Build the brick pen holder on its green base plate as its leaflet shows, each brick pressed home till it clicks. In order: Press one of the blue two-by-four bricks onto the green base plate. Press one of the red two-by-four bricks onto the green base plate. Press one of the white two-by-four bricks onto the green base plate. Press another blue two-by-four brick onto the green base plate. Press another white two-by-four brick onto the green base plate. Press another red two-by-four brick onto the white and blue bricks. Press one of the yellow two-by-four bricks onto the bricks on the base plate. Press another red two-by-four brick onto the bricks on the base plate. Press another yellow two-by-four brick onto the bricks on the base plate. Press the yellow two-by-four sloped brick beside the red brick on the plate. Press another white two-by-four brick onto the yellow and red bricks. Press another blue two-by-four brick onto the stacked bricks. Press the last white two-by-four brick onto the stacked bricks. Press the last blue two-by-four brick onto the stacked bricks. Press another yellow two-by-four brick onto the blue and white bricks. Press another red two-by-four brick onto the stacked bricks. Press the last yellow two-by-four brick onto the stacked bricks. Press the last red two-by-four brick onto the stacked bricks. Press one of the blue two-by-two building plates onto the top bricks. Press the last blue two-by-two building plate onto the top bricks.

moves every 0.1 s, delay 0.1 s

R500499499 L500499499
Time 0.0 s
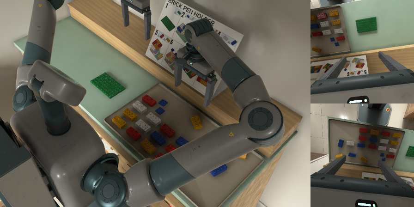C548 R527714450500600500433500574128e559662374 L475715549500600500432500574128e392662537

B500497499
B498488498
B496477497
B495466495
B493456492
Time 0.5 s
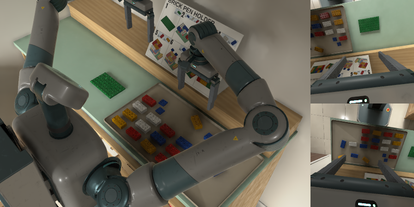C548 R531714445500600499433501574128e562662368 L480715544500600499433501574128e396662533

R501500497 L501498497 B492448491
B491443491
B490439490
B490437490
B490437490
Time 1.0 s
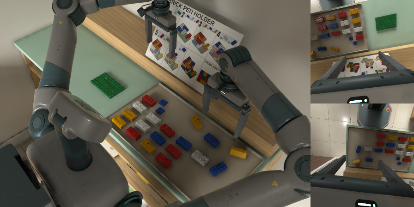C548 R550714414500600500436500577128e577662339 L503715515500600500436500577128e417662509

B490439490
B491443490
B492450491
B493458493
B495467495
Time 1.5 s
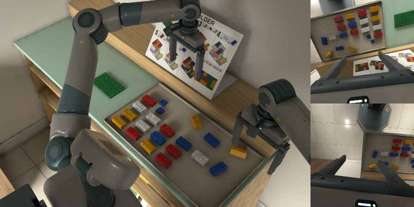C548 R568714382500600500439500579128e593662306 L525715484500600500439500579128e439662482

B497478496
B498490498
hold
hold
hold
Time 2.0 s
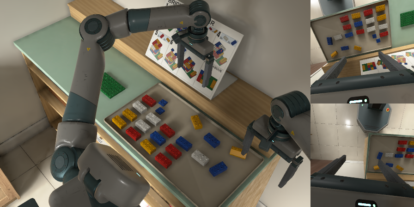C548 R572714374500600500439500579128e598662295 L530715477500600500439500579128e446662472

hold
hold
hold
hold
R499499499 L498499498500498500460
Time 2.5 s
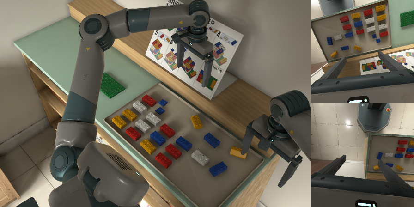C548 R572714374500600500439500579128e598662295 L530715477500600500439500579128e446662473

R500499497 L496500496500496500460
R502499493 L492502492500489500460
R504499488 L487506488500482500460
R507499482 L482515483500474500460
R509499477 L478525480500469500487e478503503
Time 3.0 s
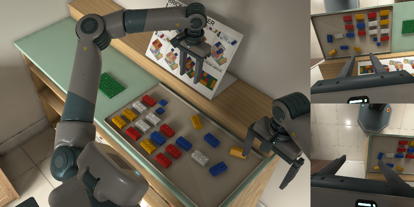C548 R573714372500600500439500579128e598662293 L526717474500600500427500569047e443662473

R512499471 L476536478500466500500
R513499467 L475544477500464500500
R514500466e504507467 L474550477500464500500
R513500468 L474554477499464500500
R511499472 L474556476499464500500e483515506
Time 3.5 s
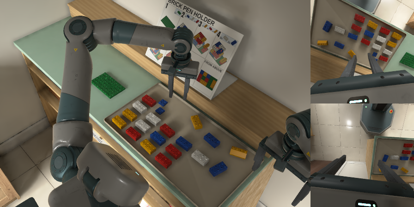C548 R579714358500600500439500579128e600665280 L515736465500600501402500521044e432665475

R509499476 L474556477499463500500e486516506
R507499483 L475552477500463500500e487524509
R504500488 L475547477500463500500e488527510
R502499494 L475539477500465500500e488523508
L476530479499467500500e488524507
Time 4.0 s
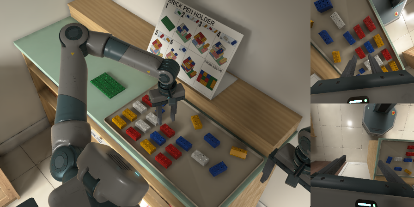C548 R582714350500600500439500579128e600668270 L504760456500600501407500464044e425674479

R500499498 L480521482500472500500e489521506
L485514486500478500500e493515504
L491509491500487500500e497507502
L496506495
L498503498500498500500
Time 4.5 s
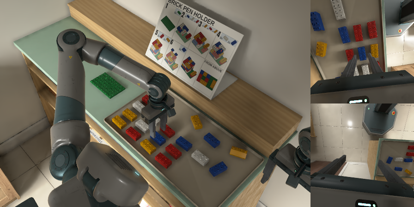C548 R582714349500600500439500579128e600668269 L496768449500600500425500434044e420682481

hold
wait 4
R499499498
hold
hold
R499499499
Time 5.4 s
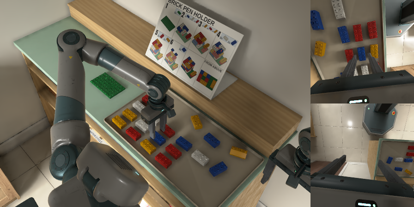C548 R582714349500600500439500579128e600668269 L496769449500600500425500433044e420682481

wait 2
L500504499500500499495
L501511499
L500518499
L500520500
L500517500
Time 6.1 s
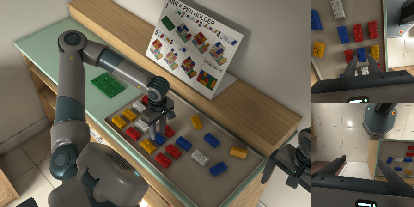C548 R582714349500600500439500579128e600668269 L496772449500600500425500434039e421684482

L500513499
L499507499
hold
hold
L499499499500500500461
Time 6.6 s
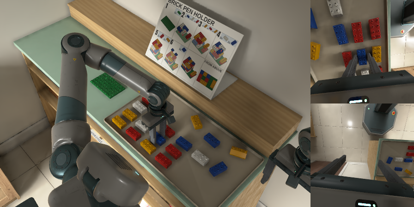C548 R582714349500600500439500579128e600668269 L496778449500600500425500433039e422687483

hold
hold
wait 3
L500493499
L500487500e500492498
L499479501e496490497
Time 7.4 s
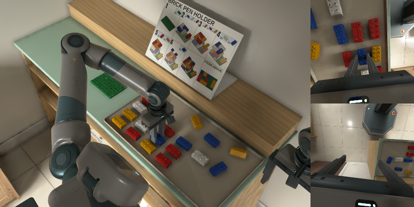C548 R582714349500600500439500579128e600668269 L496778449500600500425500433031e422687483

L497474503e493489496
L491475511e483495496
L484480521e473502496
L476488535e463510495
L470495545e457522495
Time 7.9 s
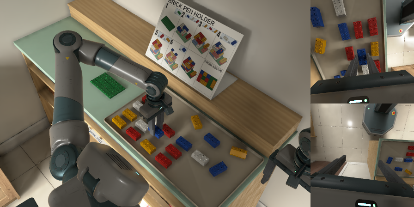C548 R582714349500600500439500579128e600668269 L494768453500600500425500434031e415684481

L465499551e456530494
L463500552
L463500553501499501500
L463500553
L463501554
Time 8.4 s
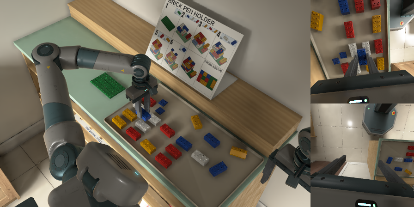C548 R582714349500600500439500579128e600668269 L480767476501600499425500433031e394695478

L463503554
L463504553
L464505553
L464505554
L464506554e495502497
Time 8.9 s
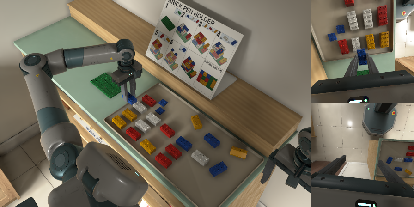C548 R582714349500600500439500579128e600668269 L464769501500600499426500433031e383704475

L464506554
L464505554
L464504553
L465503551
L471504544
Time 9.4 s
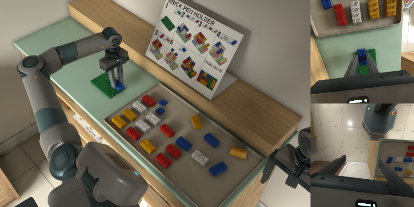C548 R582714349500600500439500579128e600668269 L449772526501600499426499433031e381705474

L477504535
L486505522
L493504512
hold
L500500501
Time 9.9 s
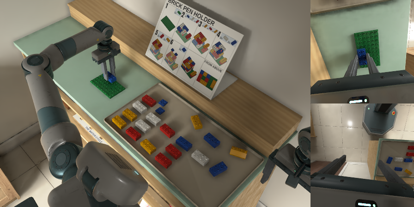C548 R582714349500600500439500579128e600668269 L439775541500600499426500433031e385704476

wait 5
L500498498
hold
hold
hold
L501498499
L502499499500499499500
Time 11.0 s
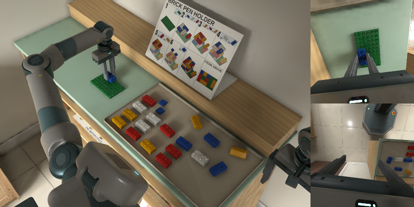C548 R582714349500600500439500579128e600668269 L440775541500600500426500433031e385704476

hold
L501501499
L500501499
L500502498
L500502498
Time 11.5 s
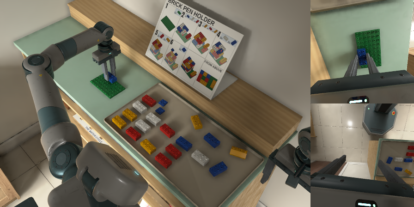C548 R582714349500600500439500579128e600668269 L440776541501600500426500432031e385704476

L500504499
L500508499
L500513499
L499514499
hold
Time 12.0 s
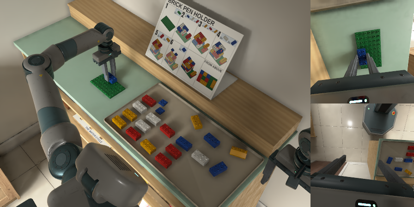C548 R582714349500600500439500579128e600668269 L440777541501600501427501432031e385705476

L499508499
L499502499
L499500499
hold
hold
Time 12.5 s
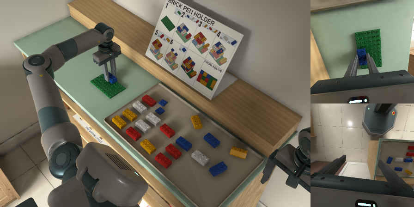C548 R582714349500600500439500579128e600668269 L440777541500600500427501432031e385705476

hold
hold
L499499498
L499497498
L499497499
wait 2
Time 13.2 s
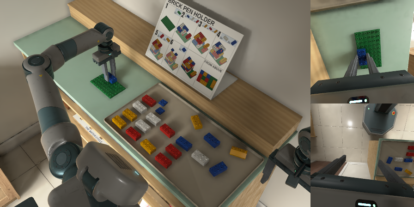C548 R582714349500600500439500579128e600668269 L440777541501600500426501432031e385705476

hold
L500499499500501499500
hold
hold
hold
hold
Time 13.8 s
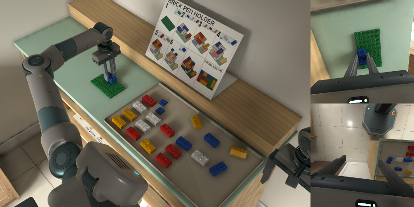C548 R582714349500600500439500579128e600668269 L440777541502600500426501433031e385705476

L500498498
L500499498
L500502499
L500508499
L500513499
L500514499
L500512499499500500500
L500504499
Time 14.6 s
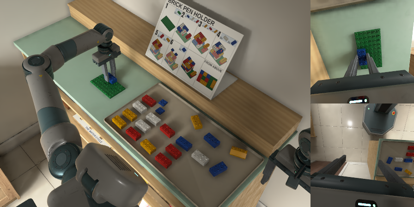C548 R582714349500600500439500579128e600668269 L440778541502600501426502433031e385705476

L499499499
L499497499
hold
hold
hold
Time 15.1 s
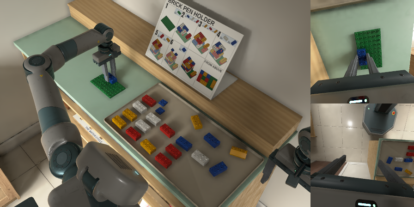C548 R582714350500600500439500579128e600668269 L440778542501600499426501433031e385705476

hold
hold
L500499499500500500513
hold
hold
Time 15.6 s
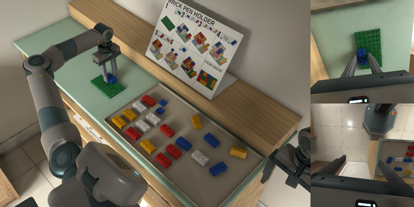C548 R582714349500600500439500579128e600668269 L440778542502600499426501433044e385705476

L500498498
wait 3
L500493499
L500487499
L501479498
L504475496
L512477490
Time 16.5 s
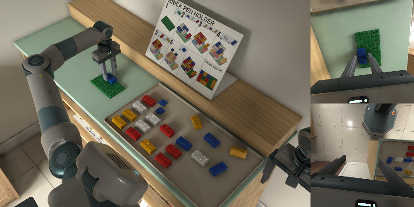C548 R582714349500600500439500579128e600668269 L440774541502600499426501433044e385705476

L522482483500499500500
L534488473
L543492466500498501500
L548495461e513490505
L550496460
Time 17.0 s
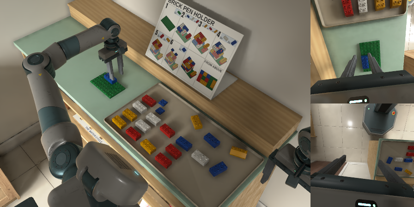C548 R582714349500600500439500579128e600668269 L451767533501600500427501432044e387703476

L551497459500499500500
L552498459500498500500
L552499460
L550499461499498500500e532487510
L542501466e528488508
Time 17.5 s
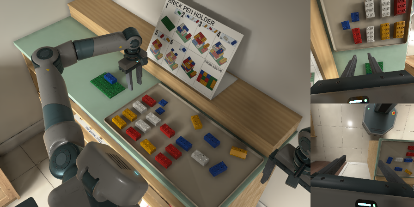C548 R582714349500600500439500579128e600668269 L474766514500600501429500430044e396698479

L533504473e523491506
L520506482
L511505490
L504503496
hold
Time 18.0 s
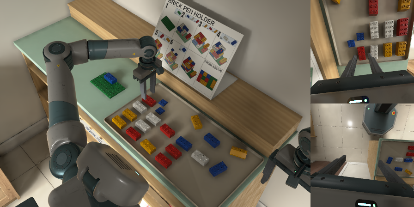C548 R582714349500600500439500579128e600668269 L487768503499600500429499429044e405695482

hold
hold
L500504499501499500496
L500511500
L500517500
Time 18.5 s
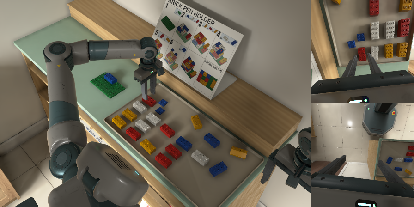C548 R582714349500600500439500579128e600668269 L488770503500600500430500429040e405695482

L500520500
L500518499
L500513499
hold
L499502499
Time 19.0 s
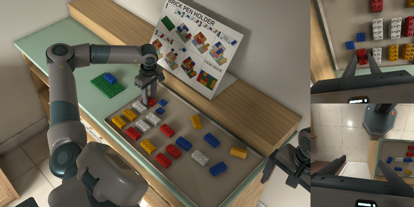C548 R582714349500600500439500579128e600668269 L488778503500600500430500429040e406698482

hold
L499499499500500500460
hold
hold
hold
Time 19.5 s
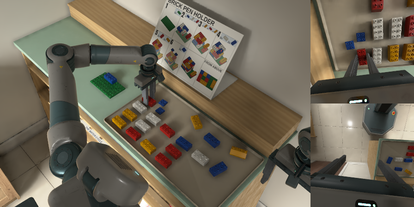C548 R582714349500600500439500579128e600668269 L488778503500600500430500429031e406698482

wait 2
L500493499
L500487499
L499478499
L498474500500498500500
L492474502500491500500
L485480505500484500500e489495496
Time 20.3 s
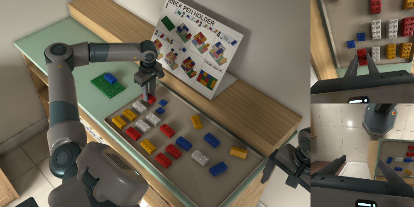C548 R582714349500600500439500579128e600668269 L487772503500600500430500428031e405697482

L476487508500475500500e482499494
L469494511500468500500e478504493
L465498513500463500500e475508492
L463499514500461500500
L462499514500460500500
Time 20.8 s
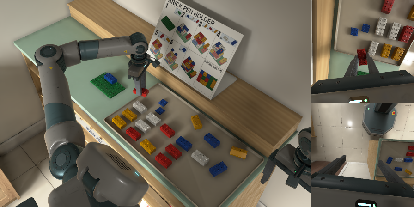C548 R582714349500600500439500579128e600668269 L477767508501600500464500407031e396697479

L463498514500460500500
L463499514500461500500
L463499514500461501500
L464499514500461501500
L465499513500463501500
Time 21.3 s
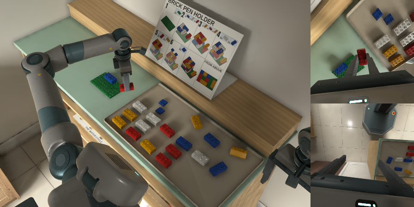C548 R582714349500600500439500579128e600668269 L460767516501600500525499403031e385703475

L470502511500469500500
L477505508500476500500
L486506505501485500500
L493506502501492501500
hold
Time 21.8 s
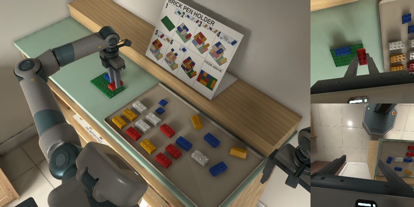C548 R582714349500600500439500579128e600668269 L448769521501600500565499424031e378707472

hold
hold
L500501498
L500504499
L500509499
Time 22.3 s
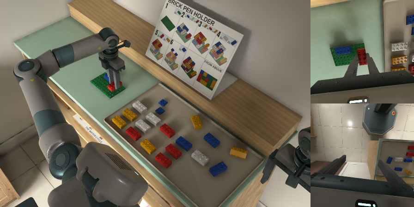C548 R582714349500600500439500579128e600668269 L448770521500600500567500426031e378708472

L500511499
L500510498
L500507498
L500504499
L500503500
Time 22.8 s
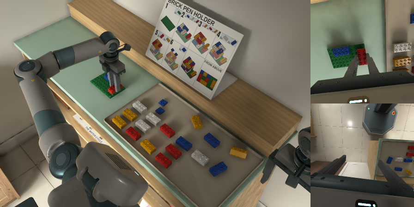C548 R582714349500600500439500579128e600668269 L448775521500600500567500426031e378708472

L500502499
L500502498
L500502498
L500504499
L500509499
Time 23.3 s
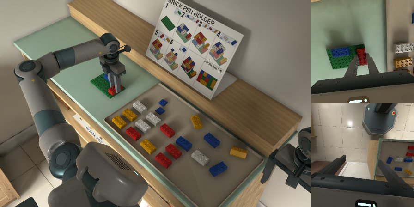C548 R582714349500600500439500579128e600668269 L448777521500600500567500426031e378709472

L500513499
L499514499
L499512499
L499505499
L499499499
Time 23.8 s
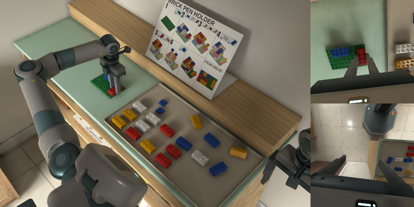C548 R582714349500600500439500579128e600668269 L448778521500600501567501426031e378709472

L499498499
hold
hold
hold
hold
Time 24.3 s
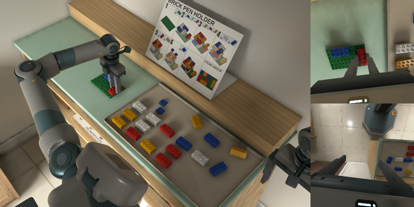C548 R582714349500600500439500579128e600668269 L448778522500600500567500426031e378709472

L500498499500499500513
hold
hold
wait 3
L500494498
L500487498
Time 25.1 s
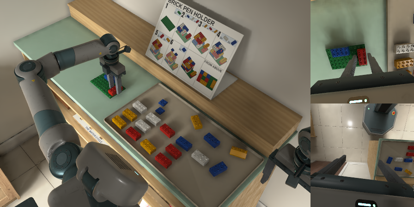C548 R582714349500600500439500579128e600668269 L448778522500600500568500427044e378709472

L501479498500501500500
L503475496500503500500
L509478490500509500500e505491501
L516483483500516500500
L526488474500525500500
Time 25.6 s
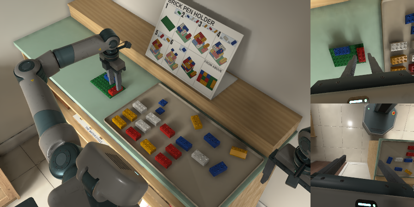C548 R582714349500600500439500579128e600668269 L449770520500600500564500424044e378707472

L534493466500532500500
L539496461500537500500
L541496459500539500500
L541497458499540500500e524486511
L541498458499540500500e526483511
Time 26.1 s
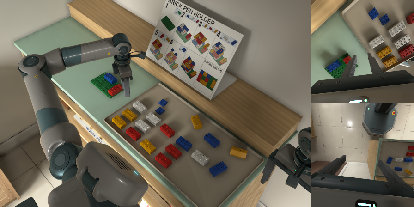C548 R582714349500600500439500579128e600668269 L463767506500600501521501402044e384703475

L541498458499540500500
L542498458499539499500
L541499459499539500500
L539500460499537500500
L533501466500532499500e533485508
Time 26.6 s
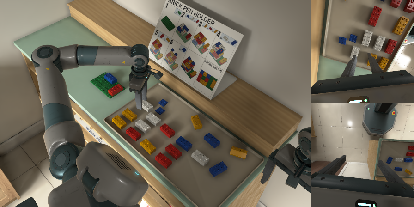C548 R582714349500600500439500579128e600668269 L481767487500600500459500409044e397696479

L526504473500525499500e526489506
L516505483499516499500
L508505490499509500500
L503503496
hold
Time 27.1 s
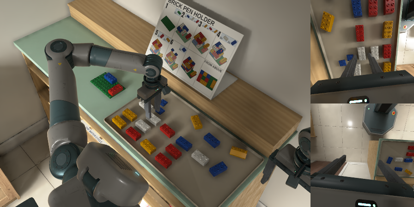C548 R582714349500600500439500579128e600668269 L492769475500600500429500429044e407692482

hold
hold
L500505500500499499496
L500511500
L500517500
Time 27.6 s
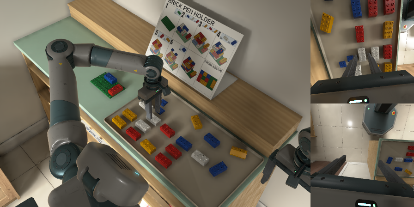C548 R582714349500600500439500579128e600668269 L492770475500600500429500429040e408693482

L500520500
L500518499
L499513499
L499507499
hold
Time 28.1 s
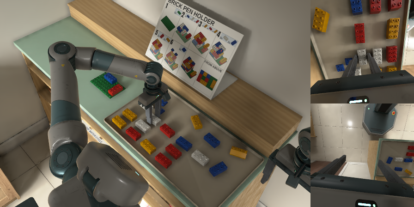C548 R582714349500600500439500579128e600668269 L492778476500600500429500429040e408696483

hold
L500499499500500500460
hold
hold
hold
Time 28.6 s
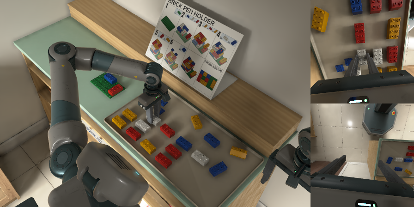C548 R582714349500600500439500579128e600668269 L492778476500600499429500429031e408696483

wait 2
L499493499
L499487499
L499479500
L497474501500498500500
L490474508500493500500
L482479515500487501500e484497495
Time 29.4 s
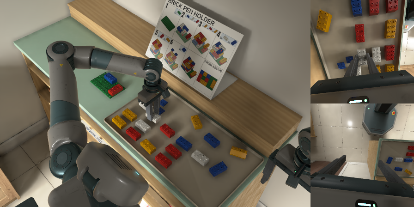C548 R582714349500600500439500579128e600668269 L492772476501600499430500429031e407695482

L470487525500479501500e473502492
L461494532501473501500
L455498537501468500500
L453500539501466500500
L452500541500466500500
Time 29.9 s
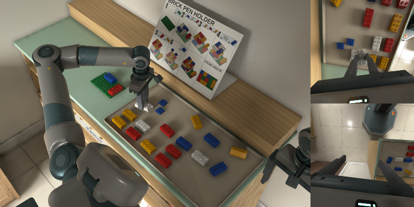C548 R582714349500600500439500579128e600668269 L479767488500600500457500410031e394698479

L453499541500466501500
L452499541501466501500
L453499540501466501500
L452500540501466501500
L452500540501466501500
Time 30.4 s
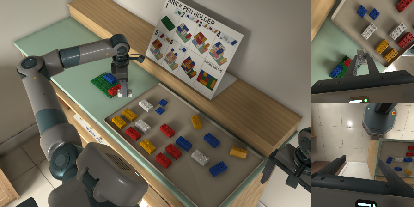C548 R582714349500600500439500579128e600668269 L458767508501600499510499400031e380706473

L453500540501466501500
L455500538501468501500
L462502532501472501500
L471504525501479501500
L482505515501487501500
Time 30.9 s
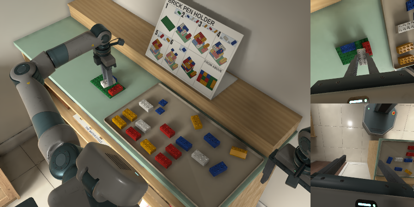C548 R582714349500600500439500579128e600668269 L438768526501600499557499418031e374710470

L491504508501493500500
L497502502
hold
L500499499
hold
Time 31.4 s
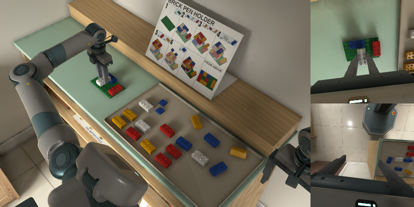C548 R582714349500600500439500579128e600668269 L434770531501600500567500426031e374710470

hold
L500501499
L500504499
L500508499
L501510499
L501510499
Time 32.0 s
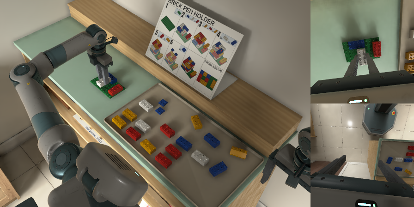C548 R582714349500600500439500579128e600668269 L434773531501600500567499426031e374710470

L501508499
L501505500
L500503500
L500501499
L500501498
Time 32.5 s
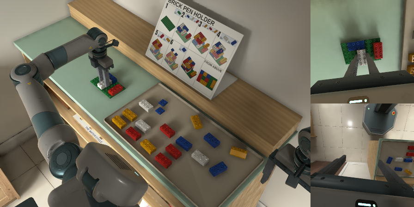C548 R582714349500600500439500579128e600668269 L434776531501600500567499426031e374711470

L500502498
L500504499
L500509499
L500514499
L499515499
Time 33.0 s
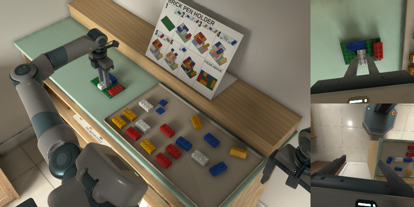C548 R582714349500600500439500579128e600668269 L434777531501600500567500426031e374711470

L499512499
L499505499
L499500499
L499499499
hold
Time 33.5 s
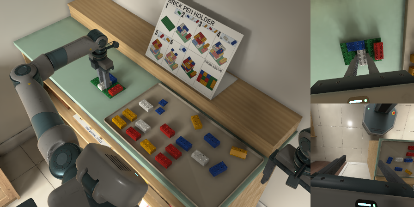C548 R582714349500600500439500579128e600668270 L434778531501600501567500426031e374711470

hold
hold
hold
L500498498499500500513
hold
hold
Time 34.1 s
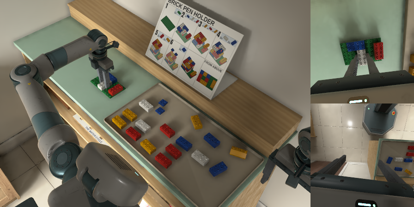C548 R582714349500600500439500579128e600668269 L434778531501600500567500426035e374711470

L500499499500500500500
hold
hold
L500492499
L500486498
L501478498500501500500
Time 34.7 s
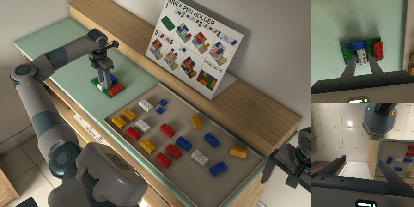C548 R582714349500600500439500579128e600668269 L434777531500600500567500426044e374711470

L504475495500502500500
L513477487500506500500
L523484478500511500500
L534490467500516500500
L542495459500520500500
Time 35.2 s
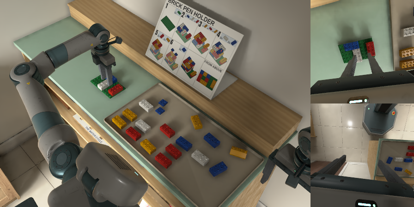C548 R582714349500600500439500579128e600668269 L439768526501600500560500420044e375710470

L547497455500522500500
L549498453500523500500
L549498453500523500500
L549498452499523500500e525487513
L549497452499524500500e528484514
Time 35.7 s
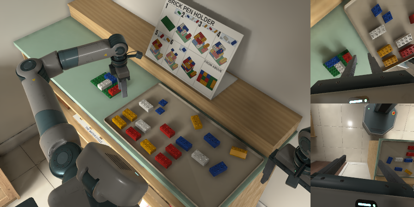C548 R582714349500600500439500579128e600668269 L460767505500600501529501404044e380708473

L550497452499524499500e533484515
L549497453499523499500e537483515
L549498453499523499500
L549498453499523500500
L550498452499523500500
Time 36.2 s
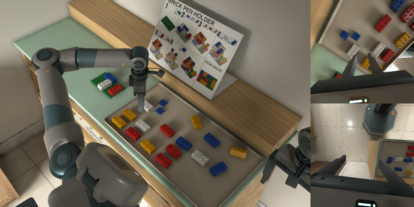C548 R582714349500600500439500579128e600668269 L482767483500600501492501400044e395700479

L550498452499523499500e555482512
L549499452499524499500
L549498453500524499500
L549499453500523499500
L549499453500523499500e564487502
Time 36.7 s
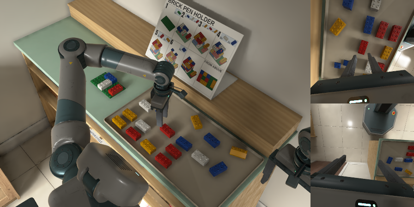C548 R582714349500600500439500579128e600668269 L503766462500600501457500410044e419693484

L547500455499522500500e563488499
L541501461499520500500
L532503468499516500500
L520505480500510499500
L510505489
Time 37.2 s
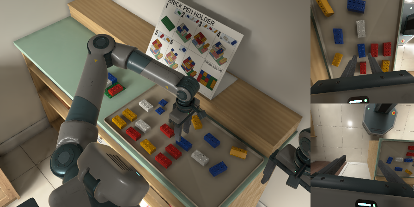C548 R582714349500600500439500579128e600668269 L521767443499600500431499427044e446688482

L503504496500502499500
hold
hold
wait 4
L498500500
hold
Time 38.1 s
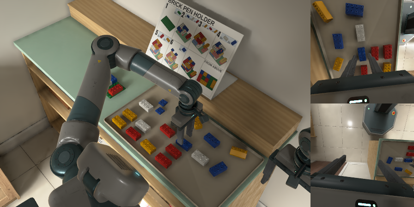C548 R582714349500600500439500579128e600668269 L523769442500600500429500429044e449689482

hold
hold
L500505500500500500496
L500511501
L500517501
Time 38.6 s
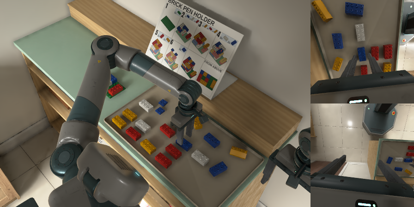C548 R582714349500600500439500579128e600668269 L523770442500600500429500429044e449689482

L500519500
L499518499
L499513499
L499507500
hold
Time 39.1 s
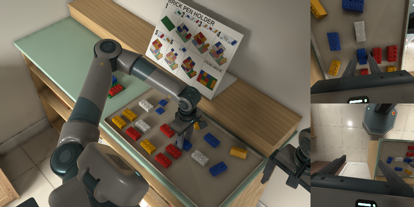C548 R582714349500600500439500579128e600668269 L523778442500600500429500429040e450694483

hold
L500499499500499500460
hold
hold
hold
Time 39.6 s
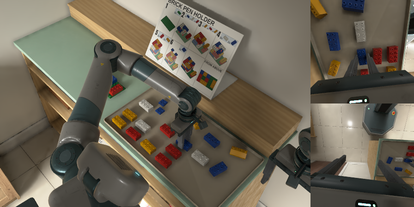C548 R582714349500600500439500579128e600668269 L523778442500600500430500429031e450694483

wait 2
L499493500
L499486500e498491499
L498478501e497487498
L495473503e491486499
L486475511e481489500
L476481520500501500500
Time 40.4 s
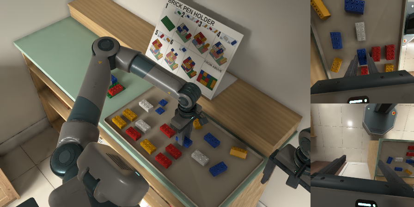C548 R582714349500600500439500579128e600668269 L523772443500600500430500429031e449690482

L464489530
L455495538500501500500
L450498542
L449500544e439513497
L449500544500501501500
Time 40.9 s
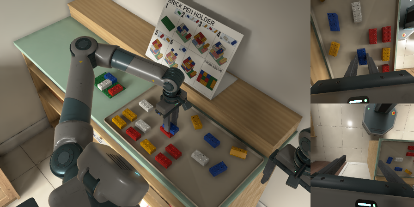C548 R582714349500600500439500579128e600668269 L507767457501600500429500430031e426692484

L449499543
L449499543
L449499544501501500500
L449500544
L449500544
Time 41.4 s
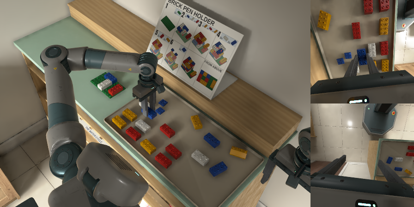C548 R582714349500600500439500579128e600668269 L485767478501600499428500431031e400700481

L449500543
L449500544501501501500
L449500543
L449499543
L450499544
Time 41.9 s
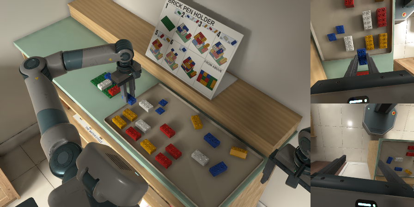C548 R582714349500600500439500579128e600668269 L463768499501600499427500432031e381707474

L450499544501501501500
L450499544
L449499544
L450499543
L451499542501501501500
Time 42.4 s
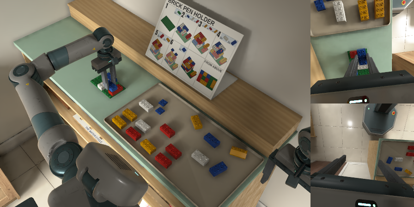C548 R582714349500600500439500579128e600668269 L441768520501600499426500432031e373711469

L458501536
L467503529
L480504519
L490505510
L496503503
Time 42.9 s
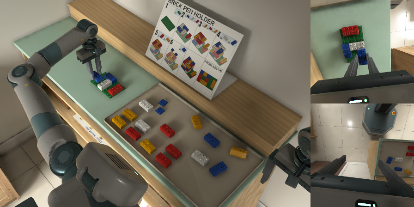C548 R582714349500600500439500579128e600668269 L423769536500600499426499433031e373711469

hold
hold
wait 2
L501498499
L502498498
hold
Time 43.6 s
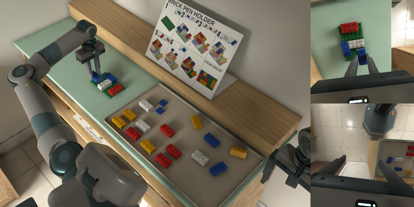C548 R582714349500600500439500579128e600668269 L422771538500600500426500433031e373711469

hold
L500498499500500499500
hold
hold
L500500499
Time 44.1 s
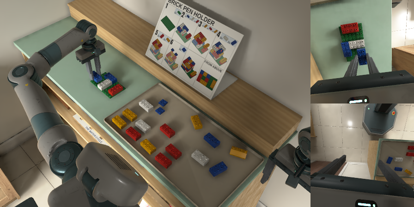C548 R582714349500600500439500579128e600668269 L423770537500600500426500433031e373711469

L499503499
L499508498
L499511498
L500510498
L501507498
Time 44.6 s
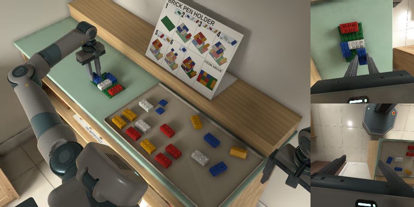C548 R582714349500600500439500579128e600668269 L423773537500600499426500433031e372712469

L501504498
L501503498
L500502499
L500502498
L500502499
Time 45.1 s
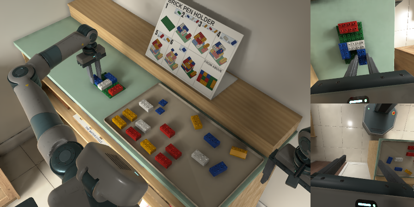C548 R582714349500600500439500579128e600668269 L423776537500600500426500433031e372712469

L500503499
L500508499
L500513499
L500514499
hold
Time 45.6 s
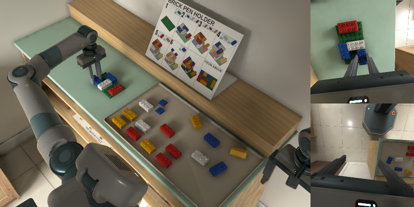C548 R582714349500600500439500579128e600668269 L423777537500600500426501433031e372712469

L499505499
L499500499
L499498499
R499498499
L500498498
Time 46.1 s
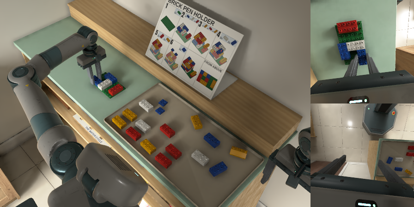C548 R582714349500600500439500579128e600668269 L423778537500600500426500433031e372712469

hold
hold
hold
hold
L500498499500500500513
hold
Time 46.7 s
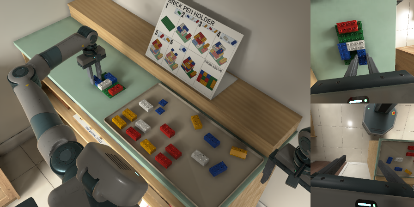C548 R582714349500600500439500579128e600668269 L423778537500600500426500433031e372712469

hold
hold
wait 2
L500493499
L500486498
L501478497
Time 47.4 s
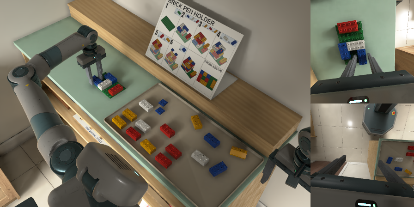C548 R582714349500600500439500579128e600668269 L423777537500600500426500433044e372712469

L505475495
L514478488
L526483481500501500500
L538489472
L547493464
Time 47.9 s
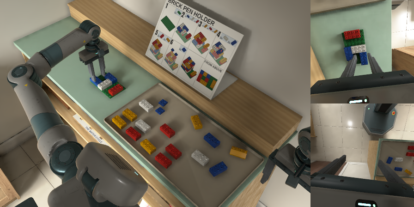C548 R582714349500600500439500579128e600668269 L429768532501600500425500433044e372711469

L552495460
L554496458
L555497458499501500500
L555498458e524492513
L555499459e527492515
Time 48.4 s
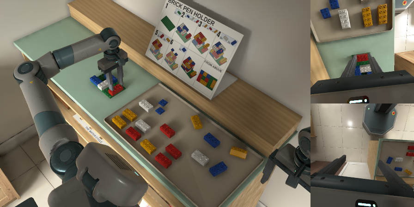C548 R582714349500600500439500579128e600668269 L452766514500600500425500434044e378710472

L553499460e529491515
L546502464e529492514
L537503471
L523505481
L512506489
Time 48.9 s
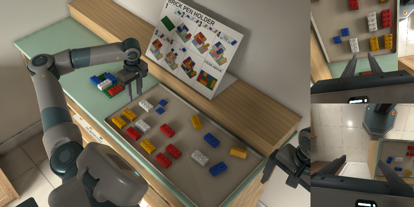C548 R582714349500600500439500579128e600668269 L473767498499600500425500434044e389706478

L504504495
L501501498
hold
hold
L504499500
L508499502
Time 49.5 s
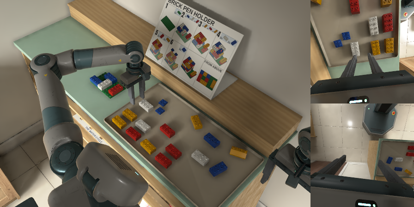C548 R582714349500600500439500579128e600668269 L474769496500600499425500434044e391706479

L515499504501500500500
L519499506
L516499505
L510498503
hold
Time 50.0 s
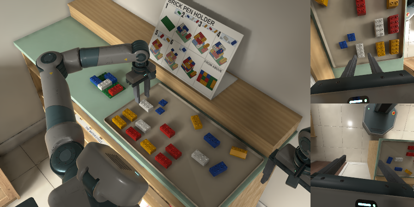C548 R582714349500600500439500579128e600668269 L481769498500600500425500434044e397705481

L501498499
hold
hold
hold
L500505499500500500496
L500511499
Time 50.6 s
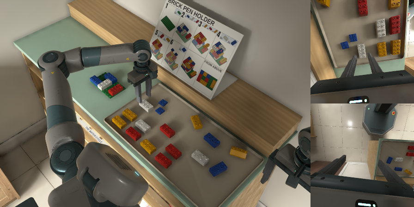C548 R582714349500600500439500579128e600668269 L482769499500600500425500434044e398705481

L499517499
L499519499
L499517499
L500513499
L500507499
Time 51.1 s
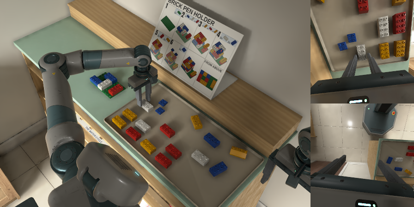C548 R582714349500600500439500579128e600668269 L482776499500600500425500434040e398707481

hold
hold
L500498499500500500460
hold
hold
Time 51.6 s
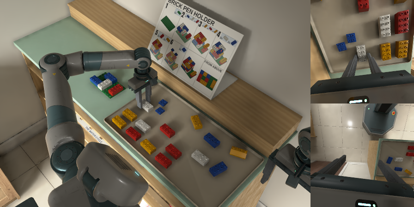C548 R582714349500600500439500579128e600668269 L482778499500600500425500434031e398708481

hold
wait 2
L500493499
L499486499
L499478499500499500500
L496474501500497500500
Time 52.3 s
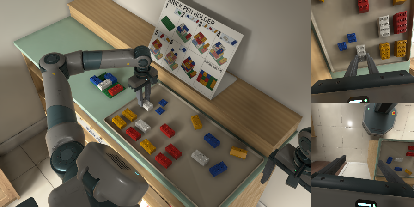C548 R582714349500600500439500579128e600668269 L482775499500600500425500434031e398707481

L488475508500490500500
L478480516500483500500
L466488525500473500500
L457494533500466500500
L452498538500462500500
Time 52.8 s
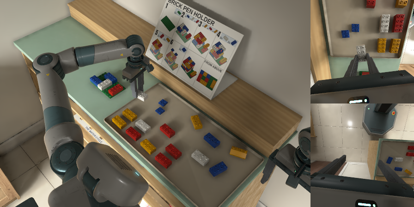C548 R582714349500600500439500579128e600668269 L473767506500600499444500417031e394706479

L450499539501460501500
L449499539501460501500
L449499539501460501500
L449500539501460500500
L449500539501460501500
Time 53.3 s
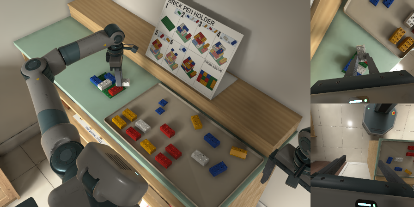C548 R582714349500600500439500579128e600668269 L451767525501600499503499400031e384709475

L449500538501460501500
Re500500501 L451500537501461501500e499497499
L458502532501467501500
L467503526501474501500
L480505516501483501500
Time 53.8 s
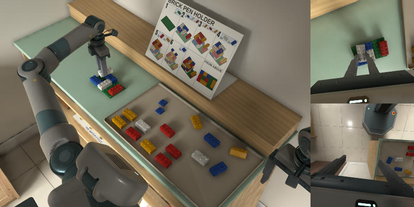C548 R582714349500600500439500579128e600668269 L430768542501600499558499418031e381709474

L490505508
L497503502501497500500
hold
hold
L500498499
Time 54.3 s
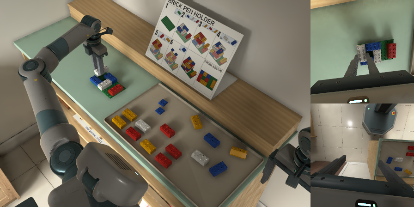C548 R582714349500600500439500579128e600668269 L427770546500600500567500426031e381709474

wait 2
L500501499
L500504498501500500500
L500508498
L500511498
L500510498500500499500
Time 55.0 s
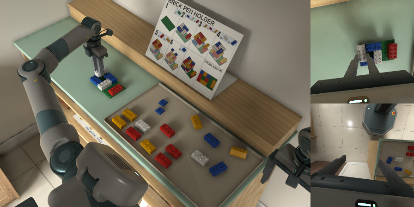C548 R582714349500600500439500579128e600668269 L427773546500600500567500426031e381709474

L500508497
L500504497
L500502498
L500501499
L500502499
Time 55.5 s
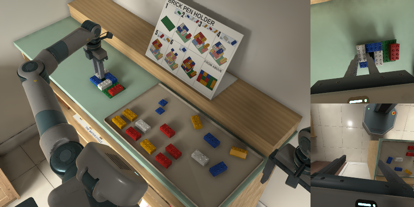C548 R582714349500600500439500579128e600668269 L427776545501600500567499426031e380710473

L500503499
L500504499
L500509499499500501500
L500516499498500502500
L499517499
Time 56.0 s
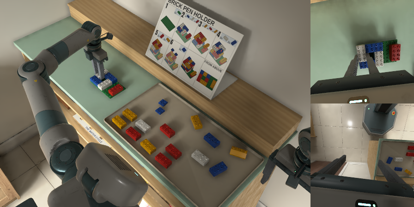C548 R582713349500600500439500579128e600668269 L427777545501600500567500426031e380710474

L499515499499500501500
hold
L499511498500500499500
L499505498500500499500
L499499498500500499500
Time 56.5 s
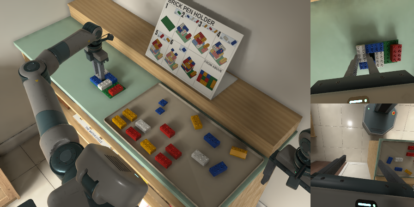C548 R582714349500600500439500579128e600668269 L427778545500600500567500426031e381710474

L499497498
hold
hold
hold
hold
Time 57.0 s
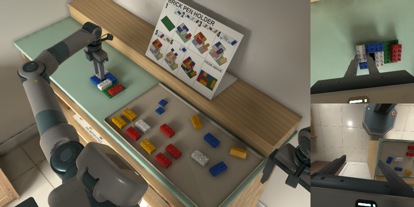C548 R582714349500600500439500579128e600668269 L427778545501600500567500426031e380711473

hold
L500498499
L500503499
L500512499499500501500
L500516499498500502500
L500517499498500501500
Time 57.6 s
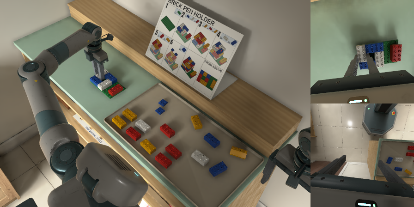C548 R582713349500600500439500579128e600668269 L427778545500600500567500426031e380711474

hold
L499517499499500500500
hold
L499517499500500499500
L499512499
L499503499
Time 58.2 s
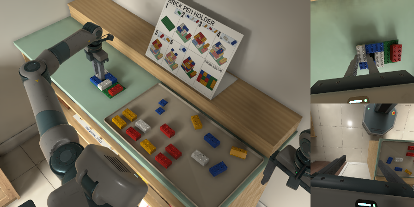C548 R582714349500600500439500579128e600668270 L427778545500600500567500426031e381711474

L499498499500500499500
hold
hold
hold
hold
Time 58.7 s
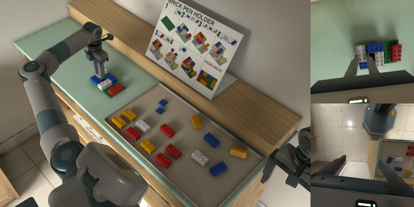C548 R582714350500600500439500579128e600668269 L427778546500600500567500426031e381711474

L500498498
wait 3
L500498498
hold
hold
L499498499500500500513
hold
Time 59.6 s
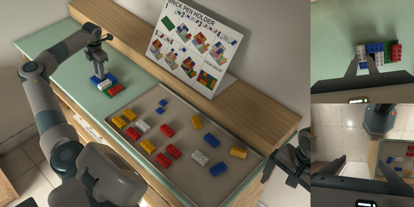C548 R582714349500600500439500579128e600668269 L427778545501600500567500426031e380711473

hold
hold
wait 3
L500493498
L500486498
L501478497
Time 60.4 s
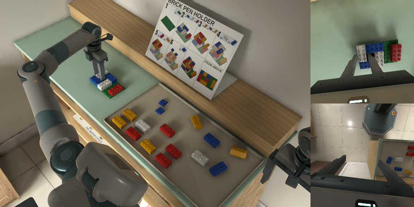C548 R582714349500600500439500579128e600668269 L426778545500600500567500426044e380711473

L502475495500502500500
L507477487500506500500
L511484478500511500500
L517490467500516500500
L521494459500520500500
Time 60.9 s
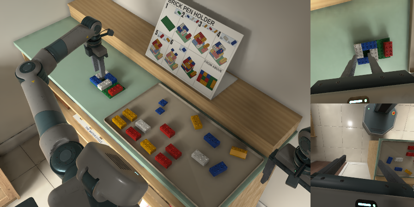C548 R582714349500600500439500579128e600668269 L428769541501600500562500421044e378710472

L524497454500522500500
L525497452500523500500
L526497451499524500500
L526497451499524500500
L526498451499524500500
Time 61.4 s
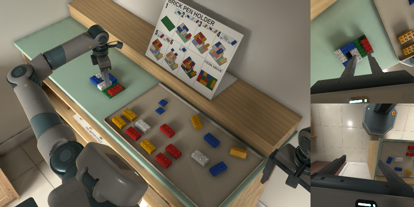C548 R582714349500600500439500579128e600668269 L438767522500600501532501405044e372711468

L526498451499523499500
L525498451499523500500
L525497451499524500500
L526497451498524500500
L526498451498524500500
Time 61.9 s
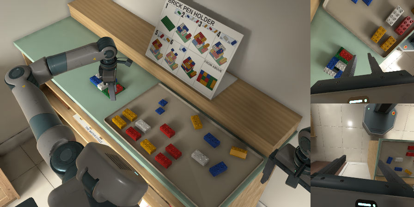C548 R582714349500600500439500579128e600668269 L449767500500600502496502400044e371711468

L526499451499524500500
L526499451499524500500
Re500500501 L526499451499523500500e517493511
L526499451499523500500
L526498450499524499500
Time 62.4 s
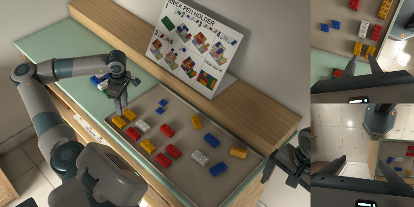C548 R582714349500600500439500579128e600668269 L460767478500600501460501408044e376710471

L525499451499524500500
L521502459499520500500
L516504467499516500500
L510506478499510500500
L506505488
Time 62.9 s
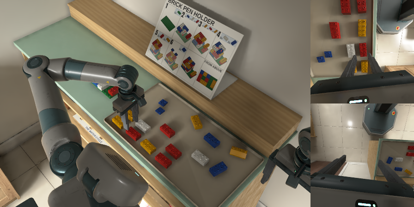C548 R582714349500600500439500579128e600668269 L469767459500600501432500427044e387706477

L502504495499502500500
hold
hold
hold
hold
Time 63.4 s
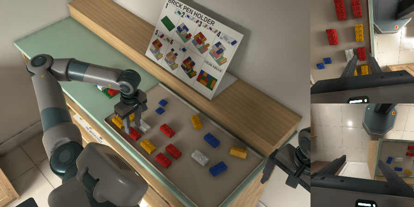C548 R582714349500600500439500579128e600668269 L471769456500600500429500430044e389706477

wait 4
L500505500500500499496
L500512500
L499518500
L499520499
L500517499
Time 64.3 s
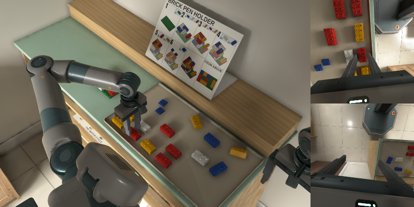C548 R582714349500600500439500579128e600668269 L471774456500600500429500430040e388708477

L500513499
hold
hold
hold
L500499499500500500460
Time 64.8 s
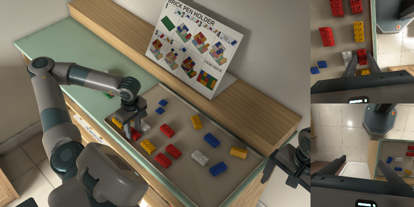C548 R582714349500600500439500579128e600668269 L471778456501600500429500430040e388709477

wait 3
L499499499
hold
hold
L500493499
L500487499
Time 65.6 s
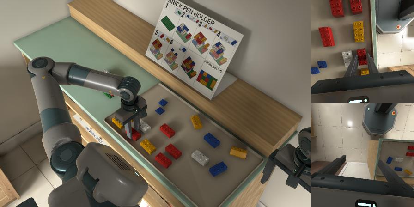C548 R582714349500600500439500579128e600668269 L471778456500600499429500430031e388709477

L499478500
L497474503e499490498
L491475512
L485480523
L477488536
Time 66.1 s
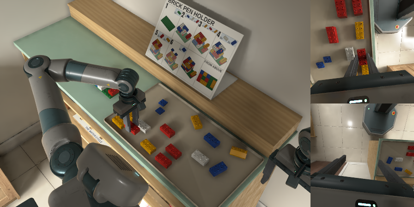C548 R582714349500600500439500579128e600668269 L469769459501600500429500430031e386707476

L471495547501501501500
L466499553
L465500554501501501500
L465499555501501500500
L465499555
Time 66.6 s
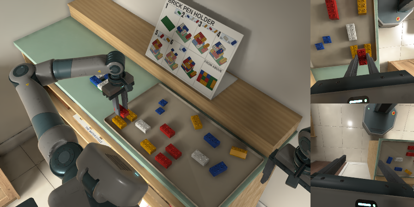C548 R582714349500600500439500579128e600668269 L456767481500600499428500431031e374711470

L464500555
L465500556502501501500
L465500556
L465500555502502500500
L465500555
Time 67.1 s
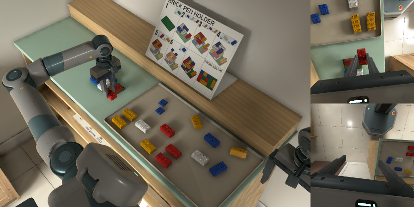C548 R582714349500600500439500579128e600668269 L441768507501600499427500432031e368713466

L467500553
L472502546501501501500
L478504537
L486505524
L493505512
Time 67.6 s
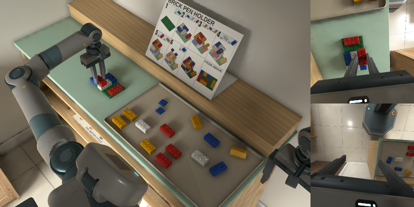C548 R582714349500600500439500579128e600668269 L429769529501600499426500433031e370712468

hold
hold
L500499499
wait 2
L500499499
L500500499
L500501499
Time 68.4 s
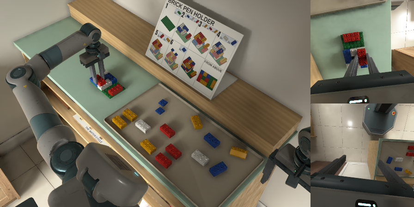C548 R582714349500600500439500579128e600668269 L428771531500600500426500433031e371712468

L500501499
L500501499
L500502498
L500503498
L500504499
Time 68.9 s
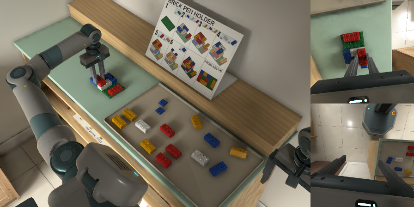C548 R582714349500600500439500579128e600668269 L428772531501600500426500433031e371712468

L499509499
L499514499
L499515499
L499512499
L499506499
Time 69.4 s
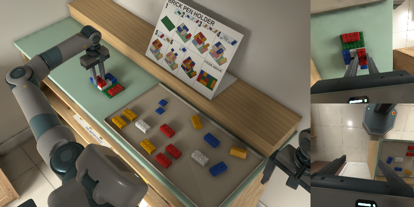C548 R582714349500600500439500579128e600668269 L428773531501600501426501433031e371712468

L499500499
L499499499
hold
hold
hold
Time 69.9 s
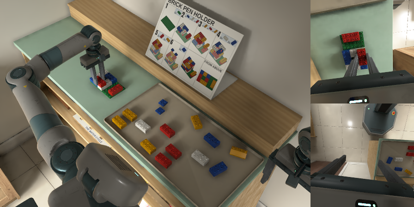C548 R582714349500600500439500579128e600668269 L428773531501600500425501433031e371712468

hold
L500499498499500500513
hold
L500499499
hold
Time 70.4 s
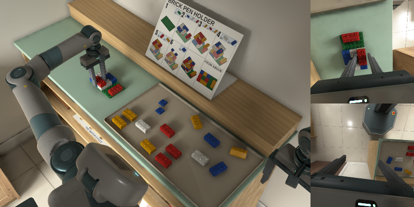C548 R582714349500600500439500579128e600668269 L428773531500600500425500433044e371712468

hold
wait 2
L500493499
L500486498
L501479497
L503475495
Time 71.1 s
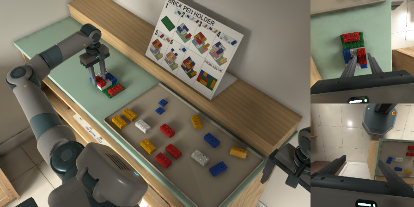C548 R582714349500600500439500579128e600668269 L428771531500600499425500433044e371712468

L510478487
L518483478500499500500
L528490466
L535495457500498500500
L539498451500498500500
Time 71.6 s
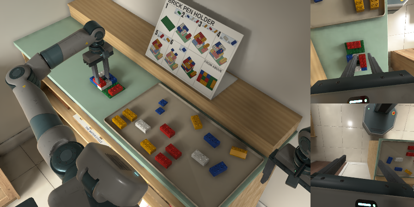C548 R582714349500600500439500579128e600668269 L435763522500600500426500433044e371711468

L541499448500498500500
L542501448
L542503448499498500500
L542506448
L540509450499498499500
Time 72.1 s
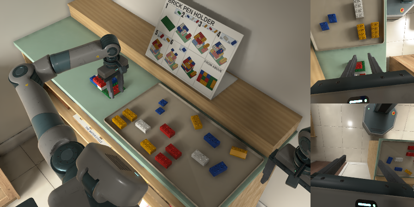C548 R582714349500600500439500579128e600668269 L453764499500600501428500430044e374711470

L535510456
L527509465499499499500
L518508477499499500500e514497507
L509506488
L504504495
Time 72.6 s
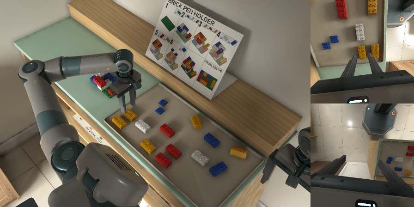C548 R582714349500600500439500579128e600668269 L465768483500600500430500429044e381710474

hold
hold
hold
L499504499500500499496
L499511498
L499517498
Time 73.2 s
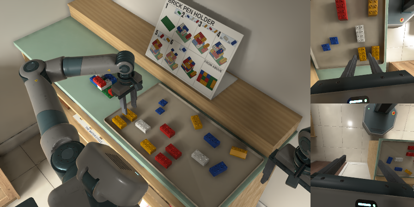C548 R582714349500600500439500579128e600667269 L466770482500600500430500429044e382710474

L500519499
L500517500
L500513499
L500507499
hold
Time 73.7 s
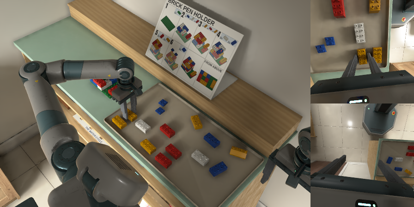C548 R582714349500600500439500579128e600667269 L466778482500600500430500429040e381711474

hold
L500499499500500500460
hold
hold
hold
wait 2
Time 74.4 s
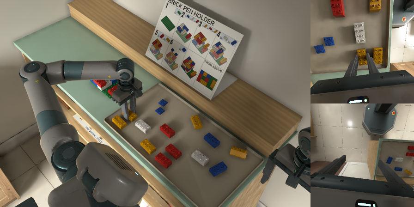C548 R582714349500600500439500579128e600667269 L466778482500600500430500429031e381712474

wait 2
L500493499
L500487499
L499478499501499500500
L498474502500497500500
L494474509500492501500
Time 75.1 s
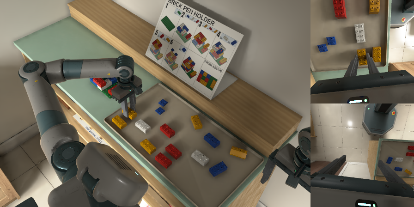C548 R582714349500600500439500579128e600667269 L466774482501600500430501428031e381711474

L490478518500485501500
L484482529500476500500
L479486538500468500500
L476488544500463500500
L475490546501461501500
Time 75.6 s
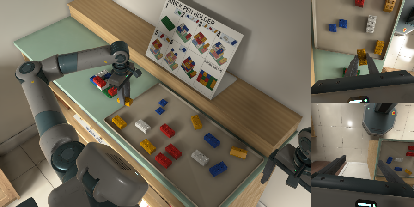C548 R582714349500600500439500579128e600667269 L460765494500600499457499409031e379710473

L474493547501461501500
L474496547501461501500
L474498547501461501500
L475499547502461501500
L475499547502461501500
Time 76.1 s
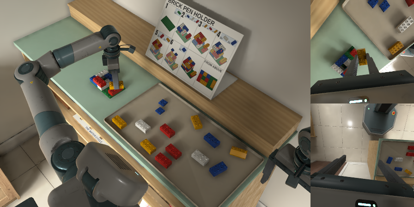C548 R582714349500600500439500579128e600667269 L449763516500600498518498402031e378710472

L476499545502462501500
Re500502501 L479502538501468500500e509496505
L484504529501475500500
L490505519501484500500
L494504510501491501500
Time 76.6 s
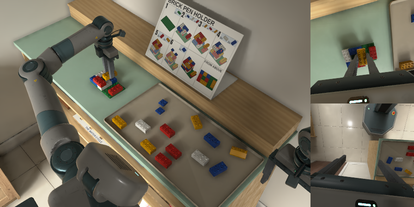C548 R582714349500600500439500579128e600668269 L441764534501600499563499422031e382709474

hold
hold
L500499499501500500500
hold
hold
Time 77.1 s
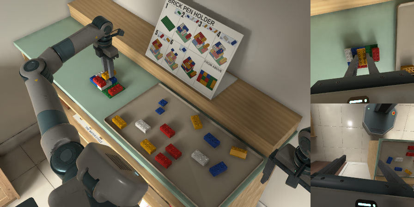C548 R582714349500600500439500579128e600668269 L440766536500600500567500426031e382709475

L500501499
L500504499
L500508499
L500510499
L499510498
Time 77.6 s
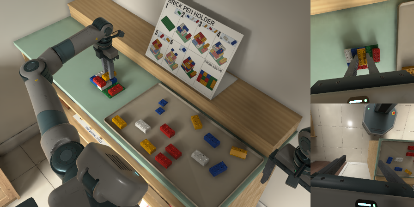C548 R582714349500600500439500579128e600668269 L440768536500600500567500426031e382710474

L499508497501500499500
L499505498
L499502499
L500501499
L500501498
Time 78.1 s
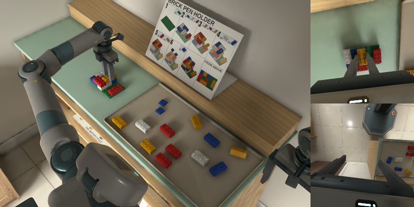C548 R582714349500600500439500579128e600668269 L440771536501600501567500426031e381710474

L500502498
L500504499
L500509499
L500514499
L500515499
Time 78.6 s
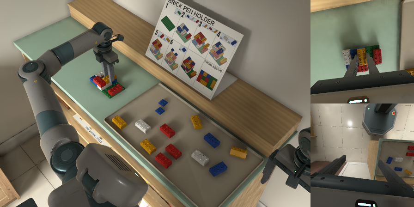C548 R582714349500600500439500579128e600668269 L440772536501600501567500425031e381711474

L499513499
L499506499
L499500499
L499499499
hold
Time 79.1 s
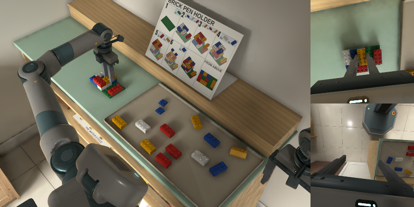C548 R582714349500600500439500579128e600668269 L440773536501600501567501426031e381711474

hold
hold
hold
L500499498499500500513
hold
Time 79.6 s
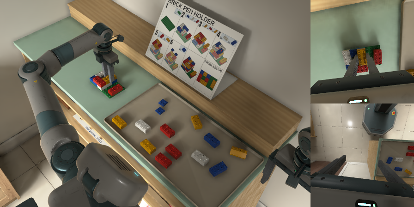C548 R582714349500600500439500579128e600668269 L440773536501600501567501425033e380711474

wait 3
L500498499
hold
hold
L500493499
L500487499
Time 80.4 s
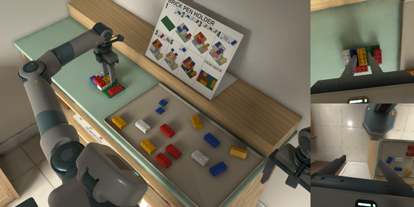C548 R582714349500600500439500579128e600668269 L440773536501600500567500425044e381711474

L501479498500501500500
L502476496500502500500
L507478490500505500500
L514483484500509500500
L522489475500514501500
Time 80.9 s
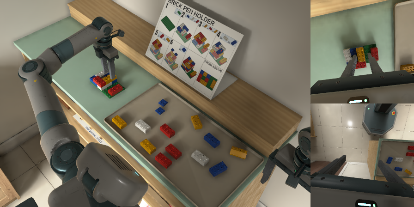C548 R582714349500600500439500579128e600668269 L441765534501600500564500423044e381710474

L528495468500519501500
L532498464500521500500
L534499462500522500500
L535498462499522500500
L535499462499523500500
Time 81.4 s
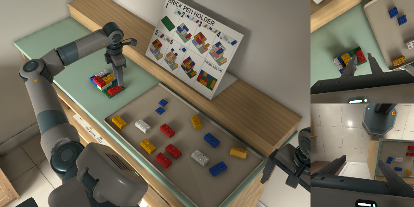C548 R582714349500600500439500579128e600668269 L454763519500600501538501407044e382710474

L534499462499523500500
L534500461499523500500e514495506
L534500461499522499500
L535500462500522499500
L535501462500523500500
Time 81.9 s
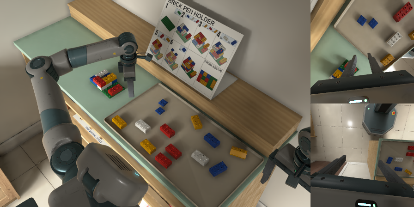C548 R582714349500600500439500579128e600668269 L469764502500600501503501400044e388708477

L535502462499523500500
L534502462499523500500
L534502462499522500500
L534502462500522500500
L534502462500522500500e533495510
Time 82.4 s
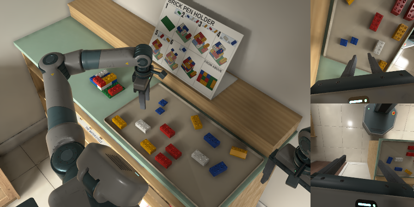C548 R582714349500600500439500579128e600668269 L484765485499600501468500405044e399707481

L534502462499523499500e535495509
L534502462499523499500e537494508
L534502462499522500500
L533501464500521500500
L528503469500518500500
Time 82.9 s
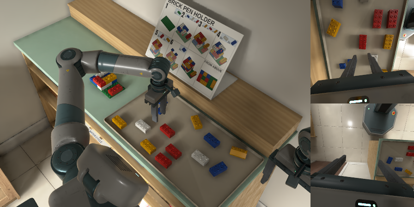C548 R582714349500600500439500579128e600668269 L500766468500600500437500423044e415705485

L521505475500514499500
L513506484499509499500
L506505492
L502503496500502500500
L500501498500501500500
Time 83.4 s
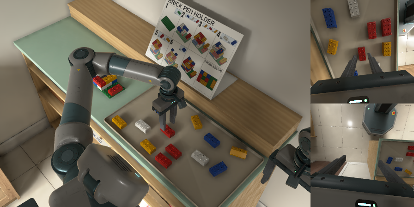C548 R582714349500600500439500579128e600668269 L507769459500600500424500434044e426705486

L500500499
hold
hold
L499504500500500500496
L499510500
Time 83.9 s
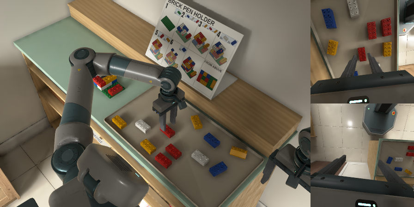C548 R582714349500600500439500579128e600668269 L507769459500600500424500435044e427706486

L499517500e500506501
L499520500e500507501
L499518500e502505500
L500514499
L500507499
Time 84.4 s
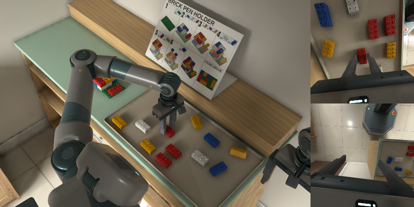C548 R582714349500600500439500579128e600667269 L507777459500600500424500435040e426708486

hold
hold
L499499499500500500460
hold
hold
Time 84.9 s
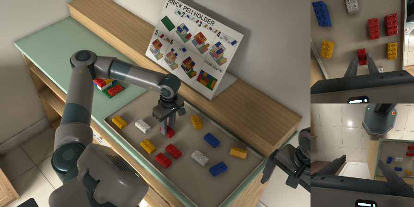C548 R582714349500600500439500579128e600668269 L507778459500600500424500435031e426709486

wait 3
L500493499
L500486500
L499477501
L496473504
L487475512
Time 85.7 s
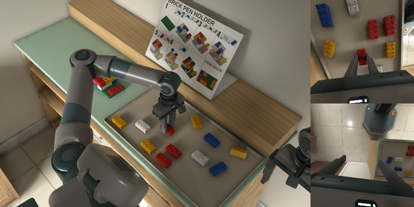C548 R582714349500600500439500579128e600668269 L507774459500600500424500435031e426707486

L479480523
L468488535
L461493543500499500500
L456495548e454502490
L455495550
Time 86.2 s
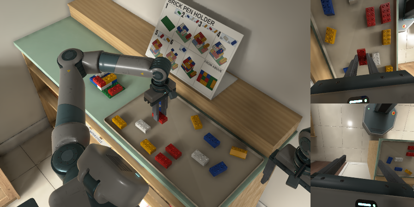C548 R582714349500600500439500579128e600668269 L497767471500600499424500435031e413706484

L455494550
L455494550
L455495550
L455495550
L455495550501499500500
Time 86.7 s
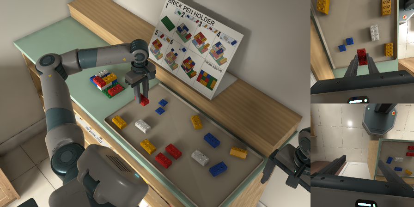C548 R582714349500600500439500579128e600668269 L478765495500600499424500435031e395708480

L455495550
L455496550e486499493
L455497549
L455498549
L455498550
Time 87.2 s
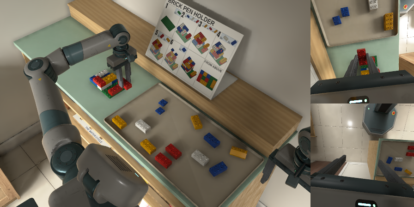C548 R582714349500600500439500579128e600668269 L458763519501600499425500434031e386709476

L455499550501499501500
L457499548
L463501542
L471503533
L482505521
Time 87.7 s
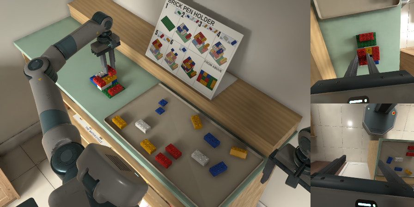C548 R582714349500600500439500579128e600668269 L439763542501600498426500433031e386709477

L491505511
L497503504
hold
hold
hold
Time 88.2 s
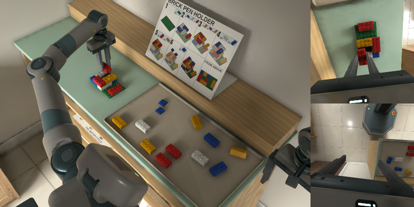C548 R582714349500600500439500579128e600668269 L434766548500600500425500433031e388709477

hold
hold
L501498498
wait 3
L500500498
L500503498
L500507498
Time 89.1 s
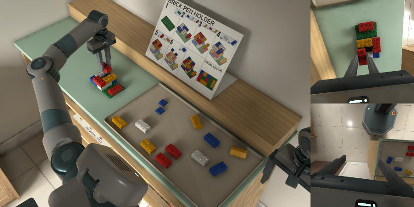C548 R582714349500600500439500579128e600668269 L435766548500600500425500433031e388709477

L500510498
L500510498
L501508497
L501504498
L501502499
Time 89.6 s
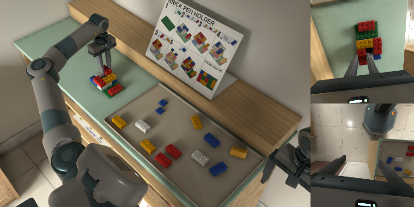C548 R582714349500600500439500579128e600668269 L435770548500600500426500433031e388711477

L500502499
L500502498
L499502498
L499503499
L500508499
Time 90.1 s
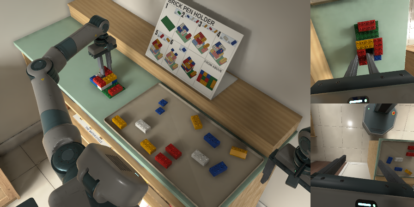C548 R582714349500600500439500579128e600668269 L435772547500600500425500433031e387711477

L500513499
L500514499
L500512499
L499505499
L499499499
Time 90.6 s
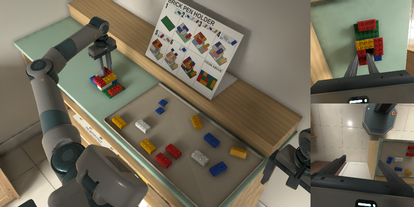C548 R582714349500600500439500579128e600668269 L435773547500600501425501433031e387711477

L499498499
hold
hold
hold
hold
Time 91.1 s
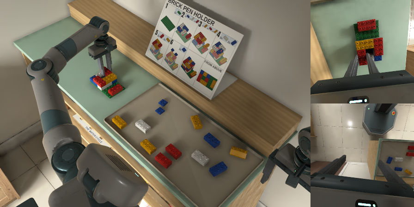C548 R582714349500600500439500579128e600668269 L435773548500600500425500433031e387711477

L500498498500500500513
hold
hold
hold
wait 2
L500493499
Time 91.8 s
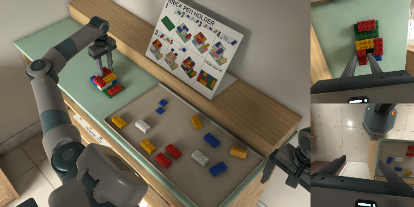C548 R582714349500600500439500579128e600668269 L435773547500600500425500433044e387711477

L500487499
L501480498
L501476495
L504477486
L507482475
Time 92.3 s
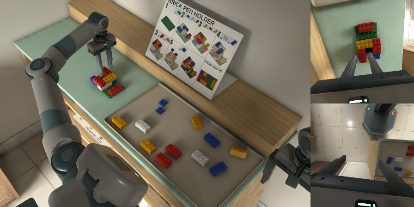C548 R582714349500600500439500579128e600668269 L435766547500600500425500433044e387710477

L512489461
L516495450
L518498442
L519499439
L520500438
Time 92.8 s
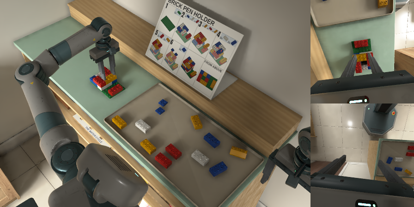C548 R582714349500600500439500579128e600668269 L441763527500600501425501433044e378711473

L520500437
L520502437
L520504437
L520505437
L520505438
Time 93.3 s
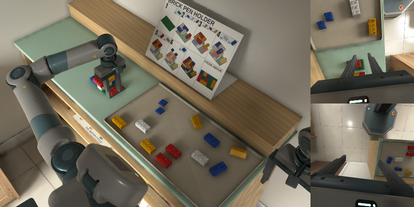C548 R582714349500600500439500579128e600668269 L449764499500600501425501433044e371712468

L520505439
L519505441
L516506449
L512507459499501500500
L508507474
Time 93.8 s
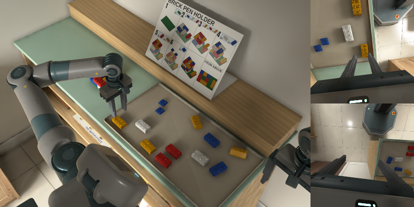C548 R582714349500600500439500579128e600668269 L456767474500600501425501433044e372712469

L505506486
L502503494
hold
hold
hold
hold
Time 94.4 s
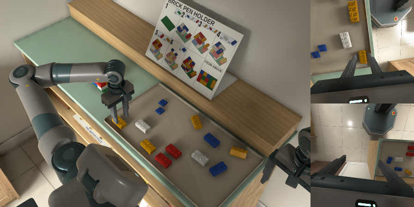C548 R582714349500600500439500579128e600668269 L458769469500600500425500434044e373712470

hold
L499499499
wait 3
L500505499500500500496
L500512499
L499518499
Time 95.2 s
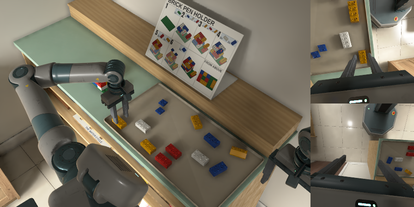C548 R582714349500600500439500579128e600668269 L457769469500600500425500434041e373712469

L499520499
L499517499
L500513499
hold
L500502499
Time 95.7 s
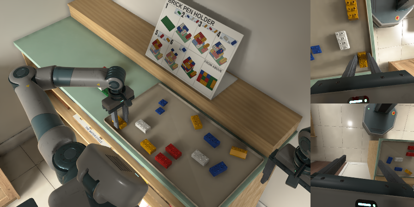C548 R582714349500600500439500579128e600668269 L457777469500600500425500434040e373713469

hold
L500499499500499500460
hold
L500499499
hold
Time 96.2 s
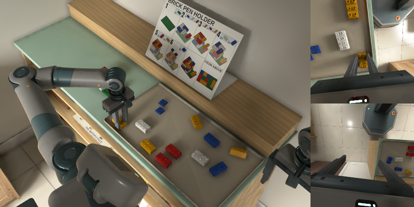C548 R582714349500600500439500579128e600668269 L457778469500600500425500433031e373713469

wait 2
L499494499
L499487499
L499479500
L499474502500498500500
L495474511500493500500
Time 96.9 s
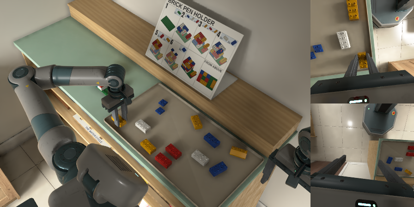C548 R582714349500600500439500579128e600668269 L457773470500600500426500433031e372713469

L490478522500486500500
L483485536500478500500
L477490547501471500500
L474492553501467500500
L473492556501466501500
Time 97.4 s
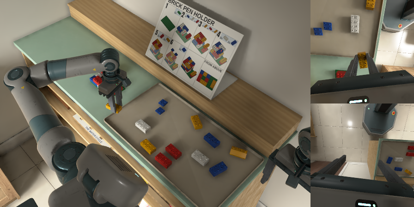C548 R582714349500600500439500579128e600668269 L451766484500600499449499414031e370712467

L473492557501465501500
L473493557501465501500
L473494557501465501500
L473496557502465501500
L473497557502464501500
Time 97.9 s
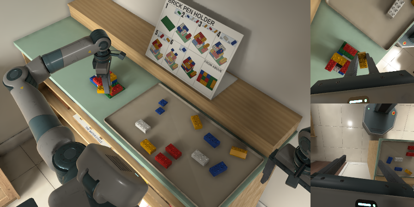C548 R582714349500600500439500579128e600668269 L440763511500600498501498400031e369712467

L473498557502464501500
L473499557501465501500
L474500555501467501500
L478502547502472501500
Re500500502 L483504536502478501500e518498511
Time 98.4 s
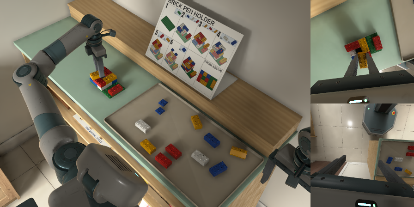C548 R582714349500600500439500579128e600668269 L429763537501600498553498415031e376712471

L489505522502486501500
L494504511502492501500
hold
L500500501
hold
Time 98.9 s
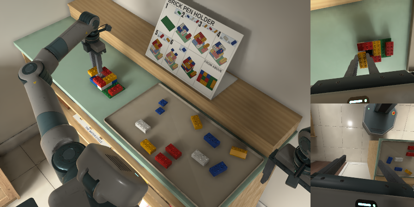C548 R582714349500600500439500579128e600668269 L425766545500600500567500425031e381712474

hold
hold
L500500498
L500503498
L500507498
L500510499
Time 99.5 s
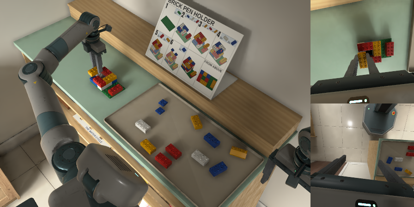C548 R582714349500600500439500579128e600668269 L426766545500600500567500425031e381712474

L501510498
L501508498
L502505499
L501503500
L500502499
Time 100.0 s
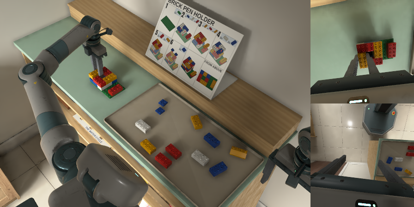C548 R582714349500600500439500579128e600668269 L426771545500600500567500425031e381712474

L500501498
L500502498
L500503499
L500509499501500499500
L500515499502500498500
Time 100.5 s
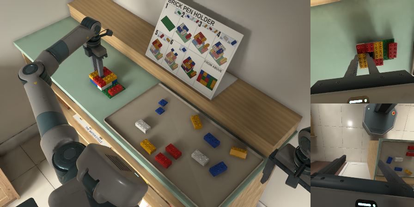C548 R582714349500600500439500579128e600668269 L426772545500600500567500425031e381713474

L500516499
L499514499500500499500
hold
L499511499498500501500
L499505499
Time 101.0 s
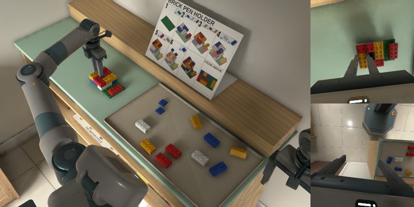C548 R582714349500600500439500579128e600668269 L426773545502600502567501425031e379713473

L499498499498500501500
L500497499498500501500
hold
L500497498
hold
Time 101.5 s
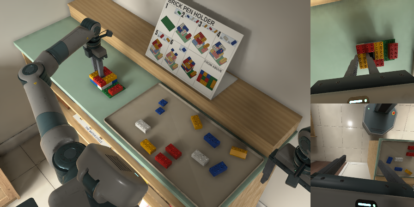C548 R582714350500600500439500579128e600668269 L426773545500600500567500425031e380713474

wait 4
L500497498
hold
hold
hold
L500498499500500500513
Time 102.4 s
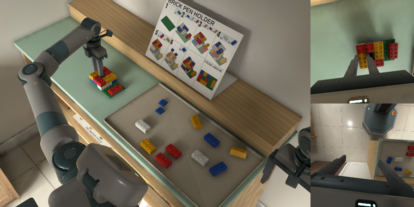C548 R582714349500600500439500579128e600668269 L426773545500600500567500425031e380713473

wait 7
L500499499
hold
hold
L500493499e502494501
L500487498
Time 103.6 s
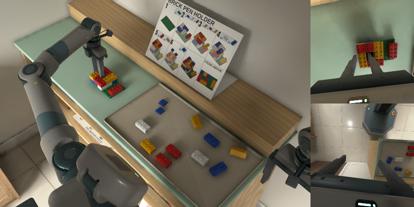C548 R582714349500600500439500579128e600668269 L426773545500600500567500425044e380713474

L501479498
L503476496
L512477490500499500500
L522483483500498500532
L535490474500497500500
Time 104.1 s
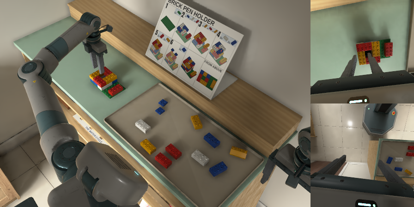C548 R582714349500600500439500579128e600667269 L428765544500600500567500426044e381710474

L544495468500497500500
L550497464500497500500
L552498462499496500500
L552499461499496500500
L553500461499496500500
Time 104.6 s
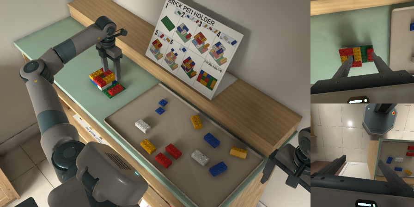C548 R582714349500600500439500579128e600667269 L446763530500600501570501429076e383711475

L553500461500496499500
Re500500501 L553499461500496499500e525498511
L552499461499495499500
L553499461499496499500
L553500462499496500500
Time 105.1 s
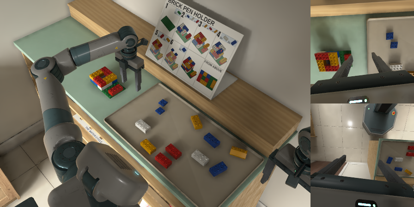C548 R582714349500600500439500579128e600667269 L470763512500600501575501434076e393711479

L553501462500496500500
L553501462500496500500
L552501461500496499500
L552500461499496499500e547499509
L552501461499496499500e549497507
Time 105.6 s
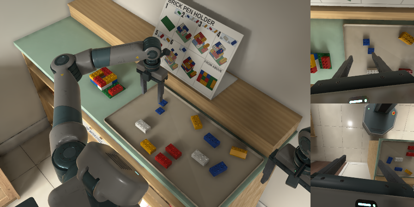C548 R582714349500600500439500579128e600667269 L493764494499600500579501439076e411711484

L553501461500496500500
L553501462500496500500
L553500462500496499500
L552501462500496499500
L552502462500496499500
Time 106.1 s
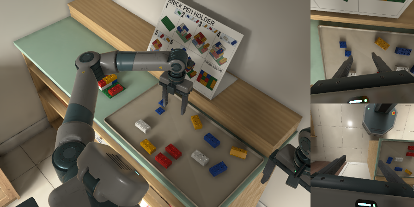C548 R582714349500600500439500579128e600667269 L517765476499600500583501444076e434711486

L553501462500496500500
L553501462500496500500
L552501462500496499500
L552501462500496499500e556499485
L552501462500496499500e556498482
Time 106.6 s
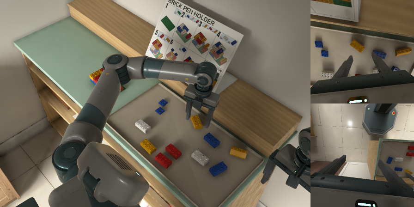C548 R582714349500600500439500579128e600667269 L540766459499600500587501450076e460711482

L552500462500496499500e558498478
L552500462500496499500e557499475
L551500463500496499500e556500472
L549500464501496499500e553499470
L542502469501496499500e545501472
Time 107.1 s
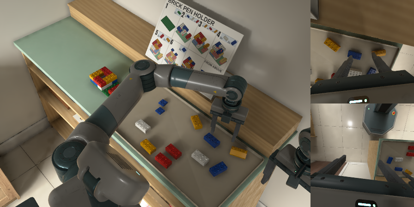C548 R582714349500600500439500579128e600667269 L564766441499600500590501456076e485710471

L533504475500497499500e534502477
L520506485
L509506493
L502504498
hold
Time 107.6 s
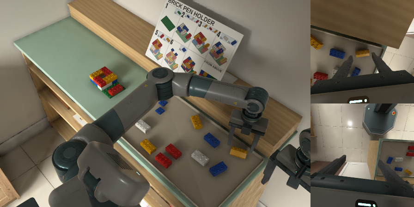C548 R582714349500600500439500579128e600667269 L577769430499600500591500459076e499710462

L499499500
hold
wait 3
L498499501
L497499501
hold
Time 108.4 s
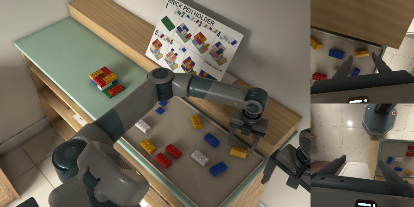C548 R582714349500600500439500579128e600667269 L577769431500600500591500459076e499711462

hold
hold
hold
L500500499
hold
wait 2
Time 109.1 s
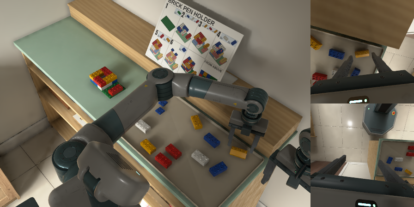C548 R582714349500600500439500579128e600667269 L577769430500600500591500459076e499711462

L499498501500499500500
hold
L498499501
hold
hold
L499499500
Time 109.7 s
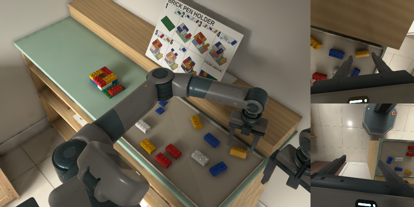C548 R582714349500600500439500579128e600667269 L577769431500600500592500460076e499711462

hold
hold
hold
L499499499
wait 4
L499499499500501500500
hold
hold
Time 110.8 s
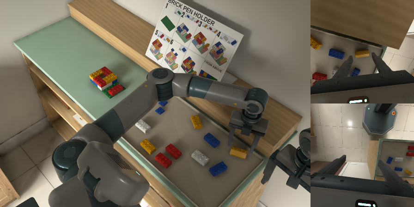C548 R582714349500600500439500579128e600667269 L577769430500600500591500459076e499711462

hold
L499504501501500499496
L498511502501499499500
L498518502
L499520501
L499518500
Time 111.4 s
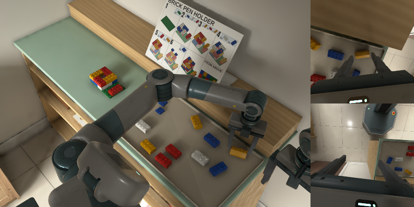C548 R582714349500600500439500579128e600667269 L577773431500600501592500460072e498713462

L499514499
L499507499
hold
hold
L499499500500500500460
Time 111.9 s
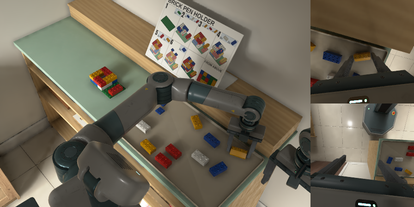C548 R582714349500600500439500579128e600667269 L577778431500600501592500460072e498716462

L499499500500500500460
L499499500500500500460
L498499500500500500490
L498499500500500500490
L499499500500500500490
L499499500
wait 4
L499494500
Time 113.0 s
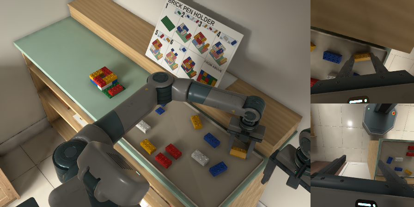C548 R582714349500600500439500579128e600667269 L577778431500600501592500460063e498716462

L499487500
L498479501
L495474502500502500500
L487474507500505500500
L478479513499509500500
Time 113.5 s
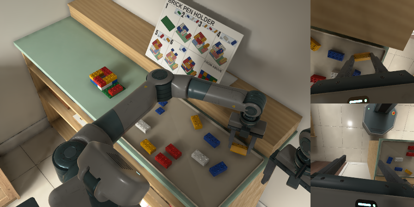C548 R582714349500600500439500579128e600667269 L577771431500600501591500459063e498713462

L466487522499514500500
L456493528499518500500
L450497532500521500500
L447498533500522501500
L447497533500523501500
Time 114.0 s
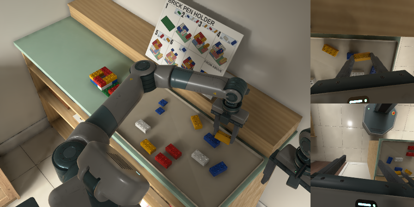C548 R582714349500600500439500579128e600667269 L560767443501600500578499437063e483710472

L447497532500522501500
L447497532500522501500
L447497533500522501500
L447496533500522501500
L448496533500522500500
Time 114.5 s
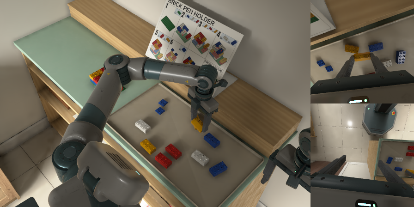C548 R582714349500600500439500579128e600667269 L537766459501600500551500414063e459711482

L448496533500522500500
L447496533500523501500
L447496533500523501500
Re500501502 L448496532500522501500e448497499
L448496532500522500500
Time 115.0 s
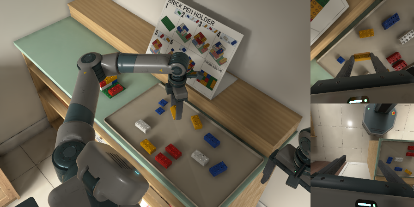C548 R582714349500600500439500579128e600667269 L514764475501600500518500402063e433712486

L448496532500522500500
L448497532500522500500
L448497533500522501500
L448497533500523501500
L447498533500523501500
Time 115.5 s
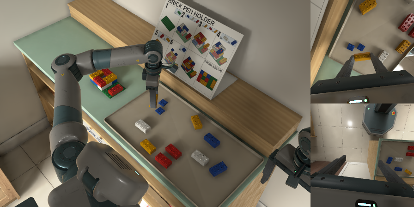C548 R582714349500600500439500579128e600667269 L491763491501600499483499401063e409711484

L447498532501523500500
L448498532501522500500
L448498532501522500500
L448499532500522501500
L449499532500522501500
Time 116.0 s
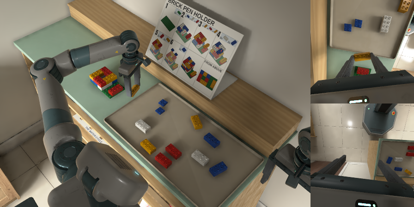C548 R582714349500600500439500579128e600667269 L468763507501600499450500414063e391711478

L451499530501522501500
L458501525501519500500
L467503520501514500500
L479505512501509500500
L490505506
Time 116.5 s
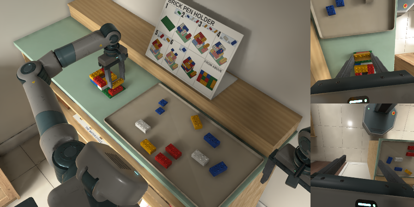C548 R582714349500600500439500579128e600667269 L449764520501600499427500432063e380711473

L496503501
hold
hold
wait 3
L501498498
L502498498
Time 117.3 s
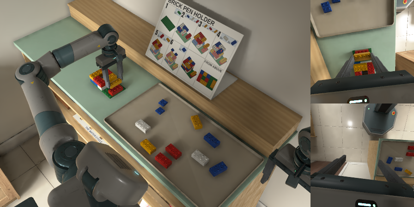C548 R582714349500600500439500579128e600667269 L448766521500600500425500433063e378711473

hold
hold
hold
L500501498
L500503498500501500500
L500508498
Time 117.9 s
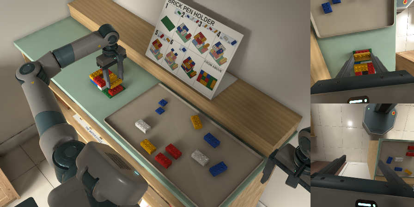C548 R582714349500600500439500579128e600667269 L448766521500600500425500433063e379711473

L500510499
L500510499
L499508499
L499505499
L500503499
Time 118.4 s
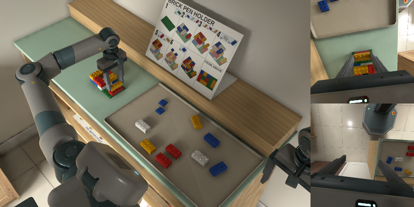C548 R582714349500600500439500579128e600667269 L448770521500600500425500434063e378712473

L500502499
L500502498
L500502498
L500504499
L500508499
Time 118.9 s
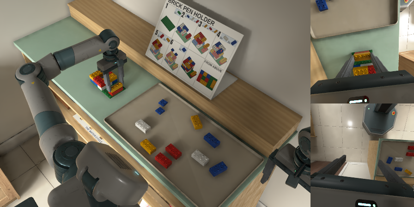C548 R582714349500600500439500579128e600667269 L448772521500600500425500434063e378712472

L500514499
L500515499
hold
L499508499
L499502499
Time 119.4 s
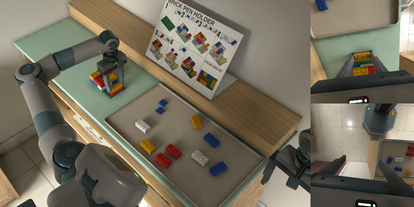C548 R582714349500600500439500579128e600667269 L448773521501600501425501434063e378712472

L499501499
hold
hold
hold
hold
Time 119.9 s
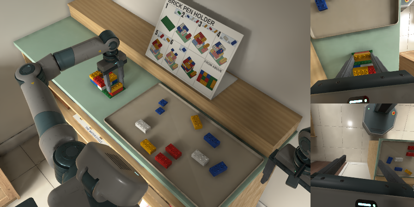C548 R582714349500600500439500579128e600667269 L448773521501600500425501434063e378712472

L500498499
L500495499
hold
hold
hold
hold
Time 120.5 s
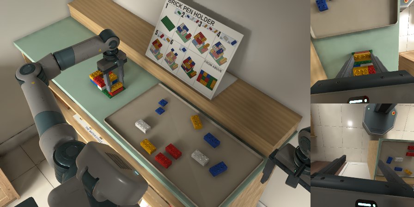C548 R582714349500600500439500579128e600667269 L448772521500600500425500434063e378712472

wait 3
L500499499
L500500499
hold
L499501499
L499502499
L499504499
L500508499
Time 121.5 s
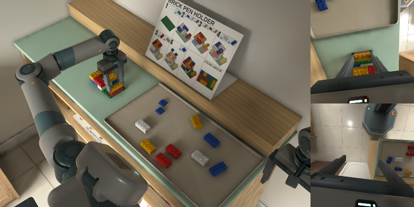C548 R582714349500600500439500579128e600667269 L448772521500600500425500434063e378712472

L500513499
L500514499
L500513499
L500505499
L500500499
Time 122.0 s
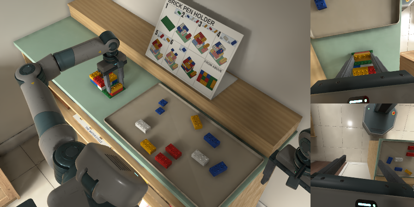C548 R582714349500600500439500579128e600667269 L448774521500600500425501434063e378712472

L500498499
hold
hold
hold
hold
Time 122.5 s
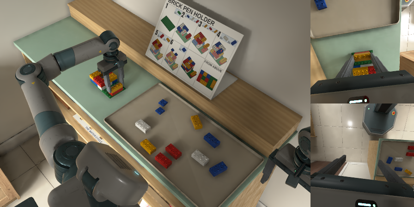C548 R582714349500600500439500579128e600667269 L448773521500600500425500434063e378712472

L500499498500500500513
hold
hold
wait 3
L500492499
L500486499
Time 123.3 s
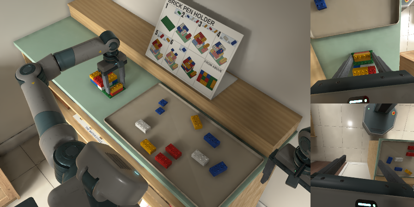C548 R582714349500600500439500579128e600667269 L448774521500600500425500434076e378712472

L501478497
L503475494
L509478485500499500500
L516484474500499500468
L525490460
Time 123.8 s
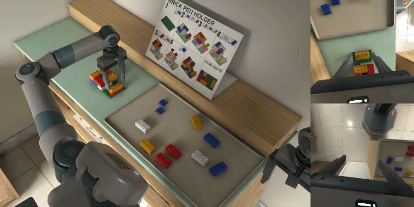C548 R582714349500600500439500579128e600667269 L449766519500600500425500434076e379711473

L531495450500499500500
Re500501502 L534498445e510498506
L535499443499498500500e514497508
L536501442
L536503441499498500500
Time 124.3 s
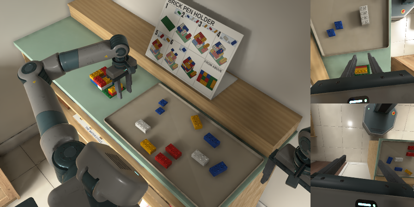C548 R582714349500600500439500579128e600667269 L462763498500600501426500432044e381711474

L536506442
L535507444
L531508451499499500500
L525508460
L516508474
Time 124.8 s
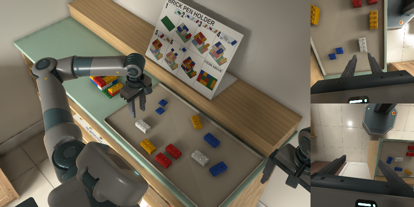C548 R582714349500600500439500579128e600667269 L477766473500600501428500431044e393712479

L508506486e510500504
L502504494e502499502
Le500498501
L500500498
hold
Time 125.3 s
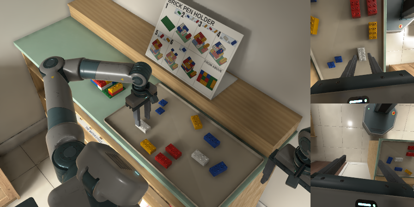C548 R582714349500600500439500579128e600667269 L481769466500600500428500430044e398712481

hold
hold
hold
L499499500
hold
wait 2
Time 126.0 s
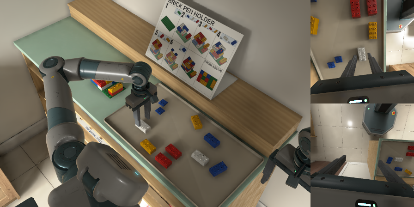C548 R582714349500600500439500579128e600667269 L481769466500600500428499430044e398712481

L499505499500500500496
L499511500
L500517500
L500520500
L500518499
L499513499
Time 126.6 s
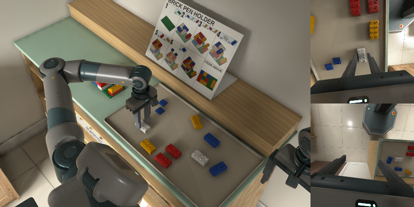C548 R582714349500600500439500579128e600667269 L481775466499600500428499430040e398714481

L500507499
hold
hold
L500499499500500499460
hold
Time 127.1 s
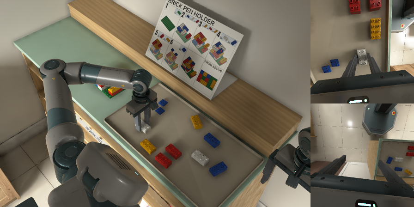C548 R582714349500600500439500579128e600667269 L481778466500600500428499430040e397715481

hold
hold
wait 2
L499493499
L499486499
L499478500
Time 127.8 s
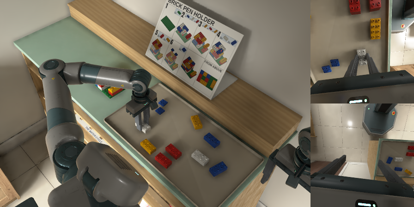C548 R582714349500600500439500579128e600667269 L481778466500600499428500430031e397715481

L497473503
L492474512
L486479523
L478486537500501501500
L472491547
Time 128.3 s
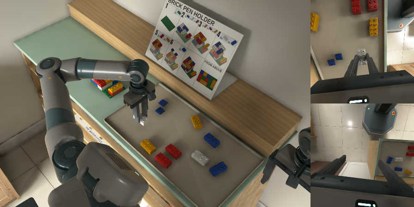C548 R582714349500600500439500579128e600667269 L478768470501600499428500430031e394712480

L468493553501501500500
L467493556501501500500
L466492556
L467493556501501500500
L467494556502501500500
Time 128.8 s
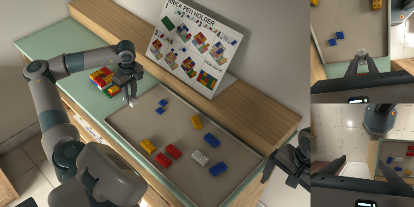C548 R582714349500600500439500579128e600667269 L466765494500600498427499432031e384711475

L467496556
L466497556502501501500
L467498556501502501500
Re500500501 L467499556e509497505
L469499554
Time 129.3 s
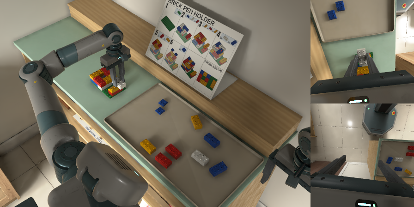C548 R582714349500600500439500579128e600667269 L452763521501600499426499433031e382711474

L473501546502501500500
L479503536
L486505523
L493505512
hold
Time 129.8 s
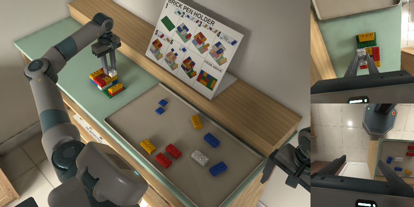C548 R582714349500600500439500579128e600667269 L441765540501600499425500434031e386711476

hold
hold
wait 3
L501498499
hold
hold
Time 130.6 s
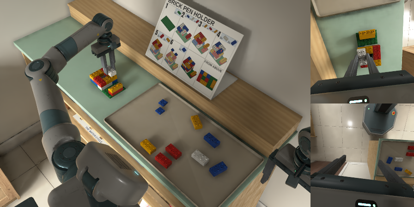C548 R582714349500600500439500579128e600667269 L440766542501600500425500434031e387711477

hold
L500499498
L500500497500500501500
L500501498
L500501499
L500501499
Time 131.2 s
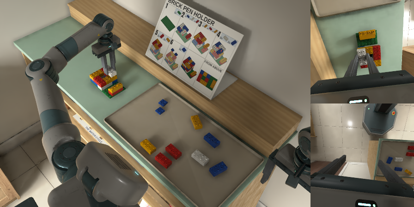C548 R582714349500600500439500579128e600667269 L441766542500600500425500434031e387711477

L500501498
L500502498
L500504499
L500509499
L500513499
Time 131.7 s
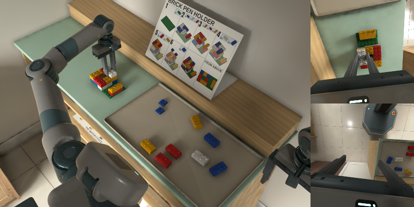C548 R582714349500600500439500579128e600667269 L441767542500600500425500434031e387711477

L500514499
L500512499499500500500
L500505499
L500500499
L500499499
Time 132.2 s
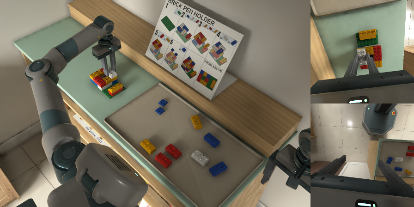C548 R582714349500600500439500579128e600667269 L441768542500600500425500434031e387712477

hold
hold
hold
hold
L500498498499500500513
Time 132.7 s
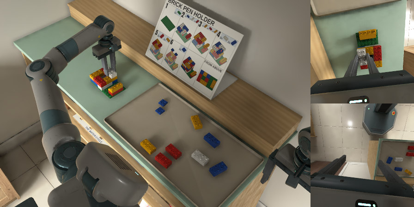C548 R582714349500600500439500579128e600667269 L441768542500600500425500434031e387712477

hold
hold
hold
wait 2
L500493499
L500487499
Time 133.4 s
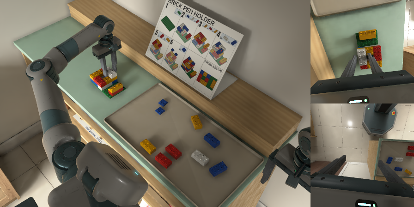C548 R582714349500600500439500579128e600667269 L441768542500600499425499434044e387712477

L501479498
L504475495
L512477489
L523483481
L535490471
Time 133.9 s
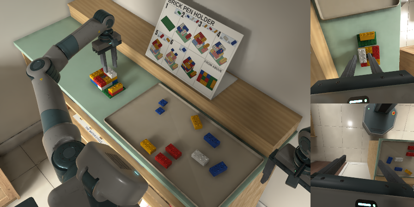C548 R582714349500600500439500579128e600667269 L442760540500600499425499434044e388710477

L544496464500501500500
L549498459
L551499457e516498506
L552499457
L552500457
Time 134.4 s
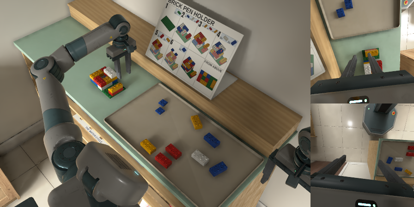C548 R582714349500600500439500579128e600667269 L461758524499600500424499435044e392710479

L552501457500501499500
L552502457
L552503457
L552504457
Re500501500 L551504458e540500510
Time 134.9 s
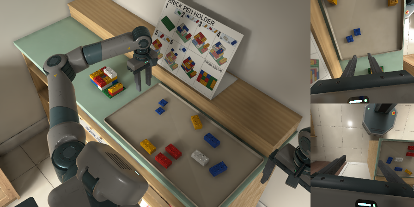C548 R582714349500600500439500579128e600667269 L484759505500600500424500435044e404710483

L551505458e544500509
L551505458e547501508
Re502504502 L552505457499501499500e549501506
L552506457
L551506457
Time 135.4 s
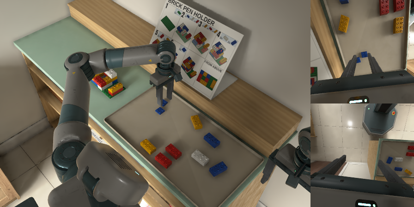C548 R582714349500600500439500579128e600667269 L507762485500600500424500436044e424711486

L551505458500501500500
L551505458
L551505458
L551505458
L551504458500501499500
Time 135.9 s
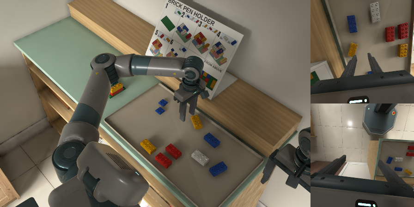C548 R582714349500600500439500579128e600667269 L530765466499600500423499436044e449712485

L549503459e556499486
L542503465
L533504472
L521506483
L510506491
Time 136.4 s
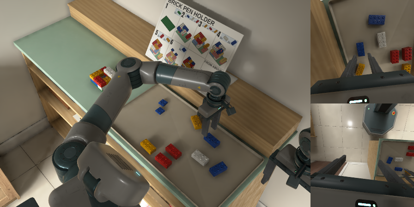C548 R582714349500600500439500579128e600667269 L550767448499600500422499437044e472712478

L503504497
hold
hold
hold
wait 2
L498499500
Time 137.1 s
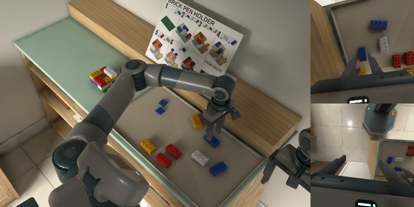C548 R582714349500600500439500579128e600667269 L553769446500600500422500437044e474713477

hold
L498499500
hold
hold
L499505500500500500496
L499512500
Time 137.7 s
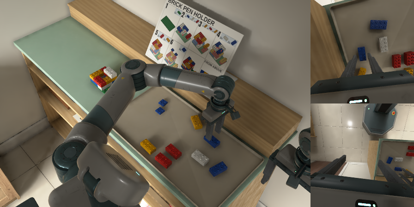C548 R582714349500600500439500579128e600667269 L552769446500600500422500437044e474713477

L499518500
L499520500
L499517499
L499513499
hold
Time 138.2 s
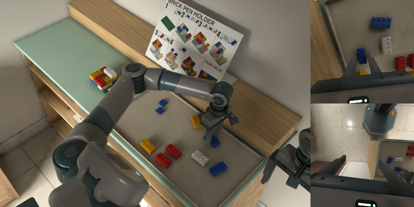C548 R582714349500600500439500579128e600667269 L552777446500600500422499437040e474717477

L499502500
L499500500
L499500500500500500460
hold
hold
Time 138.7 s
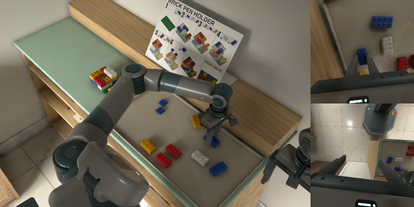C548 R582714349500600500439500579128e600667269 L552778446500600500422500437031e473718477

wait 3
L499493499
L499486499
L498478500
L495473502500498500500
L486475509500495500500
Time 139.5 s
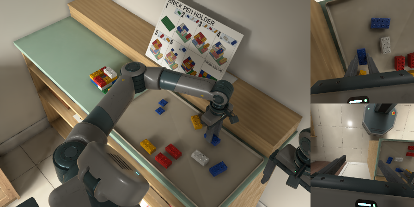C548 R582714349500600500439500579128e600667269 L552773446500600500422500437031e474716477

L475480516500491500500
L463487524500486500500
L453492530500483500500
L447495534500480500500
L444495536500479501500
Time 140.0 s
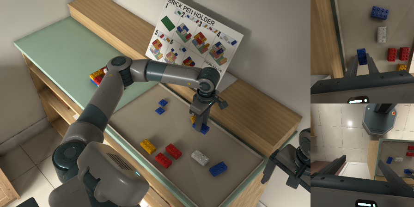C548 R582714349500600500439500579128e600667269 L538766456501600500436500424031e461713482

L444494536500479501500
L445492535500480501500e442496506
L445492535500480500500e443493501
L445491535500479500500e444495499
L444492535500479501500e445497496
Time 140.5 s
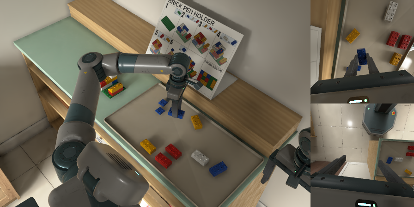C548 R582714349500600500439500579128e600667269 L514764473500600500464500407031e434711486

L445491536500479501500
L445492536500479501500
L445492535500479500500
L444492535501479500500
L444493535501479501500
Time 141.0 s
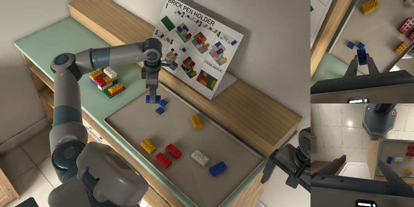C548 R582714349500600500439500579128e600667269 L490760491500600499496499400031e409710484

L445493535500480501500
L446495535500480501500
L445496535501479501500
L445497535501479501500
L445498535501479500500
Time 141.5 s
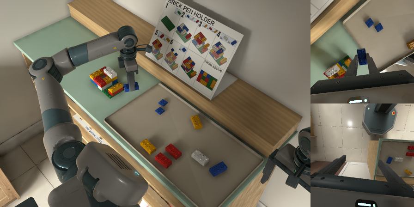C548 R582714349500600500439500579128e600667269 L465759508500600499529499404031e390710478

L445498535501479500500
L445498535501480500500
L448499533501480501500
L455501529501483501500
L464504522501486501500
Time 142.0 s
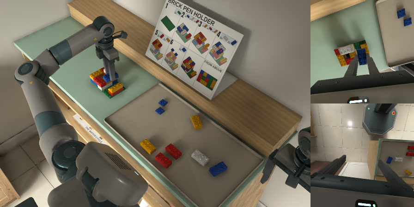C548 R582714349500600500439500579128e600667269 L442758525500600499558499418031e378710473

L477505514501492501500
L488505507501496501500
hold
L499500499
hold
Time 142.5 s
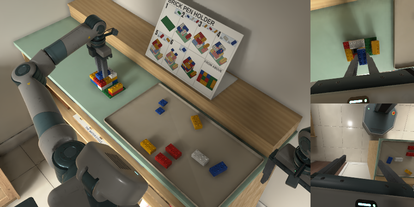C548 R582714349500600500439500579128e600667269 L434761531499600500566500424031e376710471

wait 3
L501498498
hold
L501498498
hold
hold
L500501499500500499500
L499503499
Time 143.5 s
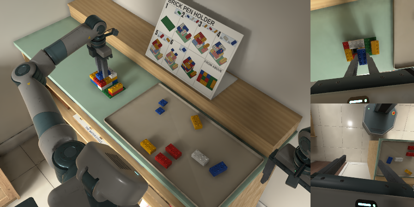C548 R582714349500600500439500579128e600667269 L434761531499600500565500424031e376710471

L499507498
L500510498
L500510499
L501508500
L501505500
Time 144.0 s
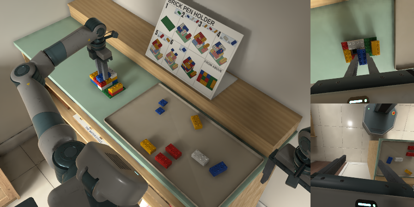C548 R582714349500600500439500579128e600667269 L434764530500600500565500424031e375711471

L501503500
L500502499
hold
L500502498
L500504499
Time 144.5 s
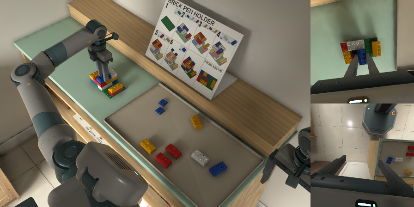C548 R582714349500600500439500579128e600667269 L434767531500600500565500424031e375711471

L500509499
L500513499
L499514499
hold
L499505499
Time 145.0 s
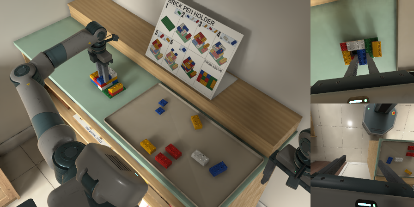C548 R582714349500600500439500579128e600667269 L434768531501600501566500424031e375711470

L499500499
L500498499
hold
hold
hold
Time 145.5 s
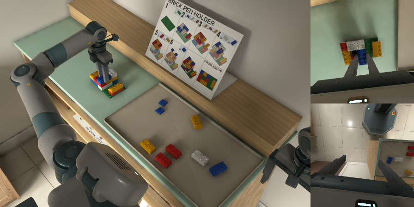C548 R582714350500600500439500579128e600667269 L434768531500600500565500424031e375711470

L500499498500500500513
hold
hold
hold
hold
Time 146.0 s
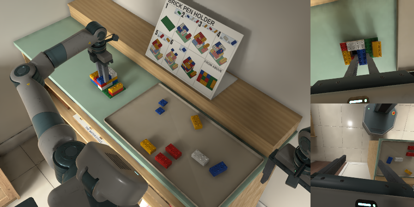C548 R582714349500600500439500579128e600667269 L434768531500600501566500424031e374711470

L499498499
hold
L500498499
hold
hold
L500493499
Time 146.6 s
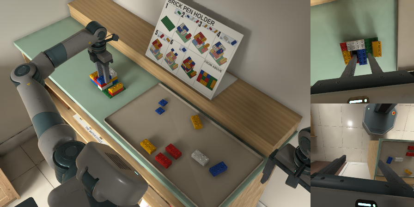C548 R582714349500600500439500579128e600667269 L434768531500600500565500424044e375711470

L500486499
L501478498
L503475495500501500500
L512478487500505500500
L522484478500509500500
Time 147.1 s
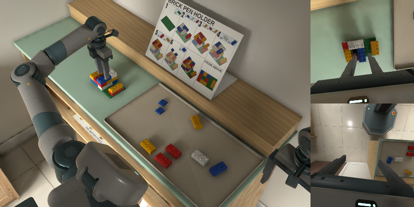C548 R582714349500600500439500579128e600667269 L435761530500600500565500424044e375711471

L533491467500513501500
L541495460500516501500
Re500500502 L546498455499519500500e512498508
L548499453499520500500
L548499452499520499500
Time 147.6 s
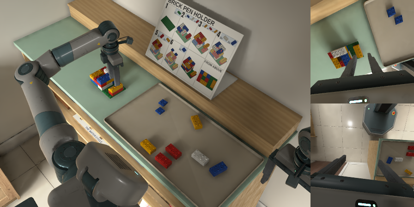C548 R582714349500600500439500579128e600667269 L451758514500600501545501411044e378710473

L548500452499520500500
L548501452499520500500
L549502452499520500500
L549503452499519499500
L548504453499519499500e539499515
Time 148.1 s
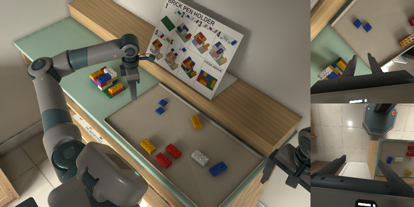C548 R582714349500600500439500579128e600667269 L472759492499600501516501401044e389710478

L548505453499520499500e542499515
L548505453499520500500e546498515
L548506452499520500500
L548506453500519500500
L548506453500519499500
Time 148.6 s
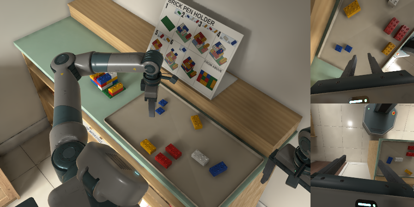C548 R582714349500600500439500579128e600667269 L493762470499600500485500401044e409710484

L548506453499520499500
L548505453499520499500
L548506453499520500500e565503502
L548505453500519500500e568502497
L547504453500519500500e567501494
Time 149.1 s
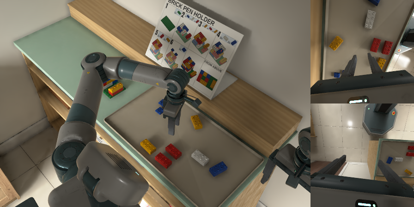C548 R582714349500600500439500579128e600667269 L515765449499600500455500411044e437711486

L547503453500519499500e567502489
L546503455500519499500e563501486
L540504461500517499500
L531505469500513499500
L519506480499508499500
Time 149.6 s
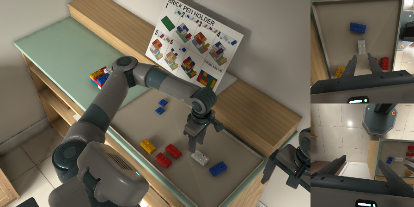C548 R582714349500600500439500579128e600667269 L535767429499600501432500427044e466711480

L509506490
hold
L500501499500501500500
hold
hold
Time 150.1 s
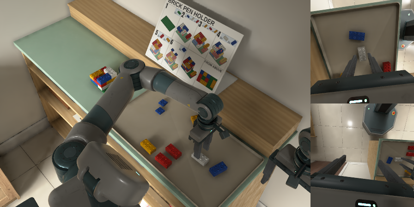C548 R582714349500600500439500579128e600667269 L538769425499600500428500431044e473713477

hold
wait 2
L498500500
L498500501
hold
hold
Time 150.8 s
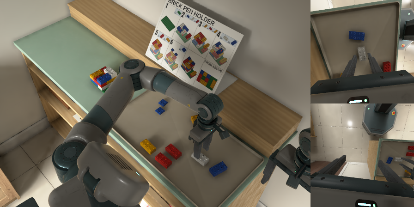C548 R582714349500600500439500579128e600667269 L538769425499600500428500431044e473713477

hold
L499505499500500499496
L499511499
L499517500
L499520500
L499518500
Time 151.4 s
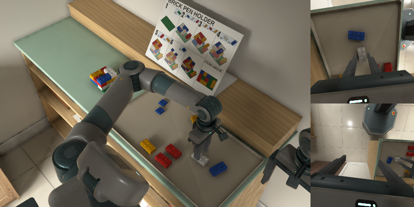C548 R582714349500600500439500579128e600667269 L538772425500600500428500431040e472715478

L499513499
L500507500
L499503499
hold
L499499500500500500460
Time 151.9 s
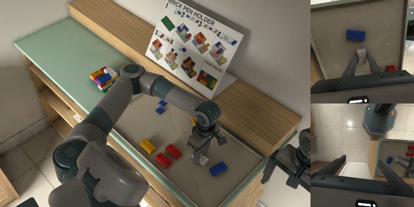C548 R582714349500600500439500579128e600667269 L538778425500600500428500431040e472719478

L499499500
hold
hold
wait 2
L499493499
L499486500
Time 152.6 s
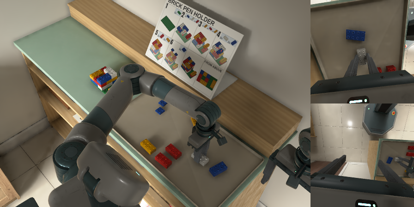C548 R582714349500600500439500579128e600667269 L538778425500600500428500431031e472719478

L498477501
L495473503
L487475511
L477481520
L465488531
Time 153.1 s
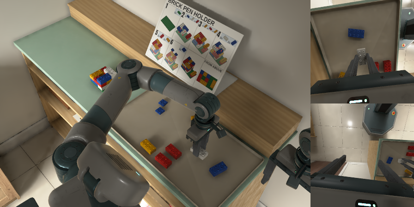C548 R582714349500600500439500579128e600667269 L535769428500600500428500431031e470714479

L457493538
L451495543e438498512
L450495544e433496510
L450494544500501501500
L450494544
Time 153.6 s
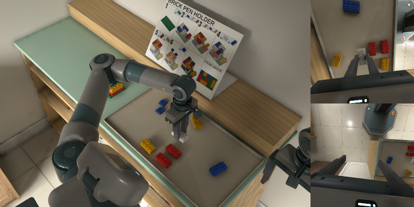C548 R582714349500600500439500579128e600667269 L516766446501600500428500431031e445712485

L450493545
L450493545
L450493544
L450493544501501500500
L450492544
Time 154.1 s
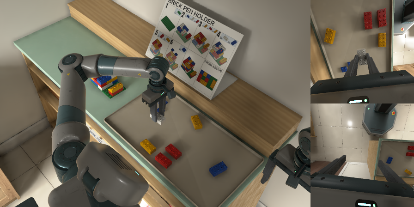C548 R582714349500600500439500579128e600667269 L495763468500600499427500432031e416712485

L450492544
L451492544
L451493544
L450494544500501501500
L450494544
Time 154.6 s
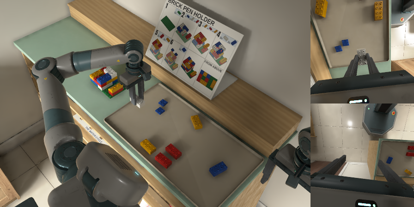C548 R582714349500600500439500579128e600667269 L473760489501600499426500433031e392711479

L450494544
L451495544
L451496544
L451497544
L451498544502501500500
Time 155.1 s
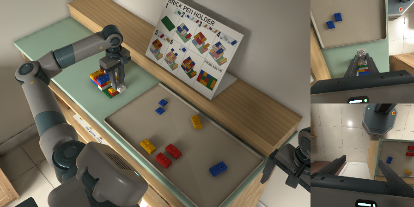C548 R582714349500600500439500579128e600667269 L451758510500600498426499433031e379711473

L451498544
L451499543
L453499542501500501500
L459501536
L468503529
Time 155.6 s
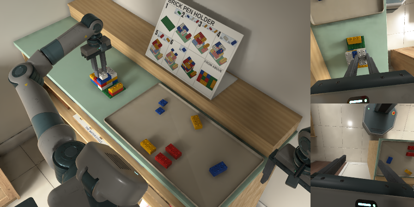C548 R582714349500600500439500579128e600667269 L430758531501600499425500434031e374710470

L480505518
L490505509
L497503503
hold
hold
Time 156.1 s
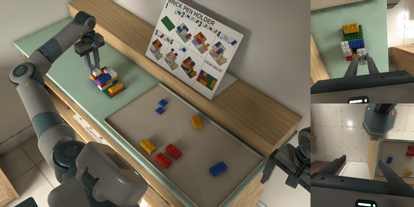C548 R582714349500600500439500579128e600667269 L423761538500600500425500434031e374710470

L501499499500501500500
hold
hold
L500501498
L501503497
L500507497
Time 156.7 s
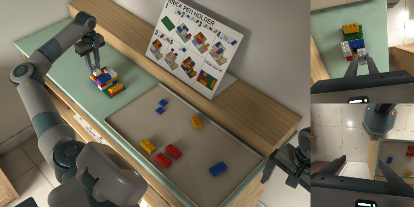C548 R582714349500600500439500579128e600667269 L423761538500600500424500435031e374711470

L500510498
L500510498
L501508497
L501505498
hold
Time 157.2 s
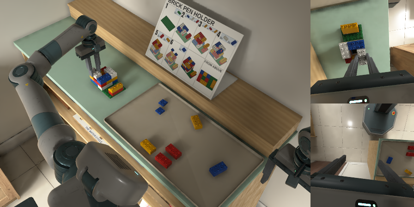C548 R582714349500600500439500579128e600667269 L423766537500600500424500435031e373711470

L500501499
L500502498
L500503498
L500504499
L500508499
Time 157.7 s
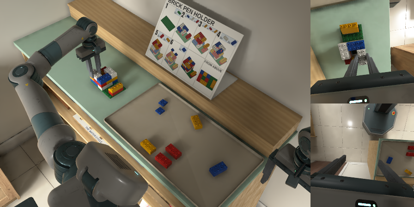C548 R582714349500600500439500579128e600667269 L424767537500600500424500434031e373711469

L500514499
L500515499
L500513499
L500505499
L500500499
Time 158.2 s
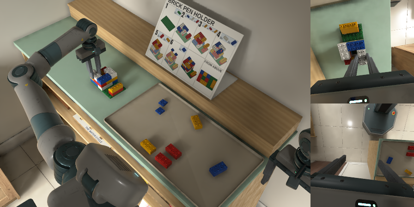C548 R582714349500600500439500579128e600667269 L424768537500600501425501434031e373711469

L500499499
hold
hold
hold
hold
L500499498499500500513
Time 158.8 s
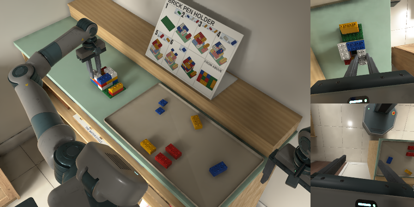C548 R582714349500600500439500579128e600667269 L424768537500600500424500434031e373711469

hold
hold
hold
hold
hold
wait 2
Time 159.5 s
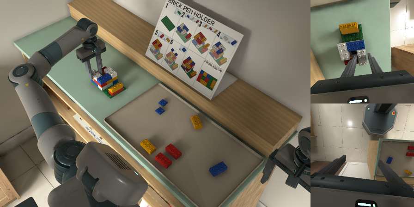C548 R582714349500600500439500579128e600667269 L424768537500600499424499434044e373711470

L501498498
hold
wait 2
L500493499
L500486499
L501479498
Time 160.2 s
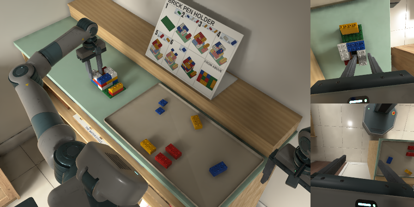C548 R582714349500600500439500579128e600667269 L424768537500600499424499434044e373711470

L503475495500499500500
L511477488500497500500
L520483480500494500500
L532490470500491500500
L540495462500488500500
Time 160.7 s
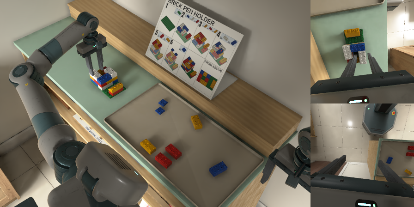C548 R582714349500600500439500579128e600667269 L427759533500600499427500432044e374710470

L545498456500487500500
L547499454500486499500
L548499454500486499500
L548500454499485499500
L548500454499485500500
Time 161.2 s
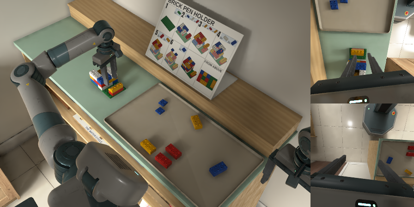C548 R582714349500600500439500579128e600667269 L446758515500600501442501419044e376711471

L548501453499486500500
Re500500501 L548501454499486499500e527502515
L548502454499486499500e530501516
L548502454499486499500
L548503453499486500500
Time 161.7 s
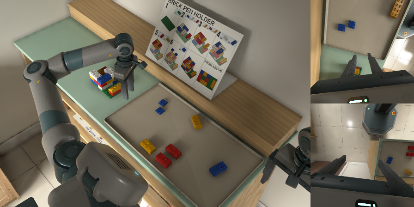C548 R582714349500600500439500579128e600667269 L467759494500600500462500408044e387712477

L548503454500486500500
L548504454500486500500
L547504454500485499500
L547504454499485499500e552504513
L547504455499486499500e556504511
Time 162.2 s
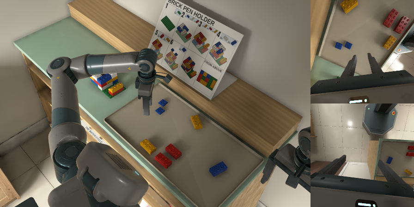C548 R582714349500600500439500579128e600667269 L488761473500600501483501401044e407715483

L547504455499486500500e562502508
L547504454500486500500
L548504454500486499500e564497502
Re500502501 L547506454500486499500e562492499
L547504455500486499500e562490496
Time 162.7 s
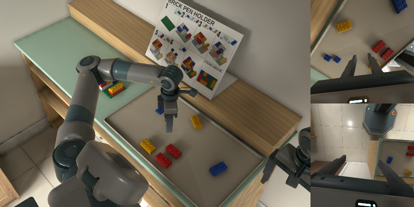C548 R582714349500600500439500579128e600667269 L509763452499600500506500400044e435715486

L547503455500485499500e564496492
L547503455500485499500e565501488
L547503455500486499500e565502484
L547502455500486500500e565500480
L546502455500486500500
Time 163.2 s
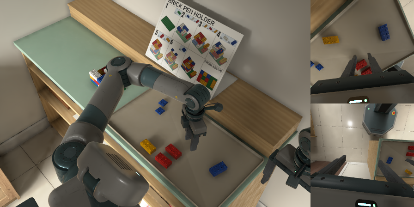C548 R582714349500600500439500579128e600667269 L530766431500600501529501404044e464713481

L544501457500487499500
L538503463500489499500
L530505471499491499500
L518506482499494499500
L509506491
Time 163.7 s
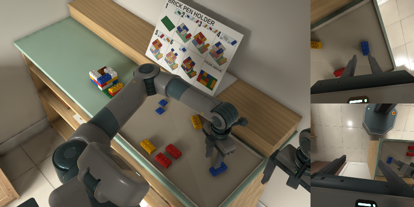C548 R582714349500600500439500579128e600667269 L549767412499600501546501411044e488713469

L502503497500499499500
L500501499
hold
hold
hold
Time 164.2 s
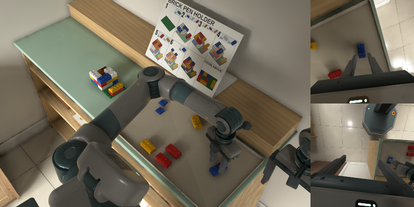C548 R582714349500600500439500579128e600667269 L551769410500600500549500413044e491714468

hold
L498499501
hold
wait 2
L498505500500500500496
L498512500
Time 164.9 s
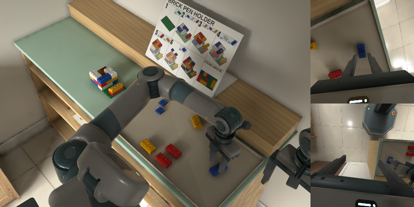C548 R582714349500600500439500579128e600667269 L551769410500600500549500413044e490714468

L498518500
L499520500
L499518500
L499513500
L499507500
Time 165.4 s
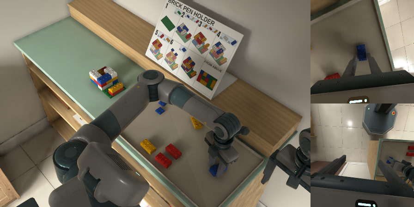C548 R582714349500600500439500579128e600667269 L551777410500600500549500413040e490719468

hold
hold
L499499500500500500460
hold
hold
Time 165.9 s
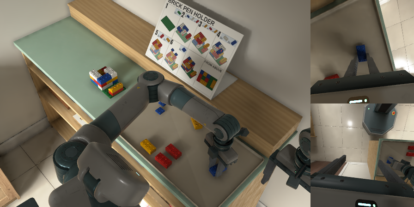C548 R582714349500600500439500579128e600667269 L551778410500600500549500413031e490720468

hold
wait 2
L499493500
L499486500
L498478501
L495474503
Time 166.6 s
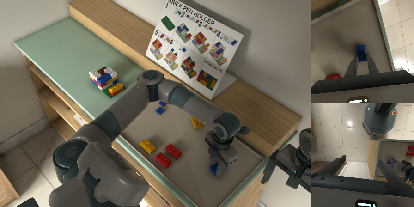C548 R582714349500600500439500579128e600667269 L551775410500600500549500413031e490719468

L488475511
L478480521500499500500
L467487533500498500500
L459493541500498500500
L454497545500498500500
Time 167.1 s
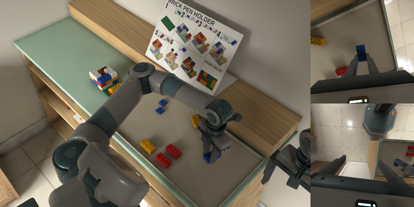C548 R582714349500600500439500579128e600667269 L543767419500600500550500413031e482713473

L453497547500498500500e437497522
L453496547500498501500
L453494547500498501500
L452494546500498501500
L453494547500498500500
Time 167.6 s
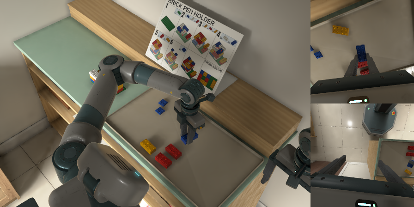C548 R582714349500600500439500579128e600667269 L523765441500600500553500415031e454713484

L453495547500497500500
L453494547
L453494547501498501500
L453493547501498501500e444496495
L453493547501497501500e447495492
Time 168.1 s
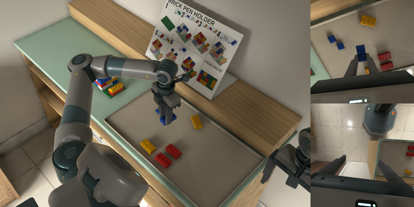C548 R582714349500600500439500579128e600667269 L502763464500600500555499417031e424713486

L453493546
L453494546501498500500
L453494546500498500500
L453494547500498500500
L453494547501498501500
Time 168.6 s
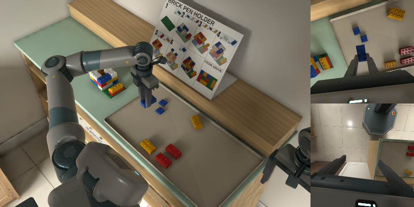C548 R582714349500600500439500579128e600667269 L482760486501600499558499419031e401711482

L453494547501497501500
L454495546
L454496546501498500500
L454496546501498500500
L453496546501497500500
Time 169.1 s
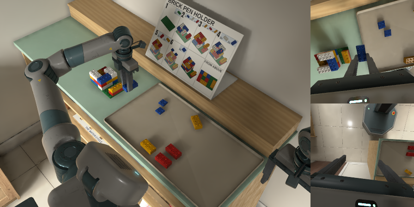C548 R582714349500600500439500579128e600667269 L462759508500600499561499421031e386711477

L453497546
L454498546501498501500
L454499546501498501500
L454499546501498501500
L455499545502498501500
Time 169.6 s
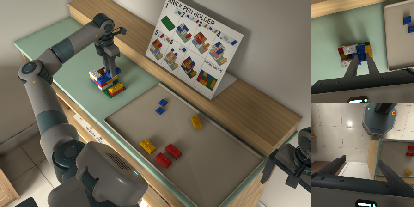C548 R582714349500600500439500579128e600667269 L441758531501600498564498423031e381711474

L462501538502498501500
L470503530
L482505519
L491505510
hold
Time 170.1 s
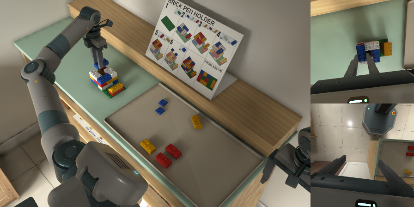C548 R582714349500600500439500579128e600667269 L427760546500600499565499424031e383711475

hold
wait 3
L501498498
L502498497
hold
hold
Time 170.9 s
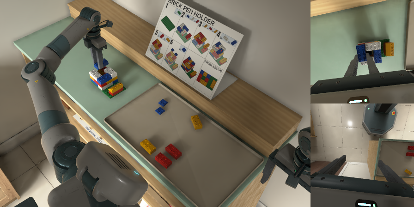C548 R582714349500600500439500579128e600667269 L427761546500600500565500424031e384711475

hold
L500501499500500499500
L499504499500501499500
L499508499
L499511498
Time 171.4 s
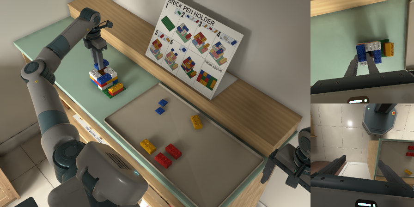C548 R582714349500600500439500579128e600667269 L427762546501600500565500424031e383711475

L500510497
L500507496
L500504497
L500503498
L500502499
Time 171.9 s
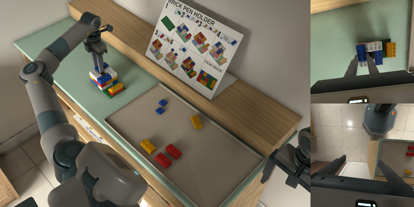C548 R582714349500600500439500579128e600667269 L427766545500600500565500424031e382712474

L500502499
L500502499
L500503499
L500509499499500501500
Re500500501 L500516499498500502500e506500503
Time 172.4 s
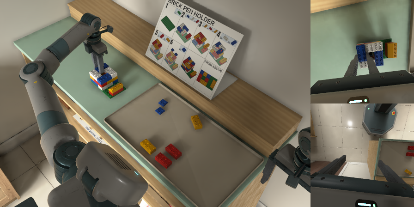C548 R582714349500600500439500579128e600667269 L427767546501600500565500424031e382712474

L500517499
L500514499499501501500
hold
L499511499500501499500
L499505499
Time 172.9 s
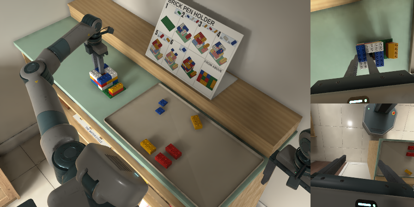C548 R582714349500600500439500579128e600667269 L427769545500600500565500424031e382712475

L499498499
L499497499
L500497498
hold
hold
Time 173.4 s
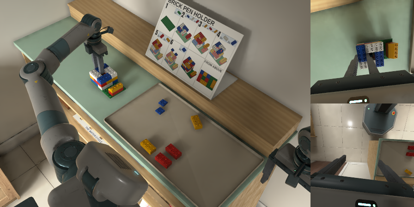C548 R582714350500600500439500579128e600667269 L427769546500600500564500423031e382712474

hold
hold
L500507499499500500500
L500515499499500501500
L500517499
hold
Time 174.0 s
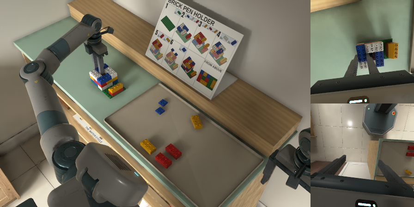C548 R582713349500600500439500579128e600667269 L427769545500600500564500423031e382712474

hold
hold
L499517499499500500500
L499515499
L499507499
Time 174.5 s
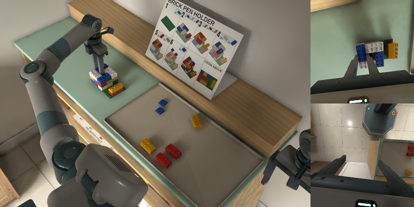C548 R582714349500600500439500579128e600667269 L427769545500600500565500424031e382712475

L499499499500500499500
L499498499
hold
L500497498
hold
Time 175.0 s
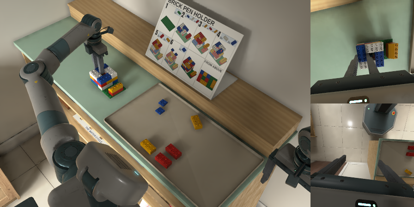C548 R582714350500600500439500579128e600667269 L427769546500600500565500424031e382712474

hold
hold
L500498499500500500513
hold
hold
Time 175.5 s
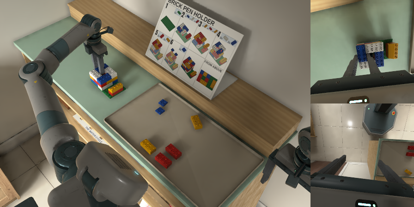C548 R582714349500600500439500579128e600667269 L427769546500600500565500424044e381712474

hold
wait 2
L500493498
L500487498
L501480498500501500500
L502476495500502500500
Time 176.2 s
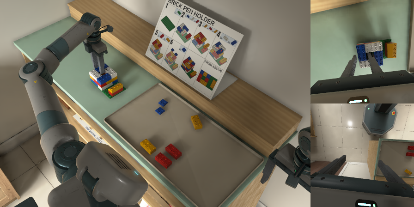C548 R582714349500600500439500579128e600667269 L427766545500600500565500424044e381711474

L506478488500505500500
L512482478500509500500
L519490466500514500500
L526494456500518500500
L529498450500521500500
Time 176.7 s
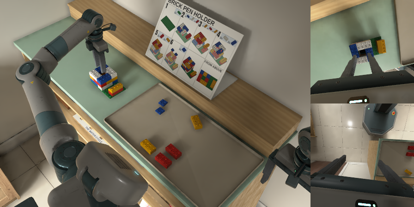C548 R582714349500600500439500579128e600667269 L432759537500600501554500416044e379710473

L531499447499522500500
L531500446499523500500
L531500446499523500500
L532501446499523499500
L532502447499522499500
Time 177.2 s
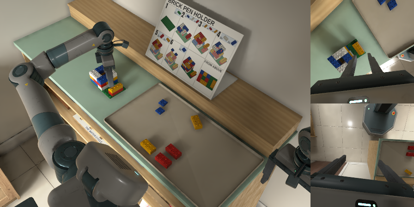C548 R582714349500600500439500579128e600667269 L445759513500600501522501402044e374710470

L532503446498522500500
L532504446498523500500
L532506446499523500500
L532506446499523499500
Re500500501 L531507446499522499500e519500512
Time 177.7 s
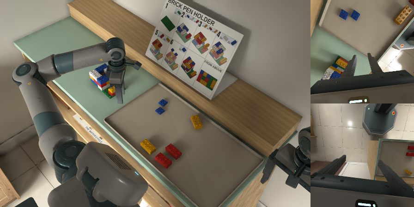C548 R582714349500600500439500579128e600667269 L458761489500600501487501401044e377711471

L532507446499522500500e524500514
L532507446499523500500
L532506446499523500500
L532506447499523500500
L531505447499522500500
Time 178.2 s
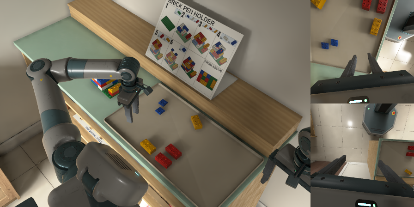C548 R582714349500600500439500579128e600666269 L472764465500600501453501412044e388711477

L531505447499522500500e549503519
L529504449499521499500e551501516
L525504456499518499500e548501512
L519505466499514500500e540502509
L512506478499509500500
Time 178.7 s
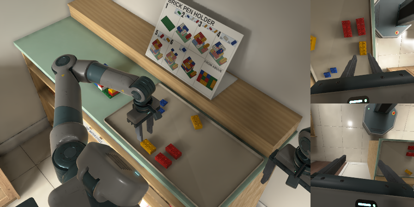C548 R582714349500600500439500579128e600667269 L484767443500600501428501431044e410712484

L506506488499505500500
L502504495
hold
hold
hold
hold
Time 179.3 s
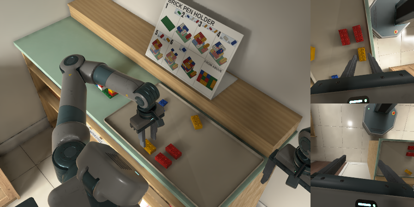C548 R582714349500600500439500579128e600666269 L486769439500600500423500436044e417713485

hold
L499499500
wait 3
L499505500500500500496
L499512500
L499518500
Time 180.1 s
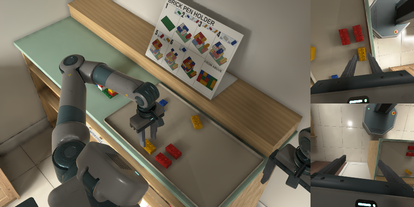C548 R582714349500600500439500579128e600666269 L486769439500600500423500436040e416713485

L500520499
L500518499
L500513499
L499507499
hold
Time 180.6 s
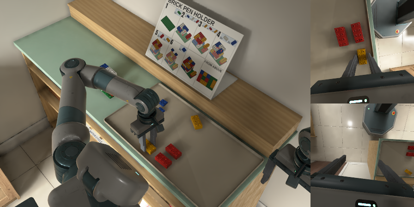C548 R582714349500600500439500579128e600666269 L486777439500600500423500436040e415718485

hold
L500499500500500500460
hold
hold
hold
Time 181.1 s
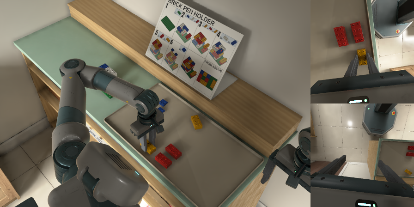C548 R582714349500600500439500579128e600666269 L486778440500600500423500436031e415718485

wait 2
L499493499
L499487499
L499478500
L497474503
L492475512
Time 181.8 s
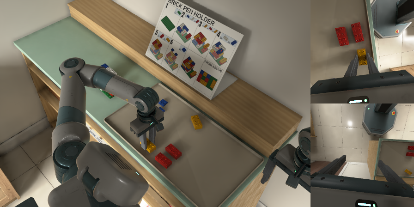C548 R582714349500600500439500579128e600666269 L486774440500600500423500436031e415716485

L484480522
L475486534
L469489544
L464491550
L463490553
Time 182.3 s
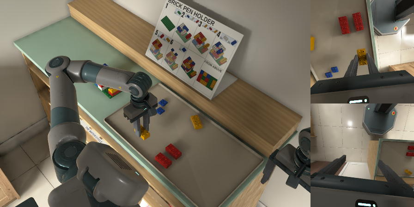C548 R582714349500600500439500579128e600666269 L479766451500600499423500436031e401713482

L463489553
L463488553
L463488553
L463489553
L463490553
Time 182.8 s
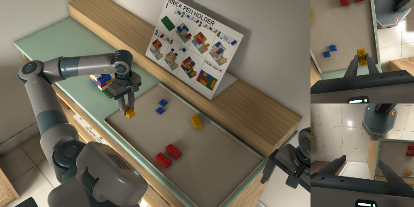C548 R582714349500600500439500579128e600666269 L463762476500600499423499436031e380711473

L463491553
L464493553
L464495553
L463497553
L464498553
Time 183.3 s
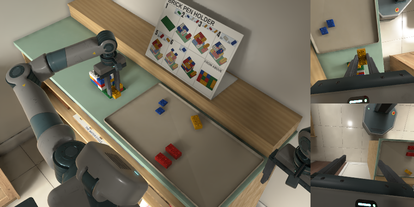C548 R582714349500600500439500579128e600666269 L448758501500600499423499436031e371710468

L464499553
L466499550
L471502543
L477504534
L486506522
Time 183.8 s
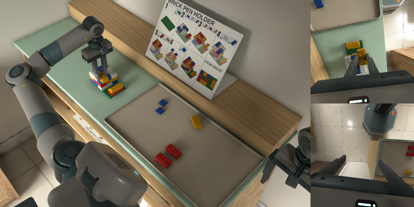C548 R582714349500600500439500579128e600666269 L432758525501600498423499436031e372710469

L493505511
L498503503
L500500500501499500500
hold
hold
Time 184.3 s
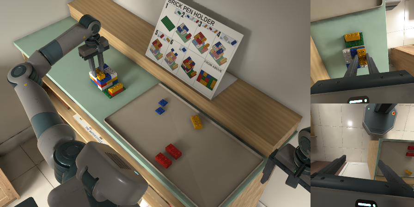C548 R582714349500600500439500579128e600666269 L429761531500600500424500436031e373710469

hold
hold
hold
L501498498
hold
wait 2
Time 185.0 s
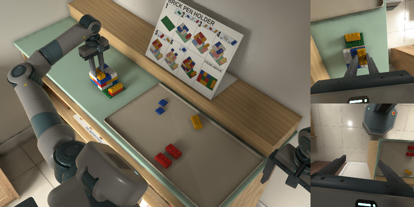C548 R582714349500600500439500579128e600666269 L429761531500600500424500435031e373710469

L500499498
L500500498
L500501498
L500502499
hold
L499502498
L499502498
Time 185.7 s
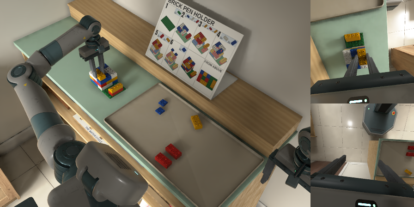C548 R582714349500600500439500579128e600666269 L429762531500600500424500435031e373710469

L500504499
L500508499499500500500
L500514499
L500515499
hold
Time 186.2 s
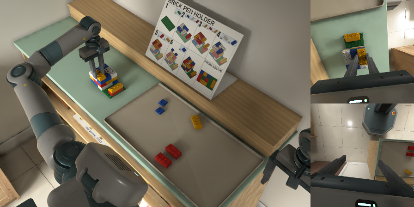C548 R582714349500600500439500579128e600666269 L429762531500600500424500435031e373710469

L500508499
L500501499
L500500499
hold
hold
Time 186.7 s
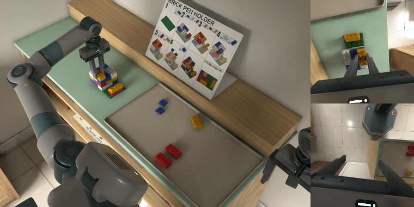C548 R582714349500600500439500579128e600667269 L429763531500600499424499435031e373710469

hold
hold
L499509499
L499517499
L499518499
hold
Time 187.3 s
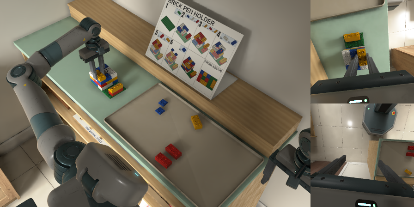C548 R582714349500600500439500579128e600666269 L429764531501600500424501435031e372710469

hold
L500514499
L500507499
L499500499
L499499499
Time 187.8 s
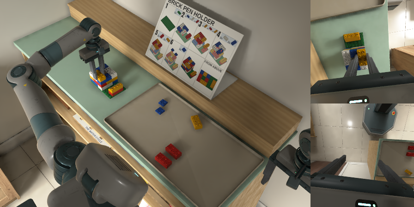C548 R582714349500600500439500579128e600667269 L429764531500600500424500435031e372710469

hold
hold
L500498498
hold
L500498498500500500513
hold
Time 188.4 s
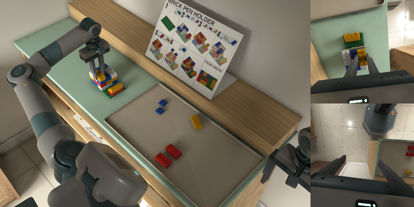C548 R582714349500600500439500579128e600666269 L429764531500600500424500435031e372710469

hold
L500499499
hold
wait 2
L500493498
L500487498
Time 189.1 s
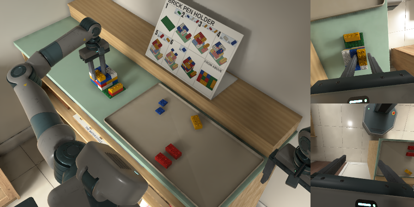C548 R582714349500600500439500579128e600666269 L429764531500600500424500435044e372710469

L501479498
L503476496
L509478489
L517483480
L527489468
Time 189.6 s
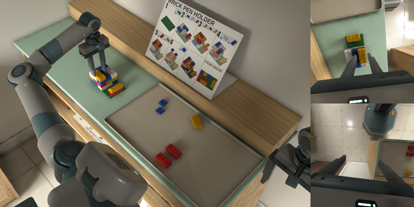C548 R582714349500600500439500579128e600666269 L430756530500600500424500435044e373710470

L535495460
L540498454
L542499452499499500500
L543499451
L543501451
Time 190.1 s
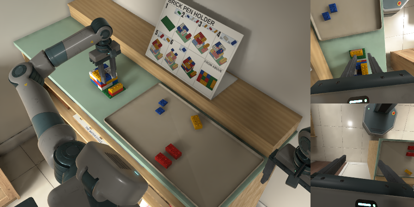C548 R582714349500600500439500579128e600666269 L445754512500600500424500435044e375710470

L543503451
L543504451e523504514
Re500499501 L543506451e526503514
L544508451
L544510450
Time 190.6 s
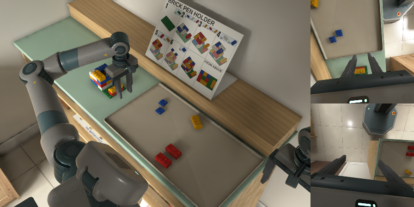C548 R582714349500600500439500579128e600666269 L463755490500600500424500435044e383711475

L543510451
L543511451
L543511451e547507517
L543511451e553506515
L542510452
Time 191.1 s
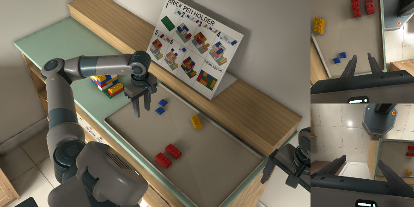C548 R582714349500600500439500579128e600666269 L482761468500600500424500434044e402715482

L542509451
L542510452
L542507452500500499500e565502505
L541506454e563495502
L534505460e554493499
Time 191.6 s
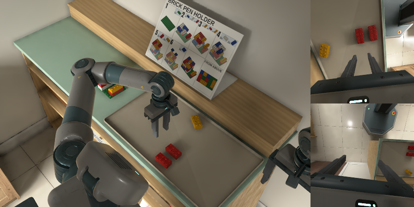C548 R582714349500600500439500579128e600666269 L501765446500600500425500434044e429718486

L526506469
L516506481
L508506490
L503504496
hold
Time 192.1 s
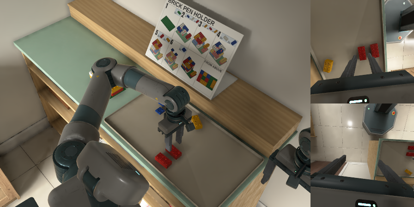C548 R582714349500600500439500579128e600666269 L512768433500600500424500434044e447717485

hold
hold
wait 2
L498499500
hold
hold
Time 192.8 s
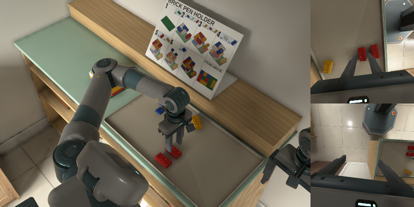C548 R582714349500600500439500579128e600666269 L512769433500600500424500434044e447718485

L499500500
hold
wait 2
L499505499500499500496
L499511499
L500517499
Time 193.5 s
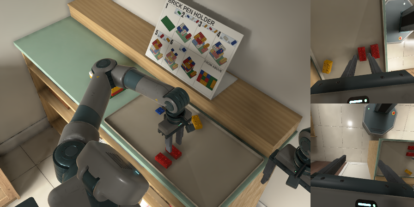C548 R582714349500600500439500579128e600666269 L512770433500600500425500434040e446718485

L500519499
L500517499
L499514499
hold
hold
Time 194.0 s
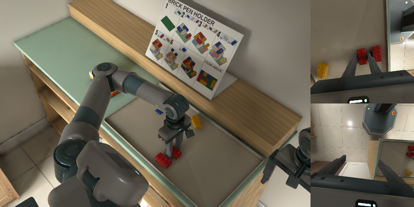C548 R582714349500600500439500579128e600666269 L512778433500600500425500434040e446723484

hold
L500499499500500500460
hold
hold
L499499500
hold
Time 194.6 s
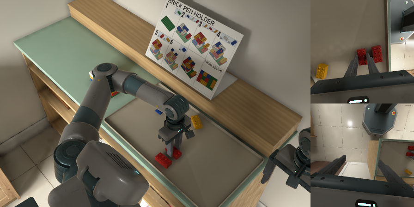C548 R582714349500600500439500579128e600666269 L512778433500600500425500434031e446723484

hold
hold
L499494499
L499488499
L499479500
L497475503501499500500
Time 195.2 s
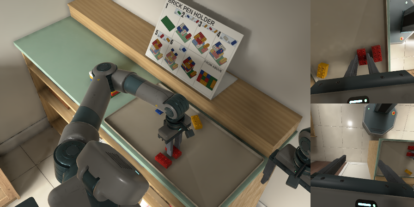C548 R582714349500600500439500579128e600666269 L512777433500600500425500434031e445722485

L492475510500496500500
L485479519500491501500
L476485531500486501500
L469489540500482500500
L464491547500479500500
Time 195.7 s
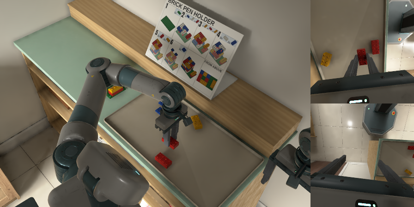C548 R582714349500600500439500579128e600666269 L507767439500600500432500427031e439717486

L462490549500478500500
L462488549501478500500e445490493
L462487549501478500500
L463486549501478501500
L463486549501478501500
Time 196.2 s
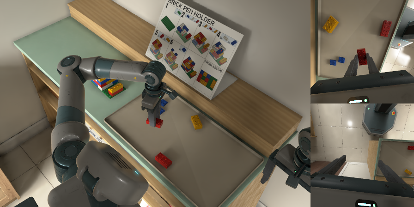C548 R582714349500600500439500579128e600666269 L492763462500600499460499408031e412713484

L462486549501478501500
L462486549501477500500
L462486549501477500500
L462487549501478500500
L463489549501478501500
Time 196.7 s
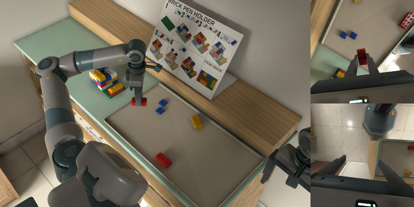C548 R582714349500600500439500579128e600666269 L476757485500600499494499400031e394711480

L463492549501478501500
L463494549501478501500
L462496549501478500500
L463497549501478500500
L463498549501478501500
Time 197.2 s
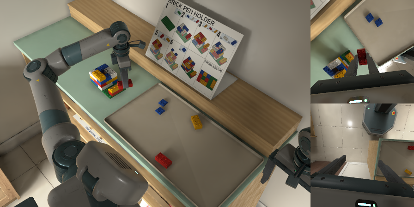C548 R582714349500600500439500579128e600666269 L459753509500600499529499404031e385710476

L464499548501478501500
L465500546501479501500
L470502539502482501500
L477504531502486501500
L486505519502492501500
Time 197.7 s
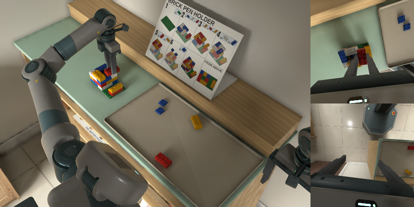C548 R582714349500600500439500579128e600666269 L444754531500600498559498419031e385710476

L494505509501496500500
hold
hold
L500499499
hold
hold
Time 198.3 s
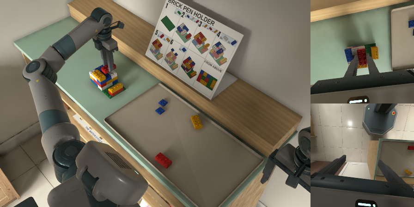C548 R582714349500600500439500579128e600666269 L441756536500600500565500424031e385711476

hold
hold
L501498498
hold
hold
L500498498
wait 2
L499501499
L499504499
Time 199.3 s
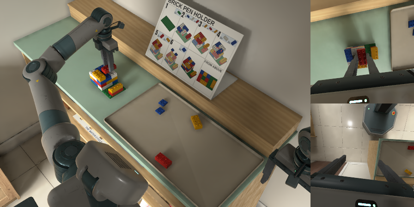C548 R582714349500600500439500579128e600666269 L441756536500600500565500424031e385711476

L499508499
L500510498
L500510498
L499508497
L499505498
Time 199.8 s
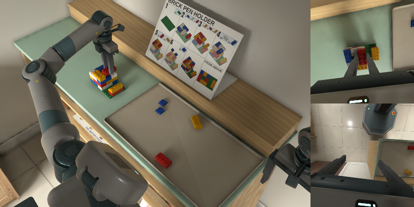C548 R582714349500600500439500579128e600666269 L441760536500600499565500424031e384711475

hold
L500502499
L500502498
L500502498
L500503498
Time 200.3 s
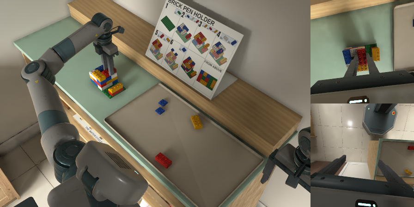C548 R582714349500600500439500579128e600666269 L440762536500600500565500424031e383712475

L500508499
L500514499
L500515499
L500512499
L500505499
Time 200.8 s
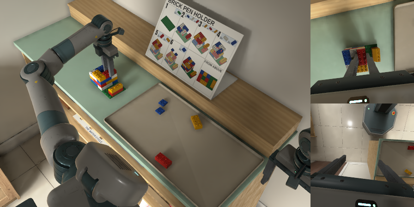C548 R582714349500600500439500579128e600666269 L441763536501600501565500424031e383712475

L500500499
L500498499
hold
L499498498500500500500
hold
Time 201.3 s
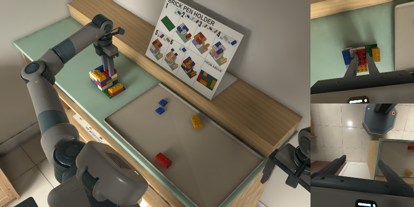C548 R582714350500600500439500579128e600666269 L441763536500600500565500424031e383712475

hold
L500498499
L500498499500500500513
hold
hold
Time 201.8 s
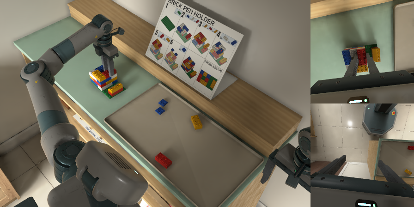C548 R582714349500600500439500579128e600666269 L440763536500600500565500424043e383712475

hold
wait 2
L500493499
L500487498
L502480498
Re500501501 L504476496500499500500e507494504
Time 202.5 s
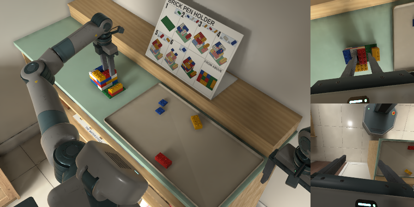C548 R582714349500600500439500579128e600666269 L440761536500600500565500424044e383712475

L512478491500496500500
L522482485500493500500
L535490477500489500500
L545495471500486500500
L552498467500484500500
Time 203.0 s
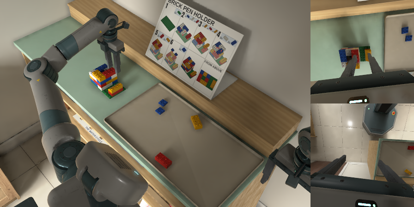C548 R582714349500600500439500579128e600666269 L450753530501600500572500431044e386710476

L554499465499483500500
L555499464499483500500
Re500500501 L555501465499483500500e532500512
L554503465500483500500
L554505465500483500500
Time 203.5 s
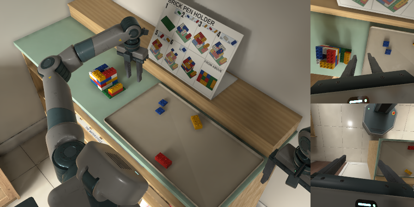C548 R582714349500600500439500579128e600666269 L474754514500600500588500452044e397711481

L555508464500483500500
L555510465499483499500
L555512465499483499500
L554513465500482499500
L554513465500483500500
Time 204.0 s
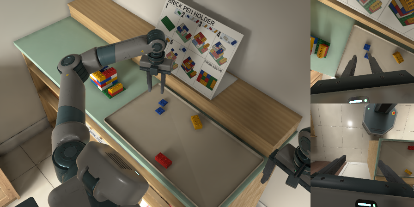C548 R582714349500600500439500579128e599666269 L498758498500600500597500477044e415713485

L554513465500483500500e549506504
Re502503502 L554512465500483500500e552504502
L554511465500483499500
L554509466500483499500
L552507467500484499500
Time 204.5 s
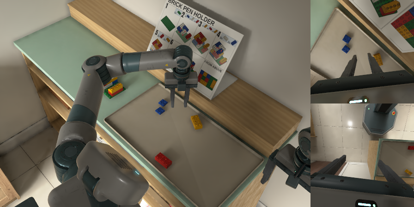C548 R582714349500600500439500579128e600666269 L522765481500600500600500504044e437715486

L544507471500486500500
L534507477500489500500
L521507486500493499500
L511506493500496499500
hold
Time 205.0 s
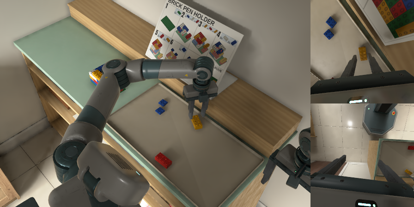C548 R582714349500600500439500579128e600666269 L539768470500600500597500523044e456717483

hold
hold
L499499499
hold
hold
L498500500
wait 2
L499499499
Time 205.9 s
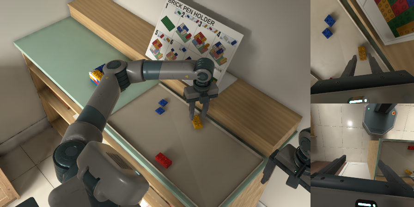C548 R582714349500600500439500579128e600666269 L539769470500600500597500523044e456718483

hold
hold
L499505500500500500496
L499511501
L499517501
L500519500
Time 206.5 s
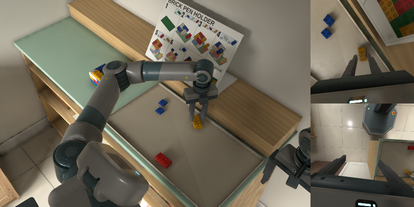C548 R582714349500600500439500579128e600666269 L539772470500600500597500523040e456719483

L499517499
L499513499
L499507499
hold
hold
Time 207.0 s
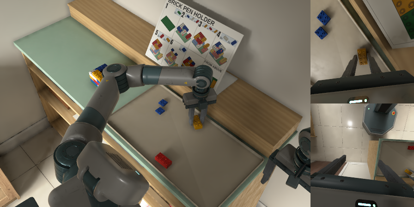C548 R582714349500600500439500579128e600666269 L539778470500600500597500523040e455723483

L500499500500500500460
hold
hold
L499499499
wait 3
L500493499
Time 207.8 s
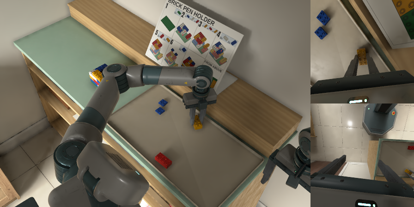C548 R582714349500600500439500579128e600666269 L539778470500600499597500523031e455723483

L499487500
L499478500
L496474502
L488475507500499500500
L478479514500497500500
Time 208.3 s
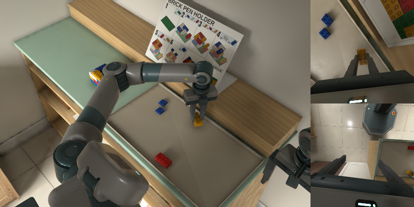C548 R582714349500600500439500579128e600666269 L539772471500600500597500523031e456720483

L465485523500496500500
L455489530500494500500
L449491534500494500500
L447491535500493500500e451493502
Re500501502 L447489535500493501500
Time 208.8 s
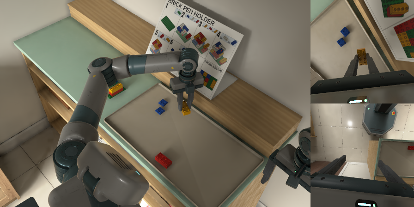C548 R582714349500600500439500579128e600666269 L524765482500600500595500530031e440717486

L447487535500493501500e456491499
L447487535500494501500
L447484536500493500500
L447485535500493500500
L447486536501493500500
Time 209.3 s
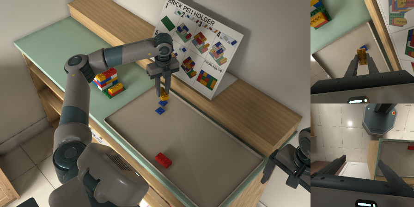C548 R582714349500600500439500579128e599667269 L500760499500600499592500539031e419713485

L447487536501493501500
L447488536501493501500
L447490535500494501500
L447491535501494500500e474494492
L447493535501493500500e476494492
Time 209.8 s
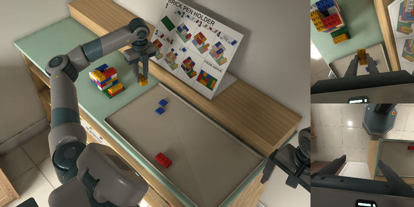C548 R582714349500600500439500579128e599667269 L477755517500600499587500549031e403712482

L448495535501493500500
L448498535501493500500
L448498535501493501500
L448498535501493501500
L450499533501494501500
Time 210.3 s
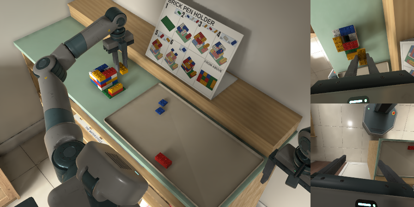C548 R582714349500600500439500579128e600666269 L454754534501600499581500558031e393710479

L457501528501495501500
L466503522501496501500
L479504513501497500500
L490504506
L496503502
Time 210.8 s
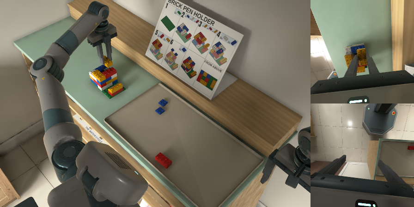C548 R582714349500600500439500579128e600666269 L436755547500600499577500564031e391710479

hold
hold
L500498498
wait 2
L500500498
L500503498
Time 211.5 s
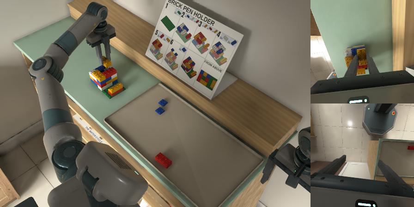C548 R582714349500600500439500579128e600666269 L435756548500600500576500565031e391710478

L500508498
L500511499
L500510498
L501507497
L501504498
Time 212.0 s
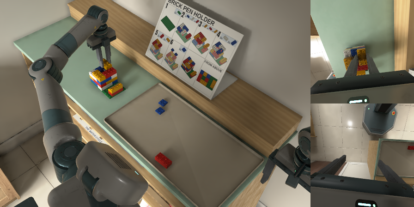C548 R582714349500600500439500579128e600666269 L435760548500600500576500565031e390711478

L501503499
L500502499
L500502498
L500502498
L500503499
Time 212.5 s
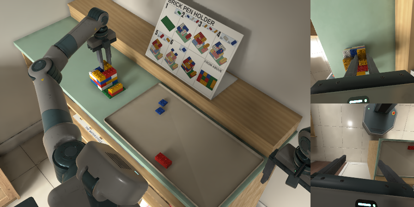C548 R582714349500600500439500579128e600666269 L436762547500600500576500565031e389712478

L499508499
L499514499
L499515499
L499512499
L499505499
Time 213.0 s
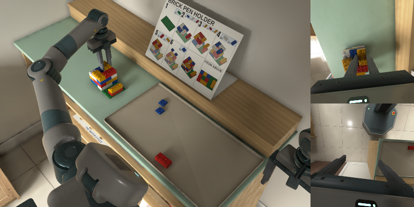C548 R582714349500600500439500579128e600666269 L436763547501600501576499565031e389712478

L499500499
L499499499
hold
hold
hold
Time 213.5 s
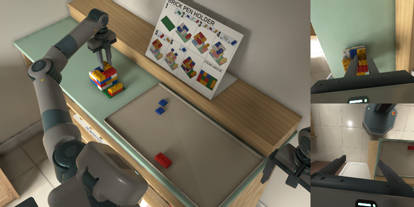C548 R582714349500600500439500579128e600666269 L436763547501600500576500565031e389712478

hold
L500499498499500501513
hold
hold
L500498499500500500500
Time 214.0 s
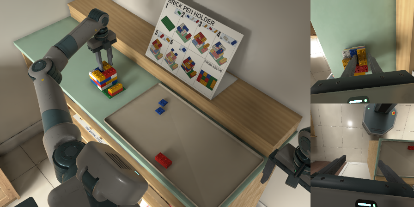C548 R582714349500600500439500579128e600666269 L435764547500600499576500565044e389712478

hold
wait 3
L501498498
hold
hold
hold
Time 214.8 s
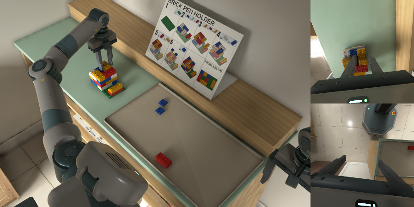C548 R582714349500600500439500579128e600666269 L436763547500600499576500565044e389712478

L500493499
L500486499
L501479497500501500500
L502475494500503500500
L507477485500509500500
L514483475500517500500
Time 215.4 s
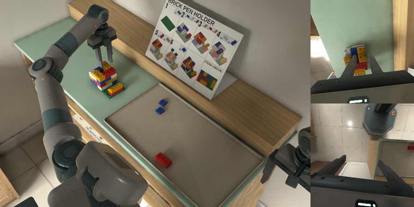C548 R582714349500600500439500579128e600666269 L436757547500600499577500563044e390711478

L522490461500526500500
L528495451500533500500
L530498445500537500500
L532499442499539499500
L532500442499540499500
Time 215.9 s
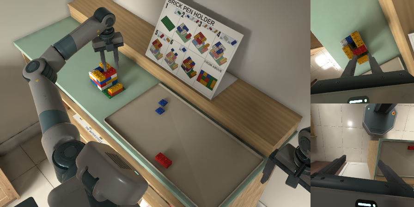C548 R582714349500600500439500579128e600666269 L445753530499600501596500528044e384710476

L533500441499540499500
Re500500501 L533502442499540500500e502498501
L534504441499540500500
L534505441498540500500
L533507441498540500500
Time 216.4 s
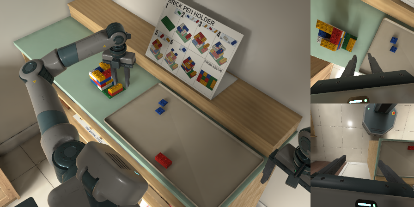C548 R582714349500600500439500579128e600666269 L459754504500600501594501467044e383710475

L533509441498540500500
L533509442499540499500
L534509442499540499500
L533510442499540499500e533502515
L534511441499540500500e539503515
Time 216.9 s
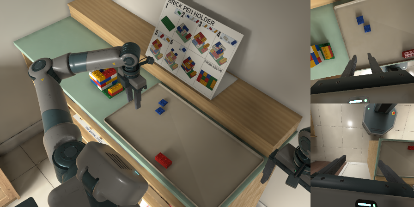C548 R582714349500600500439500579128e600666269 L473758478500600501557501418044e391711478

L534510441499540500500e544504516
L533510441499540500500e551507515
L533509442499540500500e557508514
L533509442499540500500e562506512
L533508442499540500500
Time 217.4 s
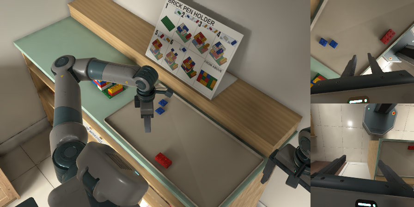C548 R582714349500600500439500579128e600666269 L487763451500600501497501400044e412713484

L533506442499539500500
L531505444499537500500
L527505452499532500500
L521506462499526500500
L512506476499517500500
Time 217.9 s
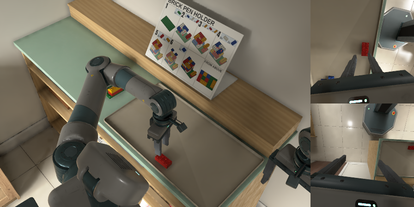C548 R582714349500600500439500579128e600666269 L501766426500600501442501419044e444716485

L506506487
L502504495499503499500
hold
hold
hold
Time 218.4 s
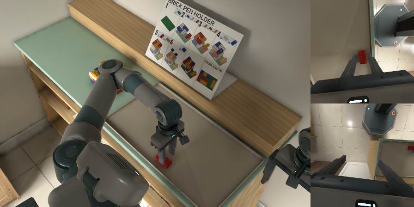C548 R582714349500600500439500579128e600666269 L504769420500600500430500429044e452718484

hold
L499499500
hold
L498500500
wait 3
L499505500500500500496
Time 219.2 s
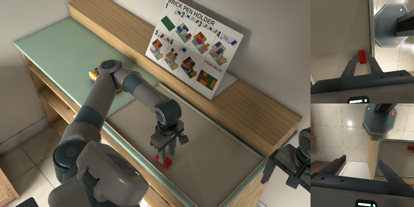C548 R582714349500600500439500579128e600666269 L504769420500600500430500429044e451719484

L499511500
L499517499
L500519499e497510500
L499518499
L499513500
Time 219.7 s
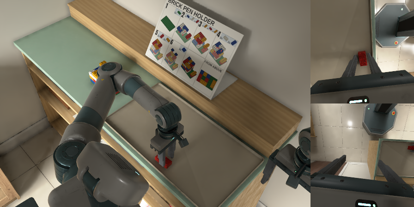C548 R582714349500600500439500579128e600666269 L504774420500600500430500429040e451722484

L499507500
hold
hold
L500500499501500500460
hold
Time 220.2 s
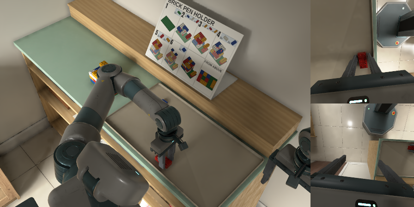C548 R582714349500600500439500579128e600666269 L504778420500600500430500429040e450724484

hold
hold
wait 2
L499493499
L499486500
L498478501500499500500
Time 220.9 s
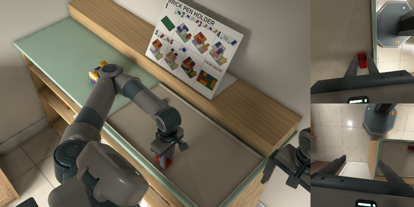C548 R582714349500600500439500579128e600666269 L504778420500600500430500429031e451724484

L496474504500498500500
L490475513500495500500
L483480524500491500500
L474487537500487500500
L467491547500484500500
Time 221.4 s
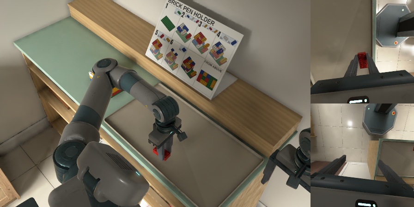C548 R582714349500600500439500579128e600666269 L501768424500600500434500425031e445717485

L463493552500482500500
L462492554500481500500
L462491554500481501500
L463489555501481501500e436490487
L463488555501481500500
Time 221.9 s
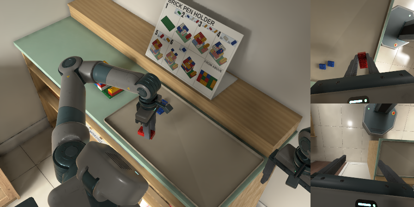C548 R582714349500600500439500579128e600666269 L487764448500600499457499410031e412715484

L463488554501481500500
L462487554501481500500
L462488554501481501500
L463488554501481501500
L463488554501481501500
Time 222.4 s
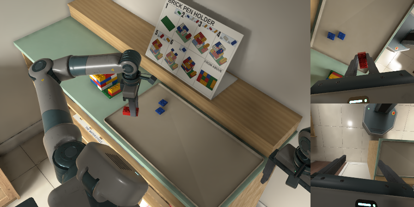C548 R582714349500600500439500579128e600666269 L471759474500600499486499401031e388712477

L463489554501481500500
L463489554501481500500
L463491554501481501500
L463492554502481501500
L463495554502481501500
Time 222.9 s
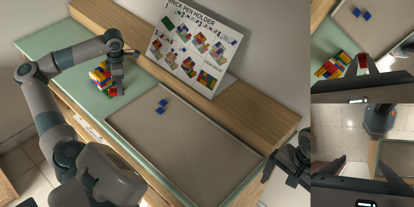C548 R582714349500600500439500579128e600666269 L455755499501600498516498401031e377710472

L463496554501481501500
L463497554501480501500
L464498554501481501500
L464499554502481501500
L466500552502482501500e516499509
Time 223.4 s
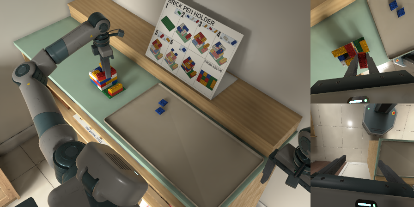C548 R582714349500600500439500579128e600666269 L439753525501600498545498411031e377710472

L470501545502484501500e517498509
L477503535502487501500e516499509
L486505522501492501500e512501506
L493506511501496501500e508501504
L499503504e505500502
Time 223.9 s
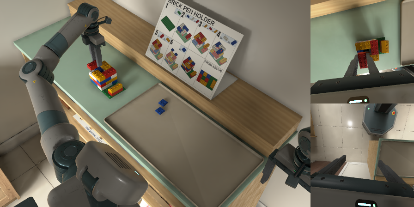C548 R582714349500600500439500579128e600666269 L426755544500600499564499423031e383710475

hold
hold
hold
hold
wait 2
L501498498
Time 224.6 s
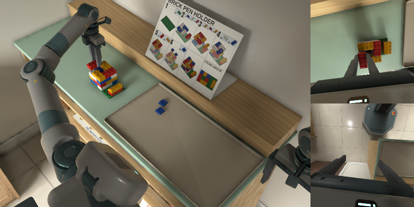C548 R582714349500600500439500579128e600666269 L426756545500600500565500424031e383710475

hold
hold
hold
L500500498
L501503498
L500507499501501499500
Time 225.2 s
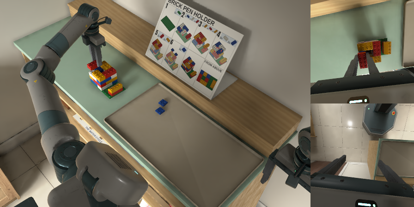C548 R582714349500600500439500579128e600666269 L426756545500600500565500424031e383710475

L500510499
L501510499
L502508498500500500500
L501505499
L501503499
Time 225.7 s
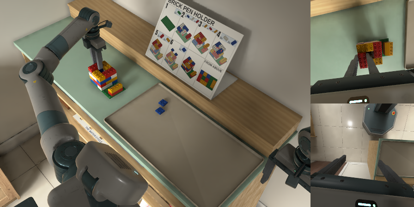C548 R582714349500600500439500579128e600666269 L427761545501600500564500423031e382711474

L500501499
L500501498
L500502498
L500504499
L500510499501500499500
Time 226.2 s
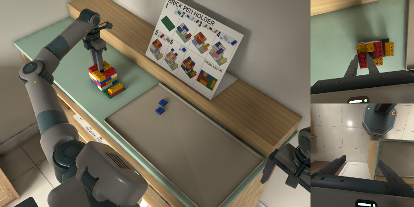C548 R582714349500600500439500579128e600666269 L427762545500600500564500423031e382711474

L500515499502500498500
L500516499
L500514499500500499500
L500512499498500501500
L500511499
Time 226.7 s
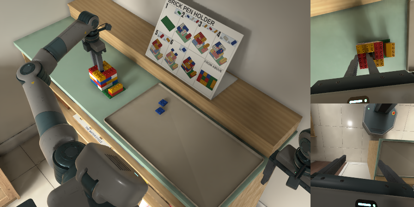C548 R582714349500600500439500579128e600666269 L427764545503600503564500423031e380711473

L500504499
L500498499498500501500
L500497499
hold
L499497498
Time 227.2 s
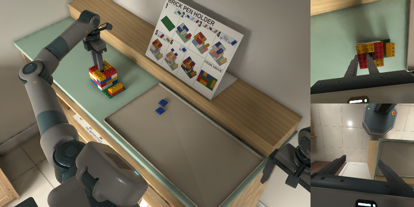C548 R582714350500600500439500579128e600666269 L427764545501600500564500424031e381712474

hold
hold
hold
L500507498501500499500
L500515498501500498500
L500516498
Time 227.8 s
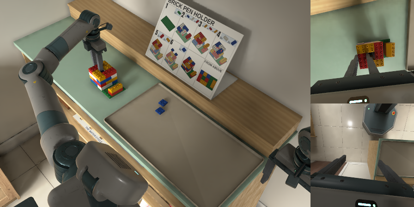C548 R582714349500600500439500579128e600666269 L427764545501600501565500424031e381711474

hold
hold
L500516499498500501500
L500515499498500502500
L500514499
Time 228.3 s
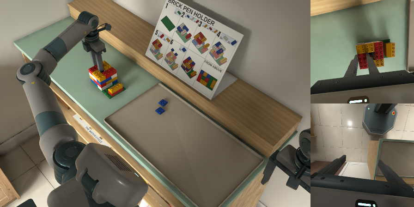C548 R582714349500600500439500579128e600666269 L427764545503600502565500424031e380711473

L500506499
L500498499498501501500
L500496499498501501500
hold
hold
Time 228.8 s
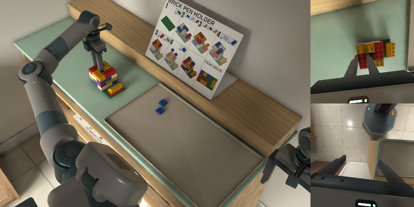C548 R582714350500600500439500579128e600666269 L427764545501600501564500423031e381712474

L500497497
hold
hold
hold
L500498499500500500513
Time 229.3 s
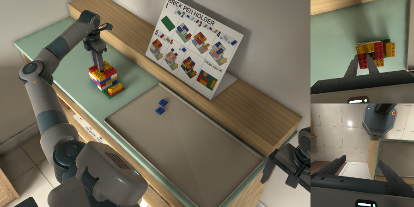C548 R582713349500600500439500579128e600666268 L427764545500600500564500423031e382712474

hold
hold
hold
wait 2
L500493498
L500487498
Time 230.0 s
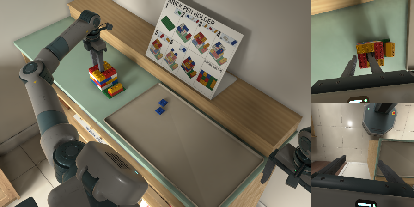C548 R582714349500600500439500579128e600666269 L427763545500600500564500423044e382712474

L501480498
L503477497
L510478494500499500500
L519482489
L533489482500498500500
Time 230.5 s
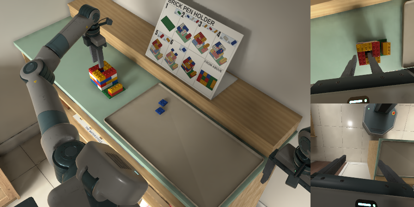C548 R582714349500600500439500579128e600666269 L428756544501600500564500423044e383711475

L543494476500498500494
L550498472500498500500
L553499471500498500500e517500508
Re500498501 L554500470499498500500e521500510
Re501503502 L554501470499497500500e523500510
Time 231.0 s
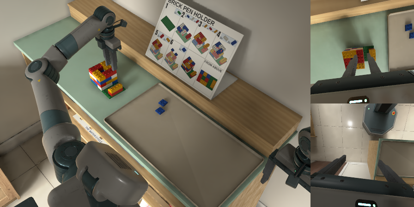C548 R582714349500600500439500579128e600666269 L447753534500600501567500425038e388711477

L554505470
L554508470500497500500
L554513470
L554517470500498499500
L554519470499498499500
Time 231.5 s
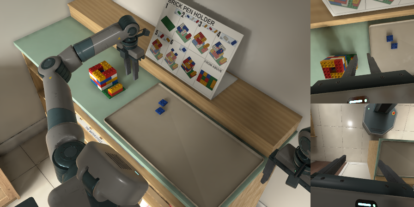C548 R582714349500600500439500579128e600666269 L471757520499600501570501428038e399712481

L554518470499497499500
L553516471500497500500
L550514472
L543511476500498500500
L533509481
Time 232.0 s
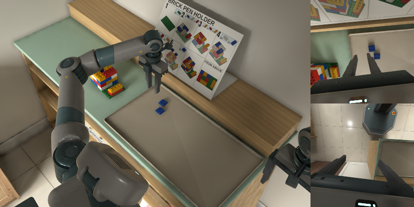C548 R582714349500600500439500579128e600666269 L495765507499600500572501431038e415716485

L520507488500499499500
L510506494
hold
hold
hold
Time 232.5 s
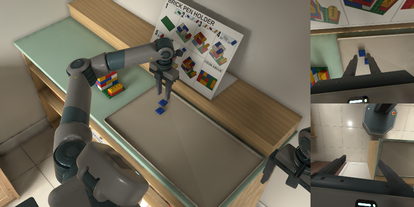C548 R582714349500600500439500579128e600666269 L504769501500600500573500432038e422718486

hold
hold
L499499499
hold
L499499499
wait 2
L499505499500500500493
L499511499
L499518499
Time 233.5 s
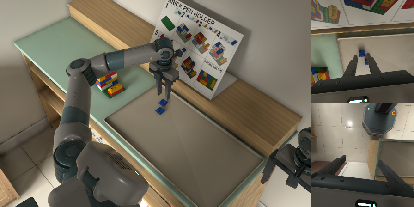C548 R582714349500600500439500579128e600666269 L504769501500600500573500432030e422719486

L499520499
L499518499
L499513499
L500508499
hold
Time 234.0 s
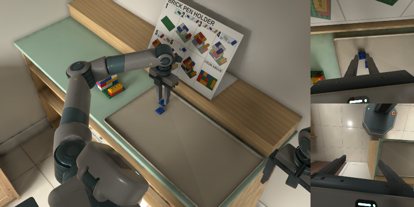C548 R582714349500600500439500579128e600666269 L504777501500600500573500432031e421722485

hold
L500498499500500500469
hold
hold
hold
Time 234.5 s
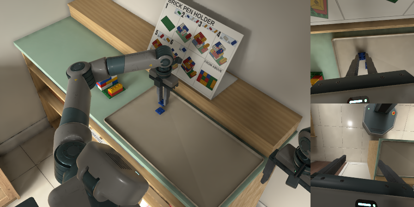C548 R582714349500600500439500579128e600666269 L504778501500600500573500432025e421722485

L499499499
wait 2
L500494499
L500488499
L500481499e502490501
L498476500
L492474504
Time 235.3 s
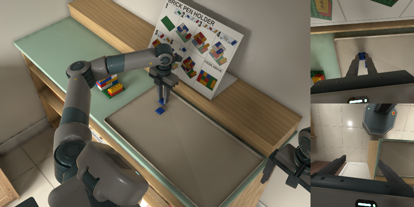C548 R582714349500600500439500579128e600666269 L504775501500600500573500432025e421720485

L484475508
L472476514500501500500
L462477520500502500500
L455474524500503500500
L451472526500503500500
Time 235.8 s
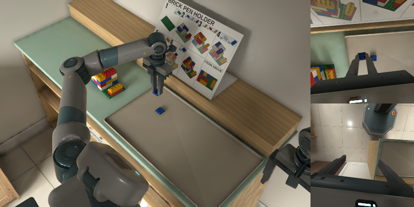C548 R582714349500600500439500579128e600666269 L495765507500600500572500431025e415716485

L450472527500503500500
L450476527500503500500
L450484527500503501500
L450491527501503501500
L449496527501503501500
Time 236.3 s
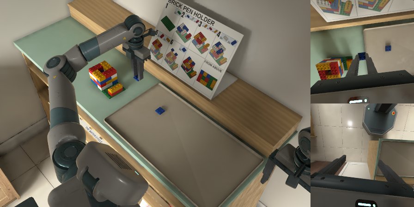C548 R582714349500600500439500579128e600666269 L473754520501600499569499428025e401712482

L449498527501503500500
L451499527
L454500525501502500500
L462502520501502501500
L471504515501502501500
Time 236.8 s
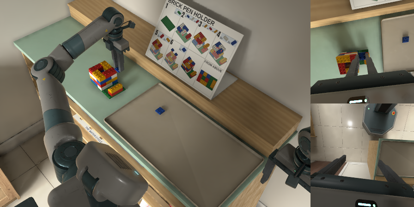C548 R582714349500600500439500579128e600666269 L451754534501600499566499425025e391711479

L482505509
L491504504500501500500
hold
hold
hold
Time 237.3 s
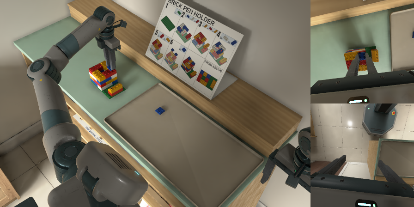C548 R582714349500600500439500579128e600666269 L443756539500600500564499423025e388711477

hold
hold
hold
L501499498
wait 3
L500499498
L499500498500501500500
L499501498
L499501499
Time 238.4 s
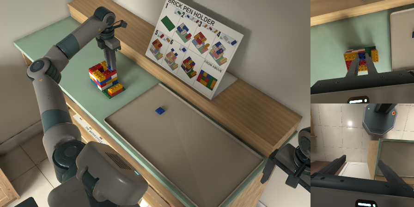C548 R582714349500600500439500579128e600666269 L444756538500600500564499423025e388711477

L500501499
L500502498
L500502498
L500504499
L500508499
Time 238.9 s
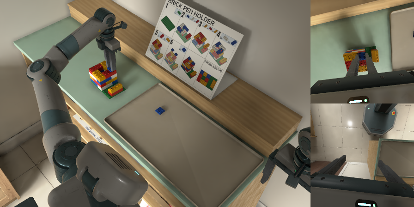C548 R582714349500600500439500579128e600666269 L444758538500600499563499423025e388712477

L500513499
L500513499
L500509499
L500504499
L500499499
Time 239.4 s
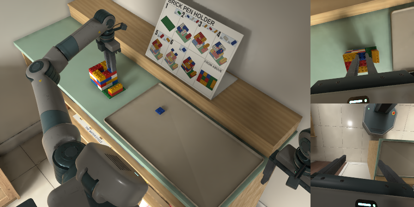C548 R582714349500600500439500579128e600666269 L444759538501600500564500423025e388712477

L500498499
hold
hold
L499498498
hold
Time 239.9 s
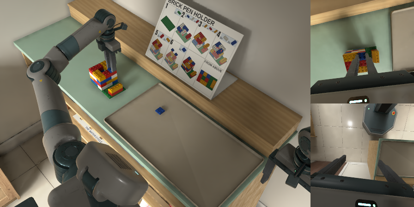C548 R582714349500600500439500579128e600666269 L444759538500600500564500423025e388712477

L500497498500500500513
hold
L500498499
hold
hold
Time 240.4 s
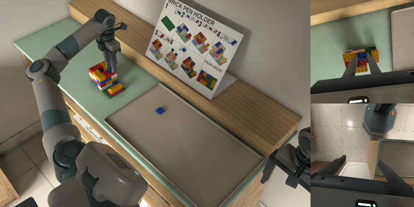C548 R582714349500600500439500579128e600666269 L444759538500600500563500423038e388712477

hold
L500494498
L500489498
L500482498
L501478498
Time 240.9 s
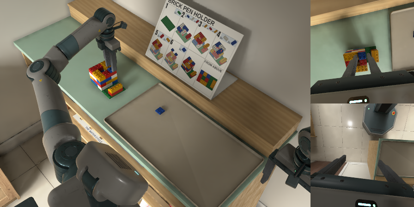C548 R582714349500600500439500579128e600666269 L444757538500600500564500423038e388712477

L505478494
L511480490
L521487482e507496502
L529493475500499500500e507497503
L536497469e509498504
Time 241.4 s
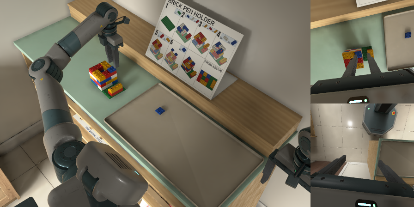C548 R582714349500600500439500579128e600666269 L449749534500600500564500423038e390710478

L539498466500499500500
L541498464500499500500
L542499464
L543503464499499500500
L542508464
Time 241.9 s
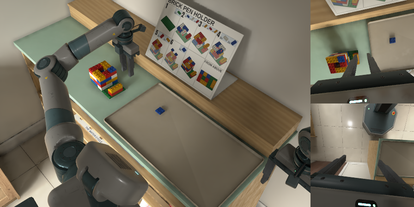C548 R582714349500600500439500579128e600666269 L466749518500600501565501424038e395710480

L542516464499498500500
L542523464
L542528464500499499500
L542530464500499499500
L540527465e527508507
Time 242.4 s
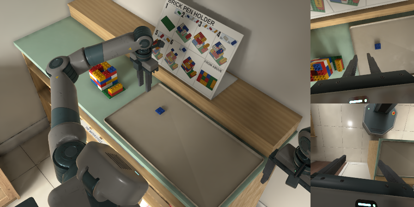C548 R582714349500600500439500579128e600666269 L485758502500600500567501425038e404713483

L537523467
L530517473
L523512480500499499500
L513508488
L506506494
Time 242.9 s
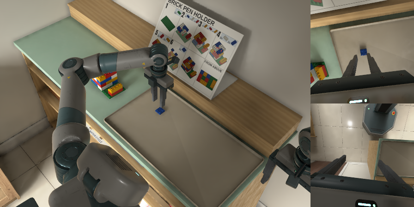C548 R582714349500600500439500579128e600667269 L499768489500600500568500426038e415717485

hold
L500501499500500500500
L500499499
hold
hold
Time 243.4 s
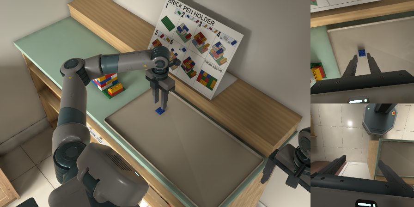C548 R582714349500600500439500579128e600667269 L500769489500600500568500426038e416717485

L500504500500500500493
L500511500
L500518500
L500521500
L499518499
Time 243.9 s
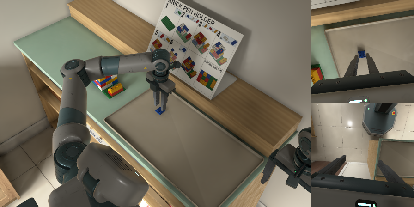C548 R582714349500600500439500579128e600667269 L500774489500600500568500426031e416719485

L499513499
L499507499
hold
hold
L500499499500500500469
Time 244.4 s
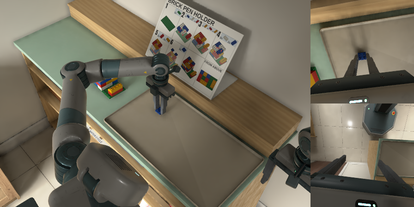C548 R582714349500600500439500579128e600667269 L500779489500600500568500426031e415721485

hold
hold
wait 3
L500493499
L500487499
L499479500
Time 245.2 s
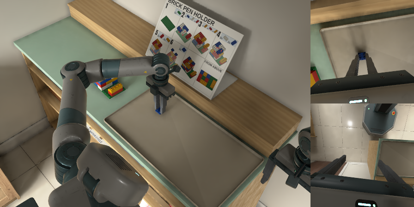C548 R582714349500600500439500579128e600667269 L500778489500600500568500426025e415721485

L497474502
L490474507
L482477514500501500500
L470480524
L461482532500501500500
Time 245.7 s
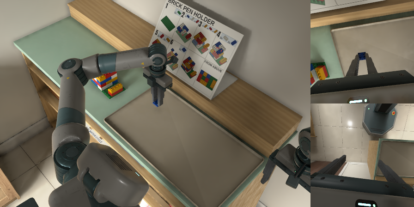C548 R582714349500600500439500579128e600667269 L496767493500600500567500426025e414717485

L455481537
L453479539500501500500
L453476539
L453476539
L453478539501501501500
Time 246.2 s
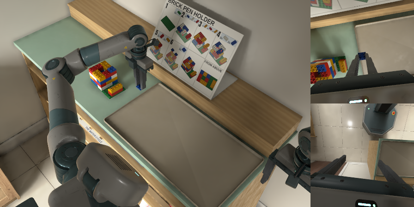C548 R582714349500600500439500579128e600667269 L476758511501600499566499425025e400714482

L453481539
L453486539501501501500
L453491539e490494495
L453496540501501500500
L452498540501501500500
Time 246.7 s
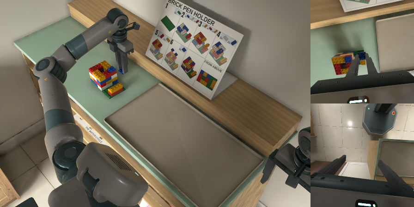C548 R582714349500600500439500579128e600667269 L456752530500600499565499424025e393712479

L453499539
L456499537501501501500
L463502531
L471504524
L482505515502501501500
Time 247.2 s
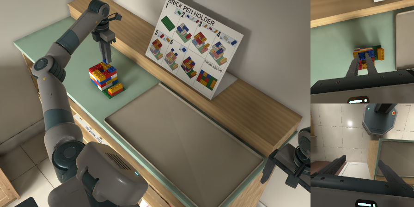C548 R582714349500600500439500579128e600667269 L437753547501600498564498423025e393710479

L491504508
L497503502
hold
hold
hold
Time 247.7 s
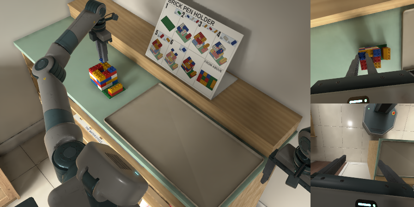C548 R582714349500600500439500579128e600667269 L433755551500600500563500423025e393710479

L500501498
L499503498
L499504498
L500503498
L500502499
L500501499
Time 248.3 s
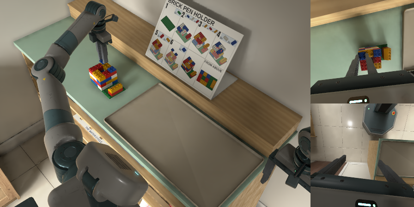C548 R582714349500600500439500579128e600667269 L433756550500600500563500423025e392711479

L500501499
L500501498
L500502498
L500504499
L500509499
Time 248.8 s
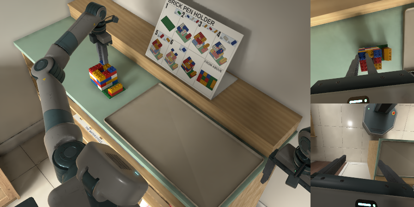C548 R582714349500600500439500579128e600667269 L433758550500600500563500423025e392711479

L500513499
L500513499
L499510499
L499505499
L499499499499500500500
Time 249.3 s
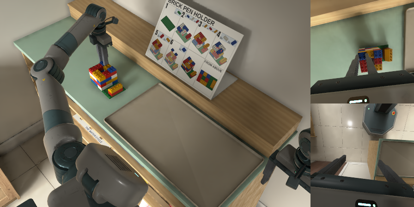C548 R582714349500600500439500579128e600667269 L433759550500600501563500423025e391712479

L499498499
hold
hold
L500498498
hold
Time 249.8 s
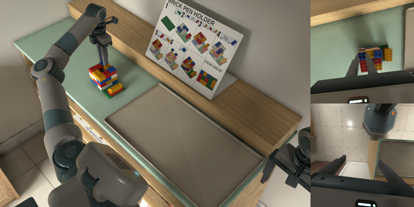C548 R582714349500600500439500579128e600667269 L433759551500600500563500423025e391712479

L500498498500500500513
hold
hold
hold
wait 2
L500491499
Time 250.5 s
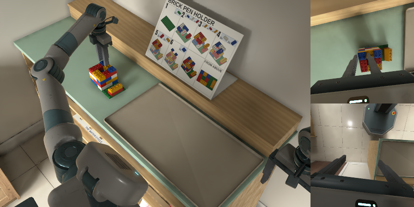C548 R582714349500600500439500579128e600667269 L433759550500600500563500423038e391712479

L500483499
L500470499
L500461498
L501454496
L500454492500500500540e510481503
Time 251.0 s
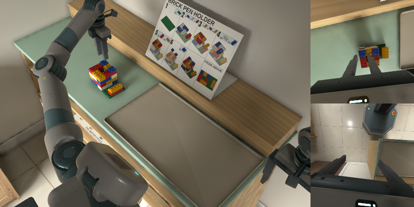C548 R582714349500600500439500579128e600667269 L433748550501600500563500423038e394709480

L499462483500500500540e496481497
L498471474500500501534e484484491
L498480468e478488489
L498489465e475492488
L499495465e474497486
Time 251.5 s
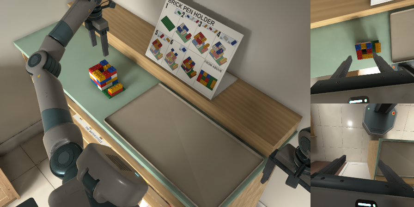C548 R582714349500600500439500579128e599667269 L433734541500600501563501423083e390702478

L499499465e475500486
L498500467e479501488
L499499472e484501491
L499499477e488501493
L499500481e491500494
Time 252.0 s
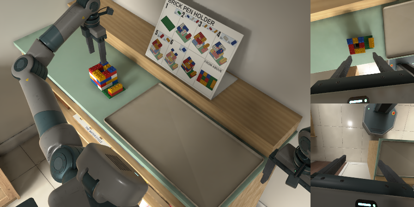C548 R582713349500600500439500579128e600667269 L432733528500600501563501423083e379702472

L500499482e492498494
L500499483e493498495
L500498486
L499499491
L499499495
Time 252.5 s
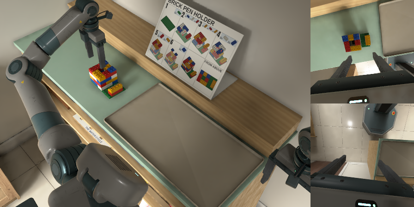C548 R582714349500600500439500579128e600667269 L431734521500600500563500423083e374703470

hold
hold
hold
hold
hold
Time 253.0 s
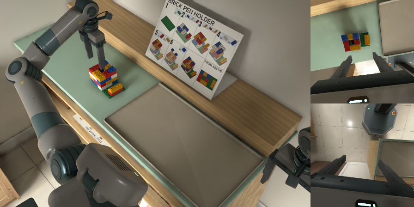C548 R582714349500600500439500579128e600667269 L431734520500600500563500423083e374703469

hold
hold
hold
hold
hold
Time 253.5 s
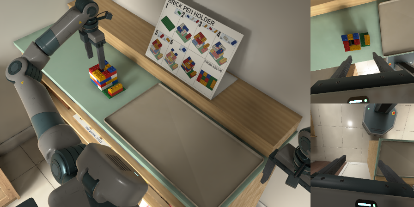C548 R582714349500600500439500579128e600667269 L431734521500600500563500423083e374703469

done
